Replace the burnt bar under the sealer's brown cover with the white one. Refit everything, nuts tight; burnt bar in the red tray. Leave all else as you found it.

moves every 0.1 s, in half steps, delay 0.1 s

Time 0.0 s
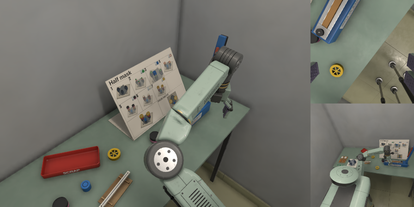C541 R550640405493599510598509484120e503616334

hold
R494496499501506504500
R482490500504518509500
R465482498508534517500
R450474497510548524500
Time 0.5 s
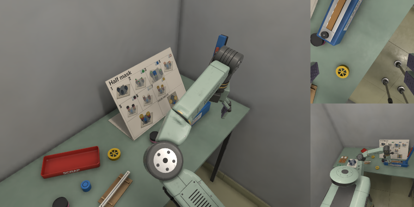C541 R547638405488598515594516471120e502615332

R440470497508556533500
R440468497506558536500
R450474497505548530500
R465482498503534522500
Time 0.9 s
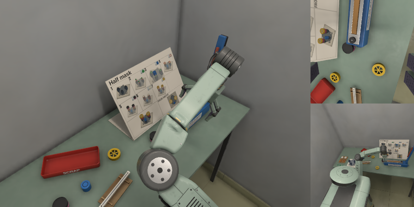C541 R534632404473592527569538438120e498614324

R480490501501518514500
hold
hold
hold
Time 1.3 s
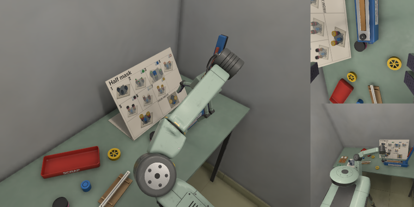C541 R532630404470591530561542433120e497613323

B505500500
B518500500
B533500500
B545500501
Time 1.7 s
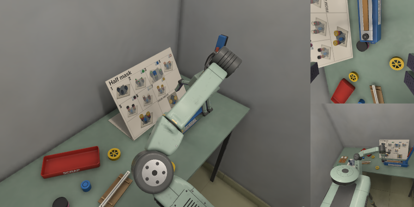C541 R529630407470590530561543434120e495613325

B552500501
B549500500
B540500500
B524500500
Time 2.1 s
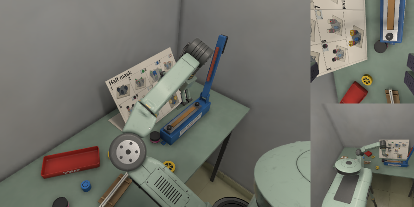C541 R511631423470591530562542433120e477613341

B509500500
hold
hold
hold
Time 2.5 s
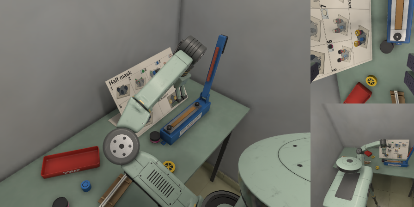C541 R510630424470591530562542434120e475613343

hold
hold
R502500500504480491460
R502502500508458482460
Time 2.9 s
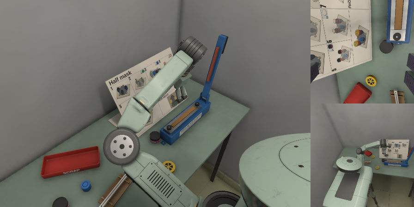C541 R510630424471591529566541438120e475613343

R504510499511440475460
R506520499512428473460
R506528499512420471460
R506530499512418471460e497508503
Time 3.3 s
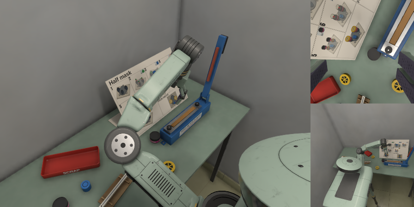C541 R511634424476594523595528485093e476613343

R508532498510418473460
R508534498508416473460
R508534498509416475464
R508534500507416476500
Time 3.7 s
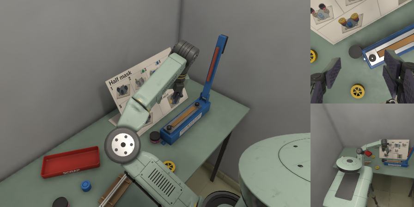C541 R512642423482597517588508546056e475613343

R508536498505416478500
R508538498503412479500e498504502
R508536498502414481500e494516510
R508538500500414482500e489530517
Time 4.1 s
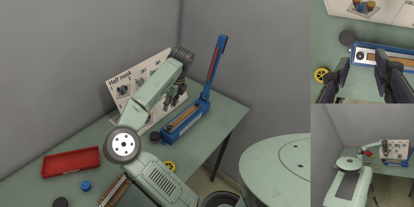C541 R514650423489599510543495590038e474615344

R508538500498414484500e492522512
R508536498496412484500e498506502
R507532496497412486500e502496498
R506530499495416489500e502496498
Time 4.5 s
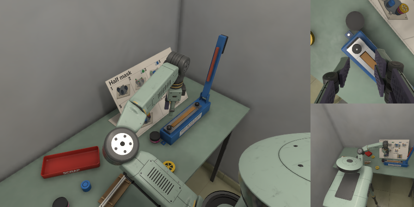C541 R516658423496600503478496598038e474617345

R504524499496430491500
R502516500497448495500
R500506500497472497500
hold
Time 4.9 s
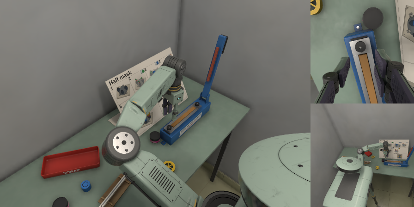C541 R516661423500600500442500582038e474616345

R500500500
hold
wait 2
R500502500500524500497
R500504500500550500500
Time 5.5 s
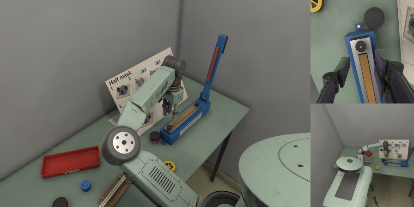C541 R516661423500600500444500583038e474617345

R500508500500576500500
R500510498500594500500
R500510498500604500500
R500508498500604500500e489540515
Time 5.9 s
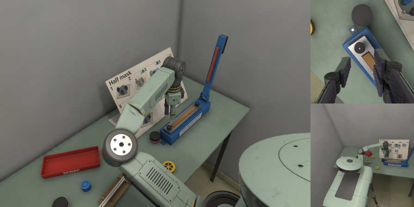C541 R516663423500600500501500600035e472623347

R500510500500608500500e489542515
R500510500500608500500e492536512
R500510498500608500500e496510501
R500510498500606500500e497502497
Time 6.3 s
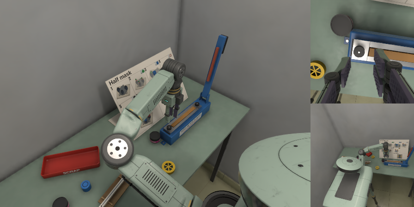C541 R516665422500600500573500568035e470630349

R498508498500606500500e497500497
R500508500500604500500e497502497
R500508500500604500500e496512501
R500510498500608500500e497504497
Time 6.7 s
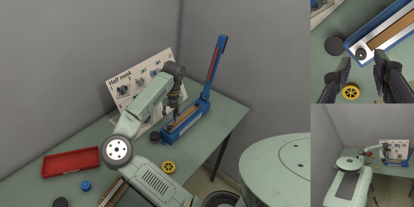C541 R516667422500600500600500496035e469631349

R500510498500606498500e497504497
R500508498500606498500e497500495
R498508500500608500500e497500497
R498508500502610500500e496512501
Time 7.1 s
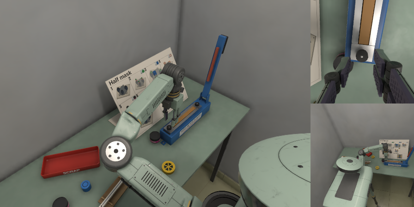C541 R516669422500600500566500425035e469631348

R500510500500606500500e497504497
R500510498500608500500e498502498
R500508498500608500500e496510501
R500510498500606498500e497502497
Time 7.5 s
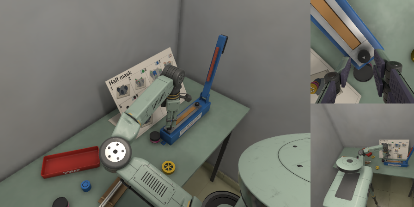C541 R516671422500600500492500400035e468633348

R500510500500606498500e498504498
R500508498500606500500e499496496
R500510498500606500500e500500498
R498508498500606500500e498508500
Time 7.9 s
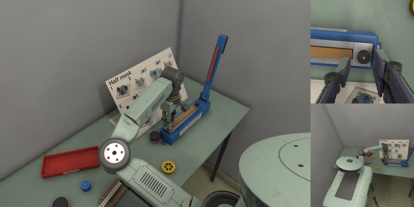C541 R516673421500600500423500436035e468633347

R500508500500606500500e500498498
R500508500500600500500e498502498
R500506498500582500500
R500506500500560500500
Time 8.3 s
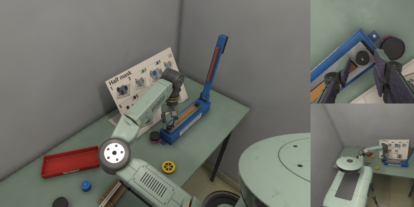C541 R515675421500600500400500507035e467634348

R500502500500532500500
R500500500500510500500
hold
hold
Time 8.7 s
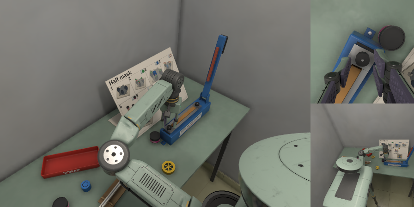C541 R515675421500600500404500527035e467636348

R500512498
R500522498500498500476
R498516500
hold
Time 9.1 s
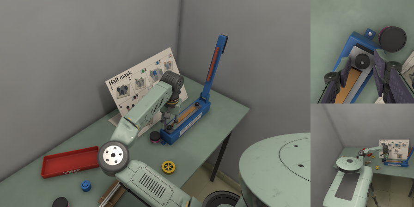C541 R515678421500600500404500526033e466637348

R500500500
hold
hold
hold
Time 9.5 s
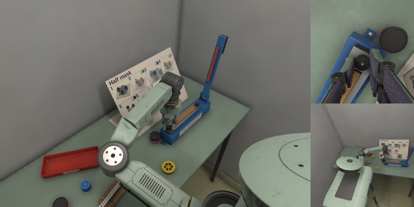C541 R515678421500600500404500527022e466637348

hold
hold
hold
R498500500500474500500
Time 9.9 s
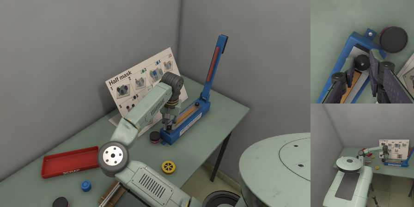C541 R515678421500600500404500526021e466637348

R498500500500446500500
R498500500500422500500
R498500500500404500500
R498500500500396500500
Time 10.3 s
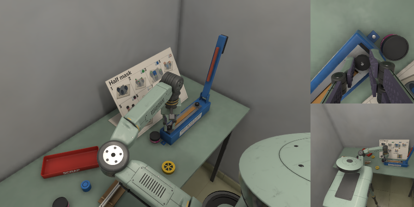C541 R515678421500600500402500483021e467633347

R498500500500396500500
R498500500500396500500
R498500500500396500500
R498500500500394500500e505480493
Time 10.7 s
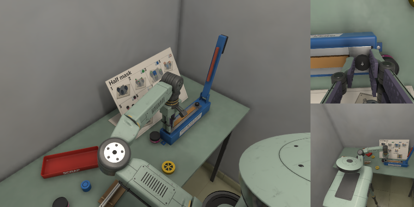C541 R515678421500600500442500419021e468627344

R498500500500394500500e503490497
R498500500500394500500e502494498
R498500500500396500500e498506502
R498500500500394500500
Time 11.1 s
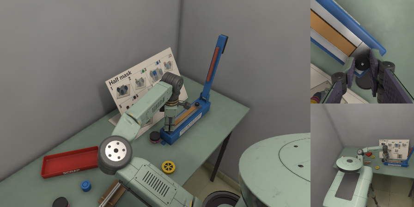C541 R515678421500600500515500401021e468627344

R498500500498394500500e502498500
R498500500498394500500e500502502
R498500500498396500500e502496502
R498500500498396500500e498504502
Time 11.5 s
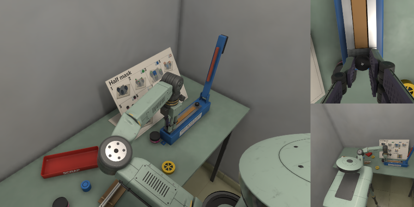C541 R515678421500600501580500440021e468626344

R498500500498394500500
R498500500498394500500e499508504
R498500500500394500500
R498500500500394500500e502496500
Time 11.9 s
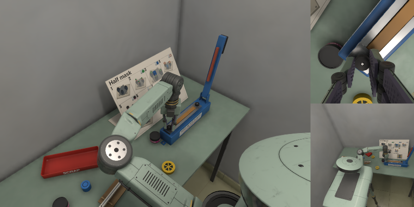C541 R515678421500600500599500514021e468626344

R498500500498396500500e501504504
R498500500498398500500
R498500500498396500500e502496502
R498500500498396500500e499506504
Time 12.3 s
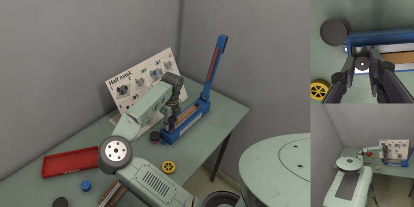C541 R515678421500600500561500579021e469625344

R498500500498396500500e501502504
R498500500498396500500e501504504
R498500500498398500500
R498500500498410500500e506484499
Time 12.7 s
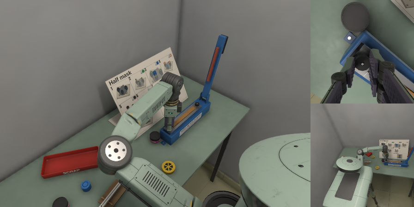C541 R515678421500600501488499599021e469625344

R498500500498432500500
R498500500498462500500
hold
hold
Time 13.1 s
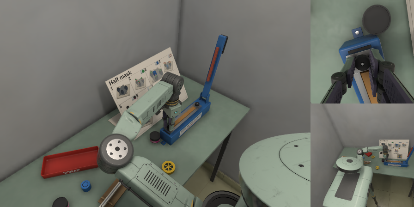C541 R515678421500600501450499586021e469623343

R498500500498524500510
R498500500498554500508
R498500500498578500500
R500500502500596500500
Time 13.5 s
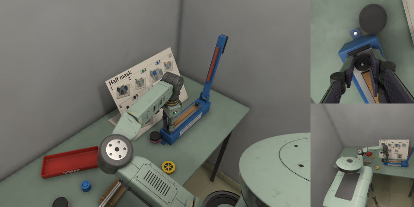C541 R515678421500600500473500596030e468626344

R502500500500604500500
R502500500500602500500e492536512
R500500500500602500500
R500502500500602500500
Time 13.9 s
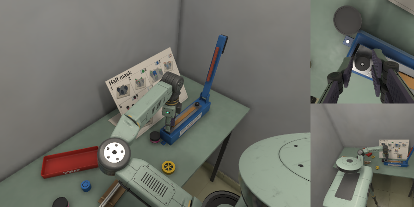C541 R515678421500600500539500592029e467631346

R500502500500602500500
R500500500500604500500e500502500
R500500500500602500500
R500498500500602500500
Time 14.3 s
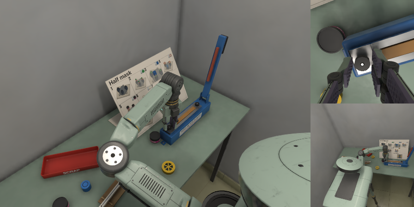C541 R515678421500600500596500529030e466635347

R500500500500604500500e502492498
R500500500500602500500
R500500498500604500500e501504504
R500502500500604500500e502492500
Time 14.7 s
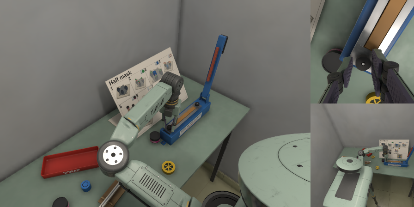C541 R515678421500600500589500454029e466636347

R500500500500604500500
R500498500500606500500e498508502
R500500502500602498500e502494500
R500500500500604500500
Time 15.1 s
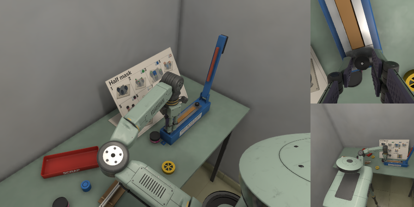C541 R515678421500600500531500405029e467635347

R500500498500604500500e498508502
R500502500500604500500e502492500
R500500500500604500500
R500498500500604500500e498508500
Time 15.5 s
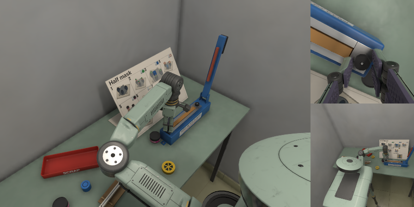C541 R515678421500600500456500410029e467635347

R500500500500604498500e502494500
R500500500500602500500e502492498
R500500500500602500500
R500500500500600500500
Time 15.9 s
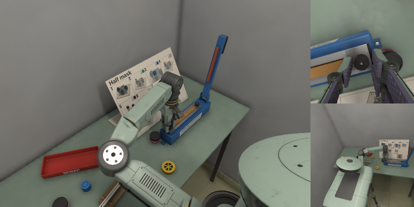C541 R515678421500600500405500468029e467636347

R500502500500586500500
R502500500500562500486
R500500500500512500500
R500500500500460500500
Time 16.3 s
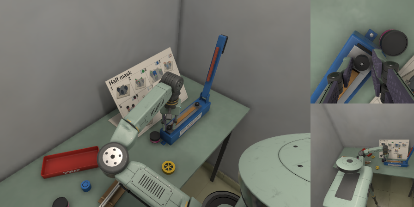C541 R515678421500600500402500522027e466639348

R498500500500422500500
R498500500500404500500
R498500500500398500500
R498500500498394500493
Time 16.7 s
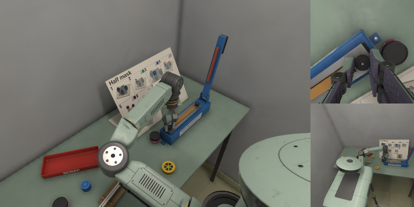C541 R515678421501600500407501464022e467635347

R498500500498394500504
R498500500500394502500
R498500498498396502500
R498500498498396500500
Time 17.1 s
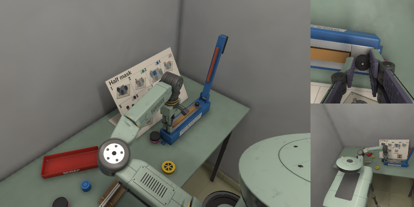C541 R515678421501600501459501409022e468629345

R498500498498396500500e503486497
R498500500498396500500
R500500500498398500500e500502502
R500500500498394500500e501506504
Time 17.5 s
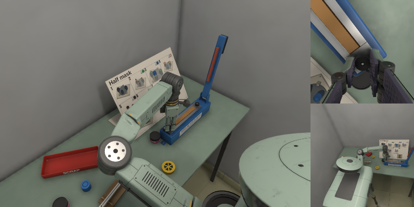C541 R515678421500600501534501406022e468626344

R500500500498396500500
R500500500498398500500e500500502
R500500500498396500500e498504502
R500500500500398500500e498504502
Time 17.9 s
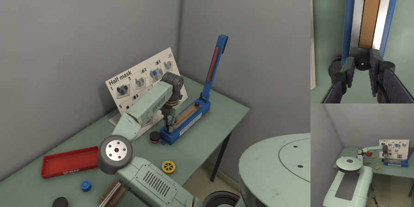C541 R515678421500600500591500458022e468626344

R500500500500398500500e498506502
R500500500500396500500
R500500500500398500500e502498500
R500500500500396500500e500502502
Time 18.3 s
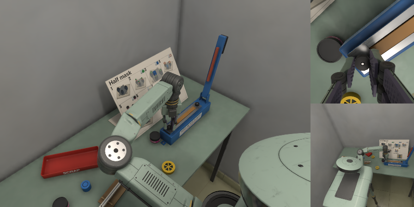C541 R515678421500600500594500534022e469626344

R500500500500398500500e498504502
R498500502500398500500e500502502
R498500502500398500500
R498500502500394500500e500500502
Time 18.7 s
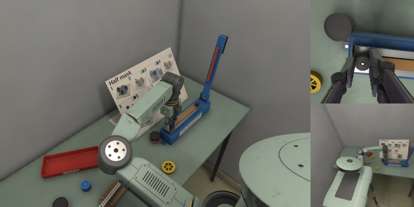C541 R515678421500600500545500589022e469625344

R498500502500394500500e498504502
R498500502500398500500
R498500500500416500500e507482496
R498500500498436500500e499508504
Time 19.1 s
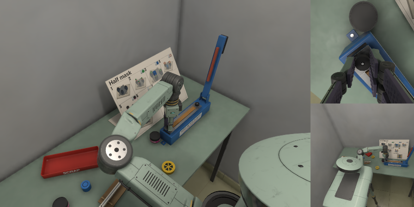C541 R515678421500600500471500596022e469624343

R498500500498462500500
hold
R498500500500498500500
hold
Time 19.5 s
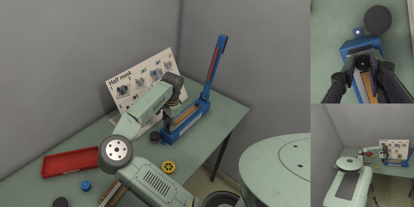C541 R515678421500600500449500586022e469625344

hold
R498500500500526500510e497514507
R498500500500556500508
R498500500500580500500
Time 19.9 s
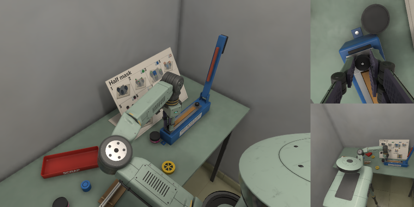C541 R515678421500600500467500594026e468627344

R500500500500596500500
R500500500500600500500
R500500500500602500500
R500500500500604500500e497532513
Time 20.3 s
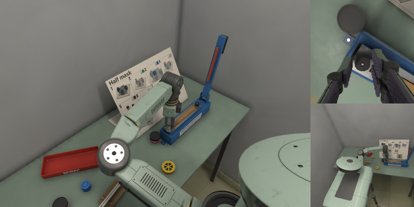C541 R515678421500600500538500592030e467633346

R500500500500606500500e500514508
R500500502500604500500e500496498
R500500500500602500500
R500500500500602500500e500502500
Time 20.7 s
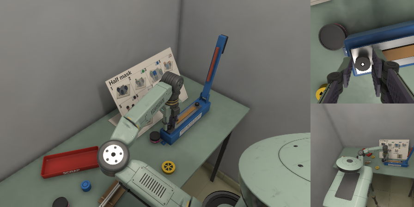C541 R515678421500600500592500538030e467635347

R500502500500604500500e502494498
R500500500500604500500
R502500500500604500500e500500500
R500500500500602500500e500494498
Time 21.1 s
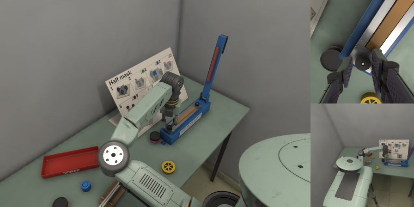C541 R515678421500600500593500462030e467635347

R500500500500602500500
R500500500500602498500e500500500
R500502500500604498500e501492496
R500498500500604500500
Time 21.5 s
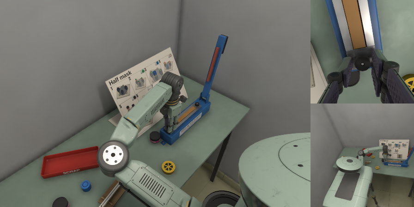C541 R515678421500600500540500409030e467634347

R500498500500604500500e499512504
R500500500500602500500e500496498
R500500500500604500500
R500500500500602500500e498506500
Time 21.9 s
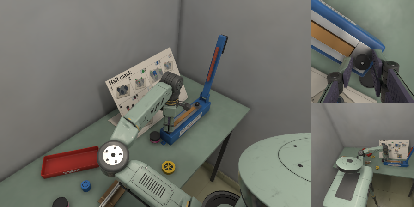C541 R515678421500600500464500407030e467635347

R500502500500602500500e502494498
R500500500500602500500
R500498500500604500500e501504504
R500500500500604498500e502490498
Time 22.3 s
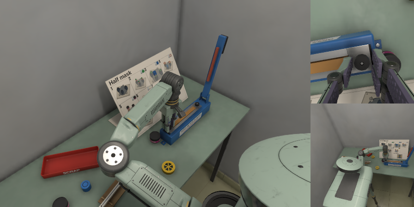C541 R515678421500600500409500459030e467636347

R500500500500600500500
R500500500500586500500
R500502500500562500486
R500500500500512500500
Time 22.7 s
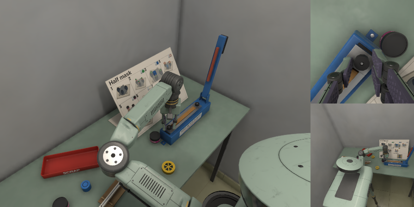C541 R515678421500600500402500520029e466637348

R500498500500462500500
R498498500500424500500
R498498500500402502500
R498498500500394502500
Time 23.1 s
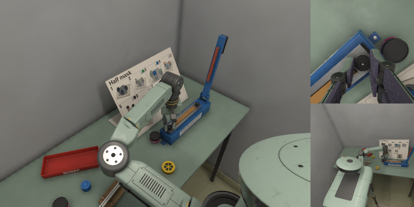C541 R516678421500600500403500474022e467634347

R498498500500394500493
R496496501500394500504e508462488
R496496501500396502500
R498496500500396502500e505482495
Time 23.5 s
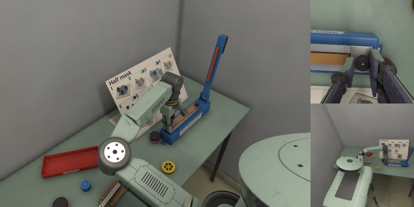C541 R516678421501600500450501414022e468627344

R498496498498394502500e502496500
R498496498498394500500
R498496498498398500500e502496500
R498496498498396500500e502498502
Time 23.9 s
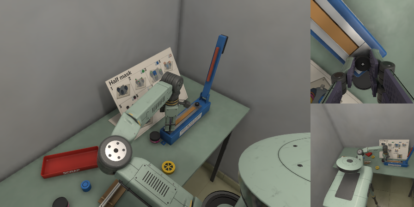C541 R515678421501600501525501403022e468626344

R498496498498394500500e501500504
R498496498498396500500e501500504
R500496498498398500500e502496502
R500494498498396500500e501504504
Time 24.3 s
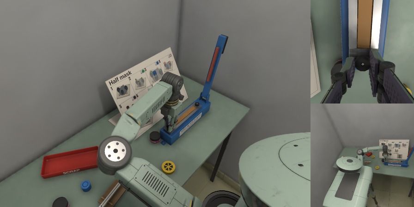C541 R515678421500600501586501448022e468626344

R500494498498394500500
R500494500498394500500e502496502
R500494500498396500500e501502504
R500494500500400500500e502496502
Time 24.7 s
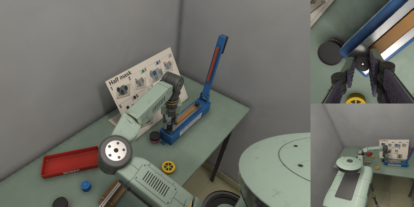C541 R515678421500600500597500525022e468626344

R500494500500398500500e500502502
R500494500500398500500
R500494500500398500500e502494500
R500494500500396500500e500500502
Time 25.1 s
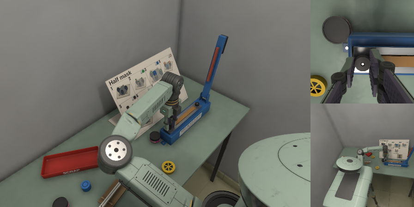C541 R515678421500600500553500585022e469626344

R500492500500396500500e502496502
R500492502500398500500e500502502
R500492502500398500500e504494501
R498492502500412500500e507482496
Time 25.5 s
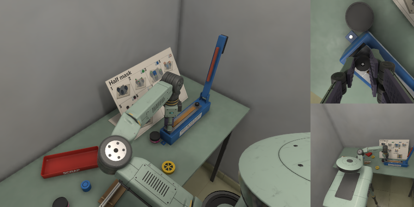C541 R515678421500600500479500598022e469626344

R498492502500432500500
R498492502500464500500
R498492502500488500500
hold
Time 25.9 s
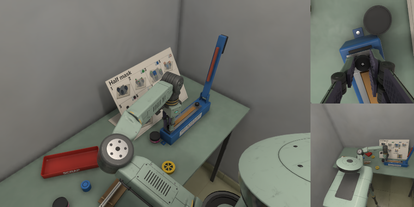C541 R515678421500600500449500586022e469623343

hold
R500500500
hold
hold
hold
R500500500500500500500
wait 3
R500500500500504500510
R500496500500526500508
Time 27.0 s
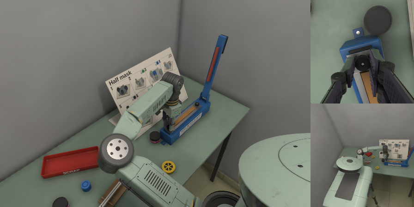C541 R515678421500600500449500586022e470623343

R500494500500552500500
R500496502500578500500
R500498502500596500500
R500500500500600500500
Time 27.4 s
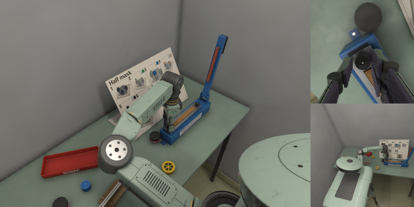C541 R515677421500600500492500600030e468627345

R500500500500604500500
R500502500500602500500e492536512
R500502500500604500500
R500502500500602500500
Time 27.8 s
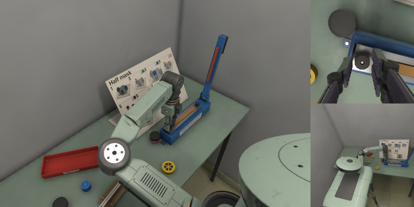C541 R515677421500600500564500577030e467634347

R500500500500604500500e502496500
R500500500500604500500
R500498500500602500500e500502502
R500500500500604500500e499494496
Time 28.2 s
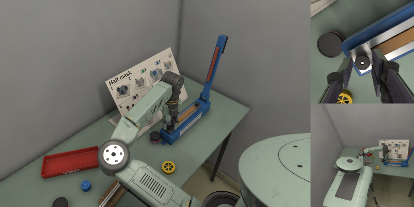C541 R515677421500600500599500511030e467635347

R500502500500604500500
R500500500500604500500e498508500
R500500500500604500500e502492498
R500500500500604500500
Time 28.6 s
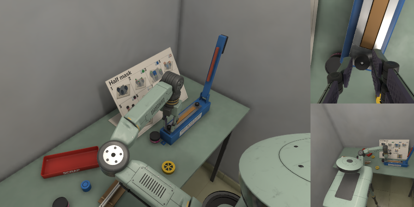C541 R515677421500600500578500438030e467634347

R500500500500604500500e498508502
R500502500500604498500e499496496
R500502500500604500500
R500500500500602500500e498506500
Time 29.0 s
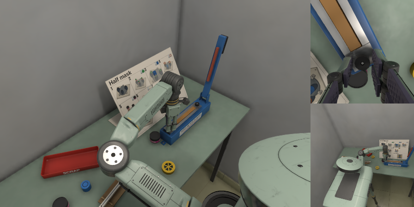C541 R515678421500600500511500401030e467635347

R500500500500602500500e502494500
R500500500500602500500
R500500500500602500500e498506500
R500502500500604500500e502492498
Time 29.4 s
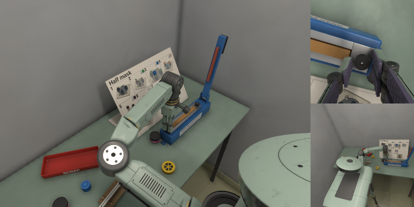C541 R515678421500600500439500421030e467636347

R500500500500604500500
R500500500500602500500
R500500500500600500500e502494502
R500500500500586500500e503482497
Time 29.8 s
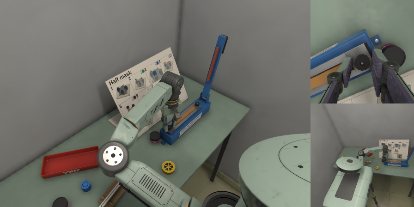C541 R515678421500600500401500486030e467636347

R500498498500562500486
R500502500500512500500
R500502500500460500500
R500500500500424500500
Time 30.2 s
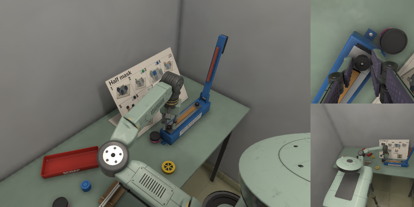C541 R516678421500600500401500513023e467634347

R498498500500406500500
R498498500500396500500
R498498500500396500493
R498498500500396500504
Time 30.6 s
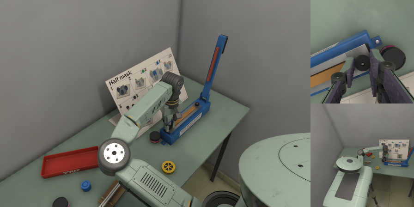C541 R516678421500600500416500447022e468629345

R498498500498396500500e505482495
R498498498498398500500e502494498
R498498498500396500500e502492498
R498498498498396502500e500500500
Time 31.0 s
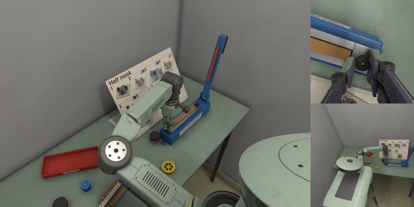C541 R516678421501600500478501403022e468626344

R498496498498398500500
R500496498500398500500e498506500
R500496498498396502500
R500496498498396500500e504490499
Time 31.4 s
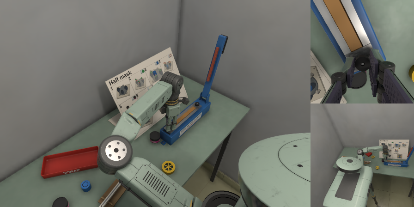C541 R515678421500600501553500415022e469626344

R500496498500398500500e500502502
R500496498498398500500
R500496498498398500500e501504504
R500496498500396500500e498504502
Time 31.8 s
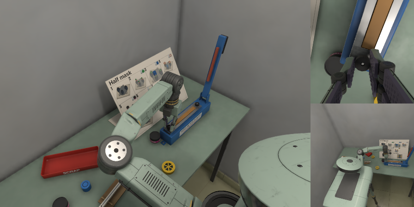C541 R515678421500600500597500476022e469626344

R500496498500396500500e498504502
R500494498498398500500e500500502
R500494500498398500500
R502494500500396500500e502498502
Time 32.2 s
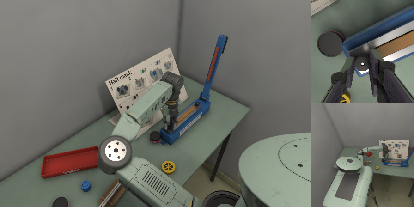C541 R515678421500600500586500551022e469625344

R502494500500396500500e500502502
R500494500500398500500e500502502
R500494500500398502500e500500502
R500494500500398500500
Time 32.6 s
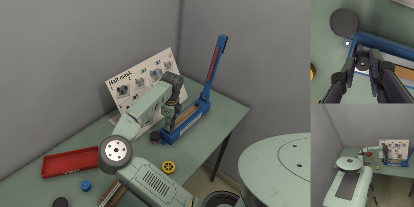C541 R515678421500600500526500597022e468626344

R500494500500400500500e502496502
R500494500500412502500e501504504
R500494500498434500500
R500500500500464500500
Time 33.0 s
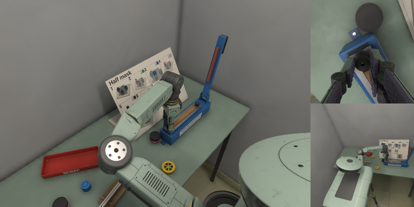C541 R515677421500600500464500593022e469626344

R500502500500488500500
hold
hold
R500488500
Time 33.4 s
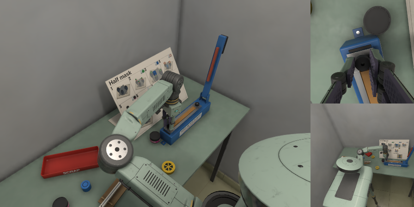C541 R515677421500600500449500586022e469624344

R500476498500504500500
R493470487500520500500
R484472473500542500500
R473484453500560500500
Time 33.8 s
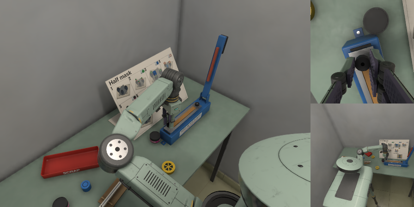C541 R514672419500600500459500591022e468623341

R463502437500572500500
R460526433500572500500e458546442
R463546437498570498500e459560446
R470568451498558500500e468562458
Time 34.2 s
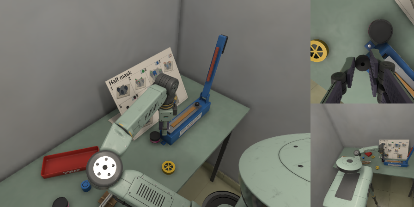C541 R507674406500600501510499600022e460632328

R480582468498544500500
R490578482498528500500
R496568493500516500500
R500552498
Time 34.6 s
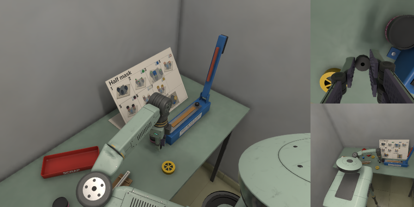C541 R503689399500600500537501593022e456641324

R500534500500502500500
R500516500
hold
hold
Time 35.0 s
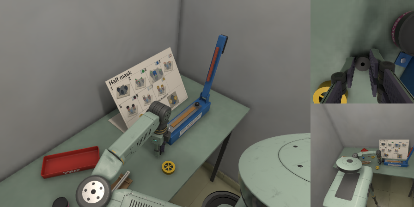C541 R503697399500600500540500592022e455645323

R500500500500500500512
hold
R500488500
R500470500500500500507
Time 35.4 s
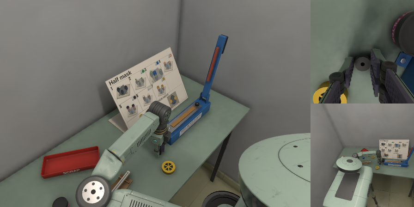C541 R503697399500600500540500592033e455645323

R503446503500504500500
R510428510500510500500
R523416528500518500500e523436530
R537416545500524500500e534430550
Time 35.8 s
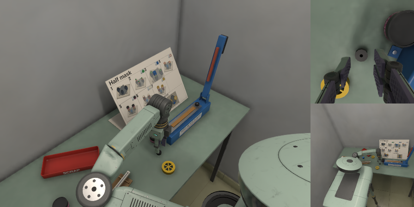C541 R504684401500600500545500589036e458636327

R551430560500528500500
R559448571500530500500
R565464578500530500500
R570476581500530500500
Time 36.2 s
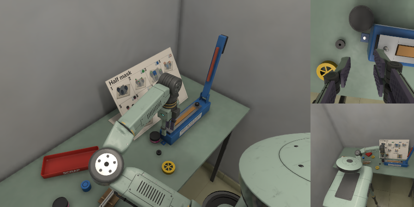C541 R515670415500600500563500578036e468628344

R570486582502532500500
R571492584502532500500
R571500584502530500500
R568504583502530502500
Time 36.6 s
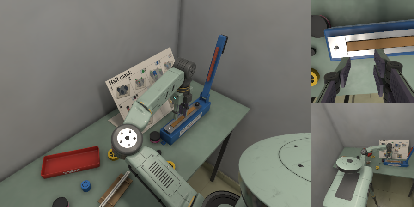C541 R531667433500600499579501561036e482627363

R571510584502532502500
R571514584502532500500
R569518585502534500500
R561522576502532500500
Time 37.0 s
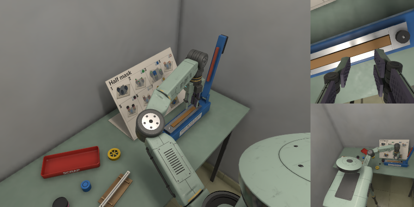C541 R546669451500600499591501540036e502629379

R546524557502530500500
R529524536504524501500
R510516516504512501500
hold
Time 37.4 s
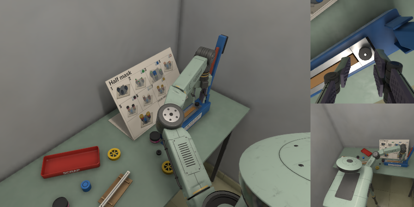C541 R555673462500600500598500521036e512632385

hold
hold
R500512502
R500522502
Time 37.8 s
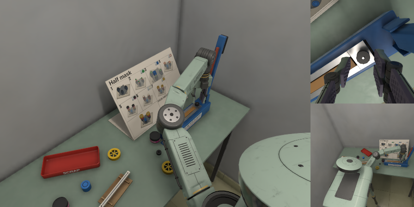C541 R555673462500600500598500521036e512633385

R500526502
R500522502
R500514500
hold
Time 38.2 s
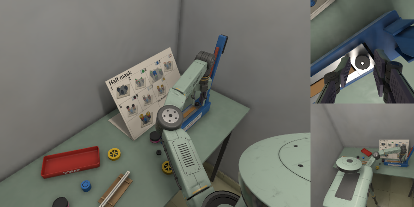C541 R555678462500600500598500521036e511635385

R500500500
R500500500500500500476
hold
hold
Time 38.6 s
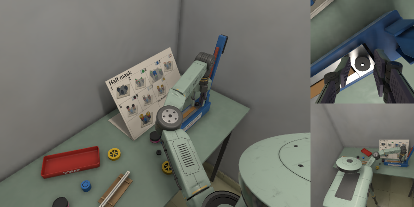C541 R555679462500600500598500521033e511635385

hold
hold
hold
hold
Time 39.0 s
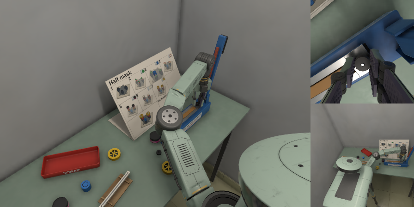C541 R555679462500600500598500521022e511635385

hold
hold
hold
hold
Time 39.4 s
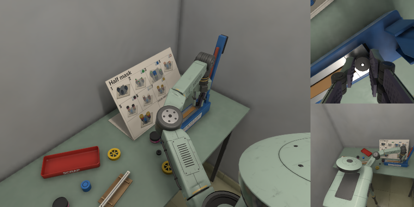C541 R555679462500600500598500521022e511635385

hold
R500500500500476500500
R500500500500448500500
R500500502500424500500
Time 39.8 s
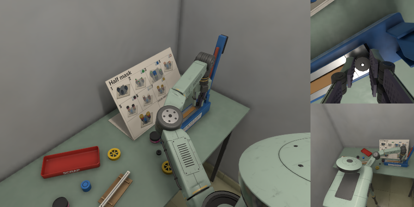C541 R555679462499600500592500539021e511635385

R500500502500410500500e502502500
R500500502500402500500
R500500502500400500500
R500500502500400500500
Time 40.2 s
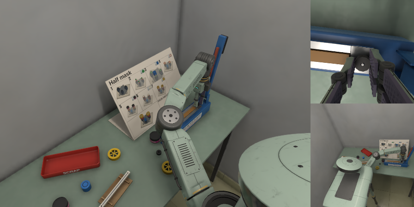C541 R555679462500600500545500589021e511634385

R500500502500400500500
R500498502500402500500
R500498502500404500500
R500498502500418500500
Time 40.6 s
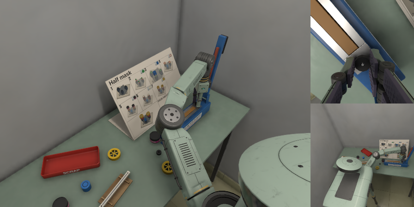C541 R555679462500600500473500596021e511632385

R500498502500434500500
R500500502500464500500
R500500502500486500500
hold
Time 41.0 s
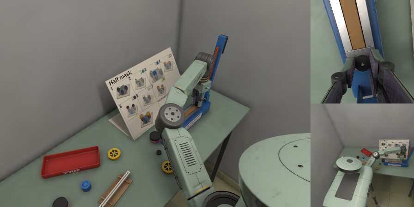C541 R555679462500600500444500583021e511631384

hold
R498500502500526500510
R498500502500554500508
R500500500500576500500
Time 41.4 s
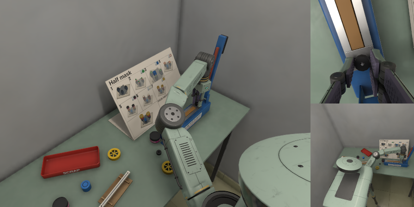C541 R555679462500600500455500589026e511631384

R502500500500592500500
R500500500500598500500
R500500500500598500500
R500500500500600500500
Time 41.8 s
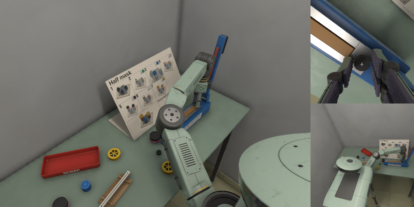C541 R555679462500600500531500595030e511633385

R500500500500600500500
R500500500500600500500
R500500500500596500500
R500500500500584500500
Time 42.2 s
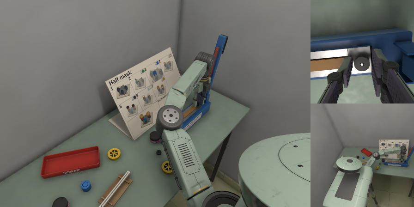C541 R555679462500600500587500549030e511635385

R500500500500560500486
R500500500500510500500
R500500500500462500500
R500500500500428500500
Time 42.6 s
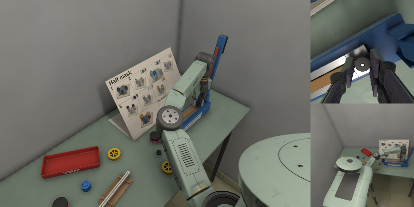C541 R555679462500600500592500539022e511635385

R502500500500408500500
R502500500500400500493
R502500500500400500504
R502500502500400500500e502498500
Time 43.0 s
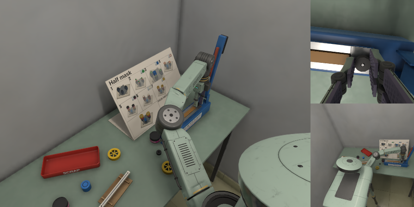C541 R555679462500600500544500590022e511633385

R502500502500402500500
R500500502500400500500
R500500502500404500500
R500500502500416500500
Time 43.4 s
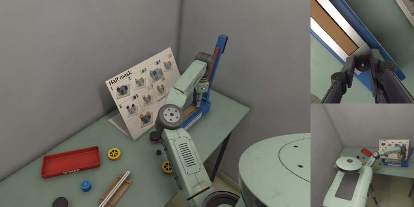C541 R555679462500600500472500596022e511632384

R500500502500440500510
R500500502500488500508
R500500502500538500500
R500500500500572500500
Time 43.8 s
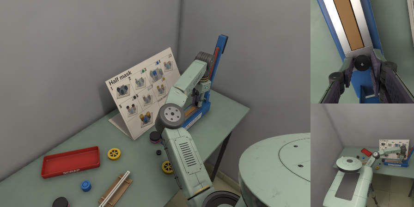C541 R555679462500600500461500592030e511632384

R500500500500592500500
R500500500500598500500
R500500500500598500500
R500500500500600500500
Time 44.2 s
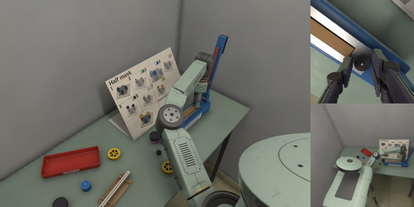C541 R555679462500600500530500595030e511633385

R500500500500602500500
R500500500500600500500
R500500500500596500500
R500500500500582500500
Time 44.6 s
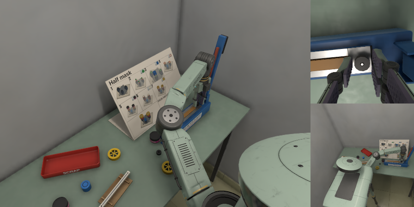C541 R555679462500600500587500550030e511635385

R500500500500560500486
R500500500500510500500
R500500500500462500500
R500500500500428500500
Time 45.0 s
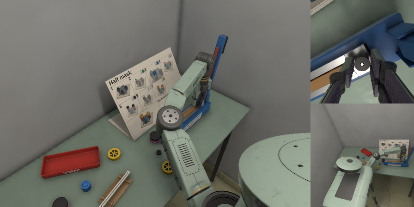C541 R555679462500600500592500539022e511635385

R500500500500408500500
R500500500500400500500
R500500500500398500493
R500500500500400500504e500498500
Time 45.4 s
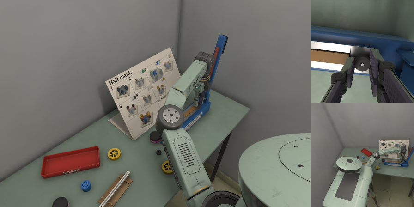C541 R555679462500600500552500585022e511634385

R500500500500402502500
R500500500500402502500
R500500502500402500500
R500500502500416500500
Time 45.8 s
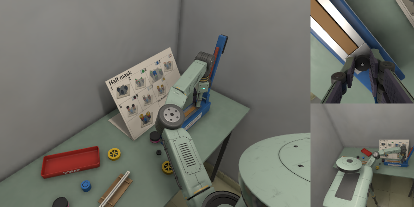C541 R555679462500600500472500596022e511632385

R500500500500440502510
R500500500500490500508
R500500500500538500500
R498500500500572500500
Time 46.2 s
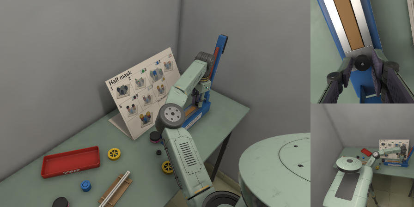C541 R555679462500600500461500592030e511632384

R500500500500592500500
R500500500500600500500
R500500500500598500500
R500500500500598500500
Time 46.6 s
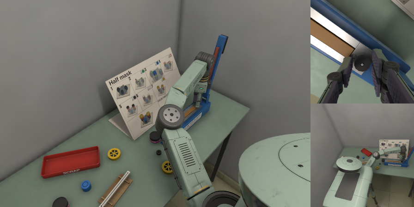C541 R555678462500600500531500595030e511633385

R500500500500600500500
R500500500500598500500
R500500500500596500500
R500500500500584500500
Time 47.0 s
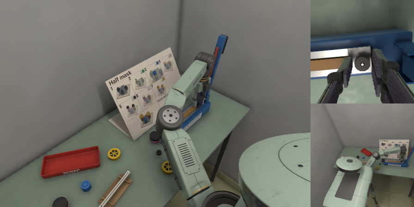C541 R555678462500600500587500549030e511635385

R500500500500560500486
R500500500500512500500
R500500500500462500500
R500500500500426500500
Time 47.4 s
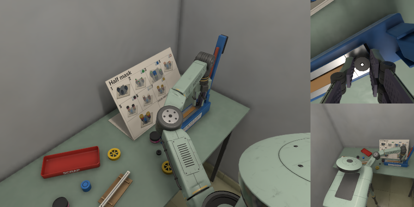C541 R555679462500600500592500539023e511635385

R500500500500408500500
R500500500500402500492
R500500500500400500500e502498502
R500500500500400500504
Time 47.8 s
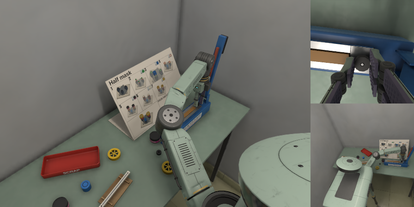C541 R555679462500600500544500590022e511634385

R500500500500400500500
R500500500500400500500
R500500500500402500500
R500500500500418500500
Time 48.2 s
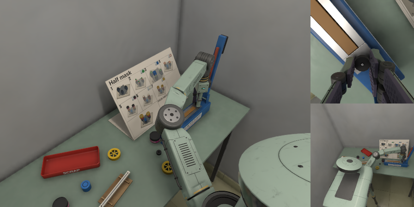C541 R555678462500600500472500596022e511632384

R500500500500436500500
R500500502500464500500
hold
hold
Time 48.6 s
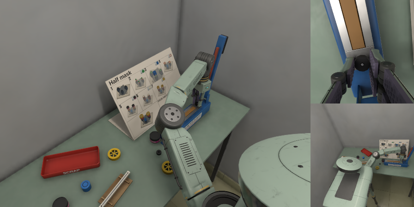C541 R555678462500600500444500583022e511631384

R500500500500526500510
R500500500500554500508
R500500500500576500500
R500500500500592500500
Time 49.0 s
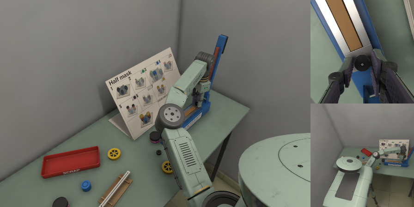C541 R555678462500600500476500597030e511632384

R500500500500598500500
R500500500500600500500
R500500500500600500500
R500500500500600500500
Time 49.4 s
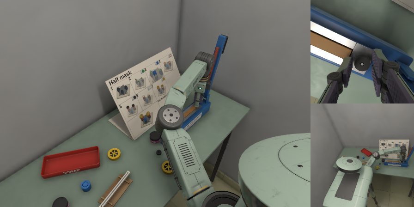C541 R555678462500600500548500588030e511634385

R500500500500600500500
R500500500500598500500
R500500500500580500500
R500500500500560500486
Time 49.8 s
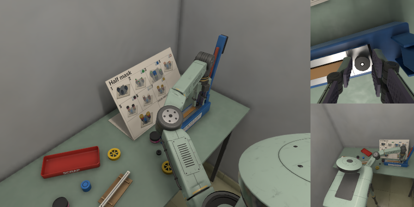C541 R555678462500600500593500537030e511635385

R500500500500512500500
R500500500500462500500
R500500500500428500500
R500498500500408500500
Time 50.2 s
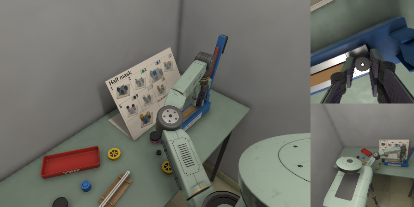C541 R555678462500600500585500553022e511635385

R500498500500402500500
R500498502500400500493e502498500
R500498502500400502504
R500498502500402502500
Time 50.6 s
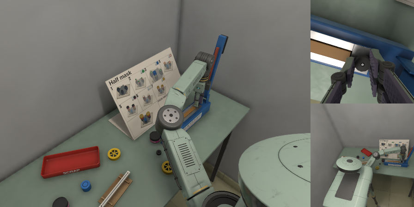C541 R555678462500600500527500596022e511634385

R500498502500400500500
R500498502500404500500
R500498502500416500500
R500498502500442500510
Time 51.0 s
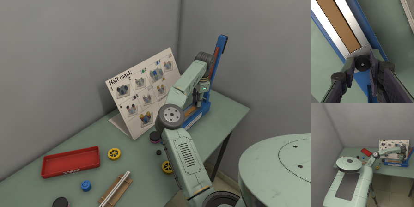C541 R555678462500600500458500591022e511632384

R500498502500490500508
R500500500500536500500
R500502500500572500500
R500502500500592500500
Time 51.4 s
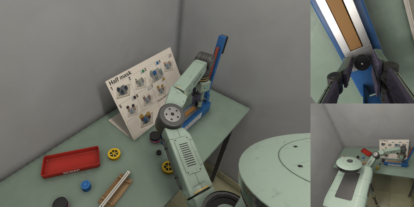C541 R555678462500600500476500597030e511632384

R500500500500598500500
R500500500500598500500
R500500500500600500500
R500500500500600500500
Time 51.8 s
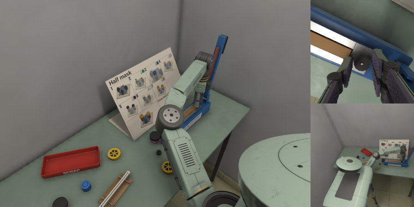C541 R555678462500600500547500588030e511634385

R500500500500602500500
R500500500500598500500
R500500500500582500500
R500500500500560500486
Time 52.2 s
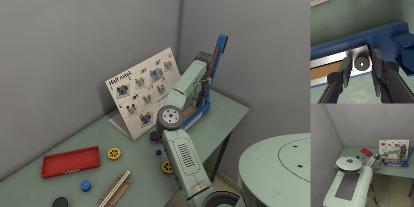C541 R555678462500600500593500536030e511635385

R500500500500510500500
R500500500500462500500
R500500500500426500500
R502498500500408500500
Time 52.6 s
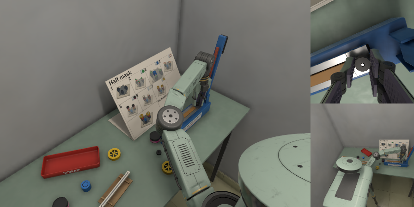C541 R555678462500600500585500553022e511635385

R502498500500402500500
R502498500500402502493
R502498502500402502504e502498498
R502498502500400500500
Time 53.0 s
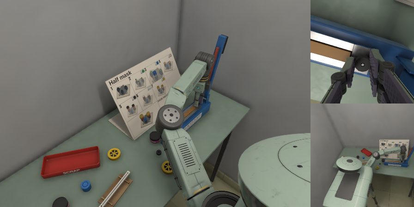C541 R555678462500600500527500596022e511634385

R500498502500398500500
R500498502500402500500
R500498502500416500500
R500498502500442500510
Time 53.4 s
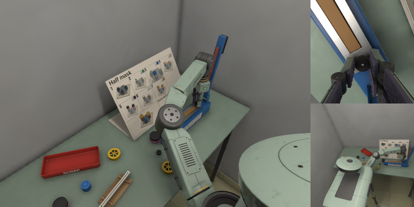C541 R555678462500600500459500591022e511632384

R500500502500488500508
R500500502500538500500
R500500500500572500500
R500500500500590500500
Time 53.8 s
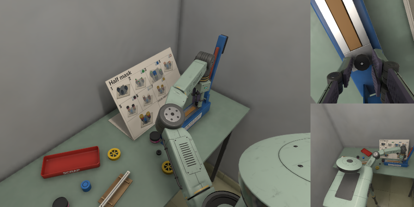C541 R555678462500600500476500597030e511632385

R500502500500598500500
R500500500500600500500
R500500500500600500500
R500500500500600500500
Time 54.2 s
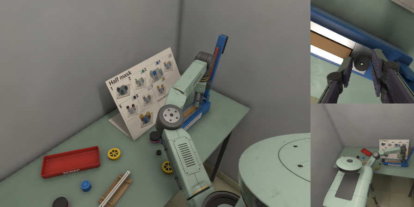C541 R555678462500600500548500588030e511634385

R500500500500600500500
R500500500500598500500
R500500500500584500500
R500500500500560500486
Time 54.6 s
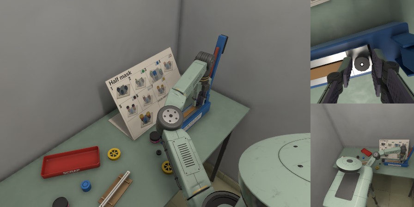C541 R555678462500600500593500537030e511635385

R500500500500512500500
R500500500500462500500
R500500500500428500500
R502498500500408500500
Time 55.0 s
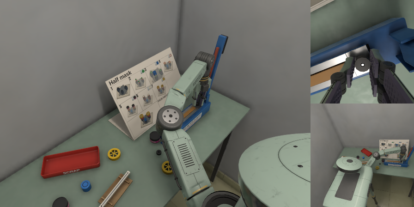C541 R555678462500600500585500553022e511635385

R502498500500402500500
R502498500500400500493
R502498500500398500504
R502498502500400502500e502498498
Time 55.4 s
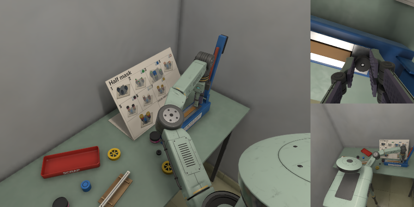C541 R555678462500600500527500596022e511633385

R502498502500400502500
R502498502500404500500
R500498502500418500500
R500498502500436500500
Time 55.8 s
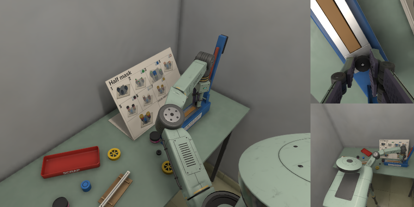C541 R555678462500600499459501591022e511632385

R500498502500464500500
R500498502500486500500
hold
hold
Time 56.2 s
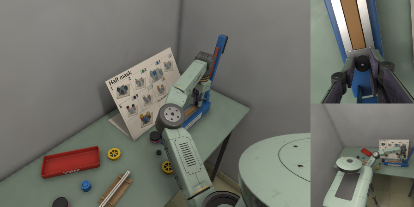C541 R555678462500600499444501583022e511632384

R500498502502526500510
R500498502502554500508
R500500502500578500500
R500502500500592500500
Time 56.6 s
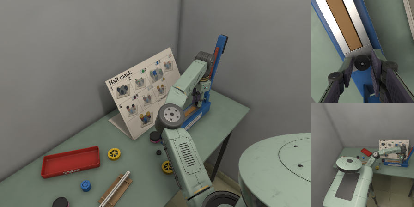C541 R555678462500600500476500597030e511632385

R500500500500598500500
R498498500500600500500
R500500500500598500500
R500502500500600500500
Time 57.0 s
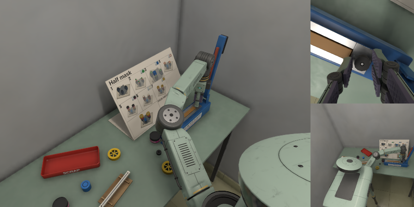C541 R555678462500600500548500588030e511634385

R500500500500600500500
R500500500500596500500
R500500500500582500500
R500500500500560500486
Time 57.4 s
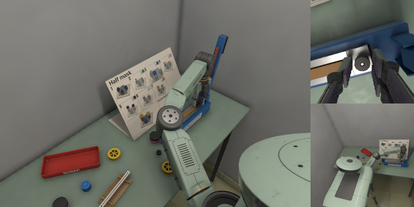C541 R555678462500600500593500537030e511635385

R500500500500512500500
R500500500500462500500
R500500500500426500500
R500500500500408500500
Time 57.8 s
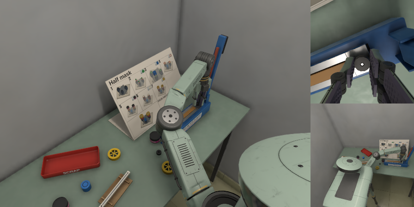C541 R555678462500600500585500553022e511635385

R500500500500402500493
R500500500500402500504
R500500500500402500500
R500500500500400502500e502498500
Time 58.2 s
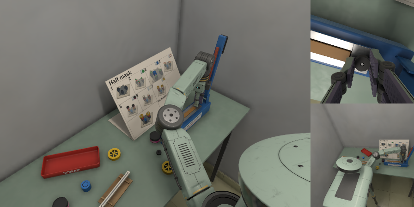C541 R555678462500600500527500596022e511633385

R500500500500400502500
R500500500500404500500
R500500500500416500500
R500500500500440500510
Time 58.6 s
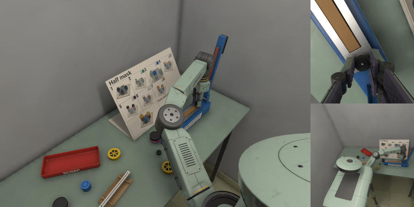C541 R555678462500600500458500591022e511632384

R500500502500490500508
R500500502500538500500
R500500500500572500500
R500500500500590500500
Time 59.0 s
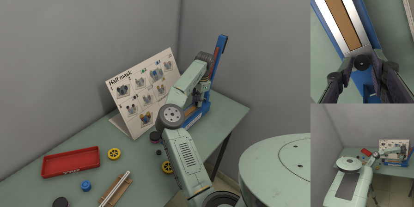C541 R555678462500600500476500597030e511633385

R500500500500598500500
R500500500500600500500
R500500500500600500500
R500500500500598500500
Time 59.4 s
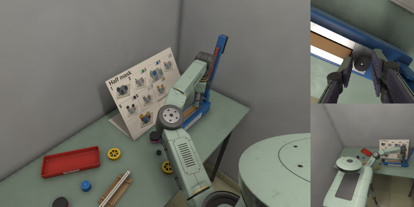C541 R555678462500600500548500588030e511634385

R500500500500598500500
R500500500500598500500
R500500500500582500500
R500500500500560500486
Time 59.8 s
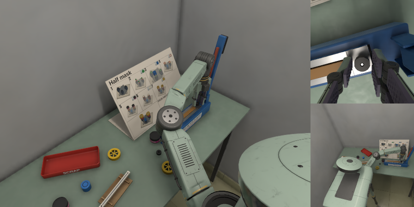C541 R555678462500600500593500536030e511635385

R500500500500512500500
R500500500500462500500
R500498500500426500500
R500498500500408500500
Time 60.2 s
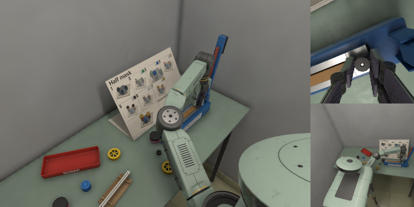C541 R555678462500600500585500553023e511635385

R500498500500402502500
R500498500500400502492
R502498500500400500500
R502498500500402500500
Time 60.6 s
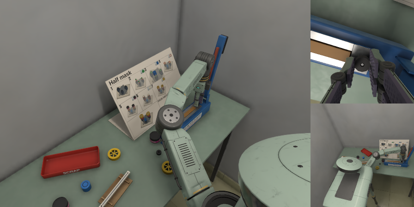C541 R555678462500600500527500596022e511633385

R502498500500400500504e502498502
R500498500500402500500
R500498502500416500500
R500498502500438500510
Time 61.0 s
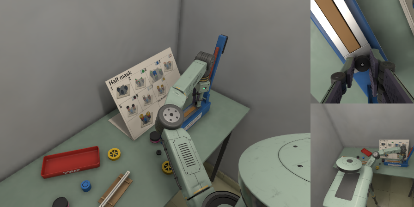C541 R555678462500600500459500591022e511632384

R500498502500490500508
R500500500498538500500
R500502500500572500500
R500502500500592500500
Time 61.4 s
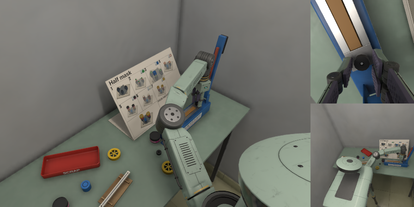C541 R555678462500600500476500597030e511633385

R500500500500600500500
R500500500500598500500
R500500500500600500500
R500500500500598500500
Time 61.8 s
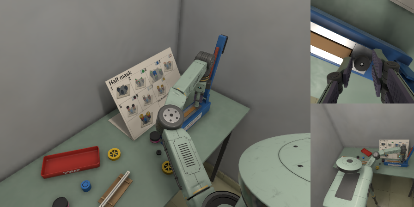C541 R555678462500600500548500588030e511634385

R500500500500600500500
R500500500500596500500
R500500500500582500500
R500500500500560500486
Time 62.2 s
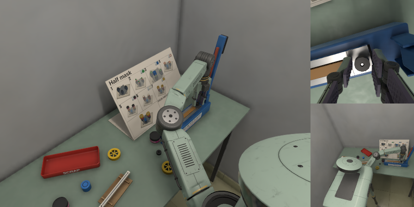C541 R555678462500600500593500536030e511635385

R500500500500512500500
R500500500500462500500
R500498500500426500500
R502498500500406500500
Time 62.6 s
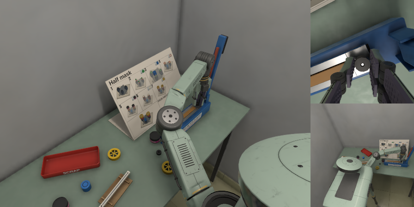C541 R555678462500600500589500545023e511635385

R502496500500402500500
R502496500500400500492
R502496500500400500500
R502496500500400500504
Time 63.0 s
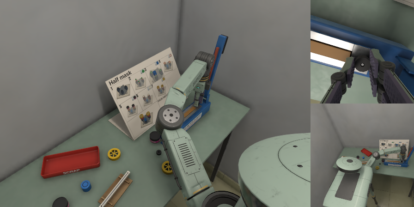C541 R555678462500600500527500596022e511633385

R502494502500400500500
R502494502500402500500e504496501
R502494502500416500500
R500494502500438500500
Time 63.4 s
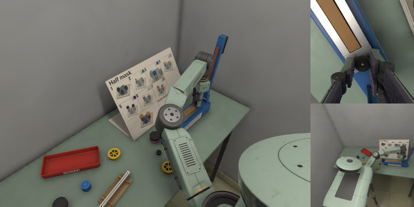C541 R555678462500600500459500591022e511632384

R500494502500464500500
R500494502500488500500
hold
hold
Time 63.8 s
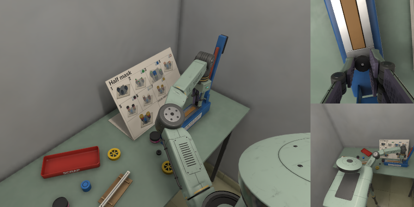C541 R555678462500600500444500583022e511632384

R500500500500500500500
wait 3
R500496502500526500510
R500494502500554500508
R500494502500576500500
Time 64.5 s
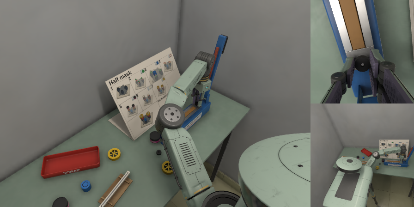C541 R555678462500600500455500589024e511632385

R500500500500592500500
R500502500500600500500
R500502500500600500500
R500502500500600500500
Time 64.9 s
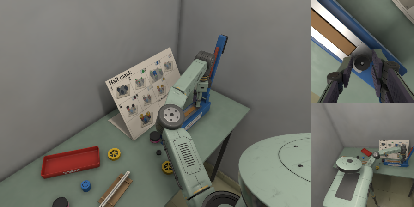C541 R555677462500600500522500597030e511633385

R500502500500598500500
R500502500500598500500
R500502500500596500500
R500500500500582500500
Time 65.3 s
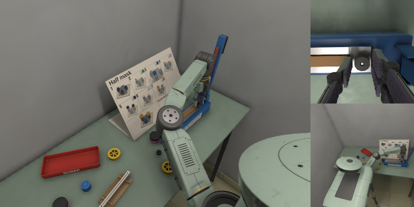C541 R555678462500600500582500557030e511635385

R500500500500560500486
R500500500500512500500
R500500500500462500500
R500498500500426500500
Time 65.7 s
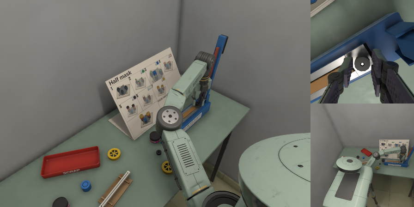C541 R555678462500600500594500533023e511635385

R500498500500410500500
R500496500500402500500
R500496500500400500493
R500496502500400500504
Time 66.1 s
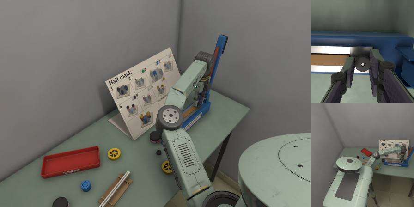C541 R555678462500600500553500585022e511634385

R500494502500400500500
R500494502500400500500
R500494502500404500500e502496500
R500494502500418500500
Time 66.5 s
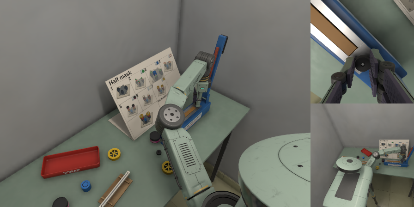C541 R555678462500600500481500598022e511632385

R500492502500434500500
R500492502500464500500
hold
hold
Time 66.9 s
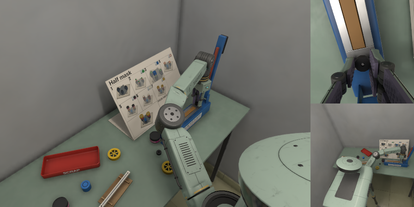C541 R555678462500600500445500584022e511632384

R500500500500500500500
hold
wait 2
R500496502500526500510
R500494502500554500508
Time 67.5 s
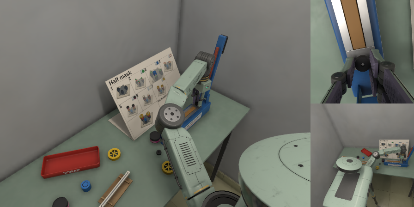C541 R555678462500600500451500587023e511632385

R500494502500576500500
R500500500500590500500
R500502500500596500500
R500502500500602500500
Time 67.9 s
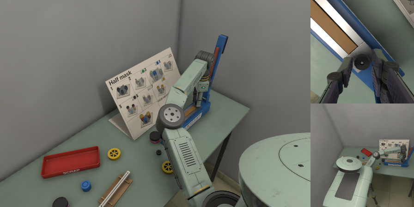C541 R555677462500600500513500599030e511633385

R500502500500600500500
R500502500500600500500
R500502500500598500500
R500502500500598500500
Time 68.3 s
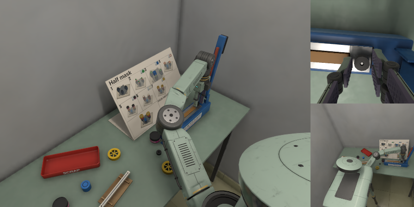C541 R555678462500600500577500564030e511635385

R500500500500582500500
R500500500500560500486
R500500500500510500500
R500500500500462500500
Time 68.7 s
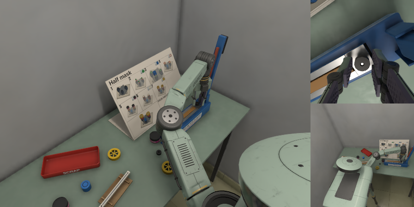C541 R555678462500600500596500529027e511635386

R500498500500428500500
R500498500500408500500
R500496500500400500500
R500496500500400500493
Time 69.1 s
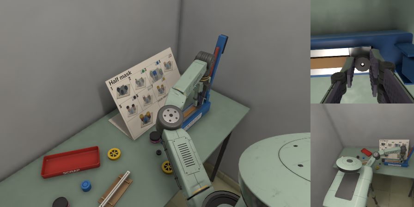C541 R555678462500600500560501580022e511634385

R500496500502402500504
R500494502502402500500
R500494502500400500500
R500494502500402500500e502496500
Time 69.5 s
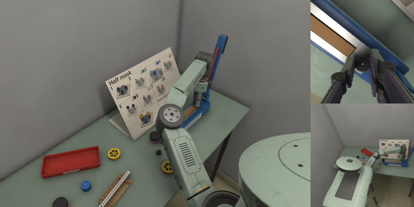C541 R555678462500600499489501599022e511632385

R500494502500418502500
R500494502500436502500
R500494502502464500500
hold
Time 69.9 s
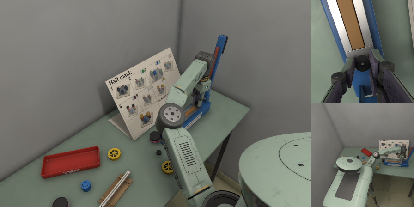C541 R555678462500600499445501584022e511631384

hold
hold
R500500500500500500500
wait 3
R500496502500526500510
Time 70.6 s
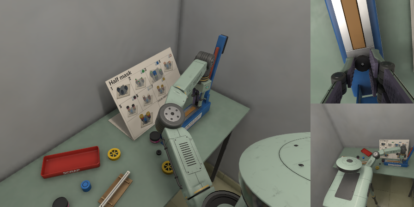C541 R555678462500600499444500583022e511631385

R500494502500554500508
R500494502502576500500
R500500500500592500500
R500502500500600500500
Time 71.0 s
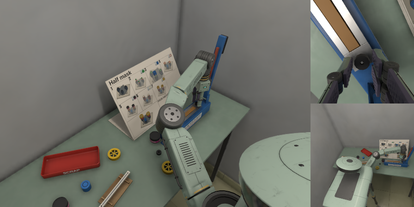C541 R555677462500600500494500600030e511632385

R500502500500600500500
R500502500500600500500
R500502500500598500500
R500502500500600500500
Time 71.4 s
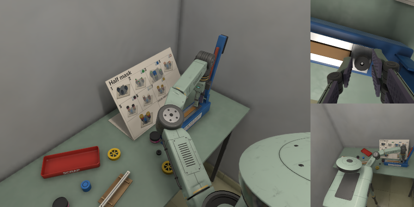C541 R555678462500600500564500577030e511634385

R500500500500596500500
R500500500500582500500
R500500500500560500486
R500500500500512500500
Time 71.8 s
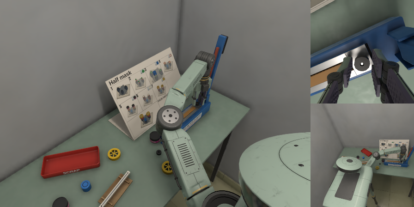C541 R555678462500600500596500527029e511635386

R500500500500462500500
R500498500500426500500
R500498500500408500500
R500498500500400500493
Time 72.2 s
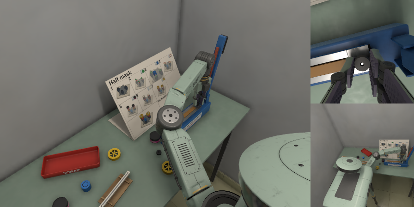C541 R555678462500600500574500567022e511634385

R500500500500400500504
R500498500500400500500
R500498500500400500500
R500498500500400500500
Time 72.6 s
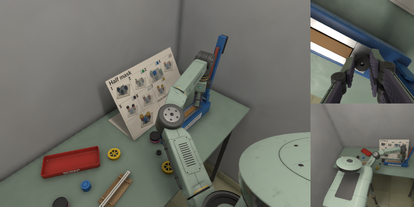C541 R555677462500600500508500600022e511632385

R500498500500406500500e502498502
R500498500500418500500
R500500500500434500500
R500500500500462500500
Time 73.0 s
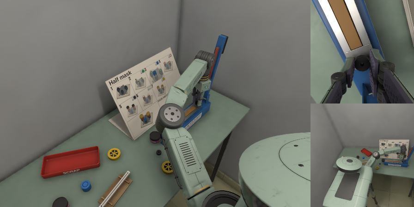C541 R555677462500600500449500586022e512631384

hold
hold
R500488500
R502476498500502500500
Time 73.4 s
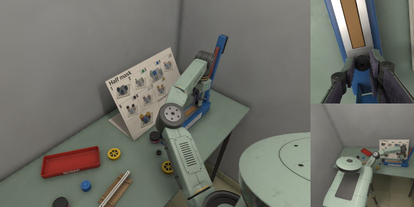C541 R555676462500600500445500583022e512631384

R505470485500510500500
R508472465500522500500
R515484441500532500500
R520502424498536500500
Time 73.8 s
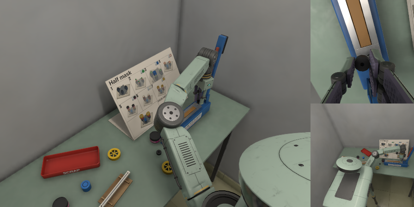C541 R556671457500600501454500589022e510628383

R519528422498534500500
R518550426498532498500
R514570445498526498500
R510580465498520498500
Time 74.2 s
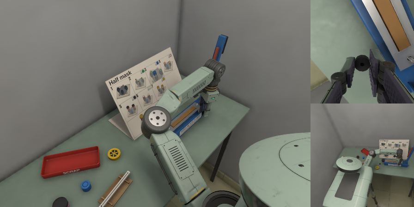C541 R561681440500600500480499598022e497630377

R506580480498514500500
R502570489500508500500
R501552496
R500532498e495522503
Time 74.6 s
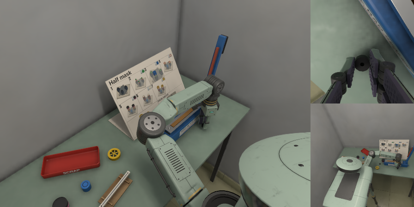C541 R562695437500600500486500599022e494636377

R500516500
hold
hold
R500504500500500500512
R500502500
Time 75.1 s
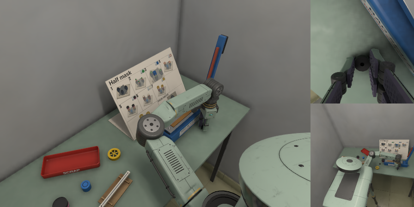C541 R562697437500600500486500599022e494638377

R500490500
R500470502500504500533
R498452500500516500500
R494442501500532500500
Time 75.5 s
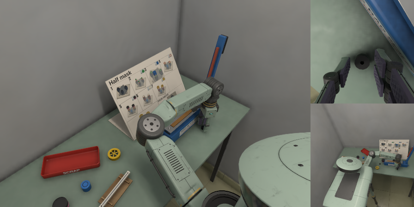C541 R562693437500600500489500599045e494636377

R484434504500554500500
R477434505500570500500
R471444507500580500500
R468460505498582500500
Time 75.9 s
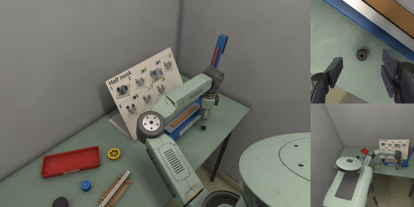C541 R558679438500600500532499595060e493632375

R464470506500584500500
R464478506500584500500
R463484507500584500500
R465490508500582500500e488502492
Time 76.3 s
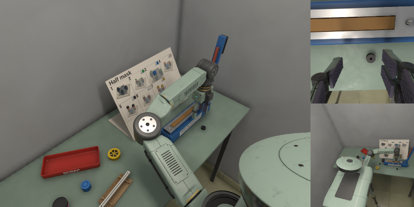C541 R550673439500600500582500558060e491633373

R464494506500584500500e487492489
R463496507500584500500
R463500507500584500500
R466504506500584500500
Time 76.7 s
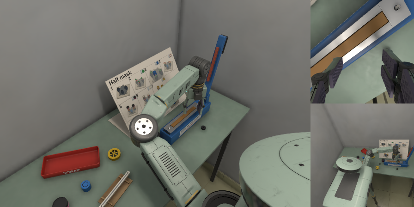C541 R542672440500600500600500499060e488633371

R471506507500584500500e489492486
R475510506500578500500e491490488
R481512504502564502500e490504494
R490514502500544500500
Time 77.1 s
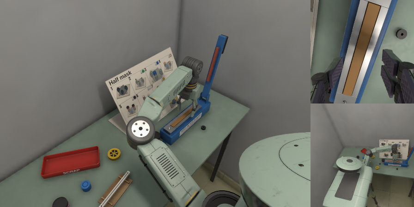C541 R536673441500600500585500448060e486633370

R496508501500524500500
R500504500500508500500
hold
R500500500
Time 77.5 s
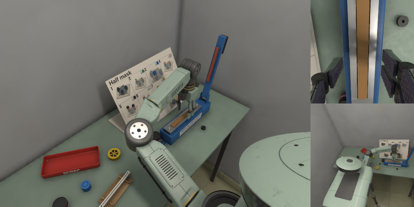C541 R535675442500600500572500431060e485635370

R500502500
R502512500
R502524500
R502530500
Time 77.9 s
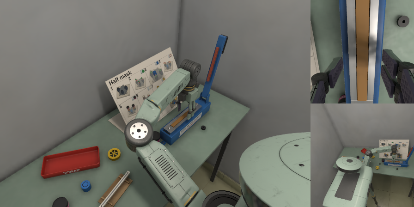C541 R535677442500600500572500431060e485635370

R500526500
R500514500
R500504500
hold
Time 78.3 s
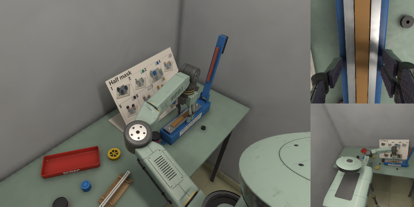C541 R535681442500600500572500431060e484638370

R500500500500500500478
hold
hold
hold
hold
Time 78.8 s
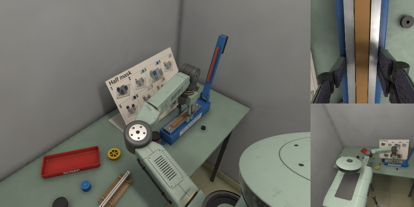C541 R535681442500600500572500431047e484638370

hold
hold
hold
hold
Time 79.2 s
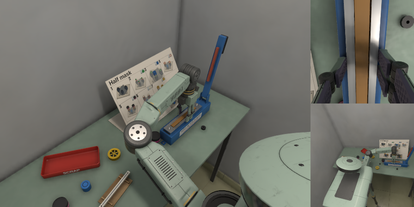C541 R535681442500600500572500431046e484638370

hold
R500488500
R500476500
R500466500
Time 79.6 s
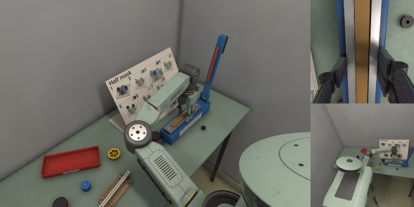C541 R535680442500600500572500431046e484637370

R497462497
R491458477
R486458456
R493462444
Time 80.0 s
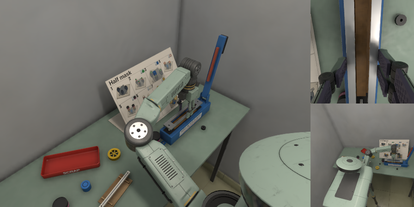C541 R534671438500600500572500431046e482632366

R508468445
R539478462498494500500
R567486487498486500500
R587498513500482500500
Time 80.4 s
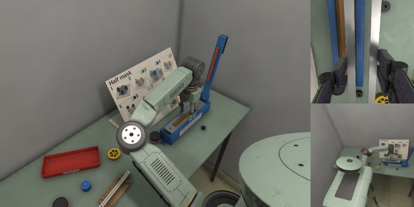C541 R539665429500600500575500433046e483628365

R593508532500482500500
R594514544500484500500
R593520548502486500500
R590528551502486500500
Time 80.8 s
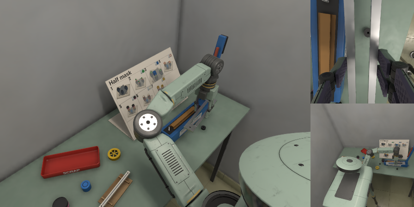C541 R559668436500600499583500444046e499627377

R586534552502486500500
R582542553502486500500
R578552554502488500500
R571564549502488500500
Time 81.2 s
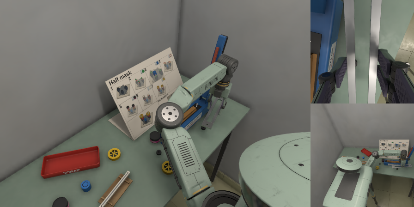C541 R578676448499600499588500453046e517631386

R559576544502488500500
R540578530502492500500
R520572516502494500500
R508558508
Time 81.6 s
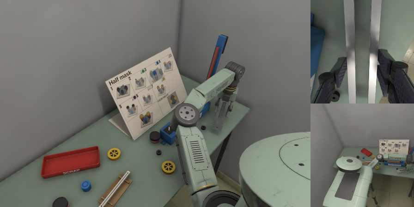C541 R589692456499600499591500460046e527640391

R502534502
R500516498
R498504500
hold
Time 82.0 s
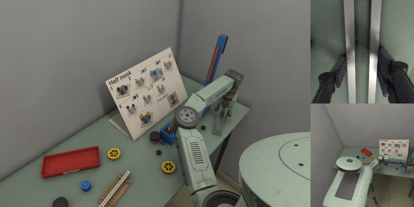C541 R589698456500600500592500460046e526642392

hold
R500500500
hold
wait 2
R500500500500500500512
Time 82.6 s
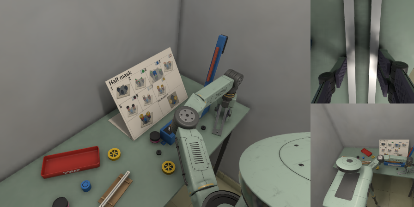C541 R589698456500600500592500460046e526642392

hold
hold
hold
hold
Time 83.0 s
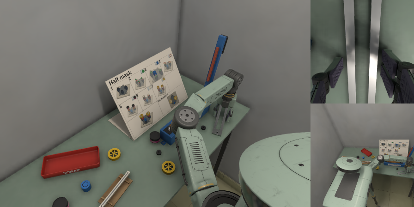C541 R589698456500600500592500460058e526642392

R500492500
R498480500500500500474
R493458497500502500500
R486438493500504500500
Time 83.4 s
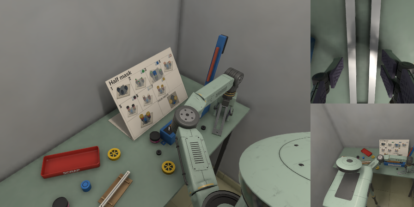C541 R589693456500600500592500460054e526640391

R468426485500508500500
R446426478500510500500
R426438472500512500500
R415452470498512500500
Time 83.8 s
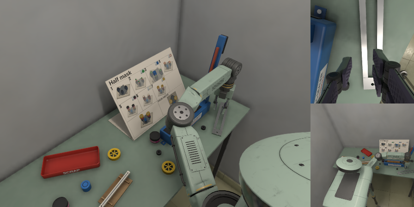C541 R578678451500600501589501454032e516632386

R407464468498514500500
R403474469498514500500
R400482474498516500500
R398488476498516498500
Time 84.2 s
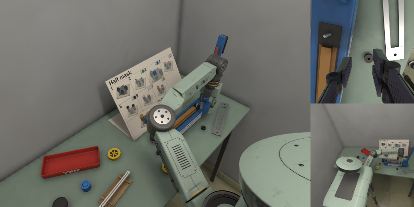C541 R557672445500600501583501444032e499629378

R401496481498518500500
R405504487500520500500
R427514494500518500500
R454520498498514500500
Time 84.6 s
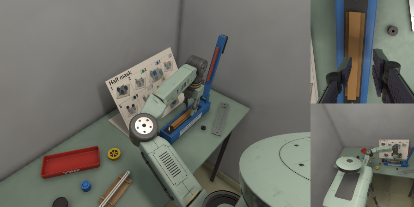C541 R537672441501600501575500433032e486631369

R482516500
R494506501
hold
hold
R500514500
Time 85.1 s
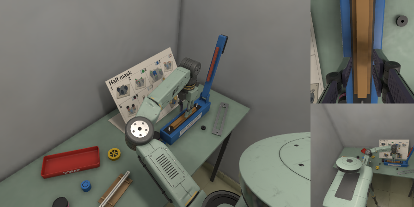C541 R535674442500600500572500431032e485632369

R500528500
R500534500
R500528500
R500516500
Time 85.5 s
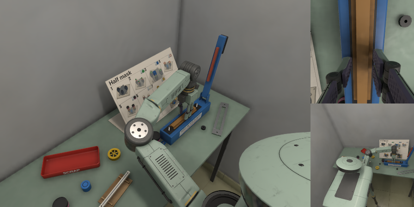C541 R535680442500600500573500431032e484634369

R500506500
hold
R500500500500500500483
hold
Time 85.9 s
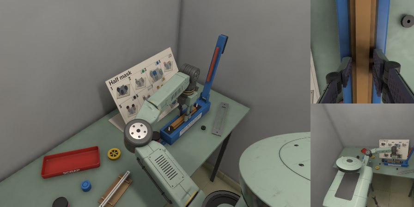C541 R535681442500600500573500431032e484635369

hold
hold
hold
hold
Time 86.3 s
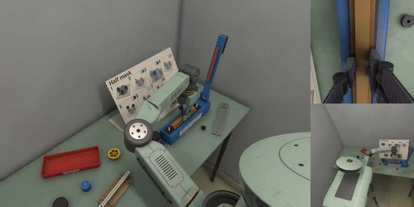C541 R535681442500600500573500431019e484635369

hold
hold
R500484500
R501468496
R502458481
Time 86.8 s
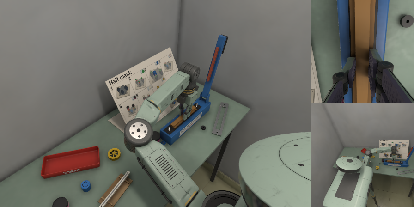C541 R535678441500600500572500431019e484633368

R499456461
R501468432
R501486407
R502514401
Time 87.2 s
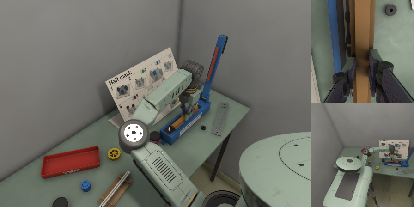C541 R536671428500600501572501431019e478629360

R501540405e452522451
R502568426
R501586449
R501590469
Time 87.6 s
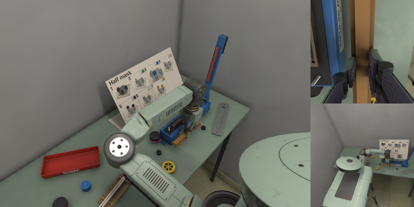C541 R536682412500600501572501431019e471633353

R501578485
R501558494
R500536498
R500516500
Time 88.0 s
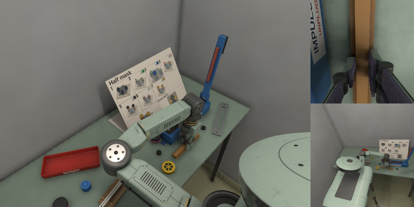C541 R536697409500600500573500431019e467641351

hold
hold
R500500500
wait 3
R500500500500500500512
hold
hold
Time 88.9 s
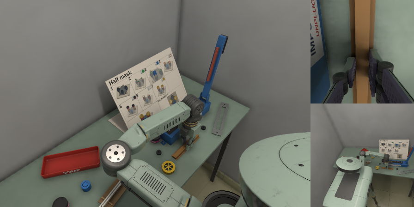C541 R536698409500600500573500431021e467641351

hold
hold
hold
R500496500
R500484500
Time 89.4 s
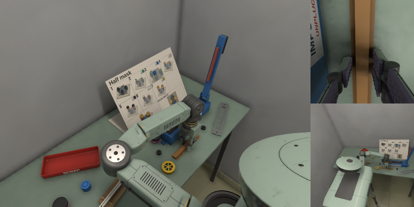C541 R536698409500600500573500431031e467641351

R500466502500500500495
R499442506
R500424516
R499414533
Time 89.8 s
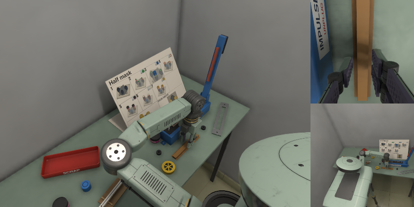C541 R536688410500600500572500431026e469635351

R498418556
R500438580
R499464597
R498488601
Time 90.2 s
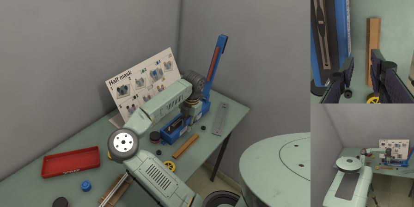C541 R536673424500600500572499431026e478629360

R496506589
R496520564502502502500
R498524535
R499516515
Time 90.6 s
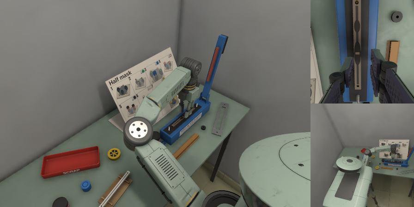C541 R535674441500600499572499431026e485631368

hold
hold
hold
R500514500
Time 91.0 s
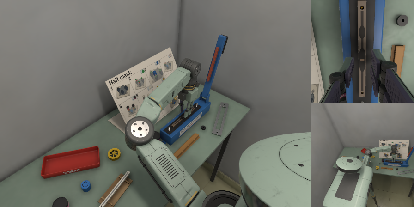C541 R535675441500600500572500430026e485632368

R502528500500498500500
R500532500
R500526500
R500514500
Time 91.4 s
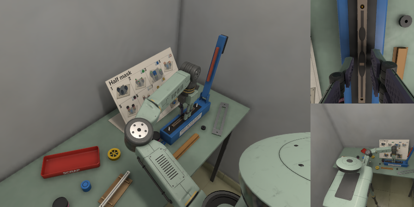C541 R535681442500600500573500431026e484634369

hold
hold
R500500500500500500483
hold
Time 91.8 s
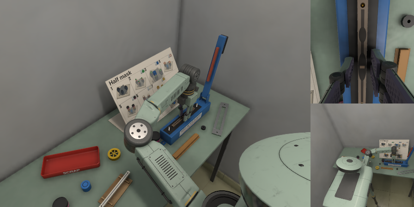C541 R535682442500600500573500431025e484635369

hold
hold
hold
hold
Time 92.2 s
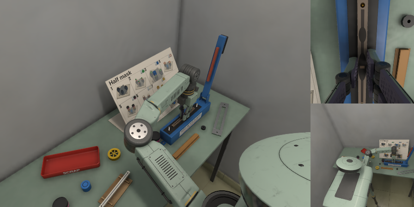C541 R535682442500600500573500431013e484635369

R502500500500500500495
R500500500500500500504
R500500500
hold
hold
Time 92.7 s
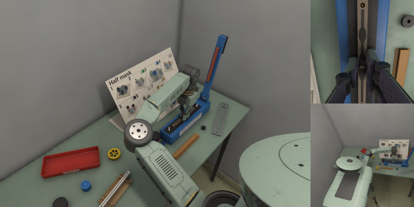C541 R535682441500600500573500431013e484635369

hold
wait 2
R500486500
R498472498
R489456488500506500500
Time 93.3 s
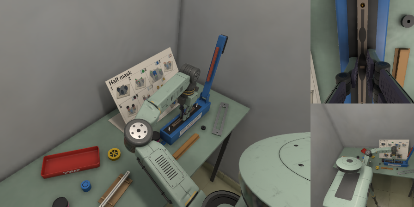C541 R535681442500600500573500431012e484634369

R475448473500510500500
R452456453500512500500
R433466439500512500500
R420478436500512498500
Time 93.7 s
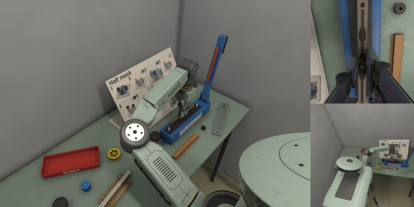C541 R528670434500600501567501426012e477629359

R416488437498512498500e443512429
R414496440498512500500
R409498441498512500500e455498420
R407500445498512500500e464484414
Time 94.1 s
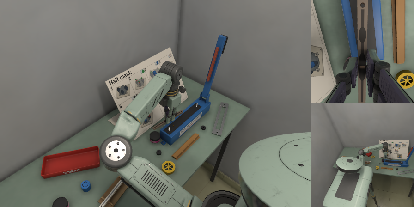C541 R509668420500600501560501420012e465631342

R406502450498512500500
R405506452498510500500
R401506453500510500500
R404508458500510500500e484494428
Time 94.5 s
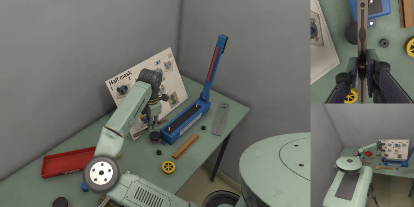C541 R489668409500600500553500415012e459632325

R403508461500510500500e490486430
R401508463500510502500
R399512463500510502500
R400514467498510500500
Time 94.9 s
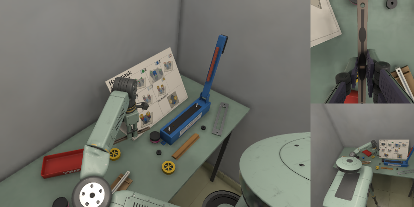C541 R467670400500600501546501411012e456632312

R401514469498510500500e500492465
R397516472500510502500e501488469
R398514474500510502500
R398518476500510500500
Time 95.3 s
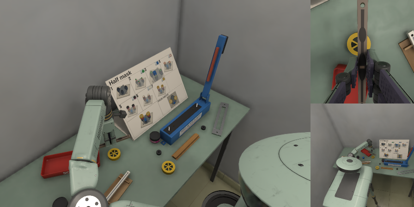C541 R448673394500600500540500408012e456632306

R399522480500510502500
R400524484500510502500
R402528485500510502500
R408534490500510502500
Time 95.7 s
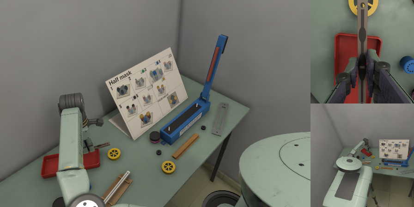C541 R423678388501600500532500405012e455637307

R416538492500510502500
R444538498500510502500
R467536499500508502500
R488520503
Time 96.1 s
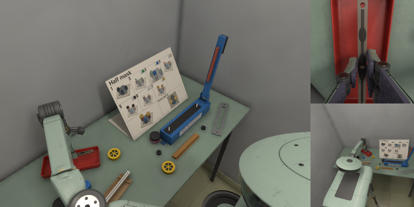C541 R408687387501600500525500403012e454642311

hold
hold
hold
R500514500
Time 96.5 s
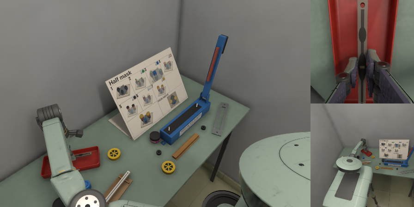C541 R407688387500600500524500403012e454642311

R500530498
R498538498
R498534498
R500526500
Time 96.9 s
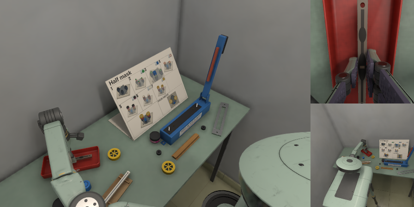C541 R406694387500600500524500403012e453646310

R500516500
R500508500
hold
hold
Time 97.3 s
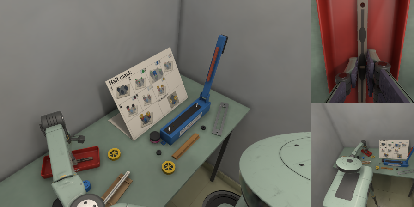C541 R407697387499600500524500403012e453646310

R500504500500500498512
hold
hold
hold
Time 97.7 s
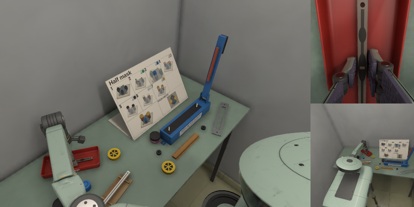C541 R407698387500600500524500403025e453647310

R500496500
R500486500
R500476500
R500468500
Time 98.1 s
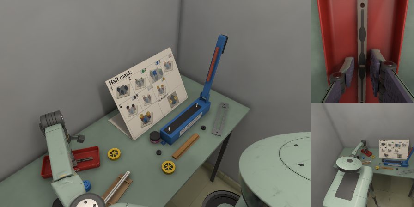C541 R406696387500600500524500403025e453646310

R502464500500498500500
R514454497500490500500
R531444491500482500500
R559446478500476500500
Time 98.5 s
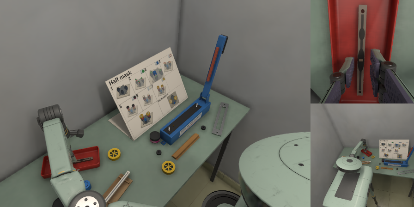C541 R410685386500600500531500405025e454640309

R582460471500470500500
R595474466500468500500
R601484467500468498500
R605492466500468498500
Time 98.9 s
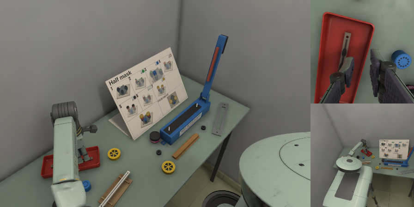C541 R429678379499600500552501414025e456635294

R605496466500468498500
R603502464499468496500
R603506464499468496500
R603512466500468498500
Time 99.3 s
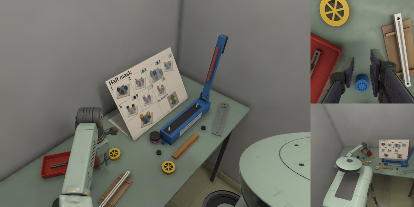C541 R452678372499600500570501429025e459632283

R596516470500468498500
R568520476500472498500
R544520486500478498500
R519512494500488498500
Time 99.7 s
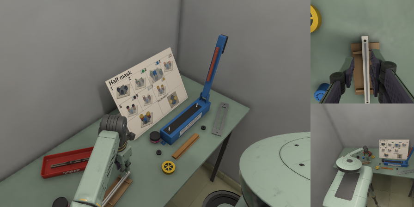C541 R467682367499600500583501445025e461630277

R506504499
hold
R500500500500500498500
R498502498
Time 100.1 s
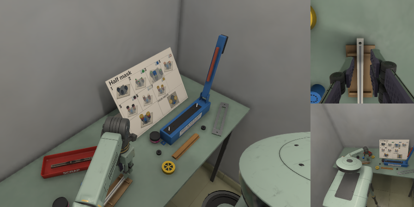C541 R468683367500600500584500446025e461630277

R491510488
R482518475
R473526463
R467530456
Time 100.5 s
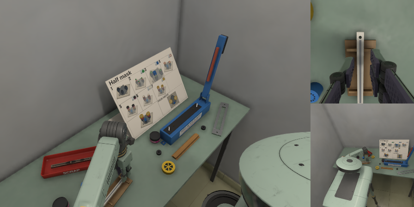C541 R464686362500600500584500446025e462633272

R470530460
R476530468
R485530481
R494526493
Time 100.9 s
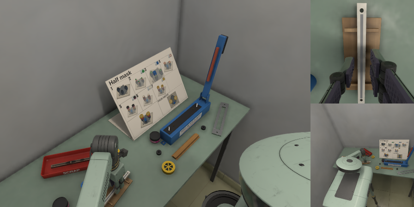C541 R459693355500600500584500446025e464638265

R500516500
R500504500500500500500
R500500500
R500500500500500500484
hold
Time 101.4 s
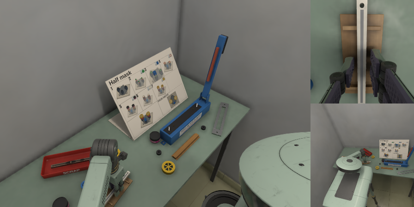C541 R459695355500600500584500446025e464639265

hold
hold
hold
hold
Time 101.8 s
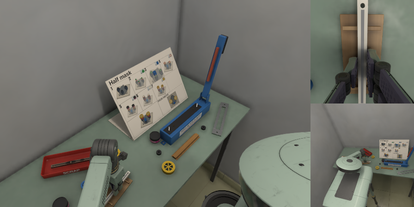C541 R459695355500600500584500446013e464639265

R500500500500500500495
R500500500500500500504
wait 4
R500494500
R500484502
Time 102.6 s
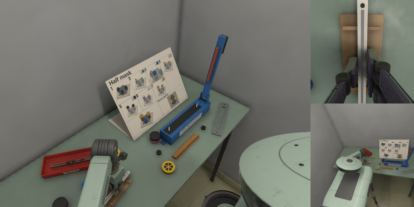C541 R459695355500600500584500446012e464638265

R509462510500502500500
R519442522
R538438543500504500500
R552446558500504500500
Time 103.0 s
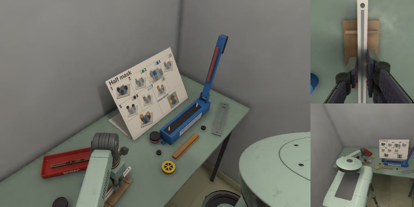C541 R461687357500600500584500446012e464634267

R561454570500506500500
R564462574
R566470573502504500500
R566476575502504500500
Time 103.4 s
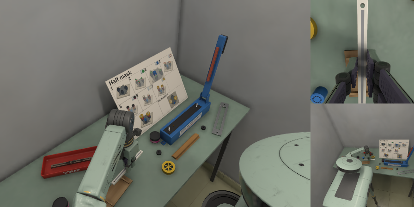C541 R475676373500600500582500442012e460624287

R566480575500504500500e487504597
R567482577500504500500e491510603
R566486575502504500500
R569486577502504500500
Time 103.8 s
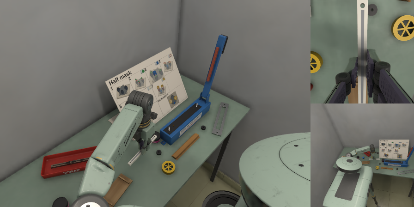C541 R488672388500600500580500440012e459624304

R569488577502504500500
R569490577500504500500e515514603
R569492577500504500500e520522604
R569496579502506500500
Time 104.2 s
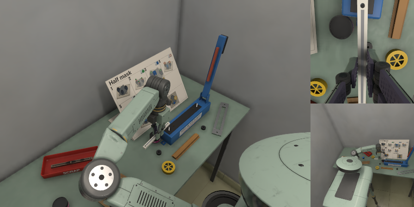C541 R505669407500600500578500437012e464624332

R567498577
R569500579502504500500
R567504577502504500500
R566510575502506500500
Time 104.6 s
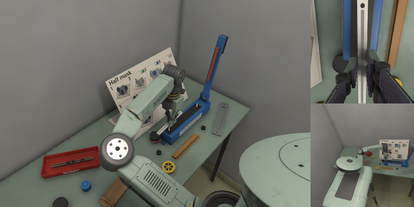C541 R520669424500600499576499435012e474623351

R566518573
R558526565502504502500
R542534548502504500500
R523538528502504500500
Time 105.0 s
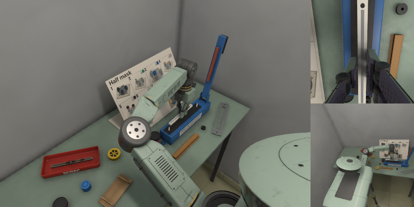C541 R533674439500600500573500432012e485626366

R507530513
R501516504
hold
R498502498
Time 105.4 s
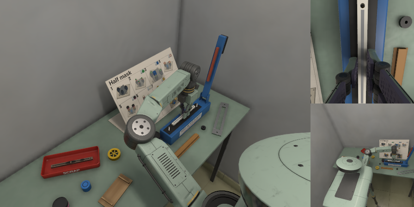C541 R535679442500600500573500431012e485628367

hold
hold
R500500500
R500504500
R500508500500502500500
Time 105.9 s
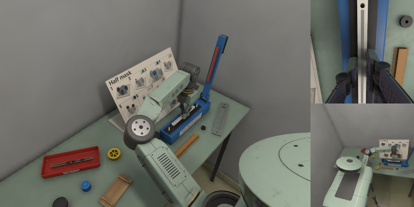C541 R535679442500600500573500431012e485628367

R500508500
R500508500
R500510500
R500510500
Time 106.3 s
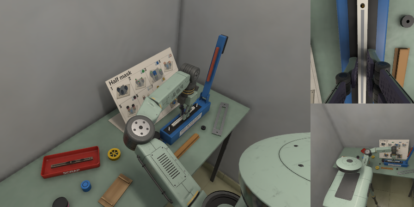C541 R535681442500600500572500431012e485629367

R500508500
R500510500
R500500500
hold
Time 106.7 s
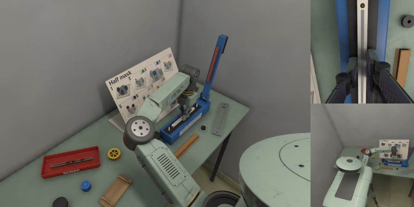C541 R535682442500600500572500431012e485629367

hold
hold
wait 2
R500500500500500500512
hold
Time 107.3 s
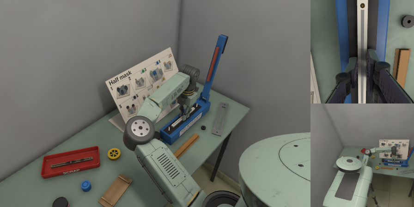C541 R535682442500600500572500431013e485629367

hold
hold
hold
R500490500
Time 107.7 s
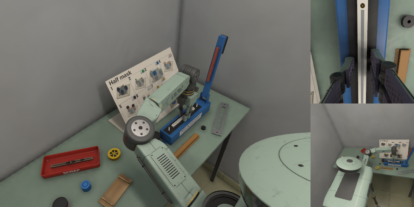C541 R535682442500600500572500431025e485629367

R500478498500500500508
R501462487
R500450471
R501456440
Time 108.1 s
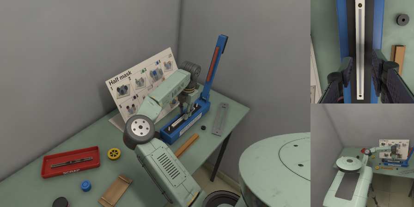C541 R535674439500600500572500431032e484626365

R502474411
R502502399
R502530399498498500500e451514448
R501560416e452550468
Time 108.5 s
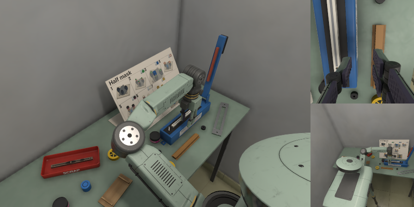C541 R536674418499600501572501431033e475624352

R501580442e461558482
R503580467
R502562483
R501534496
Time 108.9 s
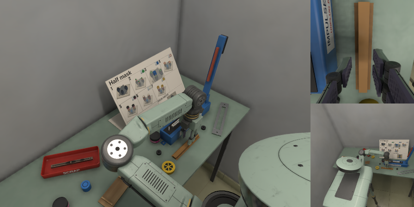C541 R536690410500600500573501431033e469633350

hold
hold
hold
R500514500
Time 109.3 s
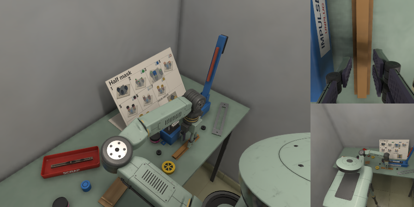C541 R536691409500600500573500431033e469634350

R500528500
R500532500
R500528500
R500518500
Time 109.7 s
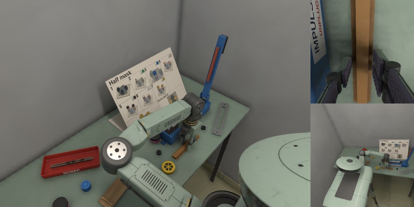C541 R536697410500600500573500431033e468636350

hold
hold
R500498500500500500483
hold
hold
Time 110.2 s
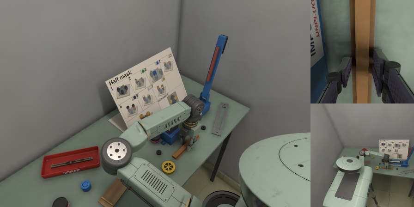C541 R536698410500600500573500431031e468637350

hold
hold
hold
hold
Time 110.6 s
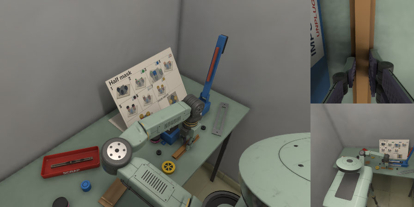C541 R536698410500600500573500431019e468637350

R500500500500500500496
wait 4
R500494500
R500484500
R500456502
R500428508
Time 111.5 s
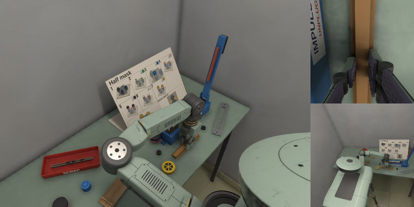C541 R536693410500600500573500431019e468635350

R499410525
R498408546
R498422570
R498448589500500500500
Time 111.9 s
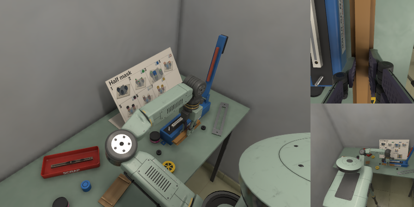C541 R536675419500600500573500431019e474627354

R499476603
R498504601
R497526579
R498536546
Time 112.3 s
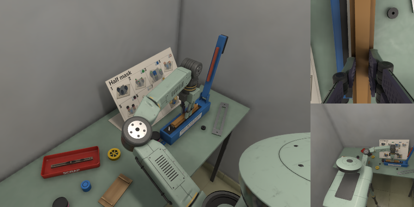C541 R535673439500600499573499431019e485628366

R499532521
R499520506
hold
R500502500
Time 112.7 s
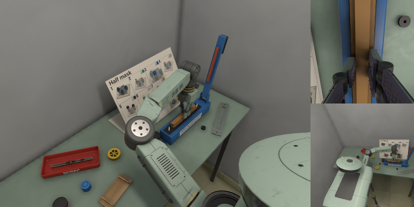C541 R535678442500600500573500431019e485630368

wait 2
R500504500
R500508500
R500510500
R500510500
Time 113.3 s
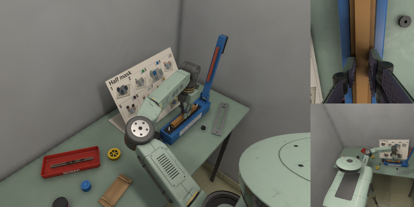C541 R535679442500600500573500431019e485631368

R500510500
R500512500
R500512500
R500510500
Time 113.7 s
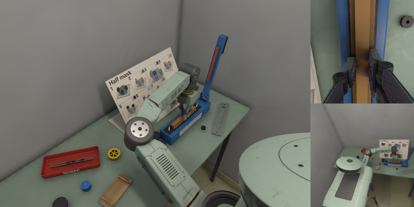C541 R535681442500600500573500431019e484632368

R500510500500502500500
R500500500500500500500
hold
hold
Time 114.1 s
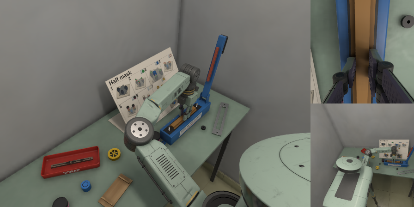C541 R535681442500600500573500431019e484632368

hold
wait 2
R500500500500502500512
hold
hold
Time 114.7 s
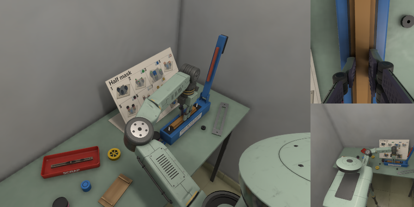C541 R535681442500600500572500431023e484632368

hold
hold
R500488500
R500474500500498500529
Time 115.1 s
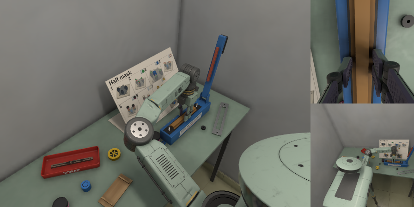C541 R535681442500600500572500431031e485631368

R512462499500494500500
R529456500500490500500
R558466503500486500500
R586482509500482500500
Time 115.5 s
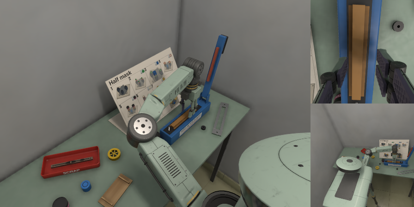C541 R542672442500600500577500436052e489627370

R600496516500480500500
R601506520500482500500
R600514524500484500500
R599522529502486500500
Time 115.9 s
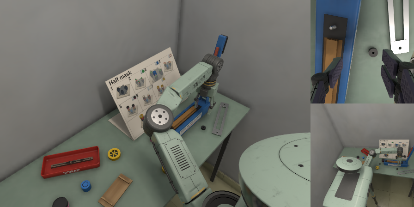C541 R564673446500600499585500447060e505626380

R595532532502486500500
R592540532502486500500
R581554531502488500500
R568564528502490500500
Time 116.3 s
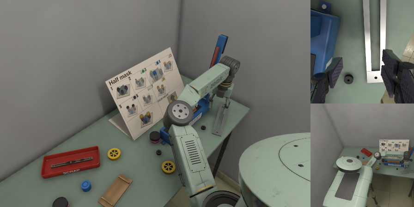C541 R583682453500600500590500456060e522631388

R541560519500492500500
R518550508
R503528503502498500500
R500510500
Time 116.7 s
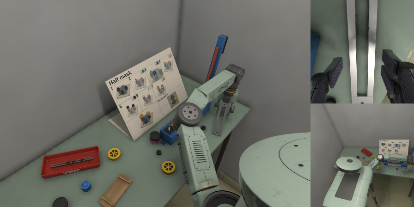C541 R589692456500600500592500460060e528637390

hold
hold
R500512500
R500526502
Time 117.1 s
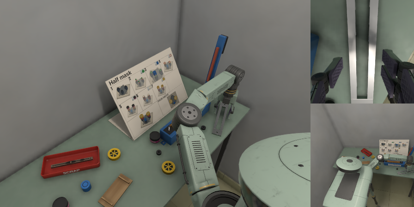C541 R589693456500600500592500460060e527637390

R500530502
R500526500
R500516498
hold
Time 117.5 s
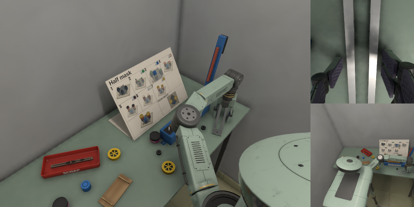C541 R589699456500600500592500460060e527639391

hold
R500498500500500500478
hold
R500500500
hold
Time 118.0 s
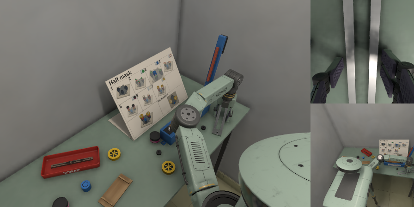C541 R589698456500600500592500460051e526639391

hold
hold
hold
hold
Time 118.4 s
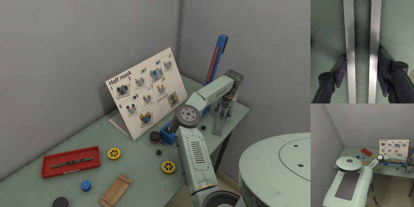C541 R589698456500600500592500460046e527639391

hold
hold
R500494500
R498484500
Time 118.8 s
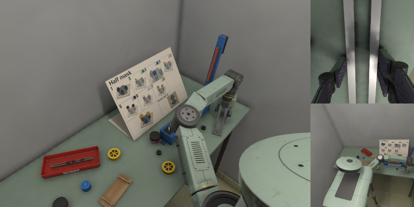C541 R589698456500600500592500460046e526639391

R493456495500502498500
R485432489500504498500
R466418475500508500500
R446418461500510500500
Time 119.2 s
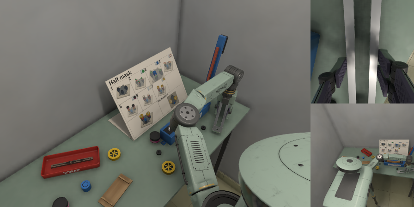C541 R587688454501600500591500458046e522633388

R432430452500512500500
R422440448498512500500
R416452445498514500500
R414462448498514500500
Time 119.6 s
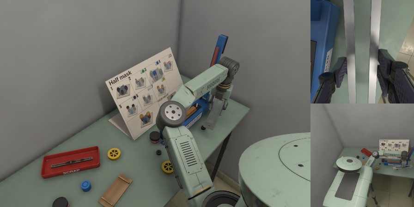C541 R572673444500600501587500450046e505625379

R406468448498514500500
R406474450498514500500
R401480455498518500500
R399486463498518500500
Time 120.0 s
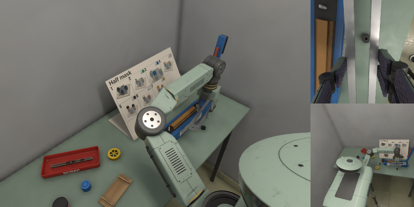C541 R552667432500600501580500440046e488622366

R410496482498516500500
R427504504498514500500
R457516536498510500500
R485528559
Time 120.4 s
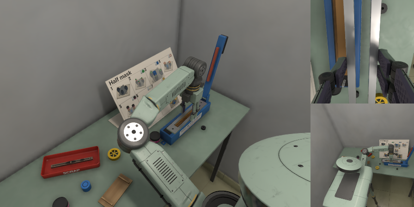C541 R534666430501600500573500431046e481625361

R503534559
R513534548
R512526526
R504516509
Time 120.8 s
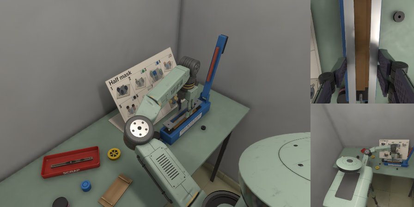C541 R535674441500600499572499431046e486629368

hold
hold
hold
R502500500
R502504500
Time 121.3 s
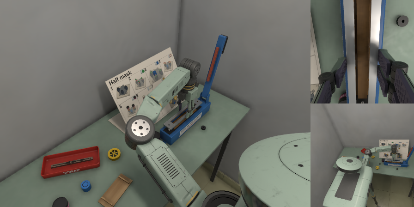C541 R535675442500600500572500431046e485630368

R500508500
R500510500
R500510500
R500510500
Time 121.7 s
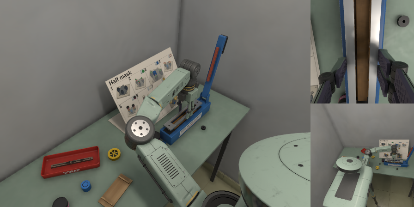C541 R535677442500600500572500431046e485630368

R500508500
R500508500
R500508500
R500510498
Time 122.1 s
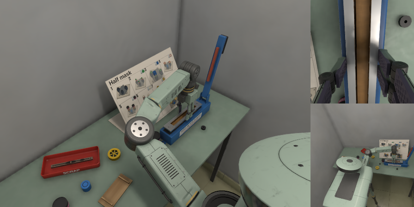C541 R535679442500600500572500431046e485631368

R500510498
R500508500
R500508500
R500510500
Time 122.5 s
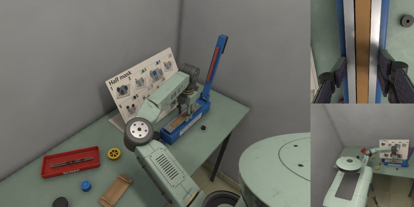C541 R535681442500600500572500431046e484632368

R500508500
R500510500
hold
R500500500
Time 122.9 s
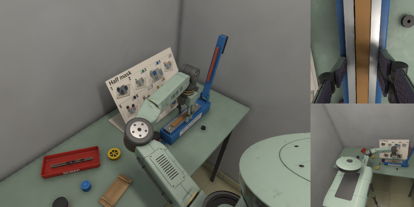C541 R535682442500600500572500431046e484632368

hold
hold
hold
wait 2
R500502500500500500512
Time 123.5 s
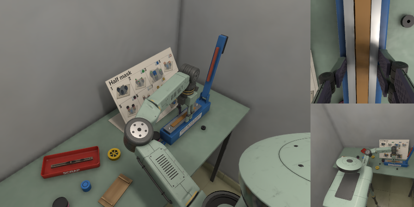C541 R535682442500600500572500431046e484632368

hold
hold
hold
R500494500
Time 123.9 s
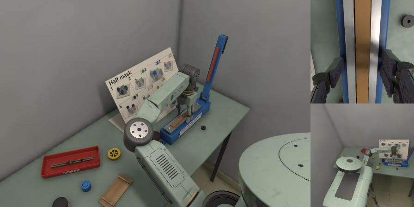C541 R535682442500600500572500431058e484633368

R500484500
R497470495500492500478
R489454486500474500500
R474450467500456500500
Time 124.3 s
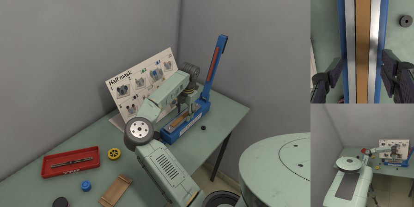C541 R535677441500600500576500434057e484629366

R456456442500440500500
R442468425500430500500
R437482420500428500500
R434496417498430500500e445492412
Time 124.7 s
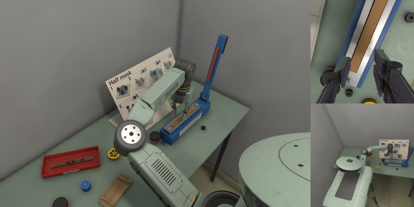C541 R525669428500600501597500475036e474622350

R433510413498430500500e441516413
R436524418498430498500e449516411
R439538424498432498500e459508409
R448556434498438500500
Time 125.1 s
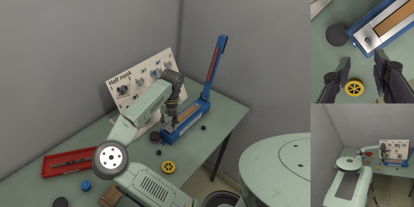C541 R511672410500600501596499528036e463624330

R462574449498448500500
R474578467498460500500
R486564483498474500500
R497538495500488500500
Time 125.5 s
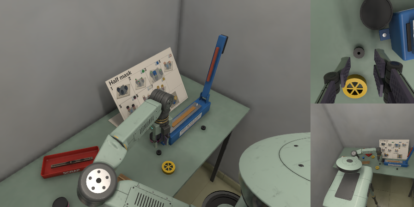C541 R503687400500600500580500559036e459627321

R500516498500496500500
hold
R500500500
hold
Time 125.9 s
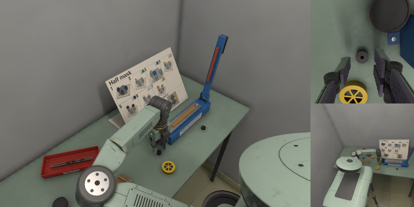C541 R503690399500600500578500562036e459628320

R500506500
R500520500
R500530500
R500530500
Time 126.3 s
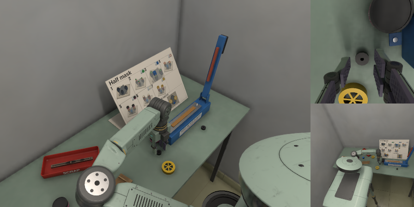C541 R503693399500600500578500562036e459629321

R500522500
hold
R500504500
R500500500500500500479
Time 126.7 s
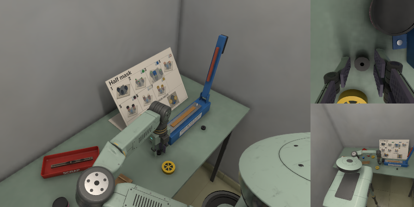C541 R503697399500600500578500562036e458631321

hold
hold
hold
hold
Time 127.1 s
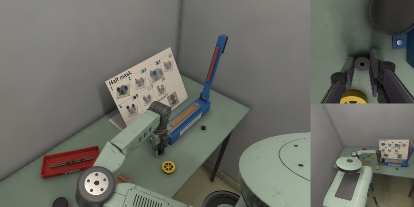C541 R503697399500600500578500562022e458631321

hold
R500500500500500500492
hold
hold
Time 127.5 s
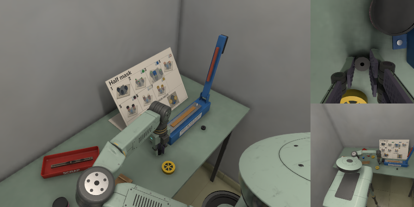C541 R503697399500600500578500562022e458631321

hold
R500494500
R500484500500498500500
R500462502500490500500
R503440505500480500500e505490503
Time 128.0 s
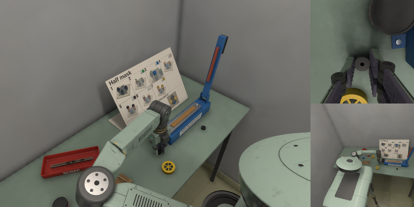C541 R503694400500600500577500563022e459628321

R509422514500464500500e508490517
R514414527500446500500e517474529
R521424538498432500500e521478547
R527444545498422500500e525480554
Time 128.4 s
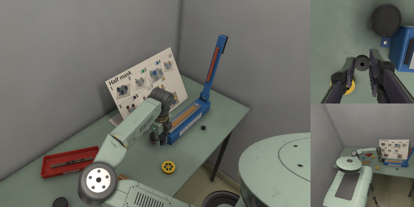C541 R505678404500600500554500584022e462625327

R530464551500416500500e524492560
R530478553500416502500e527488555
R530494549500418502500e522500552
R527504545502420502500e519506547
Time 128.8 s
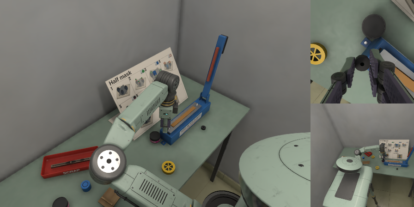C541 R512670415500600499494500600022e467623339

R520514532502432500500
R513518522500446500500
R506516509500472500500
R500514502
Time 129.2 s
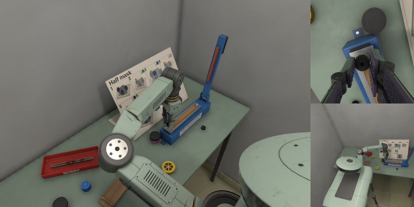C541 R515673421499600499450500587022e470622344

hold
R500502500
hold
hold
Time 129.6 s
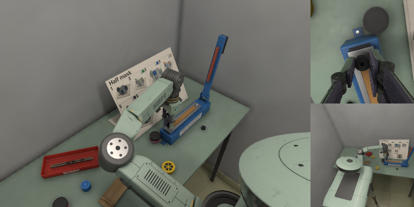C541 R515675421500600500449500586022e470623344

hold
R500504500
R500510500
R500512500
R500516500
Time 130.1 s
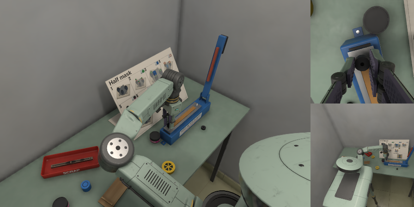C541 R515675421500600500450500586022e470623344

R500514500
R500510500
R500510502
R500514502
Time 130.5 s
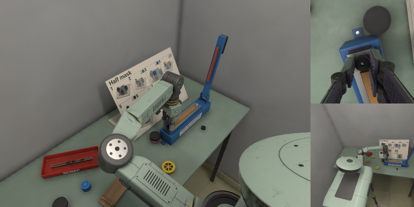C541 R515678421500600500450500586022e469624344

R500502500
R500502502
hold
hold
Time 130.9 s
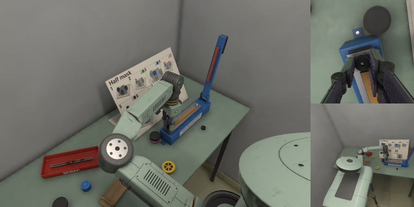C541 R515678421500600500450500586022e469624344

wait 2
R500502502502524500504
R500502502502554500500
R500502502500580500500
R502502502500594500500
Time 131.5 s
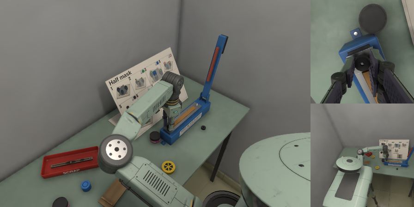C541 R515678421499600500474500597022e468627345

R502502502500600498500
R502502502500602498500e492536510
R502502502500606498500
R502502502500604498500
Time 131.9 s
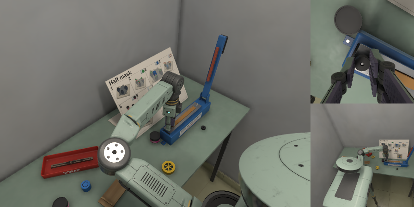C541 R515678421499600500547500588022e467633347

R502502500500604498500e497514503
R502502500500604498500e500500500
R502502500500604498500
R502504500500602498500e500502502
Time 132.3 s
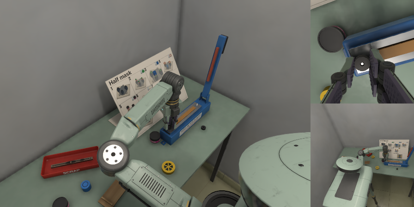C541 R515678421499600501595500530022e467635347

R500504500500604498500e502492500
R500504500500604498500
R500504500498604498500e501504504
R500504500498604498500e503498503
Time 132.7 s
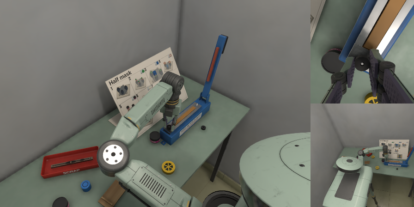C541 R515678421500600501590501456022e467634347

R500504500498604498500
R500504500498604498500e499514506
R500504500498604498500e502496502
R500504500498602500500
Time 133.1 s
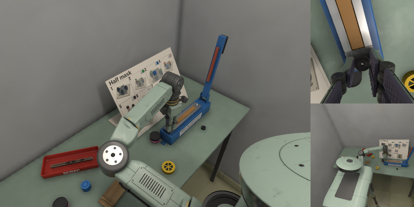C541 R515678421500600501533501406022e467635347

R500504500498604500500e498508502
R500504502498602500500e502494500
R500504502498604500500
R500504502498604500500e501504504
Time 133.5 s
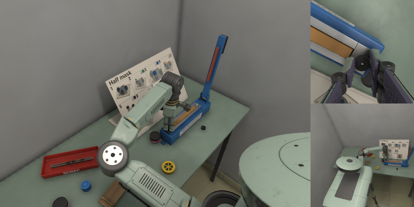C541 R515678421500600500457500410022e467635347

R500504502498602500500e502492500
R500506502498600500500
R500506502498586500500
R500506502498564500510
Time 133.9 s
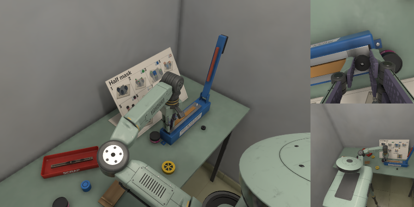C541 R515678421500600500408500462022e466636347

R500506502498512500508
R500504502500462500500
R500498500500426500500
R500498500500406500500
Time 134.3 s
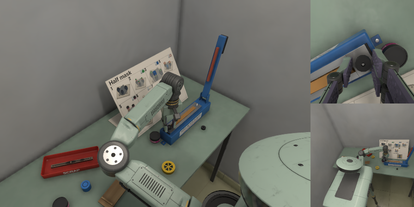C541 R516679421500600500409500459030e467635347

R500500500500398500500
R498500500500398500500e506464488
R498500500500400500500
R500498500500396500500
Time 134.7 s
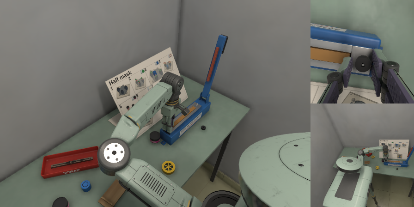C541 R515678421500600500461500408030e468628345

R500500498500396500500e506478492
R500500500500398500500e500500498
R500500500500396500500
R500500500500396500500e498506502
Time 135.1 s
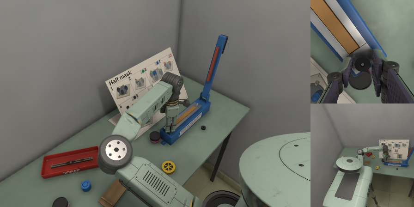C541 R516678421501600500537500407030e469625344

R500500500500398500500
R500502500500400500500e498506502
R500500500498398500500e498508502
R500500500500396500500
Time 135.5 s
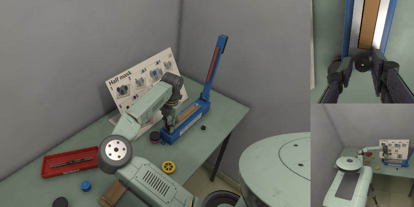C541 R516679421500600500591500458030e468627344

R500500500500396502500e500500500
R500498498500398500500
R500500500500398500500e498506502
R500500500500398500500e499508504
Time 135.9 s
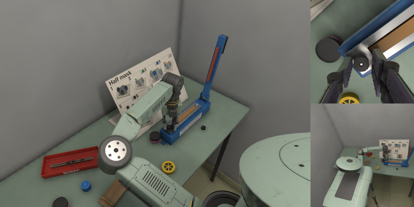C541 R515678421500600500594500535030e468626344

R500502500500398500500
R500500500500396500500e500500502
R500498500500398500500e498504502
R500502500500398500500e502494500
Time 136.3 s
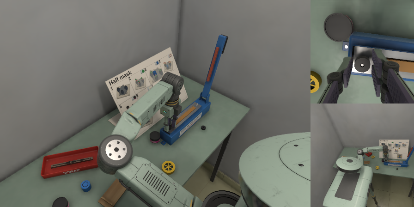C541 R516678421500600501544499590030e468626344

R500500500500396500500e502498502
R500498500500402500500e502498502
R500500500500416500500
R500500500500434500500
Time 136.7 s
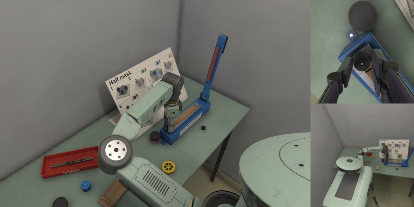C541 R515678421500600500470500595030e469624344

R500500500500464500500
R498500500500488500500
hold
hold
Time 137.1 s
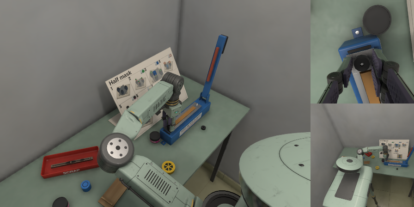C541 R515678421500600500449500586030e469623343

R502500500500526500486
R502500500500554500500
R500500500500578500500
R500500500500594500500
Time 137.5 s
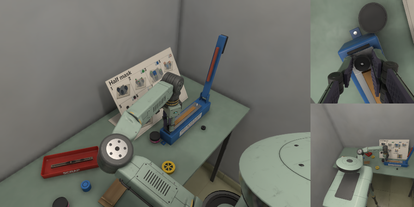C541 R516678421500600500473500596023e469625344

R500500502500604500500e492534512
R500500502500602500500
R500500502500604500492
R500500502500602500500
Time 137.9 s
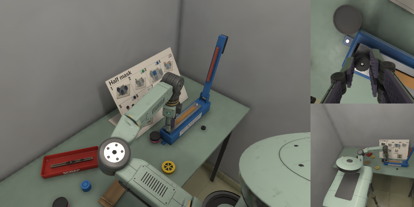C541 R516678421500600500547500588022e467632346

R500500502500602498500
R500500502500602498504e499514506
R500500502500602500500e500500500
R500500502500602500500
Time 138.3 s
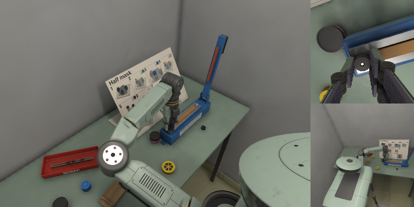C541 R515679421500600500595500531022e467635347

R500500502500604500500e500500500
R500500502500602500500e502492498
R500500502500602498500
R500500502500604498500e500500500
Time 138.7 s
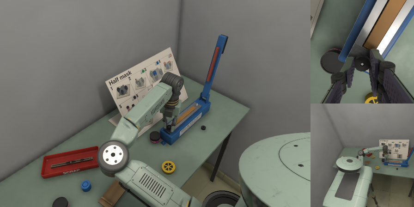C541 R515679421500600500590500455022e466636347

R502500502500604498500e502492500
R502500502500602498500
R502500502500602498500e500500500
R502500502500602498500e502492498
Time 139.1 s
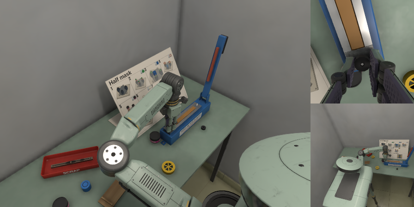C541 R515679421499600500533500406022e467635347

R502500502500604498500
R502500502500604498500e499512504
R502500502500604498500e502494502
R502500500498604498500
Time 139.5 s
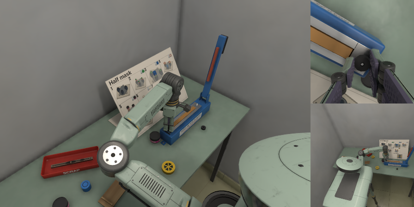C541 R515679421500600500458500409022e467635347

R502500500498604498500e501506506
R502500500498600500500e502490498
R502500500500586500500
R500500500500560500510
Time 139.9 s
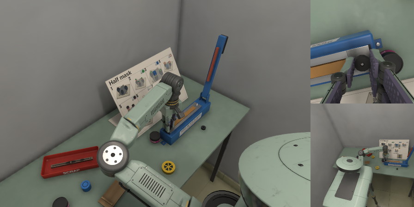C541 R515679421500600500407500463022e466635347

R500500500500512500508
R500500500498462500500
R500500500498424500500
R500500500500406500500
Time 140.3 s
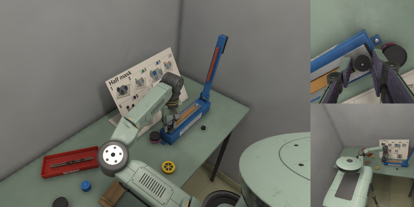C541 R515679421500600499409500459030e467634347

R500500500500400500500e506466488
R500500500500398500500
R500498500500398502500
R500498500500398500500e506478492
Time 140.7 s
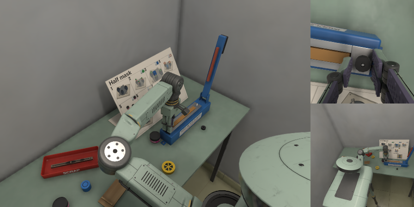C541 R516679421500600499462500408030e468626345

R500500500500398500500e500500498
R498500500500398500500
R500500500500398500500e498504500
R500500498500396500500e498504500
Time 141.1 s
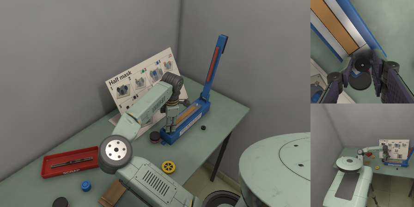C541 R515679421500600500536500407030e469626344

R500502500500396500500e500498498
R500500500500398502500e500502500
R500498500500398500500
R500500500500398500500e498506502
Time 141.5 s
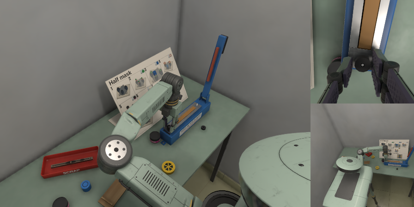C541 R516679421500600500591500460030e469625344

R500500500500398500500e498504502
R502502500500398500500e502494500
R500500500500398500500e500502502
R500498500500398500500
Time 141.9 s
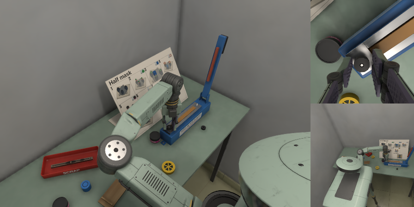C541 R516679421500600500594500534030e468626344

R498500500500396500500e498506502
R500500500500396500500e498504502
R500502500500398500500e502496502
R500500500498398500500e500502502
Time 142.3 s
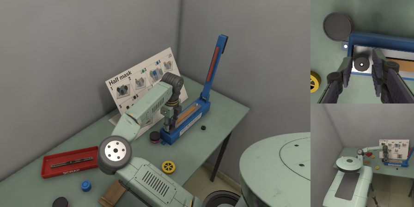C541 R515679421500600501543499590030e468626344

R500498500500398500500
R500500500500400500500e505486497
R500500500500416500500e498506502
R500500500500436500500e497512505
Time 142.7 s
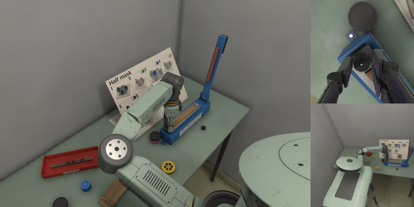C541 R515679421500600500471500596030e469625344

R500500500500462500500
hold
hold
hold
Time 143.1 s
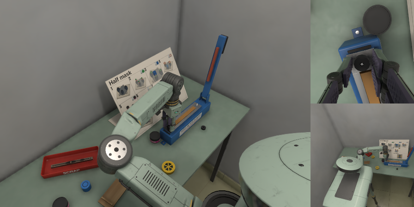C541 R515678421500600500449499586030e469625344

R500500500500526500486
R500500500500554500500
R500502500500578500500
R500502500500594500500
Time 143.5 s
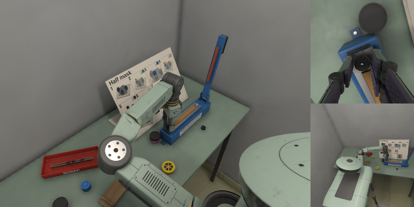C541 R516678421500600500474500596023e468628345

R498502502500602500500
R498502502500602500500e494534512
R498502502500602500493
R500502502500604500504
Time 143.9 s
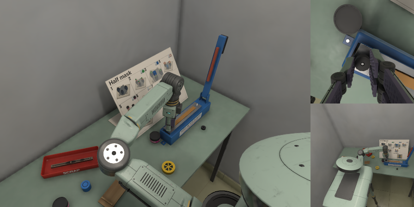C541 R515679421500600500547500588022e467634347

R500500502500604500500e500498500
R500500502500604498500
R500502502500602498500
R501502504500604500500e502496500
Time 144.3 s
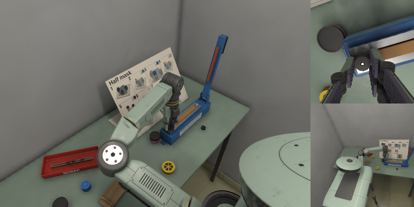C541 R515679421500600500595500530022e466636348

R501502504500602500500
R500502502500602498500
R502502502500604498500e499494496
R502502502502604498500
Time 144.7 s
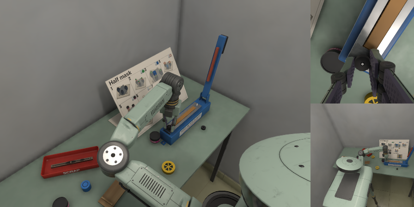C541 R515679421500600500589500455022e467635347

R502502502500602498500e498506500
R502502502500602498500e502492498
R502502502500604498500
R502500502500602498500
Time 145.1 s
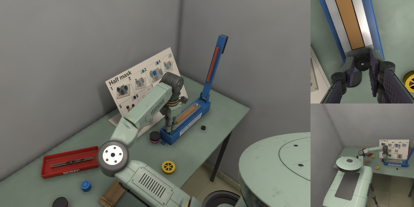C541 R515679421500600500533500406022e467635347

R502500502500602498500e500500502
R502502500500604498500e502488498
R502500500498602498500
R502500500498604498500e500502500
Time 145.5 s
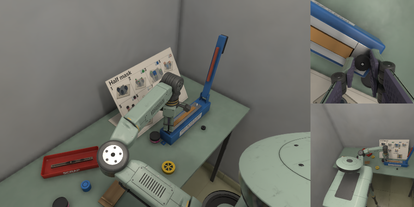C541 R515679421500600500467500405022e466635347

R502500500498604500500e502492498
R502500500500602500500
R502500500500584500500
R500500500500564500510e500500500
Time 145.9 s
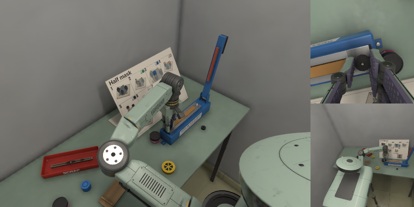C541 R515679421500600500411500455022e466636347

R500500500500514500508
R500500500498460500500
R500500500500424500500
R500500500500406500500
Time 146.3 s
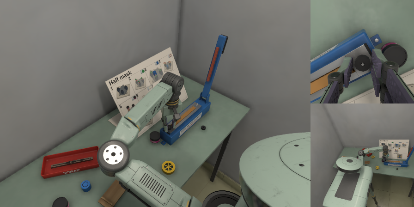C541 R515679421500600499409500459030e467633347

R500500498500400500500
R500500500500396500500
R500500500500396500500e508466488
R498500500500398500500e505482493
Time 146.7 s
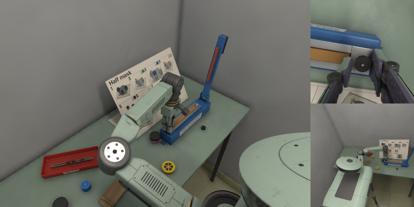C541 R516679421500600500461500408030e468627345

R498500500500398500500e500498498
R500500500500396500500
R500500500500398500500e500500500
R500498500500398500500e498504500
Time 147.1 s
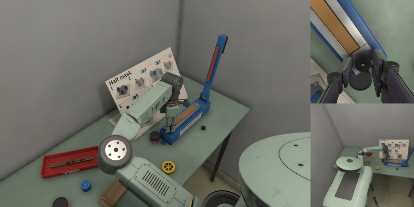C541 R515679421500600500528500404030e469625344

R500500500500398500500e498506502
R500500500500398502500e500502502
R502500500500396500500
R500500500500400500500e500500500
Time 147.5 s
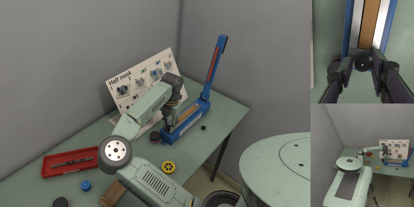C541 R516679421500600500591500459030e469625344

R500500500500398500500e498504500
R500502500500398500500e498506502
R500500500500396500500e500502502
R500500500500396500500
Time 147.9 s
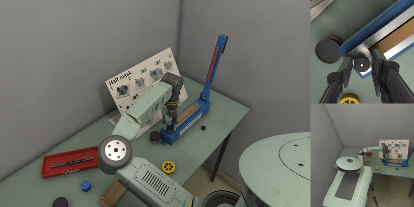C541 R515679421500600500594500534030e468626344

R500500500500396500500e500500502
R500498500500398500500e498504502
R500500500500398500500e501504504
R500500500498396500500e500504502
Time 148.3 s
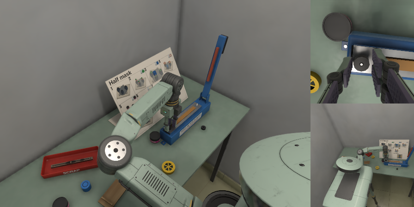C541 R515679421500600501544499590030e468626344

R500500500500396500500
R500500500500400500500e502494500
R500500500500414500500e498506502
R500502500500436500500
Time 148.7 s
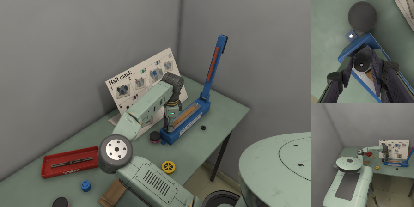C541 R516679421500600500471500596030e468626344

R500500500500462500500
hold
R500500500500498500500
hold
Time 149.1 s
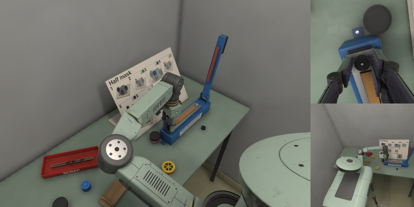C541 R515679421500600500449500586030e469625344

R500500500500504500486
R500500500500526500500
R500500500500552500500e494522508
R500500500500578500500
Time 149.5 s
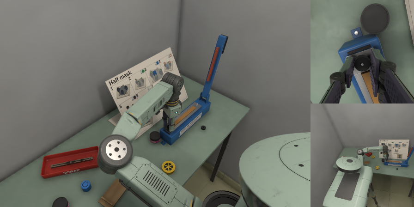C541 R516679421500600500466500594022e468627344

R498500502500596500500
R498500502500600500500
R498500502500602500493
R498500502500606500504
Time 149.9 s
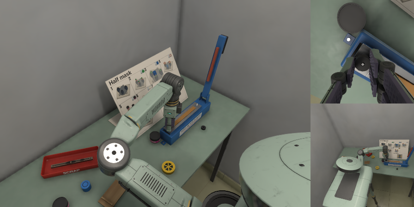C541 R515679421500600500537500593022e467632346

R500500502500606500500
R501500504500604500500e501508506
R501500504500602498500
R501500504500606498500e499512504
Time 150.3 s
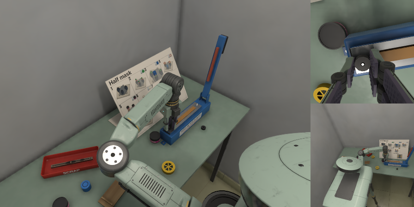C541 R515679421500600500592500540022e466636347

R501500504500604500500e502490498
R502500502502602500500
R502500502502606498500
R502500502500604498500e500500500
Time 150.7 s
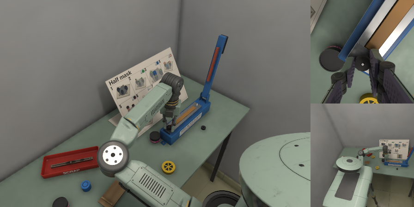C541 R515679421500600500593500464022e466636347

R502500502500604498500e501488496
R502500502500604498500
R502500502500604498500e500502502
R502500502500604498500e502494500
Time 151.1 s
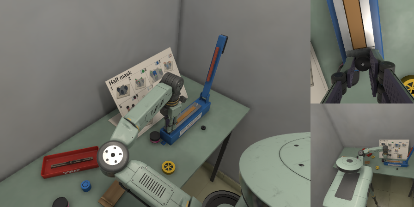C541 R515679421500600500542500409022e466635347

R502500500500602498500
R502500500500602498500e500502502
R502500500498606498500e502492500
R502500500498602498500
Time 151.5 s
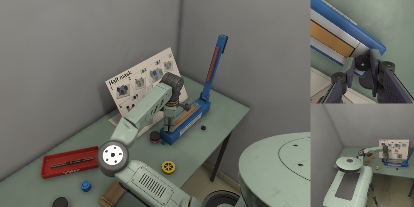C541 R515679421500600500467500406022e467635347

R502500500498604498500e499512504
R502500500498602500500e502494500
R500500500500600500500
R500500500500586500500
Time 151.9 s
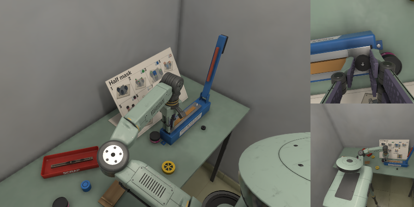C541 R515679421500600500410500456022e466636347

R500500500500564500500
R500500500500538500500
hold
hold
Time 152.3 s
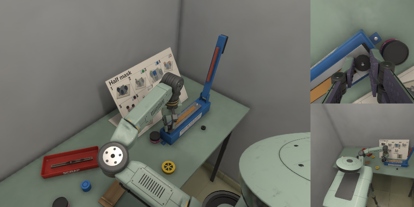C541 R516679421500600500401500485022e466638348

hold
R500500500500500500512
hold
hold
hold
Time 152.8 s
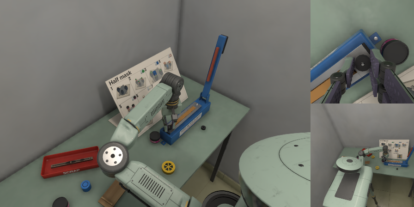C541 R515679421500600500401500485030e466638348

hold
hold
R500492500e503482497
R500478500e508456490
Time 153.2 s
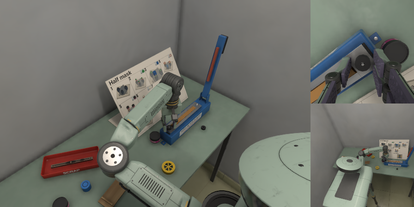C541 R516678421500600500401500485034e466637348

R504472501500484500503e513450493
R515472505500456500500
R529478510500434500500
R542482515500422500500
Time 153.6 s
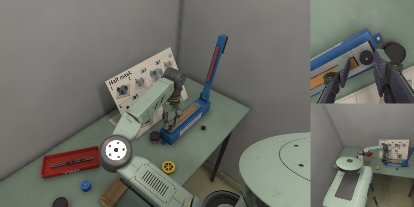C541 R519673422500600500409500458037e470627348

R553486519500414500500
R560488519500412500500e535484537
R562492521500412500500e534494541
R562496521500414500500e534498541
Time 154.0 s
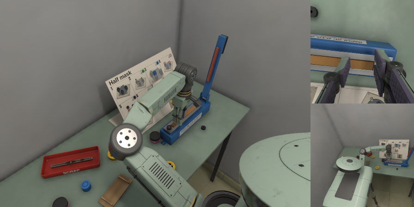C541 R531670427500600500453500412037e477623355

R565500522500412500500e536502543
R564504520500414500500e538500539
R565510522500412500500e538510543
R562514521502412500500e538508539
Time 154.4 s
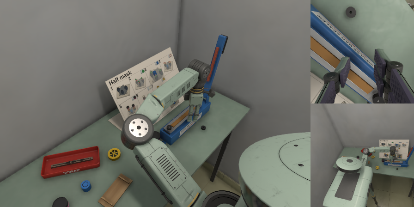C541 R545671431500600499517499401037e486623365

R562526521502410500500e538500532
R558534520500412500500e535514535
R551550517500416500500e528528535
R540568513500424500500e520526526
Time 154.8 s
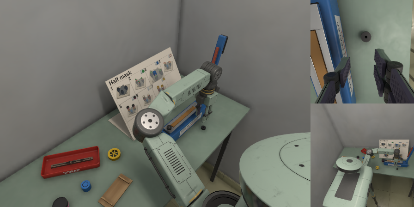C541 R558678436500600499574499432037e494626373

R527568508502440500500e512520518
R513554503502462500500
R502534502502482500500
R500514500500494500500
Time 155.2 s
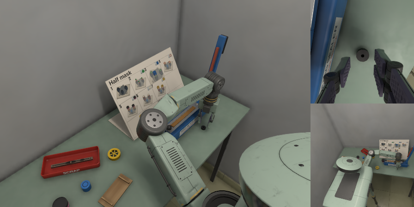C541 R562691437500600500591500459037e495630376

hold
hold
hold
R502514500
R502526500
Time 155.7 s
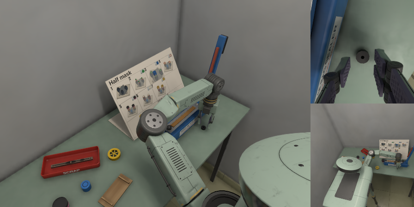C541 R562691437500600500591500459037e495630376

R502532500
R500528500
R500516500
R500504500
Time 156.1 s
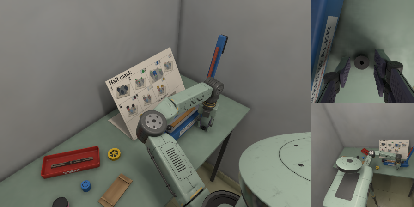C541 R562697437500600500591500459037e495633376

R500500500
R500500500500500500478
hold
hold
hold
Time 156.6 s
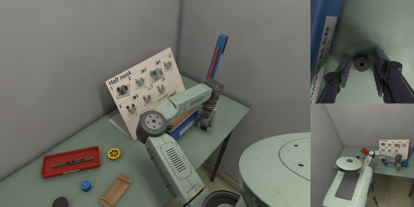C541 R562697437500600500591500459030e495633376

hold
hold
hold
R500500500500500500492
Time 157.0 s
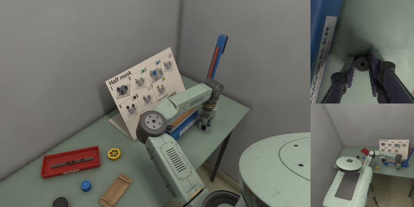C541 R562697437500600500591500459022e495633376

hold
hold
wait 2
R500494500
R500484500500496500500
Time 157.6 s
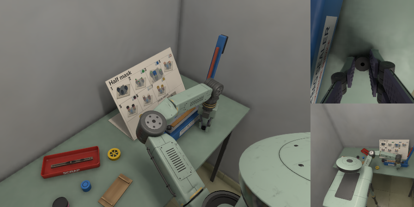C541 R562697437500600500591500459022e495633376

R498462502500484500500
R497442507500468500500
R497428513500446500500e510480498
R496428519500430500500e515486503
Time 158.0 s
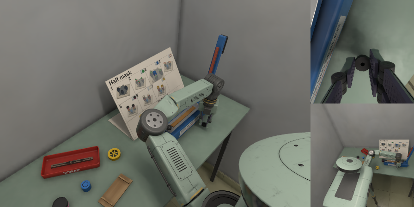C541 R561688438500600500597500476022e496628376

R494438526500420500500e521478503
R493450530500416502500
R491464533500416502500
R491474533500416500500e522500514
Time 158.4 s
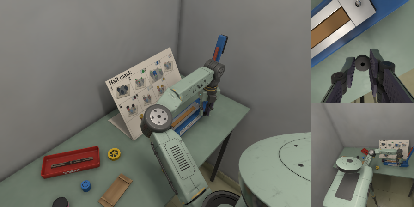C541 R560675444500600500594500535022e502623376

R492480535500414500500e520508514
R492488535500414502500e523500511
R492490535500416502500
R492492535502414500500
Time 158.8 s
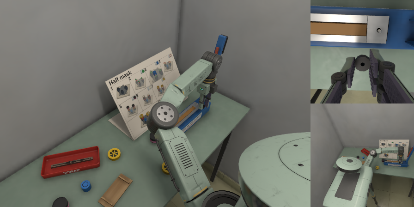C541 R558671451500600500554500584022e507623379

R491496533502414500500
R491500531500416502500
R493504530500418502500
R494508528500416500500
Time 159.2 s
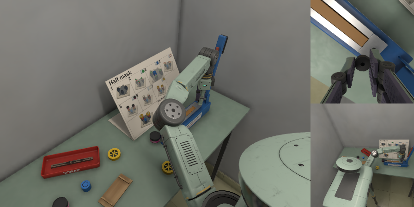C541 R556670458500600500492500600022e513622381

R494512520502428500500
R496516511502444502500
R499514504500468500500
R500512502500488500500
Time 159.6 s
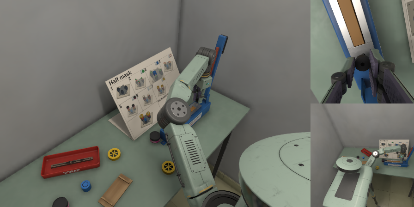C541 R555673462499600500446500584022e514623382

hold
hold
hold
R500502500
R500506500
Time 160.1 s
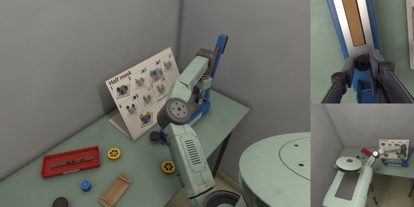C541 R555674462500600500445500583022e514623382

R500508500
R500510500
R500510500
R500510500
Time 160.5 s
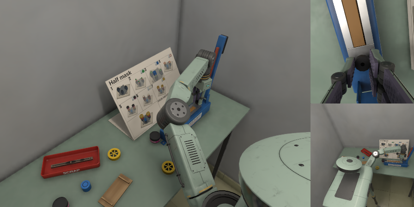C541 R555676462500600500445500583022e514624382

R500508500
R500508500
R500508500
R500510500
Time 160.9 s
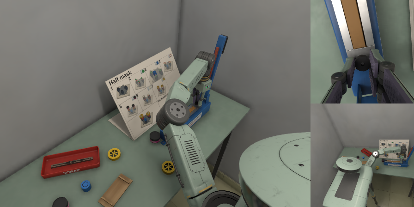C541 R555678462500600500445500583022e513625383

R500510500
hold
R500502500
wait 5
R500502500500504500504
R500502500500524500500
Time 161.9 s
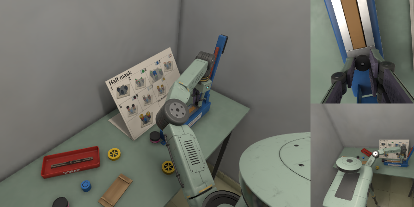C541 R555678462500600500445500583022e513625383

R500502500500550500500
R500502500500574500500
R500502500500592500500
R500502500500600500500
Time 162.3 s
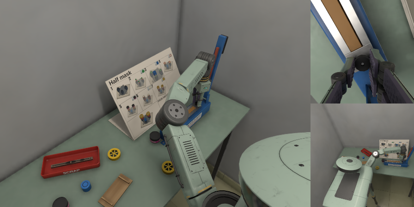C541 R555678462499600500484500599022e512626383

R500502502500600500500
R500502502500600500500
R500502502500602500500
R500502500500600500500
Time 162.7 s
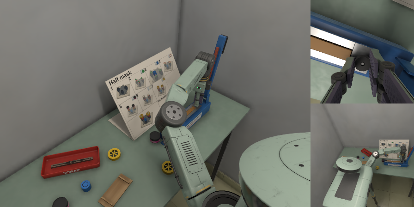C541 R555678462500600500555500583022e511629384

R500502500500598500500
R502502502500584500500
R502502502500560500510
R502502500500510500508
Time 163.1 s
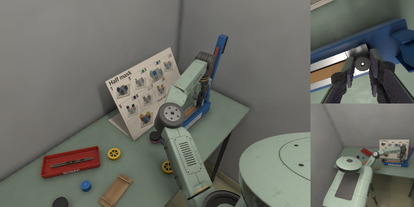C541 R555678462500600501595500532022e511631384

R502502500500464500500
R500500500500428500500
R498498500500408500500
R498498500500402500500
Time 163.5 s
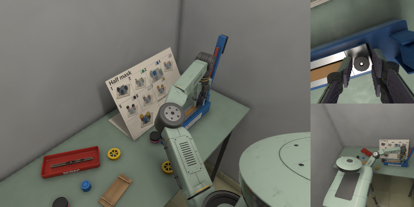C541 R555678462500600500580500560030e511629384

R500500500500400500500
R500502500500400500500
R500500500500400500500
R500498500500400500500
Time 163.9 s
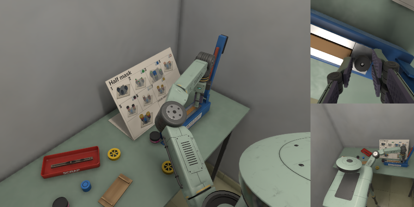C541 R555679462500600500517500599030e512627383

R500500500500404500500
R500500500500418500500
R500500500500440500486
R500500500500488500500
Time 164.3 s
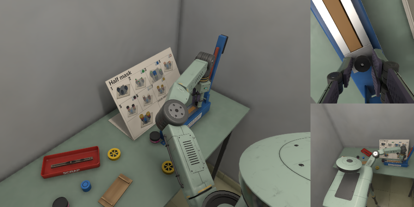C541 R555678462500600500454500589030e513625383

R500500500500536500500
R500500500500574500500
R500500500500592500500
R500500502500600500500
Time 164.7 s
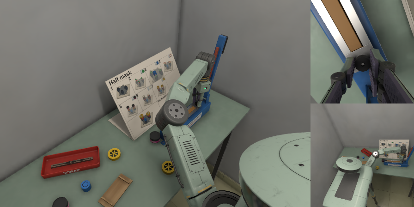C541 R555678462500600500485500599022e512627383

R500500502500600500493
R500500502500598500504
R500500502500598498500
R500500502500600498500
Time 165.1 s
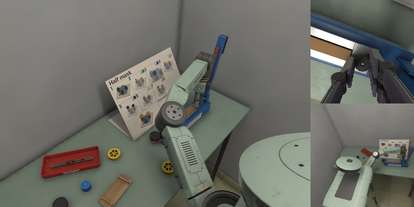C541 R555678462500600500556500583022e511629384

R500500502500596500500
R500500502500584500500
R502500502500560500510
R502500502500512500508
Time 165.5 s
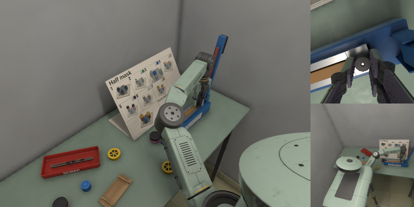C541 R555678462500600500595500531023e511631384

R500500500500462500500
R500500498500426500500
R500500498500408500500
R500500500500402500500
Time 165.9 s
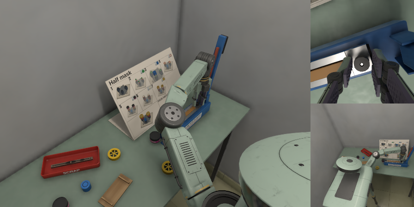C541 R555678462500600500580500560030e511629384

R500500502500400500500
R500500500500402500500
R500500500500400500500
R500500500500400500500
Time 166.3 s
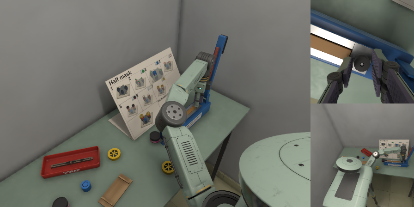C541 R555678462500600500517500598030e512627383

R500500500500404500500
R500500500500416500500
R500500500500438500486
R500500500500490500500
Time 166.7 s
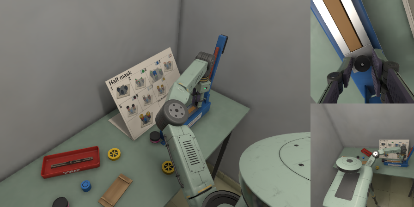C541 R555678462500600500454500589030e513625383

R500500500500538500500
R500500500500572500500
R500500500500592500500
R500500500500598500493
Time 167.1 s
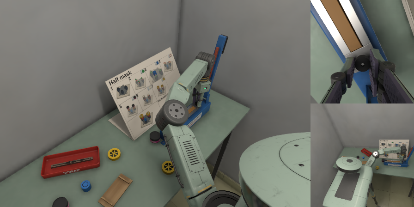C541 R555679462500600500484500599022e512627383

R500500500500600500500
R500500502500600500500
R500500502500600498500
R500500502500602498500
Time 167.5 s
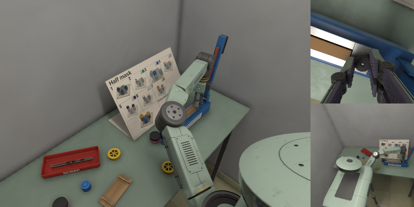C541 R555679462499600500556500583022e512629384

R500500502500596498500
R500500502500584498500
R502500502500558498510
R502500502500512500508
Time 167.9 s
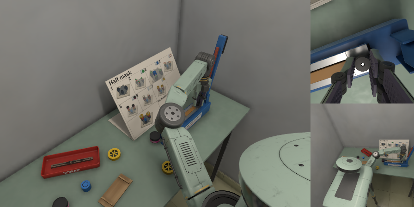C541 R555679462500600500595500532022e511631384

R500500500500464500500
R500500500500428500500
R500500500500408500500
R500500500502402500500
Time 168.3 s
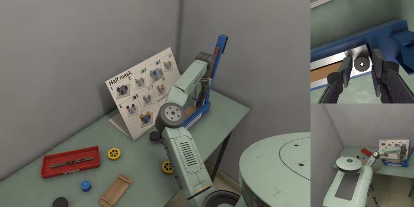C541 R555679462500600500580500560030e512630384

R500500500502400500500
R500500498500400500500
R500500500500402500500
R500500500500402500500
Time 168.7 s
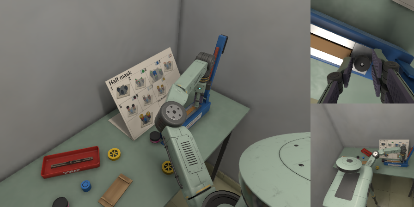C541 R555679462500600500518500598030e512627383

R500498500500404500500
R500500500500418500500
R500500500500434500500
R500500500500464500500
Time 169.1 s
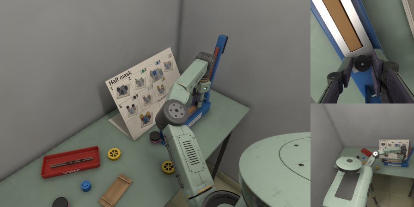C541 R555679462499600500453500589030e513625383

R500500500500488500500
hold
hold
R500500500500526500486
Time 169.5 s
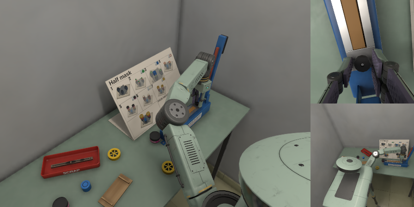C541 R555679462499600500444500583030e513625383

R500500500500554500500
R500500500500576500500
R500500500500592500500
R500500500500598500500
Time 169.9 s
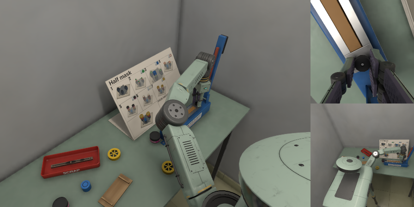C541 R555679462499600500485500599022e512627383

R500500500500598498493
R500500500500600500504
R500500500500602500500
R500500500500598500500
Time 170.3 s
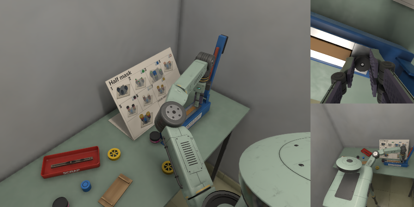C541 R555679462500600501556500583022e511629384

R500500500500598500500
R500500500500582500500
R502500500498558500510
R502500500498510500508
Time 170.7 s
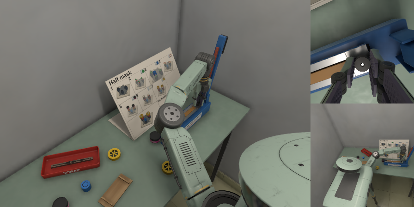C541 R555679462500600501593500536022e511631384

R500500500500462500500
R498500500500428500500
R500500500500408500500
R500500500500402500500
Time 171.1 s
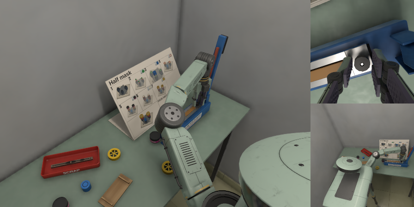C541 R555679462500600500580500560030e511630384

R500498500500400500500
R500500500500400500500
R500500500500398500500
R500500500500402502500
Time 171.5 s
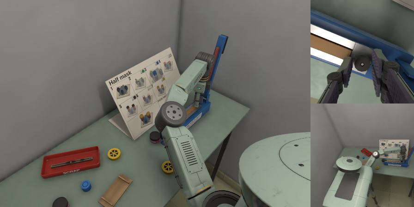C541 R555679462500600500518500598030e512627383

R500500500500404502500
R500500500500418500500
R500500500500438500486
R500500500500488500500
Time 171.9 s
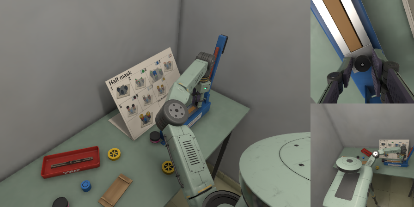C541 R555679462499600500454500589030e513625383

R502500500500538500500
R500500500500574498500
R500500500500592498500
R500500500500598500493
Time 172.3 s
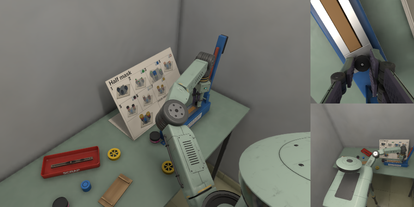C541 R555679462500600500485500599022e512627383

R500500500500598500504
R500500500500600500500
R500500500500602500500
R500500500500600500500
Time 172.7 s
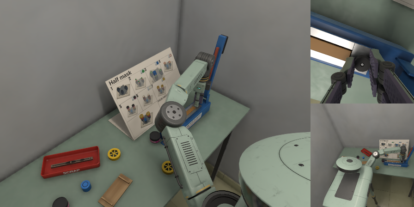C541 R555679462500600500556500583022e511629384

R500500500500598500500
R500500500500582500500
R500500500500560500510
R500500500500512500508
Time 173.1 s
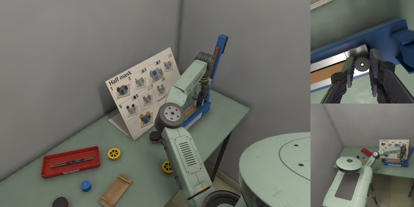C541 R555679462500600500595500532022e511631384

R502500500500462500500
R502500500500426500500
R500500500500410500500
R498500500500402500500
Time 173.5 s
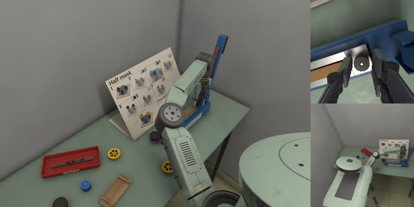C541 R555679462500600500580500560030e511630384

R500500500500400500500
R500500500500400500500
R500500500500398500500
R500500500500400500500
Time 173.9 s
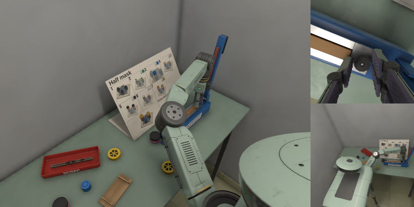C541 R555679462500600500518500598030e512627383

R500498500500402500500
R500500500500416500500
R500500500500442500486
R500500500500490500500
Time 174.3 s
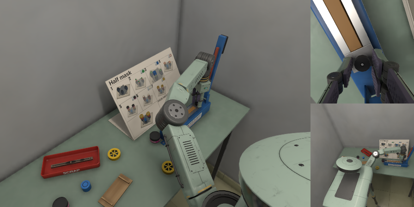C541 R555679462500600500454500589030e513625383

R500500500500538500500
R500500500500572500500
R500500500500592500500
R500500500500598500493
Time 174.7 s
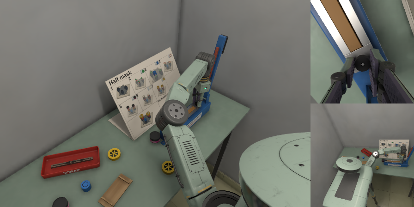C541 R555679462500600500484500599022e512627383

R500500500500600500500
R500500502500600500500
R500500502500600500500
R500500502500600498500
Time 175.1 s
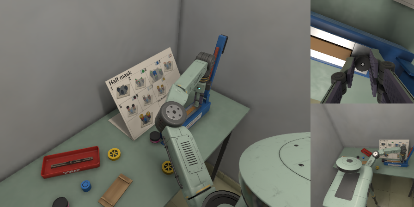C541 R555679462499600500556500583022e511629384

R500500502500596498500
R500500502500582500500
R502500502500560500510
R502500502500510500508
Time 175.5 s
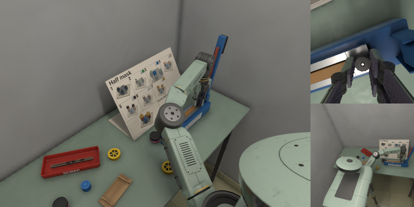C541 R555679462500600500595500531022e511631384

R500500500500462500500
R500500500500426500500
R500500500500408500500
R500500500500402500500
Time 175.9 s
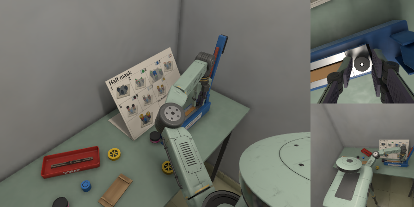C541 R555679462500600500579500561030e512630384

R500500500500402500500
R500500500500400500500
R500500500500400500500
R500500500500402500500
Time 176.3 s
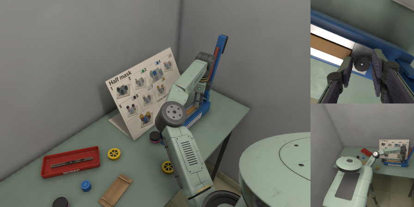C541 R555679462500600500517500599030e512627383

R500500500500404500500
R500500500500418500500
R500500500500436500500
R500498500500464500500
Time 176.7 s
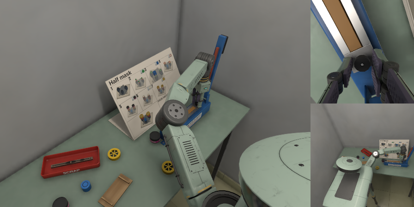C541 R555679462500600500454500589030e513625383

R500500500500488500500
R500500500
hold
R500500500500506500486
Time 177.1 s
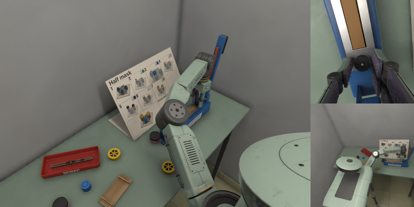C541 R555679462500600500444500583030e513625383

R500500500500526500500
R500500500500550500500
R500500500500572500500
R498500500500590500500
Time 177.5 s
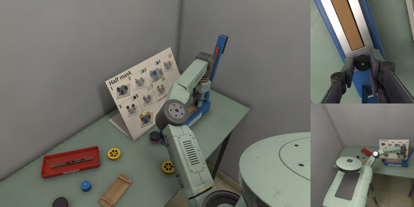C541 R555679462500600500469500595022e512626383

R498500500500598500500
R498500500500600500493
R500500502500600500504
R500500502500598500500
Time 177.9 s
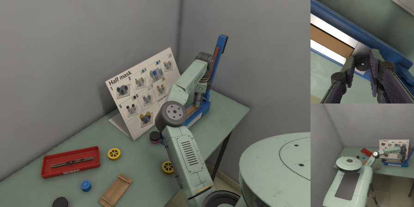C541 R555679462500600500540500592022e512629384

R500500502500600500500
R500500502500596500500
R500500502500582500500
R500500502500560500510
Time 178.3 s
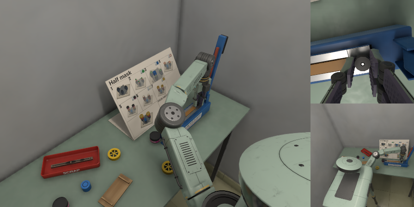C541 R555679462500600500590500543022e511631384

R500500502500512500508
R502500500500464500500
R500500500500428500500
R500500500500408500500
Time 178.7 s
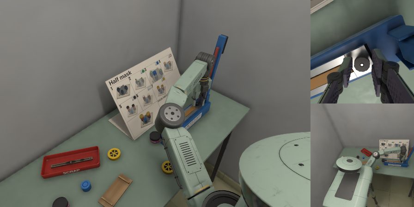C541 R555679462500600500589500545030e511630384

R500500500500400500500
R500500500500400500500
R500500500500402500500
R500500500500400500500
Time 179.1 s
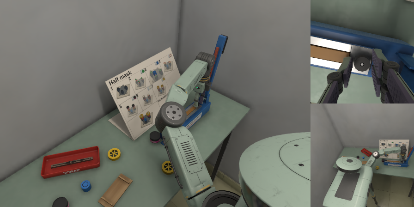C541 R555679462500600500545500589030e512629384

R500500500500398500500
R500500500500402500500
R500500500500418500500
R500500500500440500486
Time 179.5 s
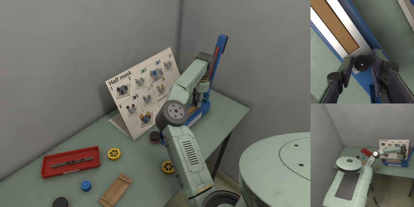C541 R555679462500600500464500593030e513626383

R500500500500490500500
R500500500500538500500
R500500500500572500500
R500500500500592500500
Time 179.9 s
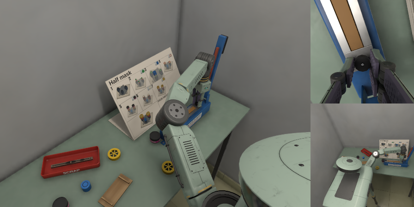C541 R555679462500600500468500595022e512627383

R500500500500598500500
R500500500500600500493
R500500500502600500504
R500500502500602500500
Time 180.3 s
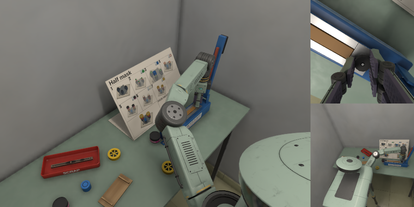C541 R555679462499600500540500592022e512629384

R500500502500598498500
R500500502500598498500
R500500502500582498500
R500500502502558500510
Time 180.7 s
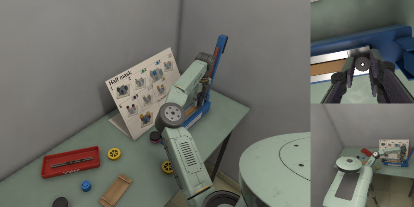C541 R555679462500600500590500543022e511631384

R500500502502512500508
R500500500500462498500
R500500500500428498500
R500500500500410500500
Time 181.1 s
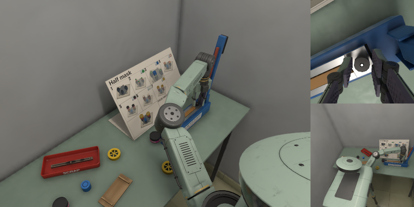C541 R555679462500600500589500546030e511631384

R500500500500402500500
R500498500500400500500
R500500498500400500500
R500500500500400500500
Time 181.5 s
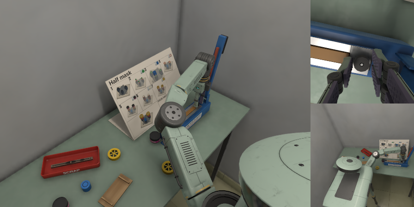C541 R555679462500600501536500593030e511628383

R500500500500400500500
R500500500500404500500
R500500500500420500500
R500500500500442500486
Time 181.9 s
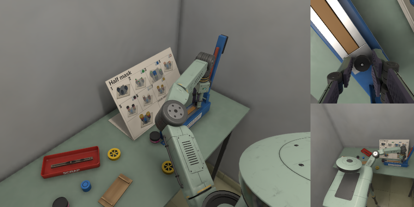C541 R555679462500600500465500594030e512626383

R500500500500488500500
R502500500500538500500
R500500500500574500500
R500500500500592500500
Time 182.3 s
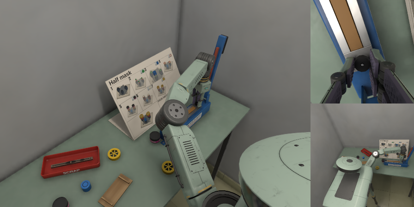C541 R555679462500600500468499595022e512626383

R500500500500598500493
R500500500498600500500
R500500500498598500500
R500500500500600500500
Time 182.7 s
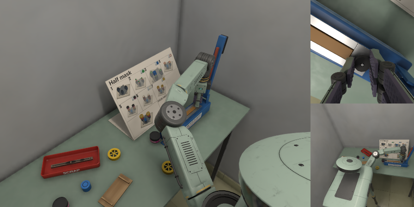C541 R555679462500600501539500592022e511629384

R500500500498600500500
R500500500498596500500
R500500500500584500500
R500500500500562500510
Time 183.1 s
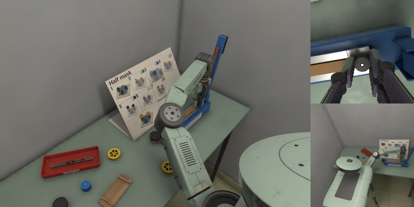C541 R555679462500600501590500543022e511631384

R500500500500512500508
R502500500500462500500
R502500500500428500500
R500500500500410500500
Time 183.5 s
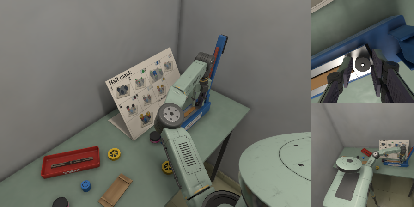C541 R555679462500600501589500545030e511630384

R500500500500402500500
R500498500500398500500
R500500500500400500500
R500500500500398500500
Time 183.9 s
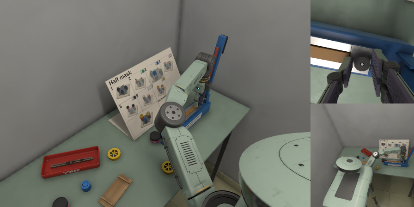C541 R555679462500600500535500594030e512628383

R500500500500402500500
R500500500500404500500
R500500500500418500500
R500500500500438500500
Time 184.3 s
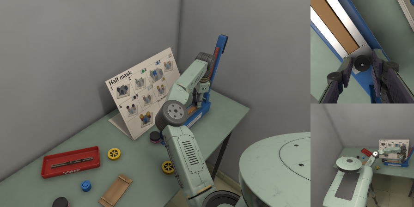C541 R555679462500600500464500593030e512626383

R500500500500466500500
hold
hold
R500500500500524500486
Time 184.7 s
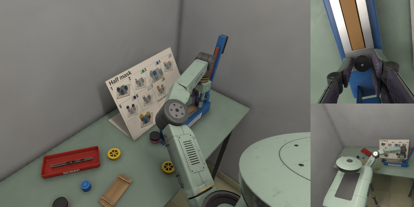C541 R555679462500600500445500583030e513625383

R500500500500552500500
R500500500500576500500
R500500500500592500500
R500500500500598500500
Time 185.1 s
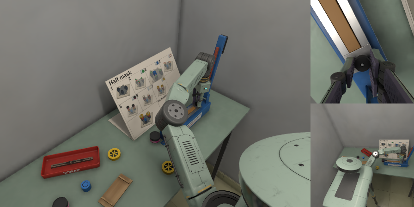C541 R555679462500600500484500599022e512627383

R500500500500600500500
R500500500500600500493
R500500500500600500504
R500500500500600500500
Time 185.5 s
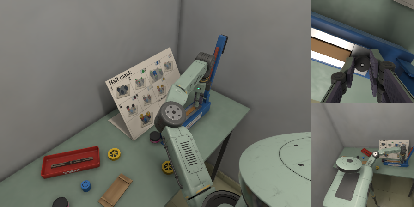C541 R555679462500600501556500583022e511629384

R500500500498598500500
R500500500498584500500
R500500500500558500510
R500500500500512500508
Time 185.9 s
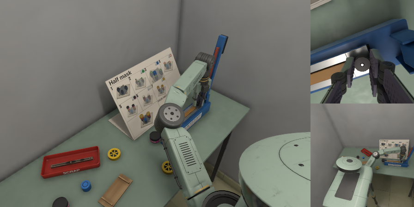C541 R555679462500600501595500532023e510631384

R500500500498462500500
R500500500498428500500
R502500500500408500500
R500500500500402500500
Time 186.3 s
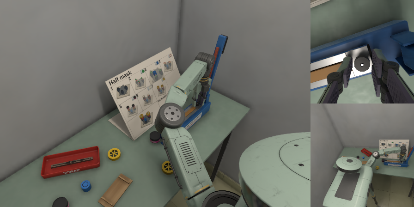C541 R555679462500600500580500560030e511630384

R500500500500400500500
R500500500500400500500
R500500500500400500500
R500500500500402500500
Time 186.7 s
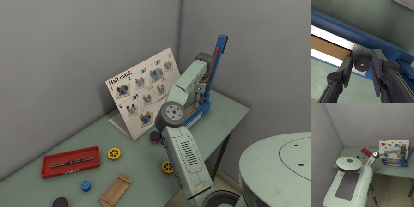C541 R555679462500600500518500598030e512628383

R500500500500402500500
R500500500500416500500
R500500500500440500486
R500498500500490500500
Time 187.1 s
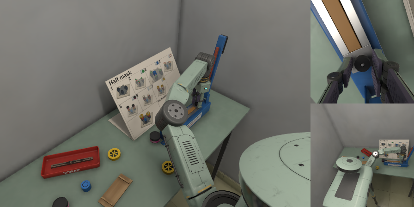C541 R555679462500600500453500589030e512626383

R500500500500538500500
R500500500500572500500
R500502500500592500500
R500502500500600500500
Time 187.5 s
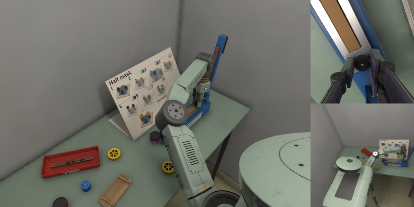C541 R555679462500600500485500599023e512627383

R500502500500598500493
R500502500500602500500
R500502500500602500500
R500502500500598500500
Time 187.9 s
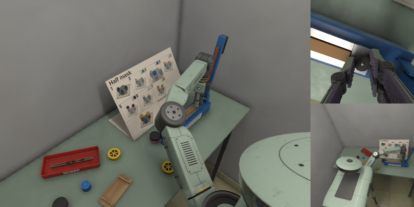C541 R555679462500600500556500583022e511629384

R500502500500596500500
R500502500500584500500
R500502500500560500510
R500500500500512500508
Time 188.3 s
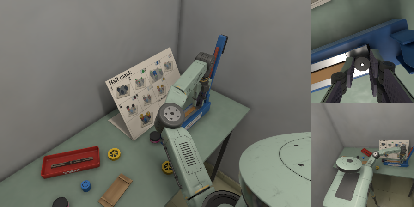C541 R555679462500600500595500532022e511631384

R502500500500462500500
R502500500500426500500
R500500500500408500500
R498500500500404500500
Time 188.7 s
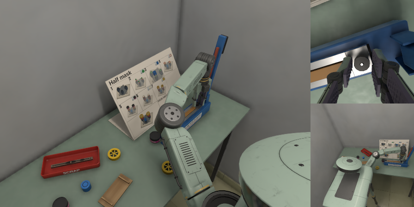C541 R555679462500600500579500561030e511630384

R500500500500402500500
R500500500500402500500
R500500500500398500500
R500500500500402500500
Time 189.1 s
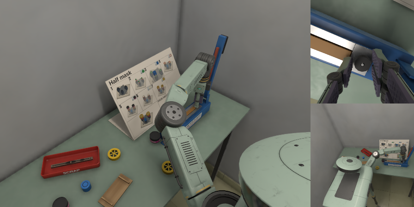C541 R555679462500600500517500599030e512628383

R500498500500406500500
R500500500500416500500
R500500500500434500500
R500500500500466500500
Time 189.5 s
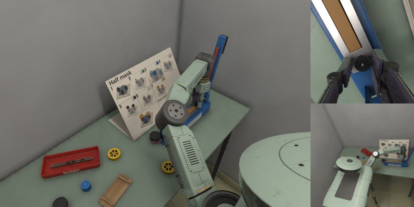C541 R555679462500600500453500588030e513625383

R500500500500488500500
hold
hold
R500500500500526500482
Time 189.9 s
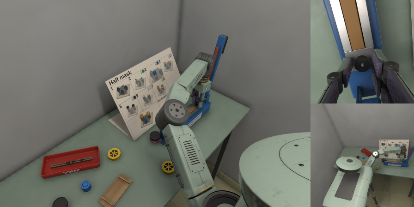C541 R555679462500600500444500583030e513625383

R500500500500554500500
R500500500500576500500
R500500500500590500500
R500500500500598500500
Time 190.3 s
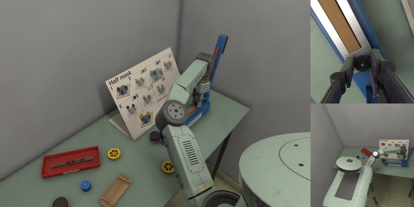C541 R555679462500600500485500599023e512627383

R500500500500598500500
R500500500500600500500
R502500500500598500500
R502500500500576500500
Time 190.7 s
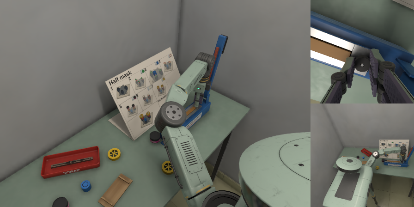C541 R555679462500600500555500584022e511629384

R500500500500548500500
R500500500500536498500
R500500500500532498500
R502500500500532500500
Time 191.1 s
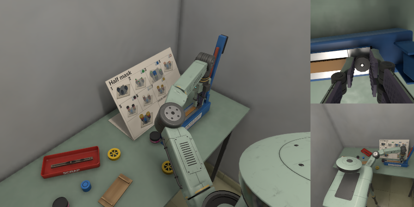C541 R555679462500600501580500560022e511630384

R502500500500534500500
R502500500500544498500
R500500500500550498500
R500500500500534500500
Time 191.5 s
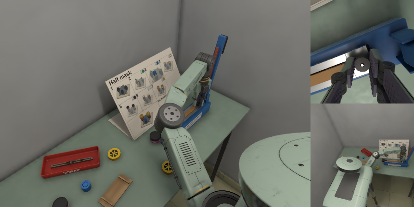C541 R555679462500600501595500531022e511631384

hold
hold
R502500500498476500510
R500500500498448500508
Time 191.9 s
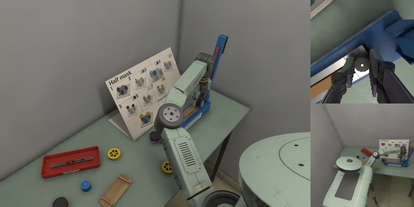C541 R555679462500600501597500523022e511631384

R500500500500424500500
R500500500500408500500
R500500500500400500500
R500500500500400500500
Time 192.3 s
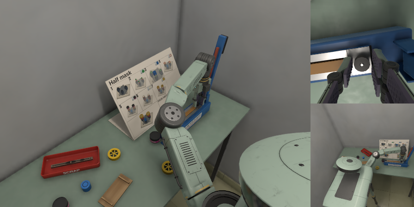C541 R555679462500600500567500574030e511629384

R500500498500402500500
R500500500500400500500
R500500500500400500500
R500498500500404500500
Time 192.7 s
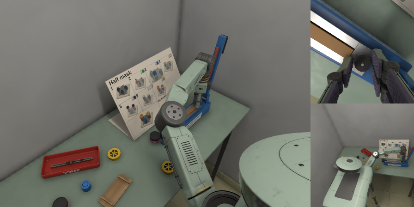C541 R555679462500600500499500600030e512627383

R500500500500418500500
R500500500500436500500
R500500500500464500500
hold
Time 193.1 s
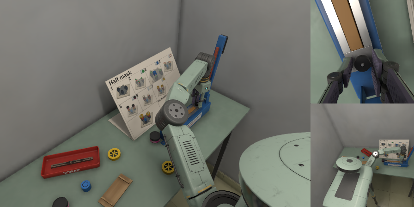C541 R555679462500600500449500586030e513626383

hold
R500500500500526500482
R500500500500552500500
R500500500500574500500
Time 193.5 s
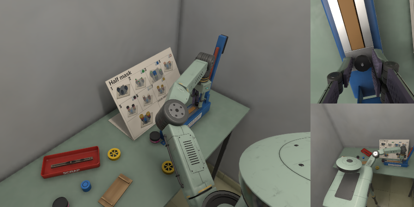C541 R555679462500600500456500590026e512626383

R500500500500590500500
R500500500500598500500
R500500500500600500500
R500500500500600500500
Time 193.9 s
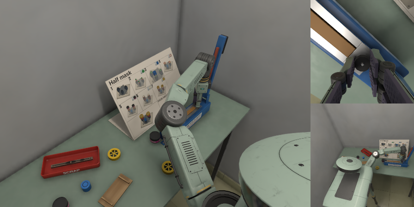C541 R555679462500600500522500598022e512628383

R500500500500598500500
R500500500500600500500
R500500500500598500500
R500500500500582500500
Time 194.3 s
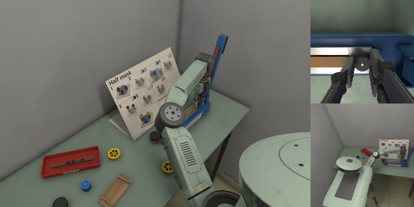C541 R555679462500600500582500557022e511631384

R500500500500566500500
R500500502500538500500
hold
hold
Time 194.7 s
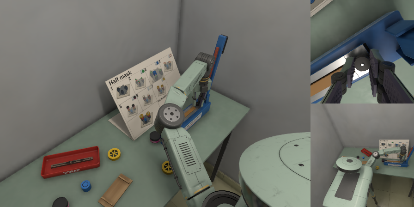C541 R555679462500600500598500522022e511632384

R500500500500500500500
hold
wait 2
R500500500500476500510
R500500502500448500508
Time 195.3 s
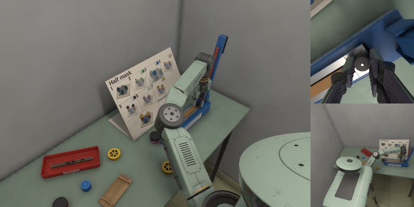C541 R555679462500600500597500524022e511631384

R500500500500426500500
R502500500500410500500
R500500500500402500500
R500498500500400500500
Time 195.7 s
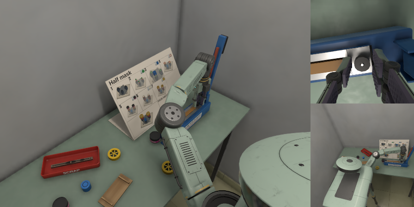C541 R555679462500600500568500573032e511630384

R500500500500400500500
R500500500500398500500
R500500500500400500500
R500498500500404502500
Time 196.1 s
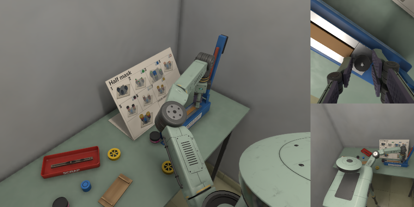C541 R555679462500600500498500600030e512627383

R500500500500420500500
R500500500500436500500
R500500500500464500500
hold
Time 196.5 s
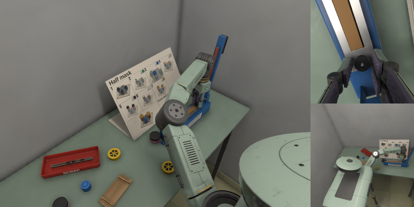C541 R555679462500600500446500584030e513625383

hold
R500500500500526500482
R500500500500554500500
R500500500500576500500
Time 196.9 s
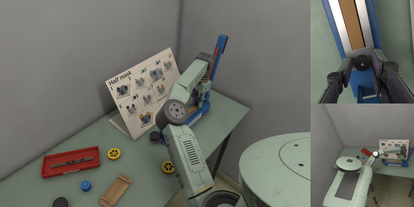C541 R555679462500600500456500590029e512626383

R500500500500592500500
R500500500500598500500
R502500500500598500500
R502500500500600500500
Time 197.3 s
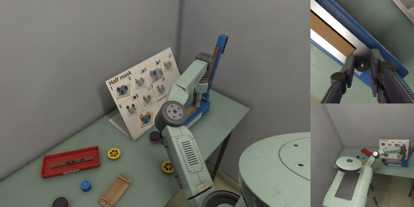C541 R555679462500600500520500598022e511628383

R502500500500600500500
R500500500500470500500
hold
hold
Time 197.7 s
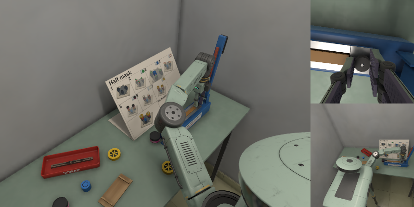C541 R555679462500600501541500591022e511628384

hold
hold
R500500500500518500500
R500500500500542500500
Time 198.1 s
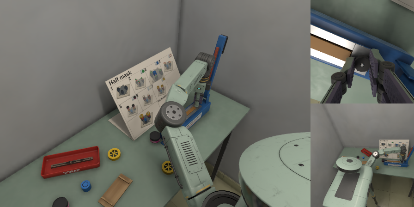C541 R555679462499600500536500593022e511629384

R500500500500566500500
R500500500500580500500
R500500500500588500500
R503500497500592500500
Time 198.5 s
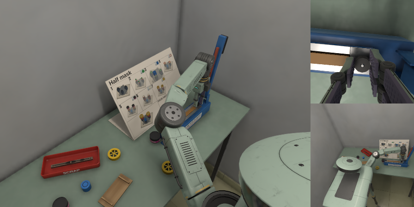C541 R554679463500600501573500568023e511630384

R503500495500578500500
R502498500500562500500
R500498500498536500500
R502498498500518500500
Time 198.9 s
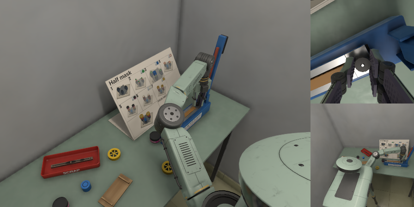C541 R555679462500600500596500527022e511631384

hold
R500498498500506500500
R500498498500504500512
hold
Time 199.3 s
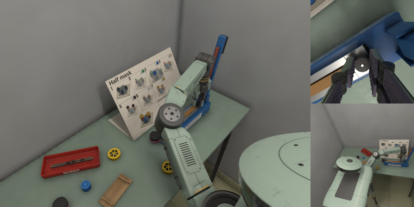C541 R555679462500600501597500524021e511631384

hold
hold
R500500502
R500486500
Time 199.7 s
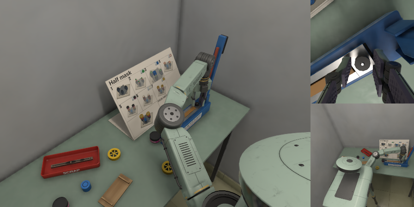C541 R555679462500600501597500523034e511631384

R498472498500498500500
R486466485500482500500
R471466470500464500500
R447472448500452500500
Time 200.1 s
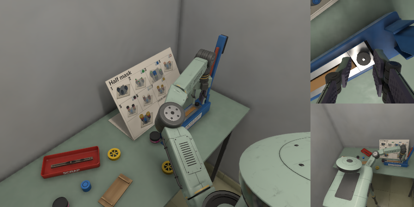C541 R553673460500600501595500532034e508627381

R431482432500444500500
R425490423498442498500
R424496421498442498500
R423502421498444498500e414504429
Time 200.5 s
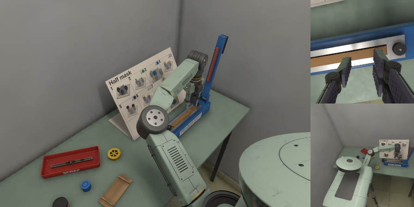C541 R538669445500600501574500567034e489621367

R425504423498446498500e420512430
R423510425498444498500e431500421
R428516426498442500500e438508424
R443520441498446500500e448526442
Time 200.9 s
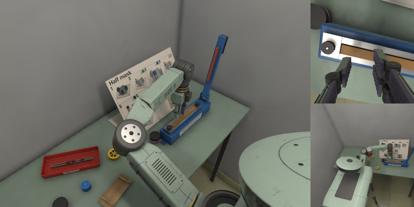C541 R522671428500600501540499592034e473623350

R462526461498458498500e467522462
R481532482498476498500e481516482
R495532495498492500478
R500522500
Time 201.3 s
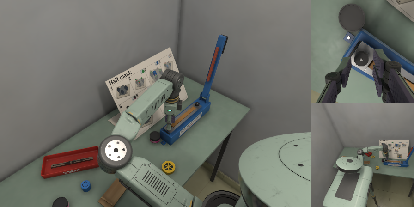C541 R515677421501600500515500599034e468627344

hold
R500500500
hold
hold
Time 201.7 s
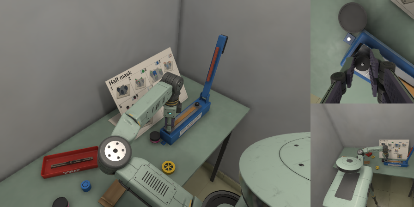C541 R515679421500600500515500599022e468627345

hold
hold
hold
hold
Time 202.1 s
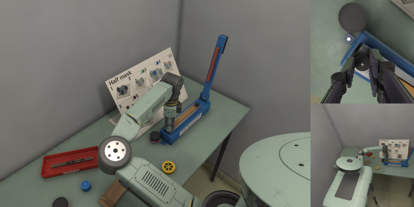C541 R515679421500600500516500599022e468627345

R498500500500526500500
R498500500500554500500
R500498500500580500500
R500498500502596500500
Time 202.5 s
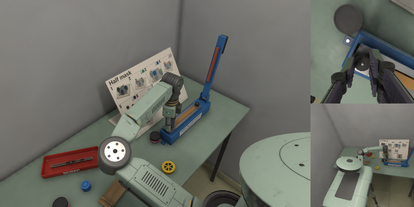C541 R515679421500600500541500591021e467630346

R500500500502606500500
R500500500500604498500
R500500502500604498500
R500498500500606498500e500502500
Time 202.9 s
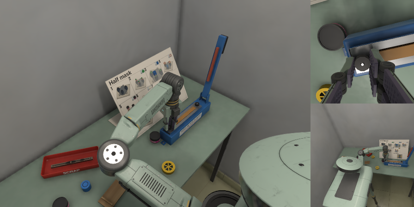C541 R515679421500600500593501537021e467635347

R500498500500606498500
R500498500500606498500e498508500
R500498500500608498500e499494496
R500498500500600498500
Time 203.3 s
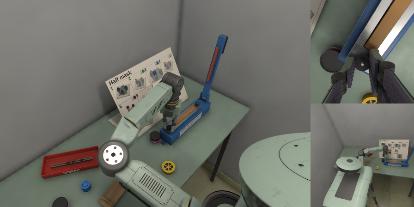C541 R515679421499600500592501460021e467635347

R500498500500578498500
R500498500500554498500
R500498500500538498500
R500498500500536498500e501490496
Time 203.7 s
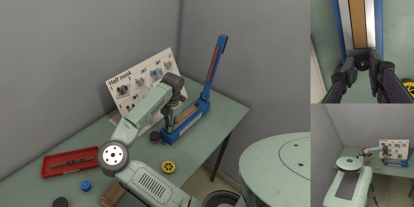C541 R515679421499600500560501420021e466637348

R500498500500536498500e502476491
R500498500500538498500
R500498500500538498500
R500500500500496500500
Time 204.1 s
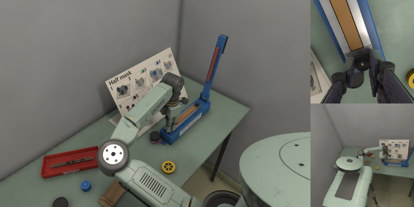C541 R515679421499600500538501407021e467634347

hold
hold
hold
hold
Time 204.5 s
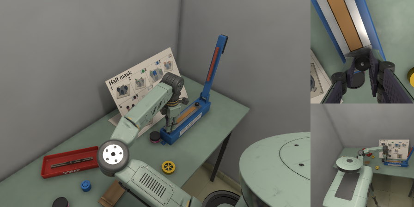C541 R515679421499600500541501409021e467634347

R500500500500522500500
R500500500500550500500
R500500500500578500500
R500500500500596500500e502494500
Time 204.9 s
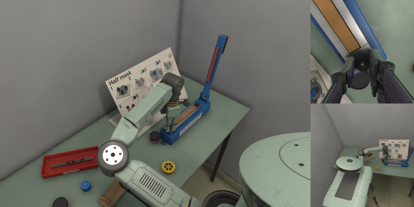C541 R515679421499600501519501402021e466635347

R500500500500606500500
R500500500498604500500
R500500500498590500500e500498500
R498500500500570500500e503480493
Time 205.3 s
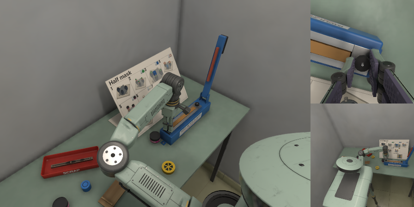C541 R516679421500600500445500417022e466635347

R496500501500544502500
hold
R498500502500510500500
hold
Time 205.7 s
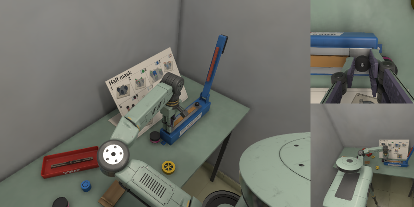C541 R516679421500600500432500427022e467634347

hold
R500500500500500500500
hold
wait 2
R500500500500500500512
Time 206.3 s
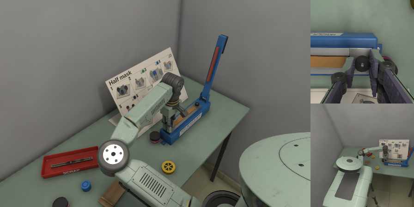C541 R516679421500600500431500427022e467634347

hold
hold
hold
hold
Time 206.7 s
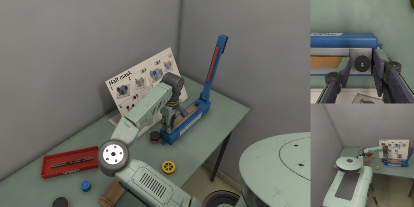C541 R516679421500600500431500427034e467634347

R498490500500504500500
R498476502
R501472506502478502500
R508480508502446502500
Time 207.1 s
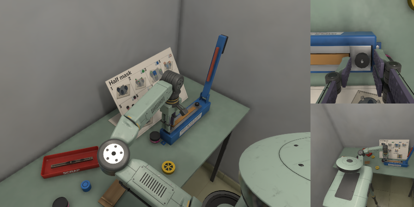C541 R515675421499600501435500424034e468632347

R513488513500426500500
R519490520500416498500
R524490523500414500500
R527492527500414500500
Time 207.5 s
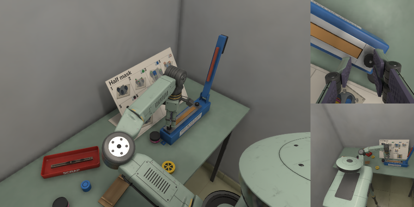C541 R519672425499600500490500401034e472625350

R527494529502412500500
R529496530502412500500e524498532
R529496530500414500500e524504533
R530498532500412500500e529494530
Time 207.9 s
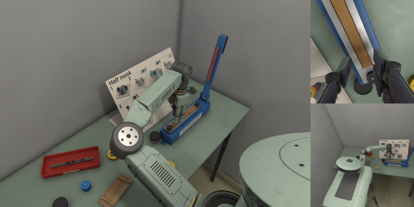C541 R526671432500600500553500415034e478623356

R530496532502412500500e528502533
R532498532502412500500e528504533
R532500532500414500500e533494529
R532498532500412500500e534496531
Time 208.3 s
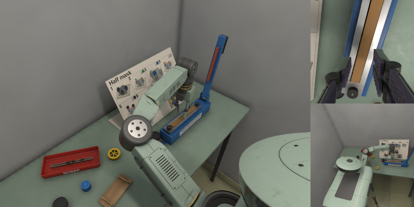C541 R532671439500600500594500465034e485622363

R532498532502412500500e530510534
R532500534502410500500e534506531
R532502534500410500500
R532500532500412502500
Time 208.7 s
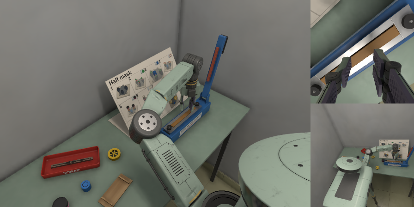C541 R539671446500600500595500531034e493623370

R532502532500414502500
R532502532502414500500e535508527
R530502532502412500500e531516528
R528504531502412500500e534508525
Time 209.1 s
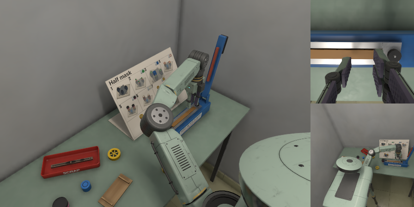C541 R546671453500600500557500582034e501623376

R529506528500412500500
R529506526500412500500
R527506527500412500500
R522508524502412500500
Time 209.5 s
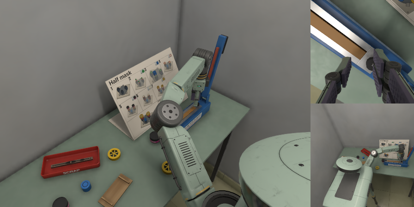C541 R552672459500600499494501600034e510623381

R516512517502418500500
R511514512500428500500
R506522507500454500500
R502530502500482500478
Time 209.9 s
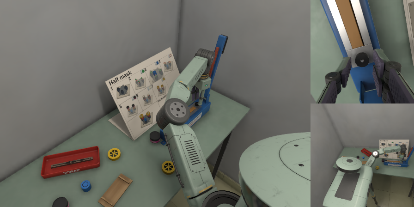C541 R555675462500600500448500586034e513624382

R500524500
R500510500
hold
hold
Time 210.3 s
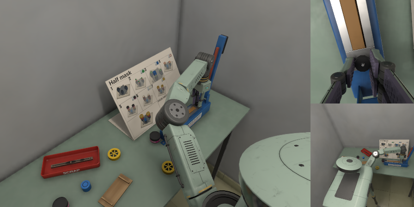C541 R555679462500600499445501584022e513625383

hold
hold
hold
hold
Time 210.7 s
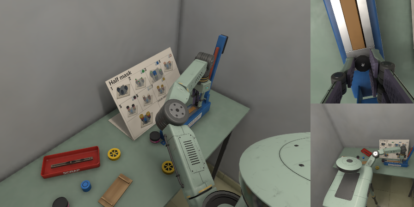C541 R555679462500600499445501584022e513625383

hold
R498500502502526502500
R498500502502552502500
R498500502500576500500
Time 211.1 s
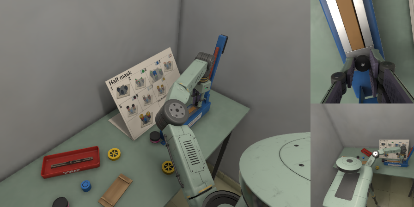C541 R555679462500600500459500591022e512625383

R498500502500590500500
R500500502502586500500
R500500500500570500500
R498500502500542500500
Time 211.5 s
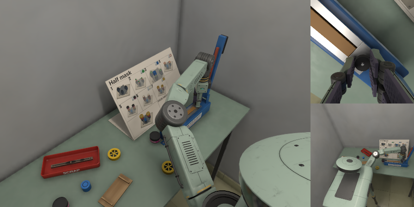C541 R555679462500600500512500599022e512628383

hold
hold
R500500500500500500500
hold
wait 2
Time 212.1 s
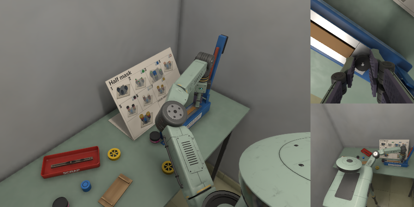C541 R555679462500600499517501598021e512628383

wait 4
R500500500500500500512
hold
hold
hold
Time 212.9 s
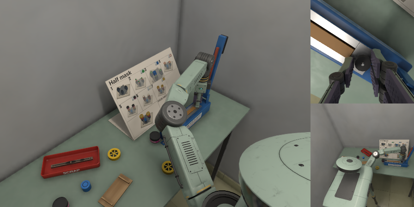C541 R555679462500600499517501598033e512628383

hold
R500492500500504500500
R498478502502508500500
R498458500
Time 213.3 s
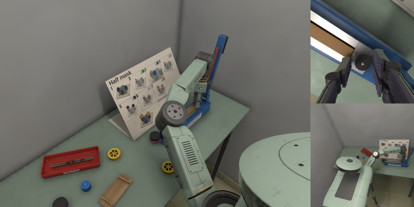C541 R555677462500600500520500598034e512627383

R497442497504500501536
R494442485516500500500e468470475
R487450468532500497500e411480451
R480454457544500496500e382494435
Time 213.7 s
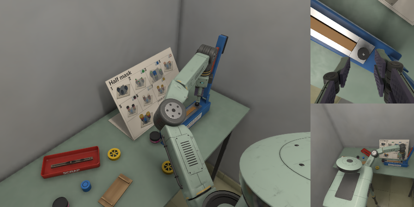C541 R553665459501599513521488597045e504622377

R478458448552500494500e372520427
R479464443558500493500e378546425
R474464440560500494500e388544415
R474462438562500494500e402532403
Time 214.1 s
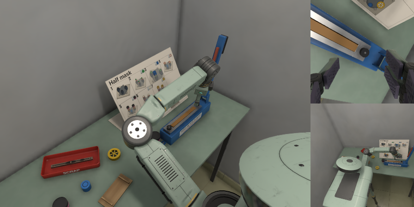C541 R548656447504584554519447582070e478628359

R480468447552502494500
R487478460536502496500
R493488477520500497500
hold
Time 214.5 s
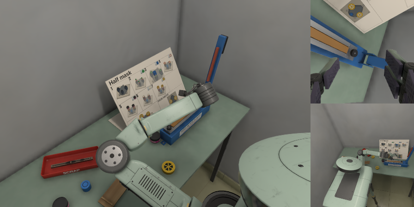C541 R545650438506564576518424563070e466632345

hold
hold
hold
hold
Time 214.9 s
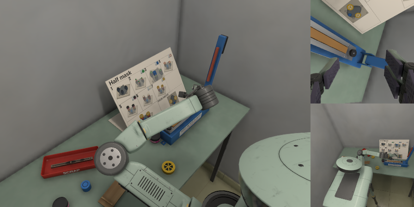C541 R545650438506564576517424563070e466632345

hold
hold
hold
hold
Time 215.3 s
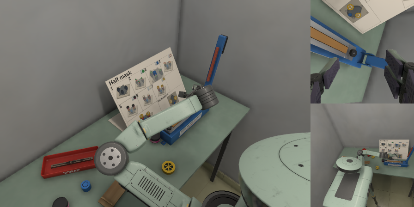C541 R545650438506564576518424563070e466632345

hold
hold
hold
hold
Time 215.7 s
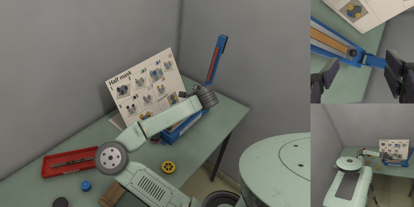C541 R545650438506564576518424563070e466632345

done
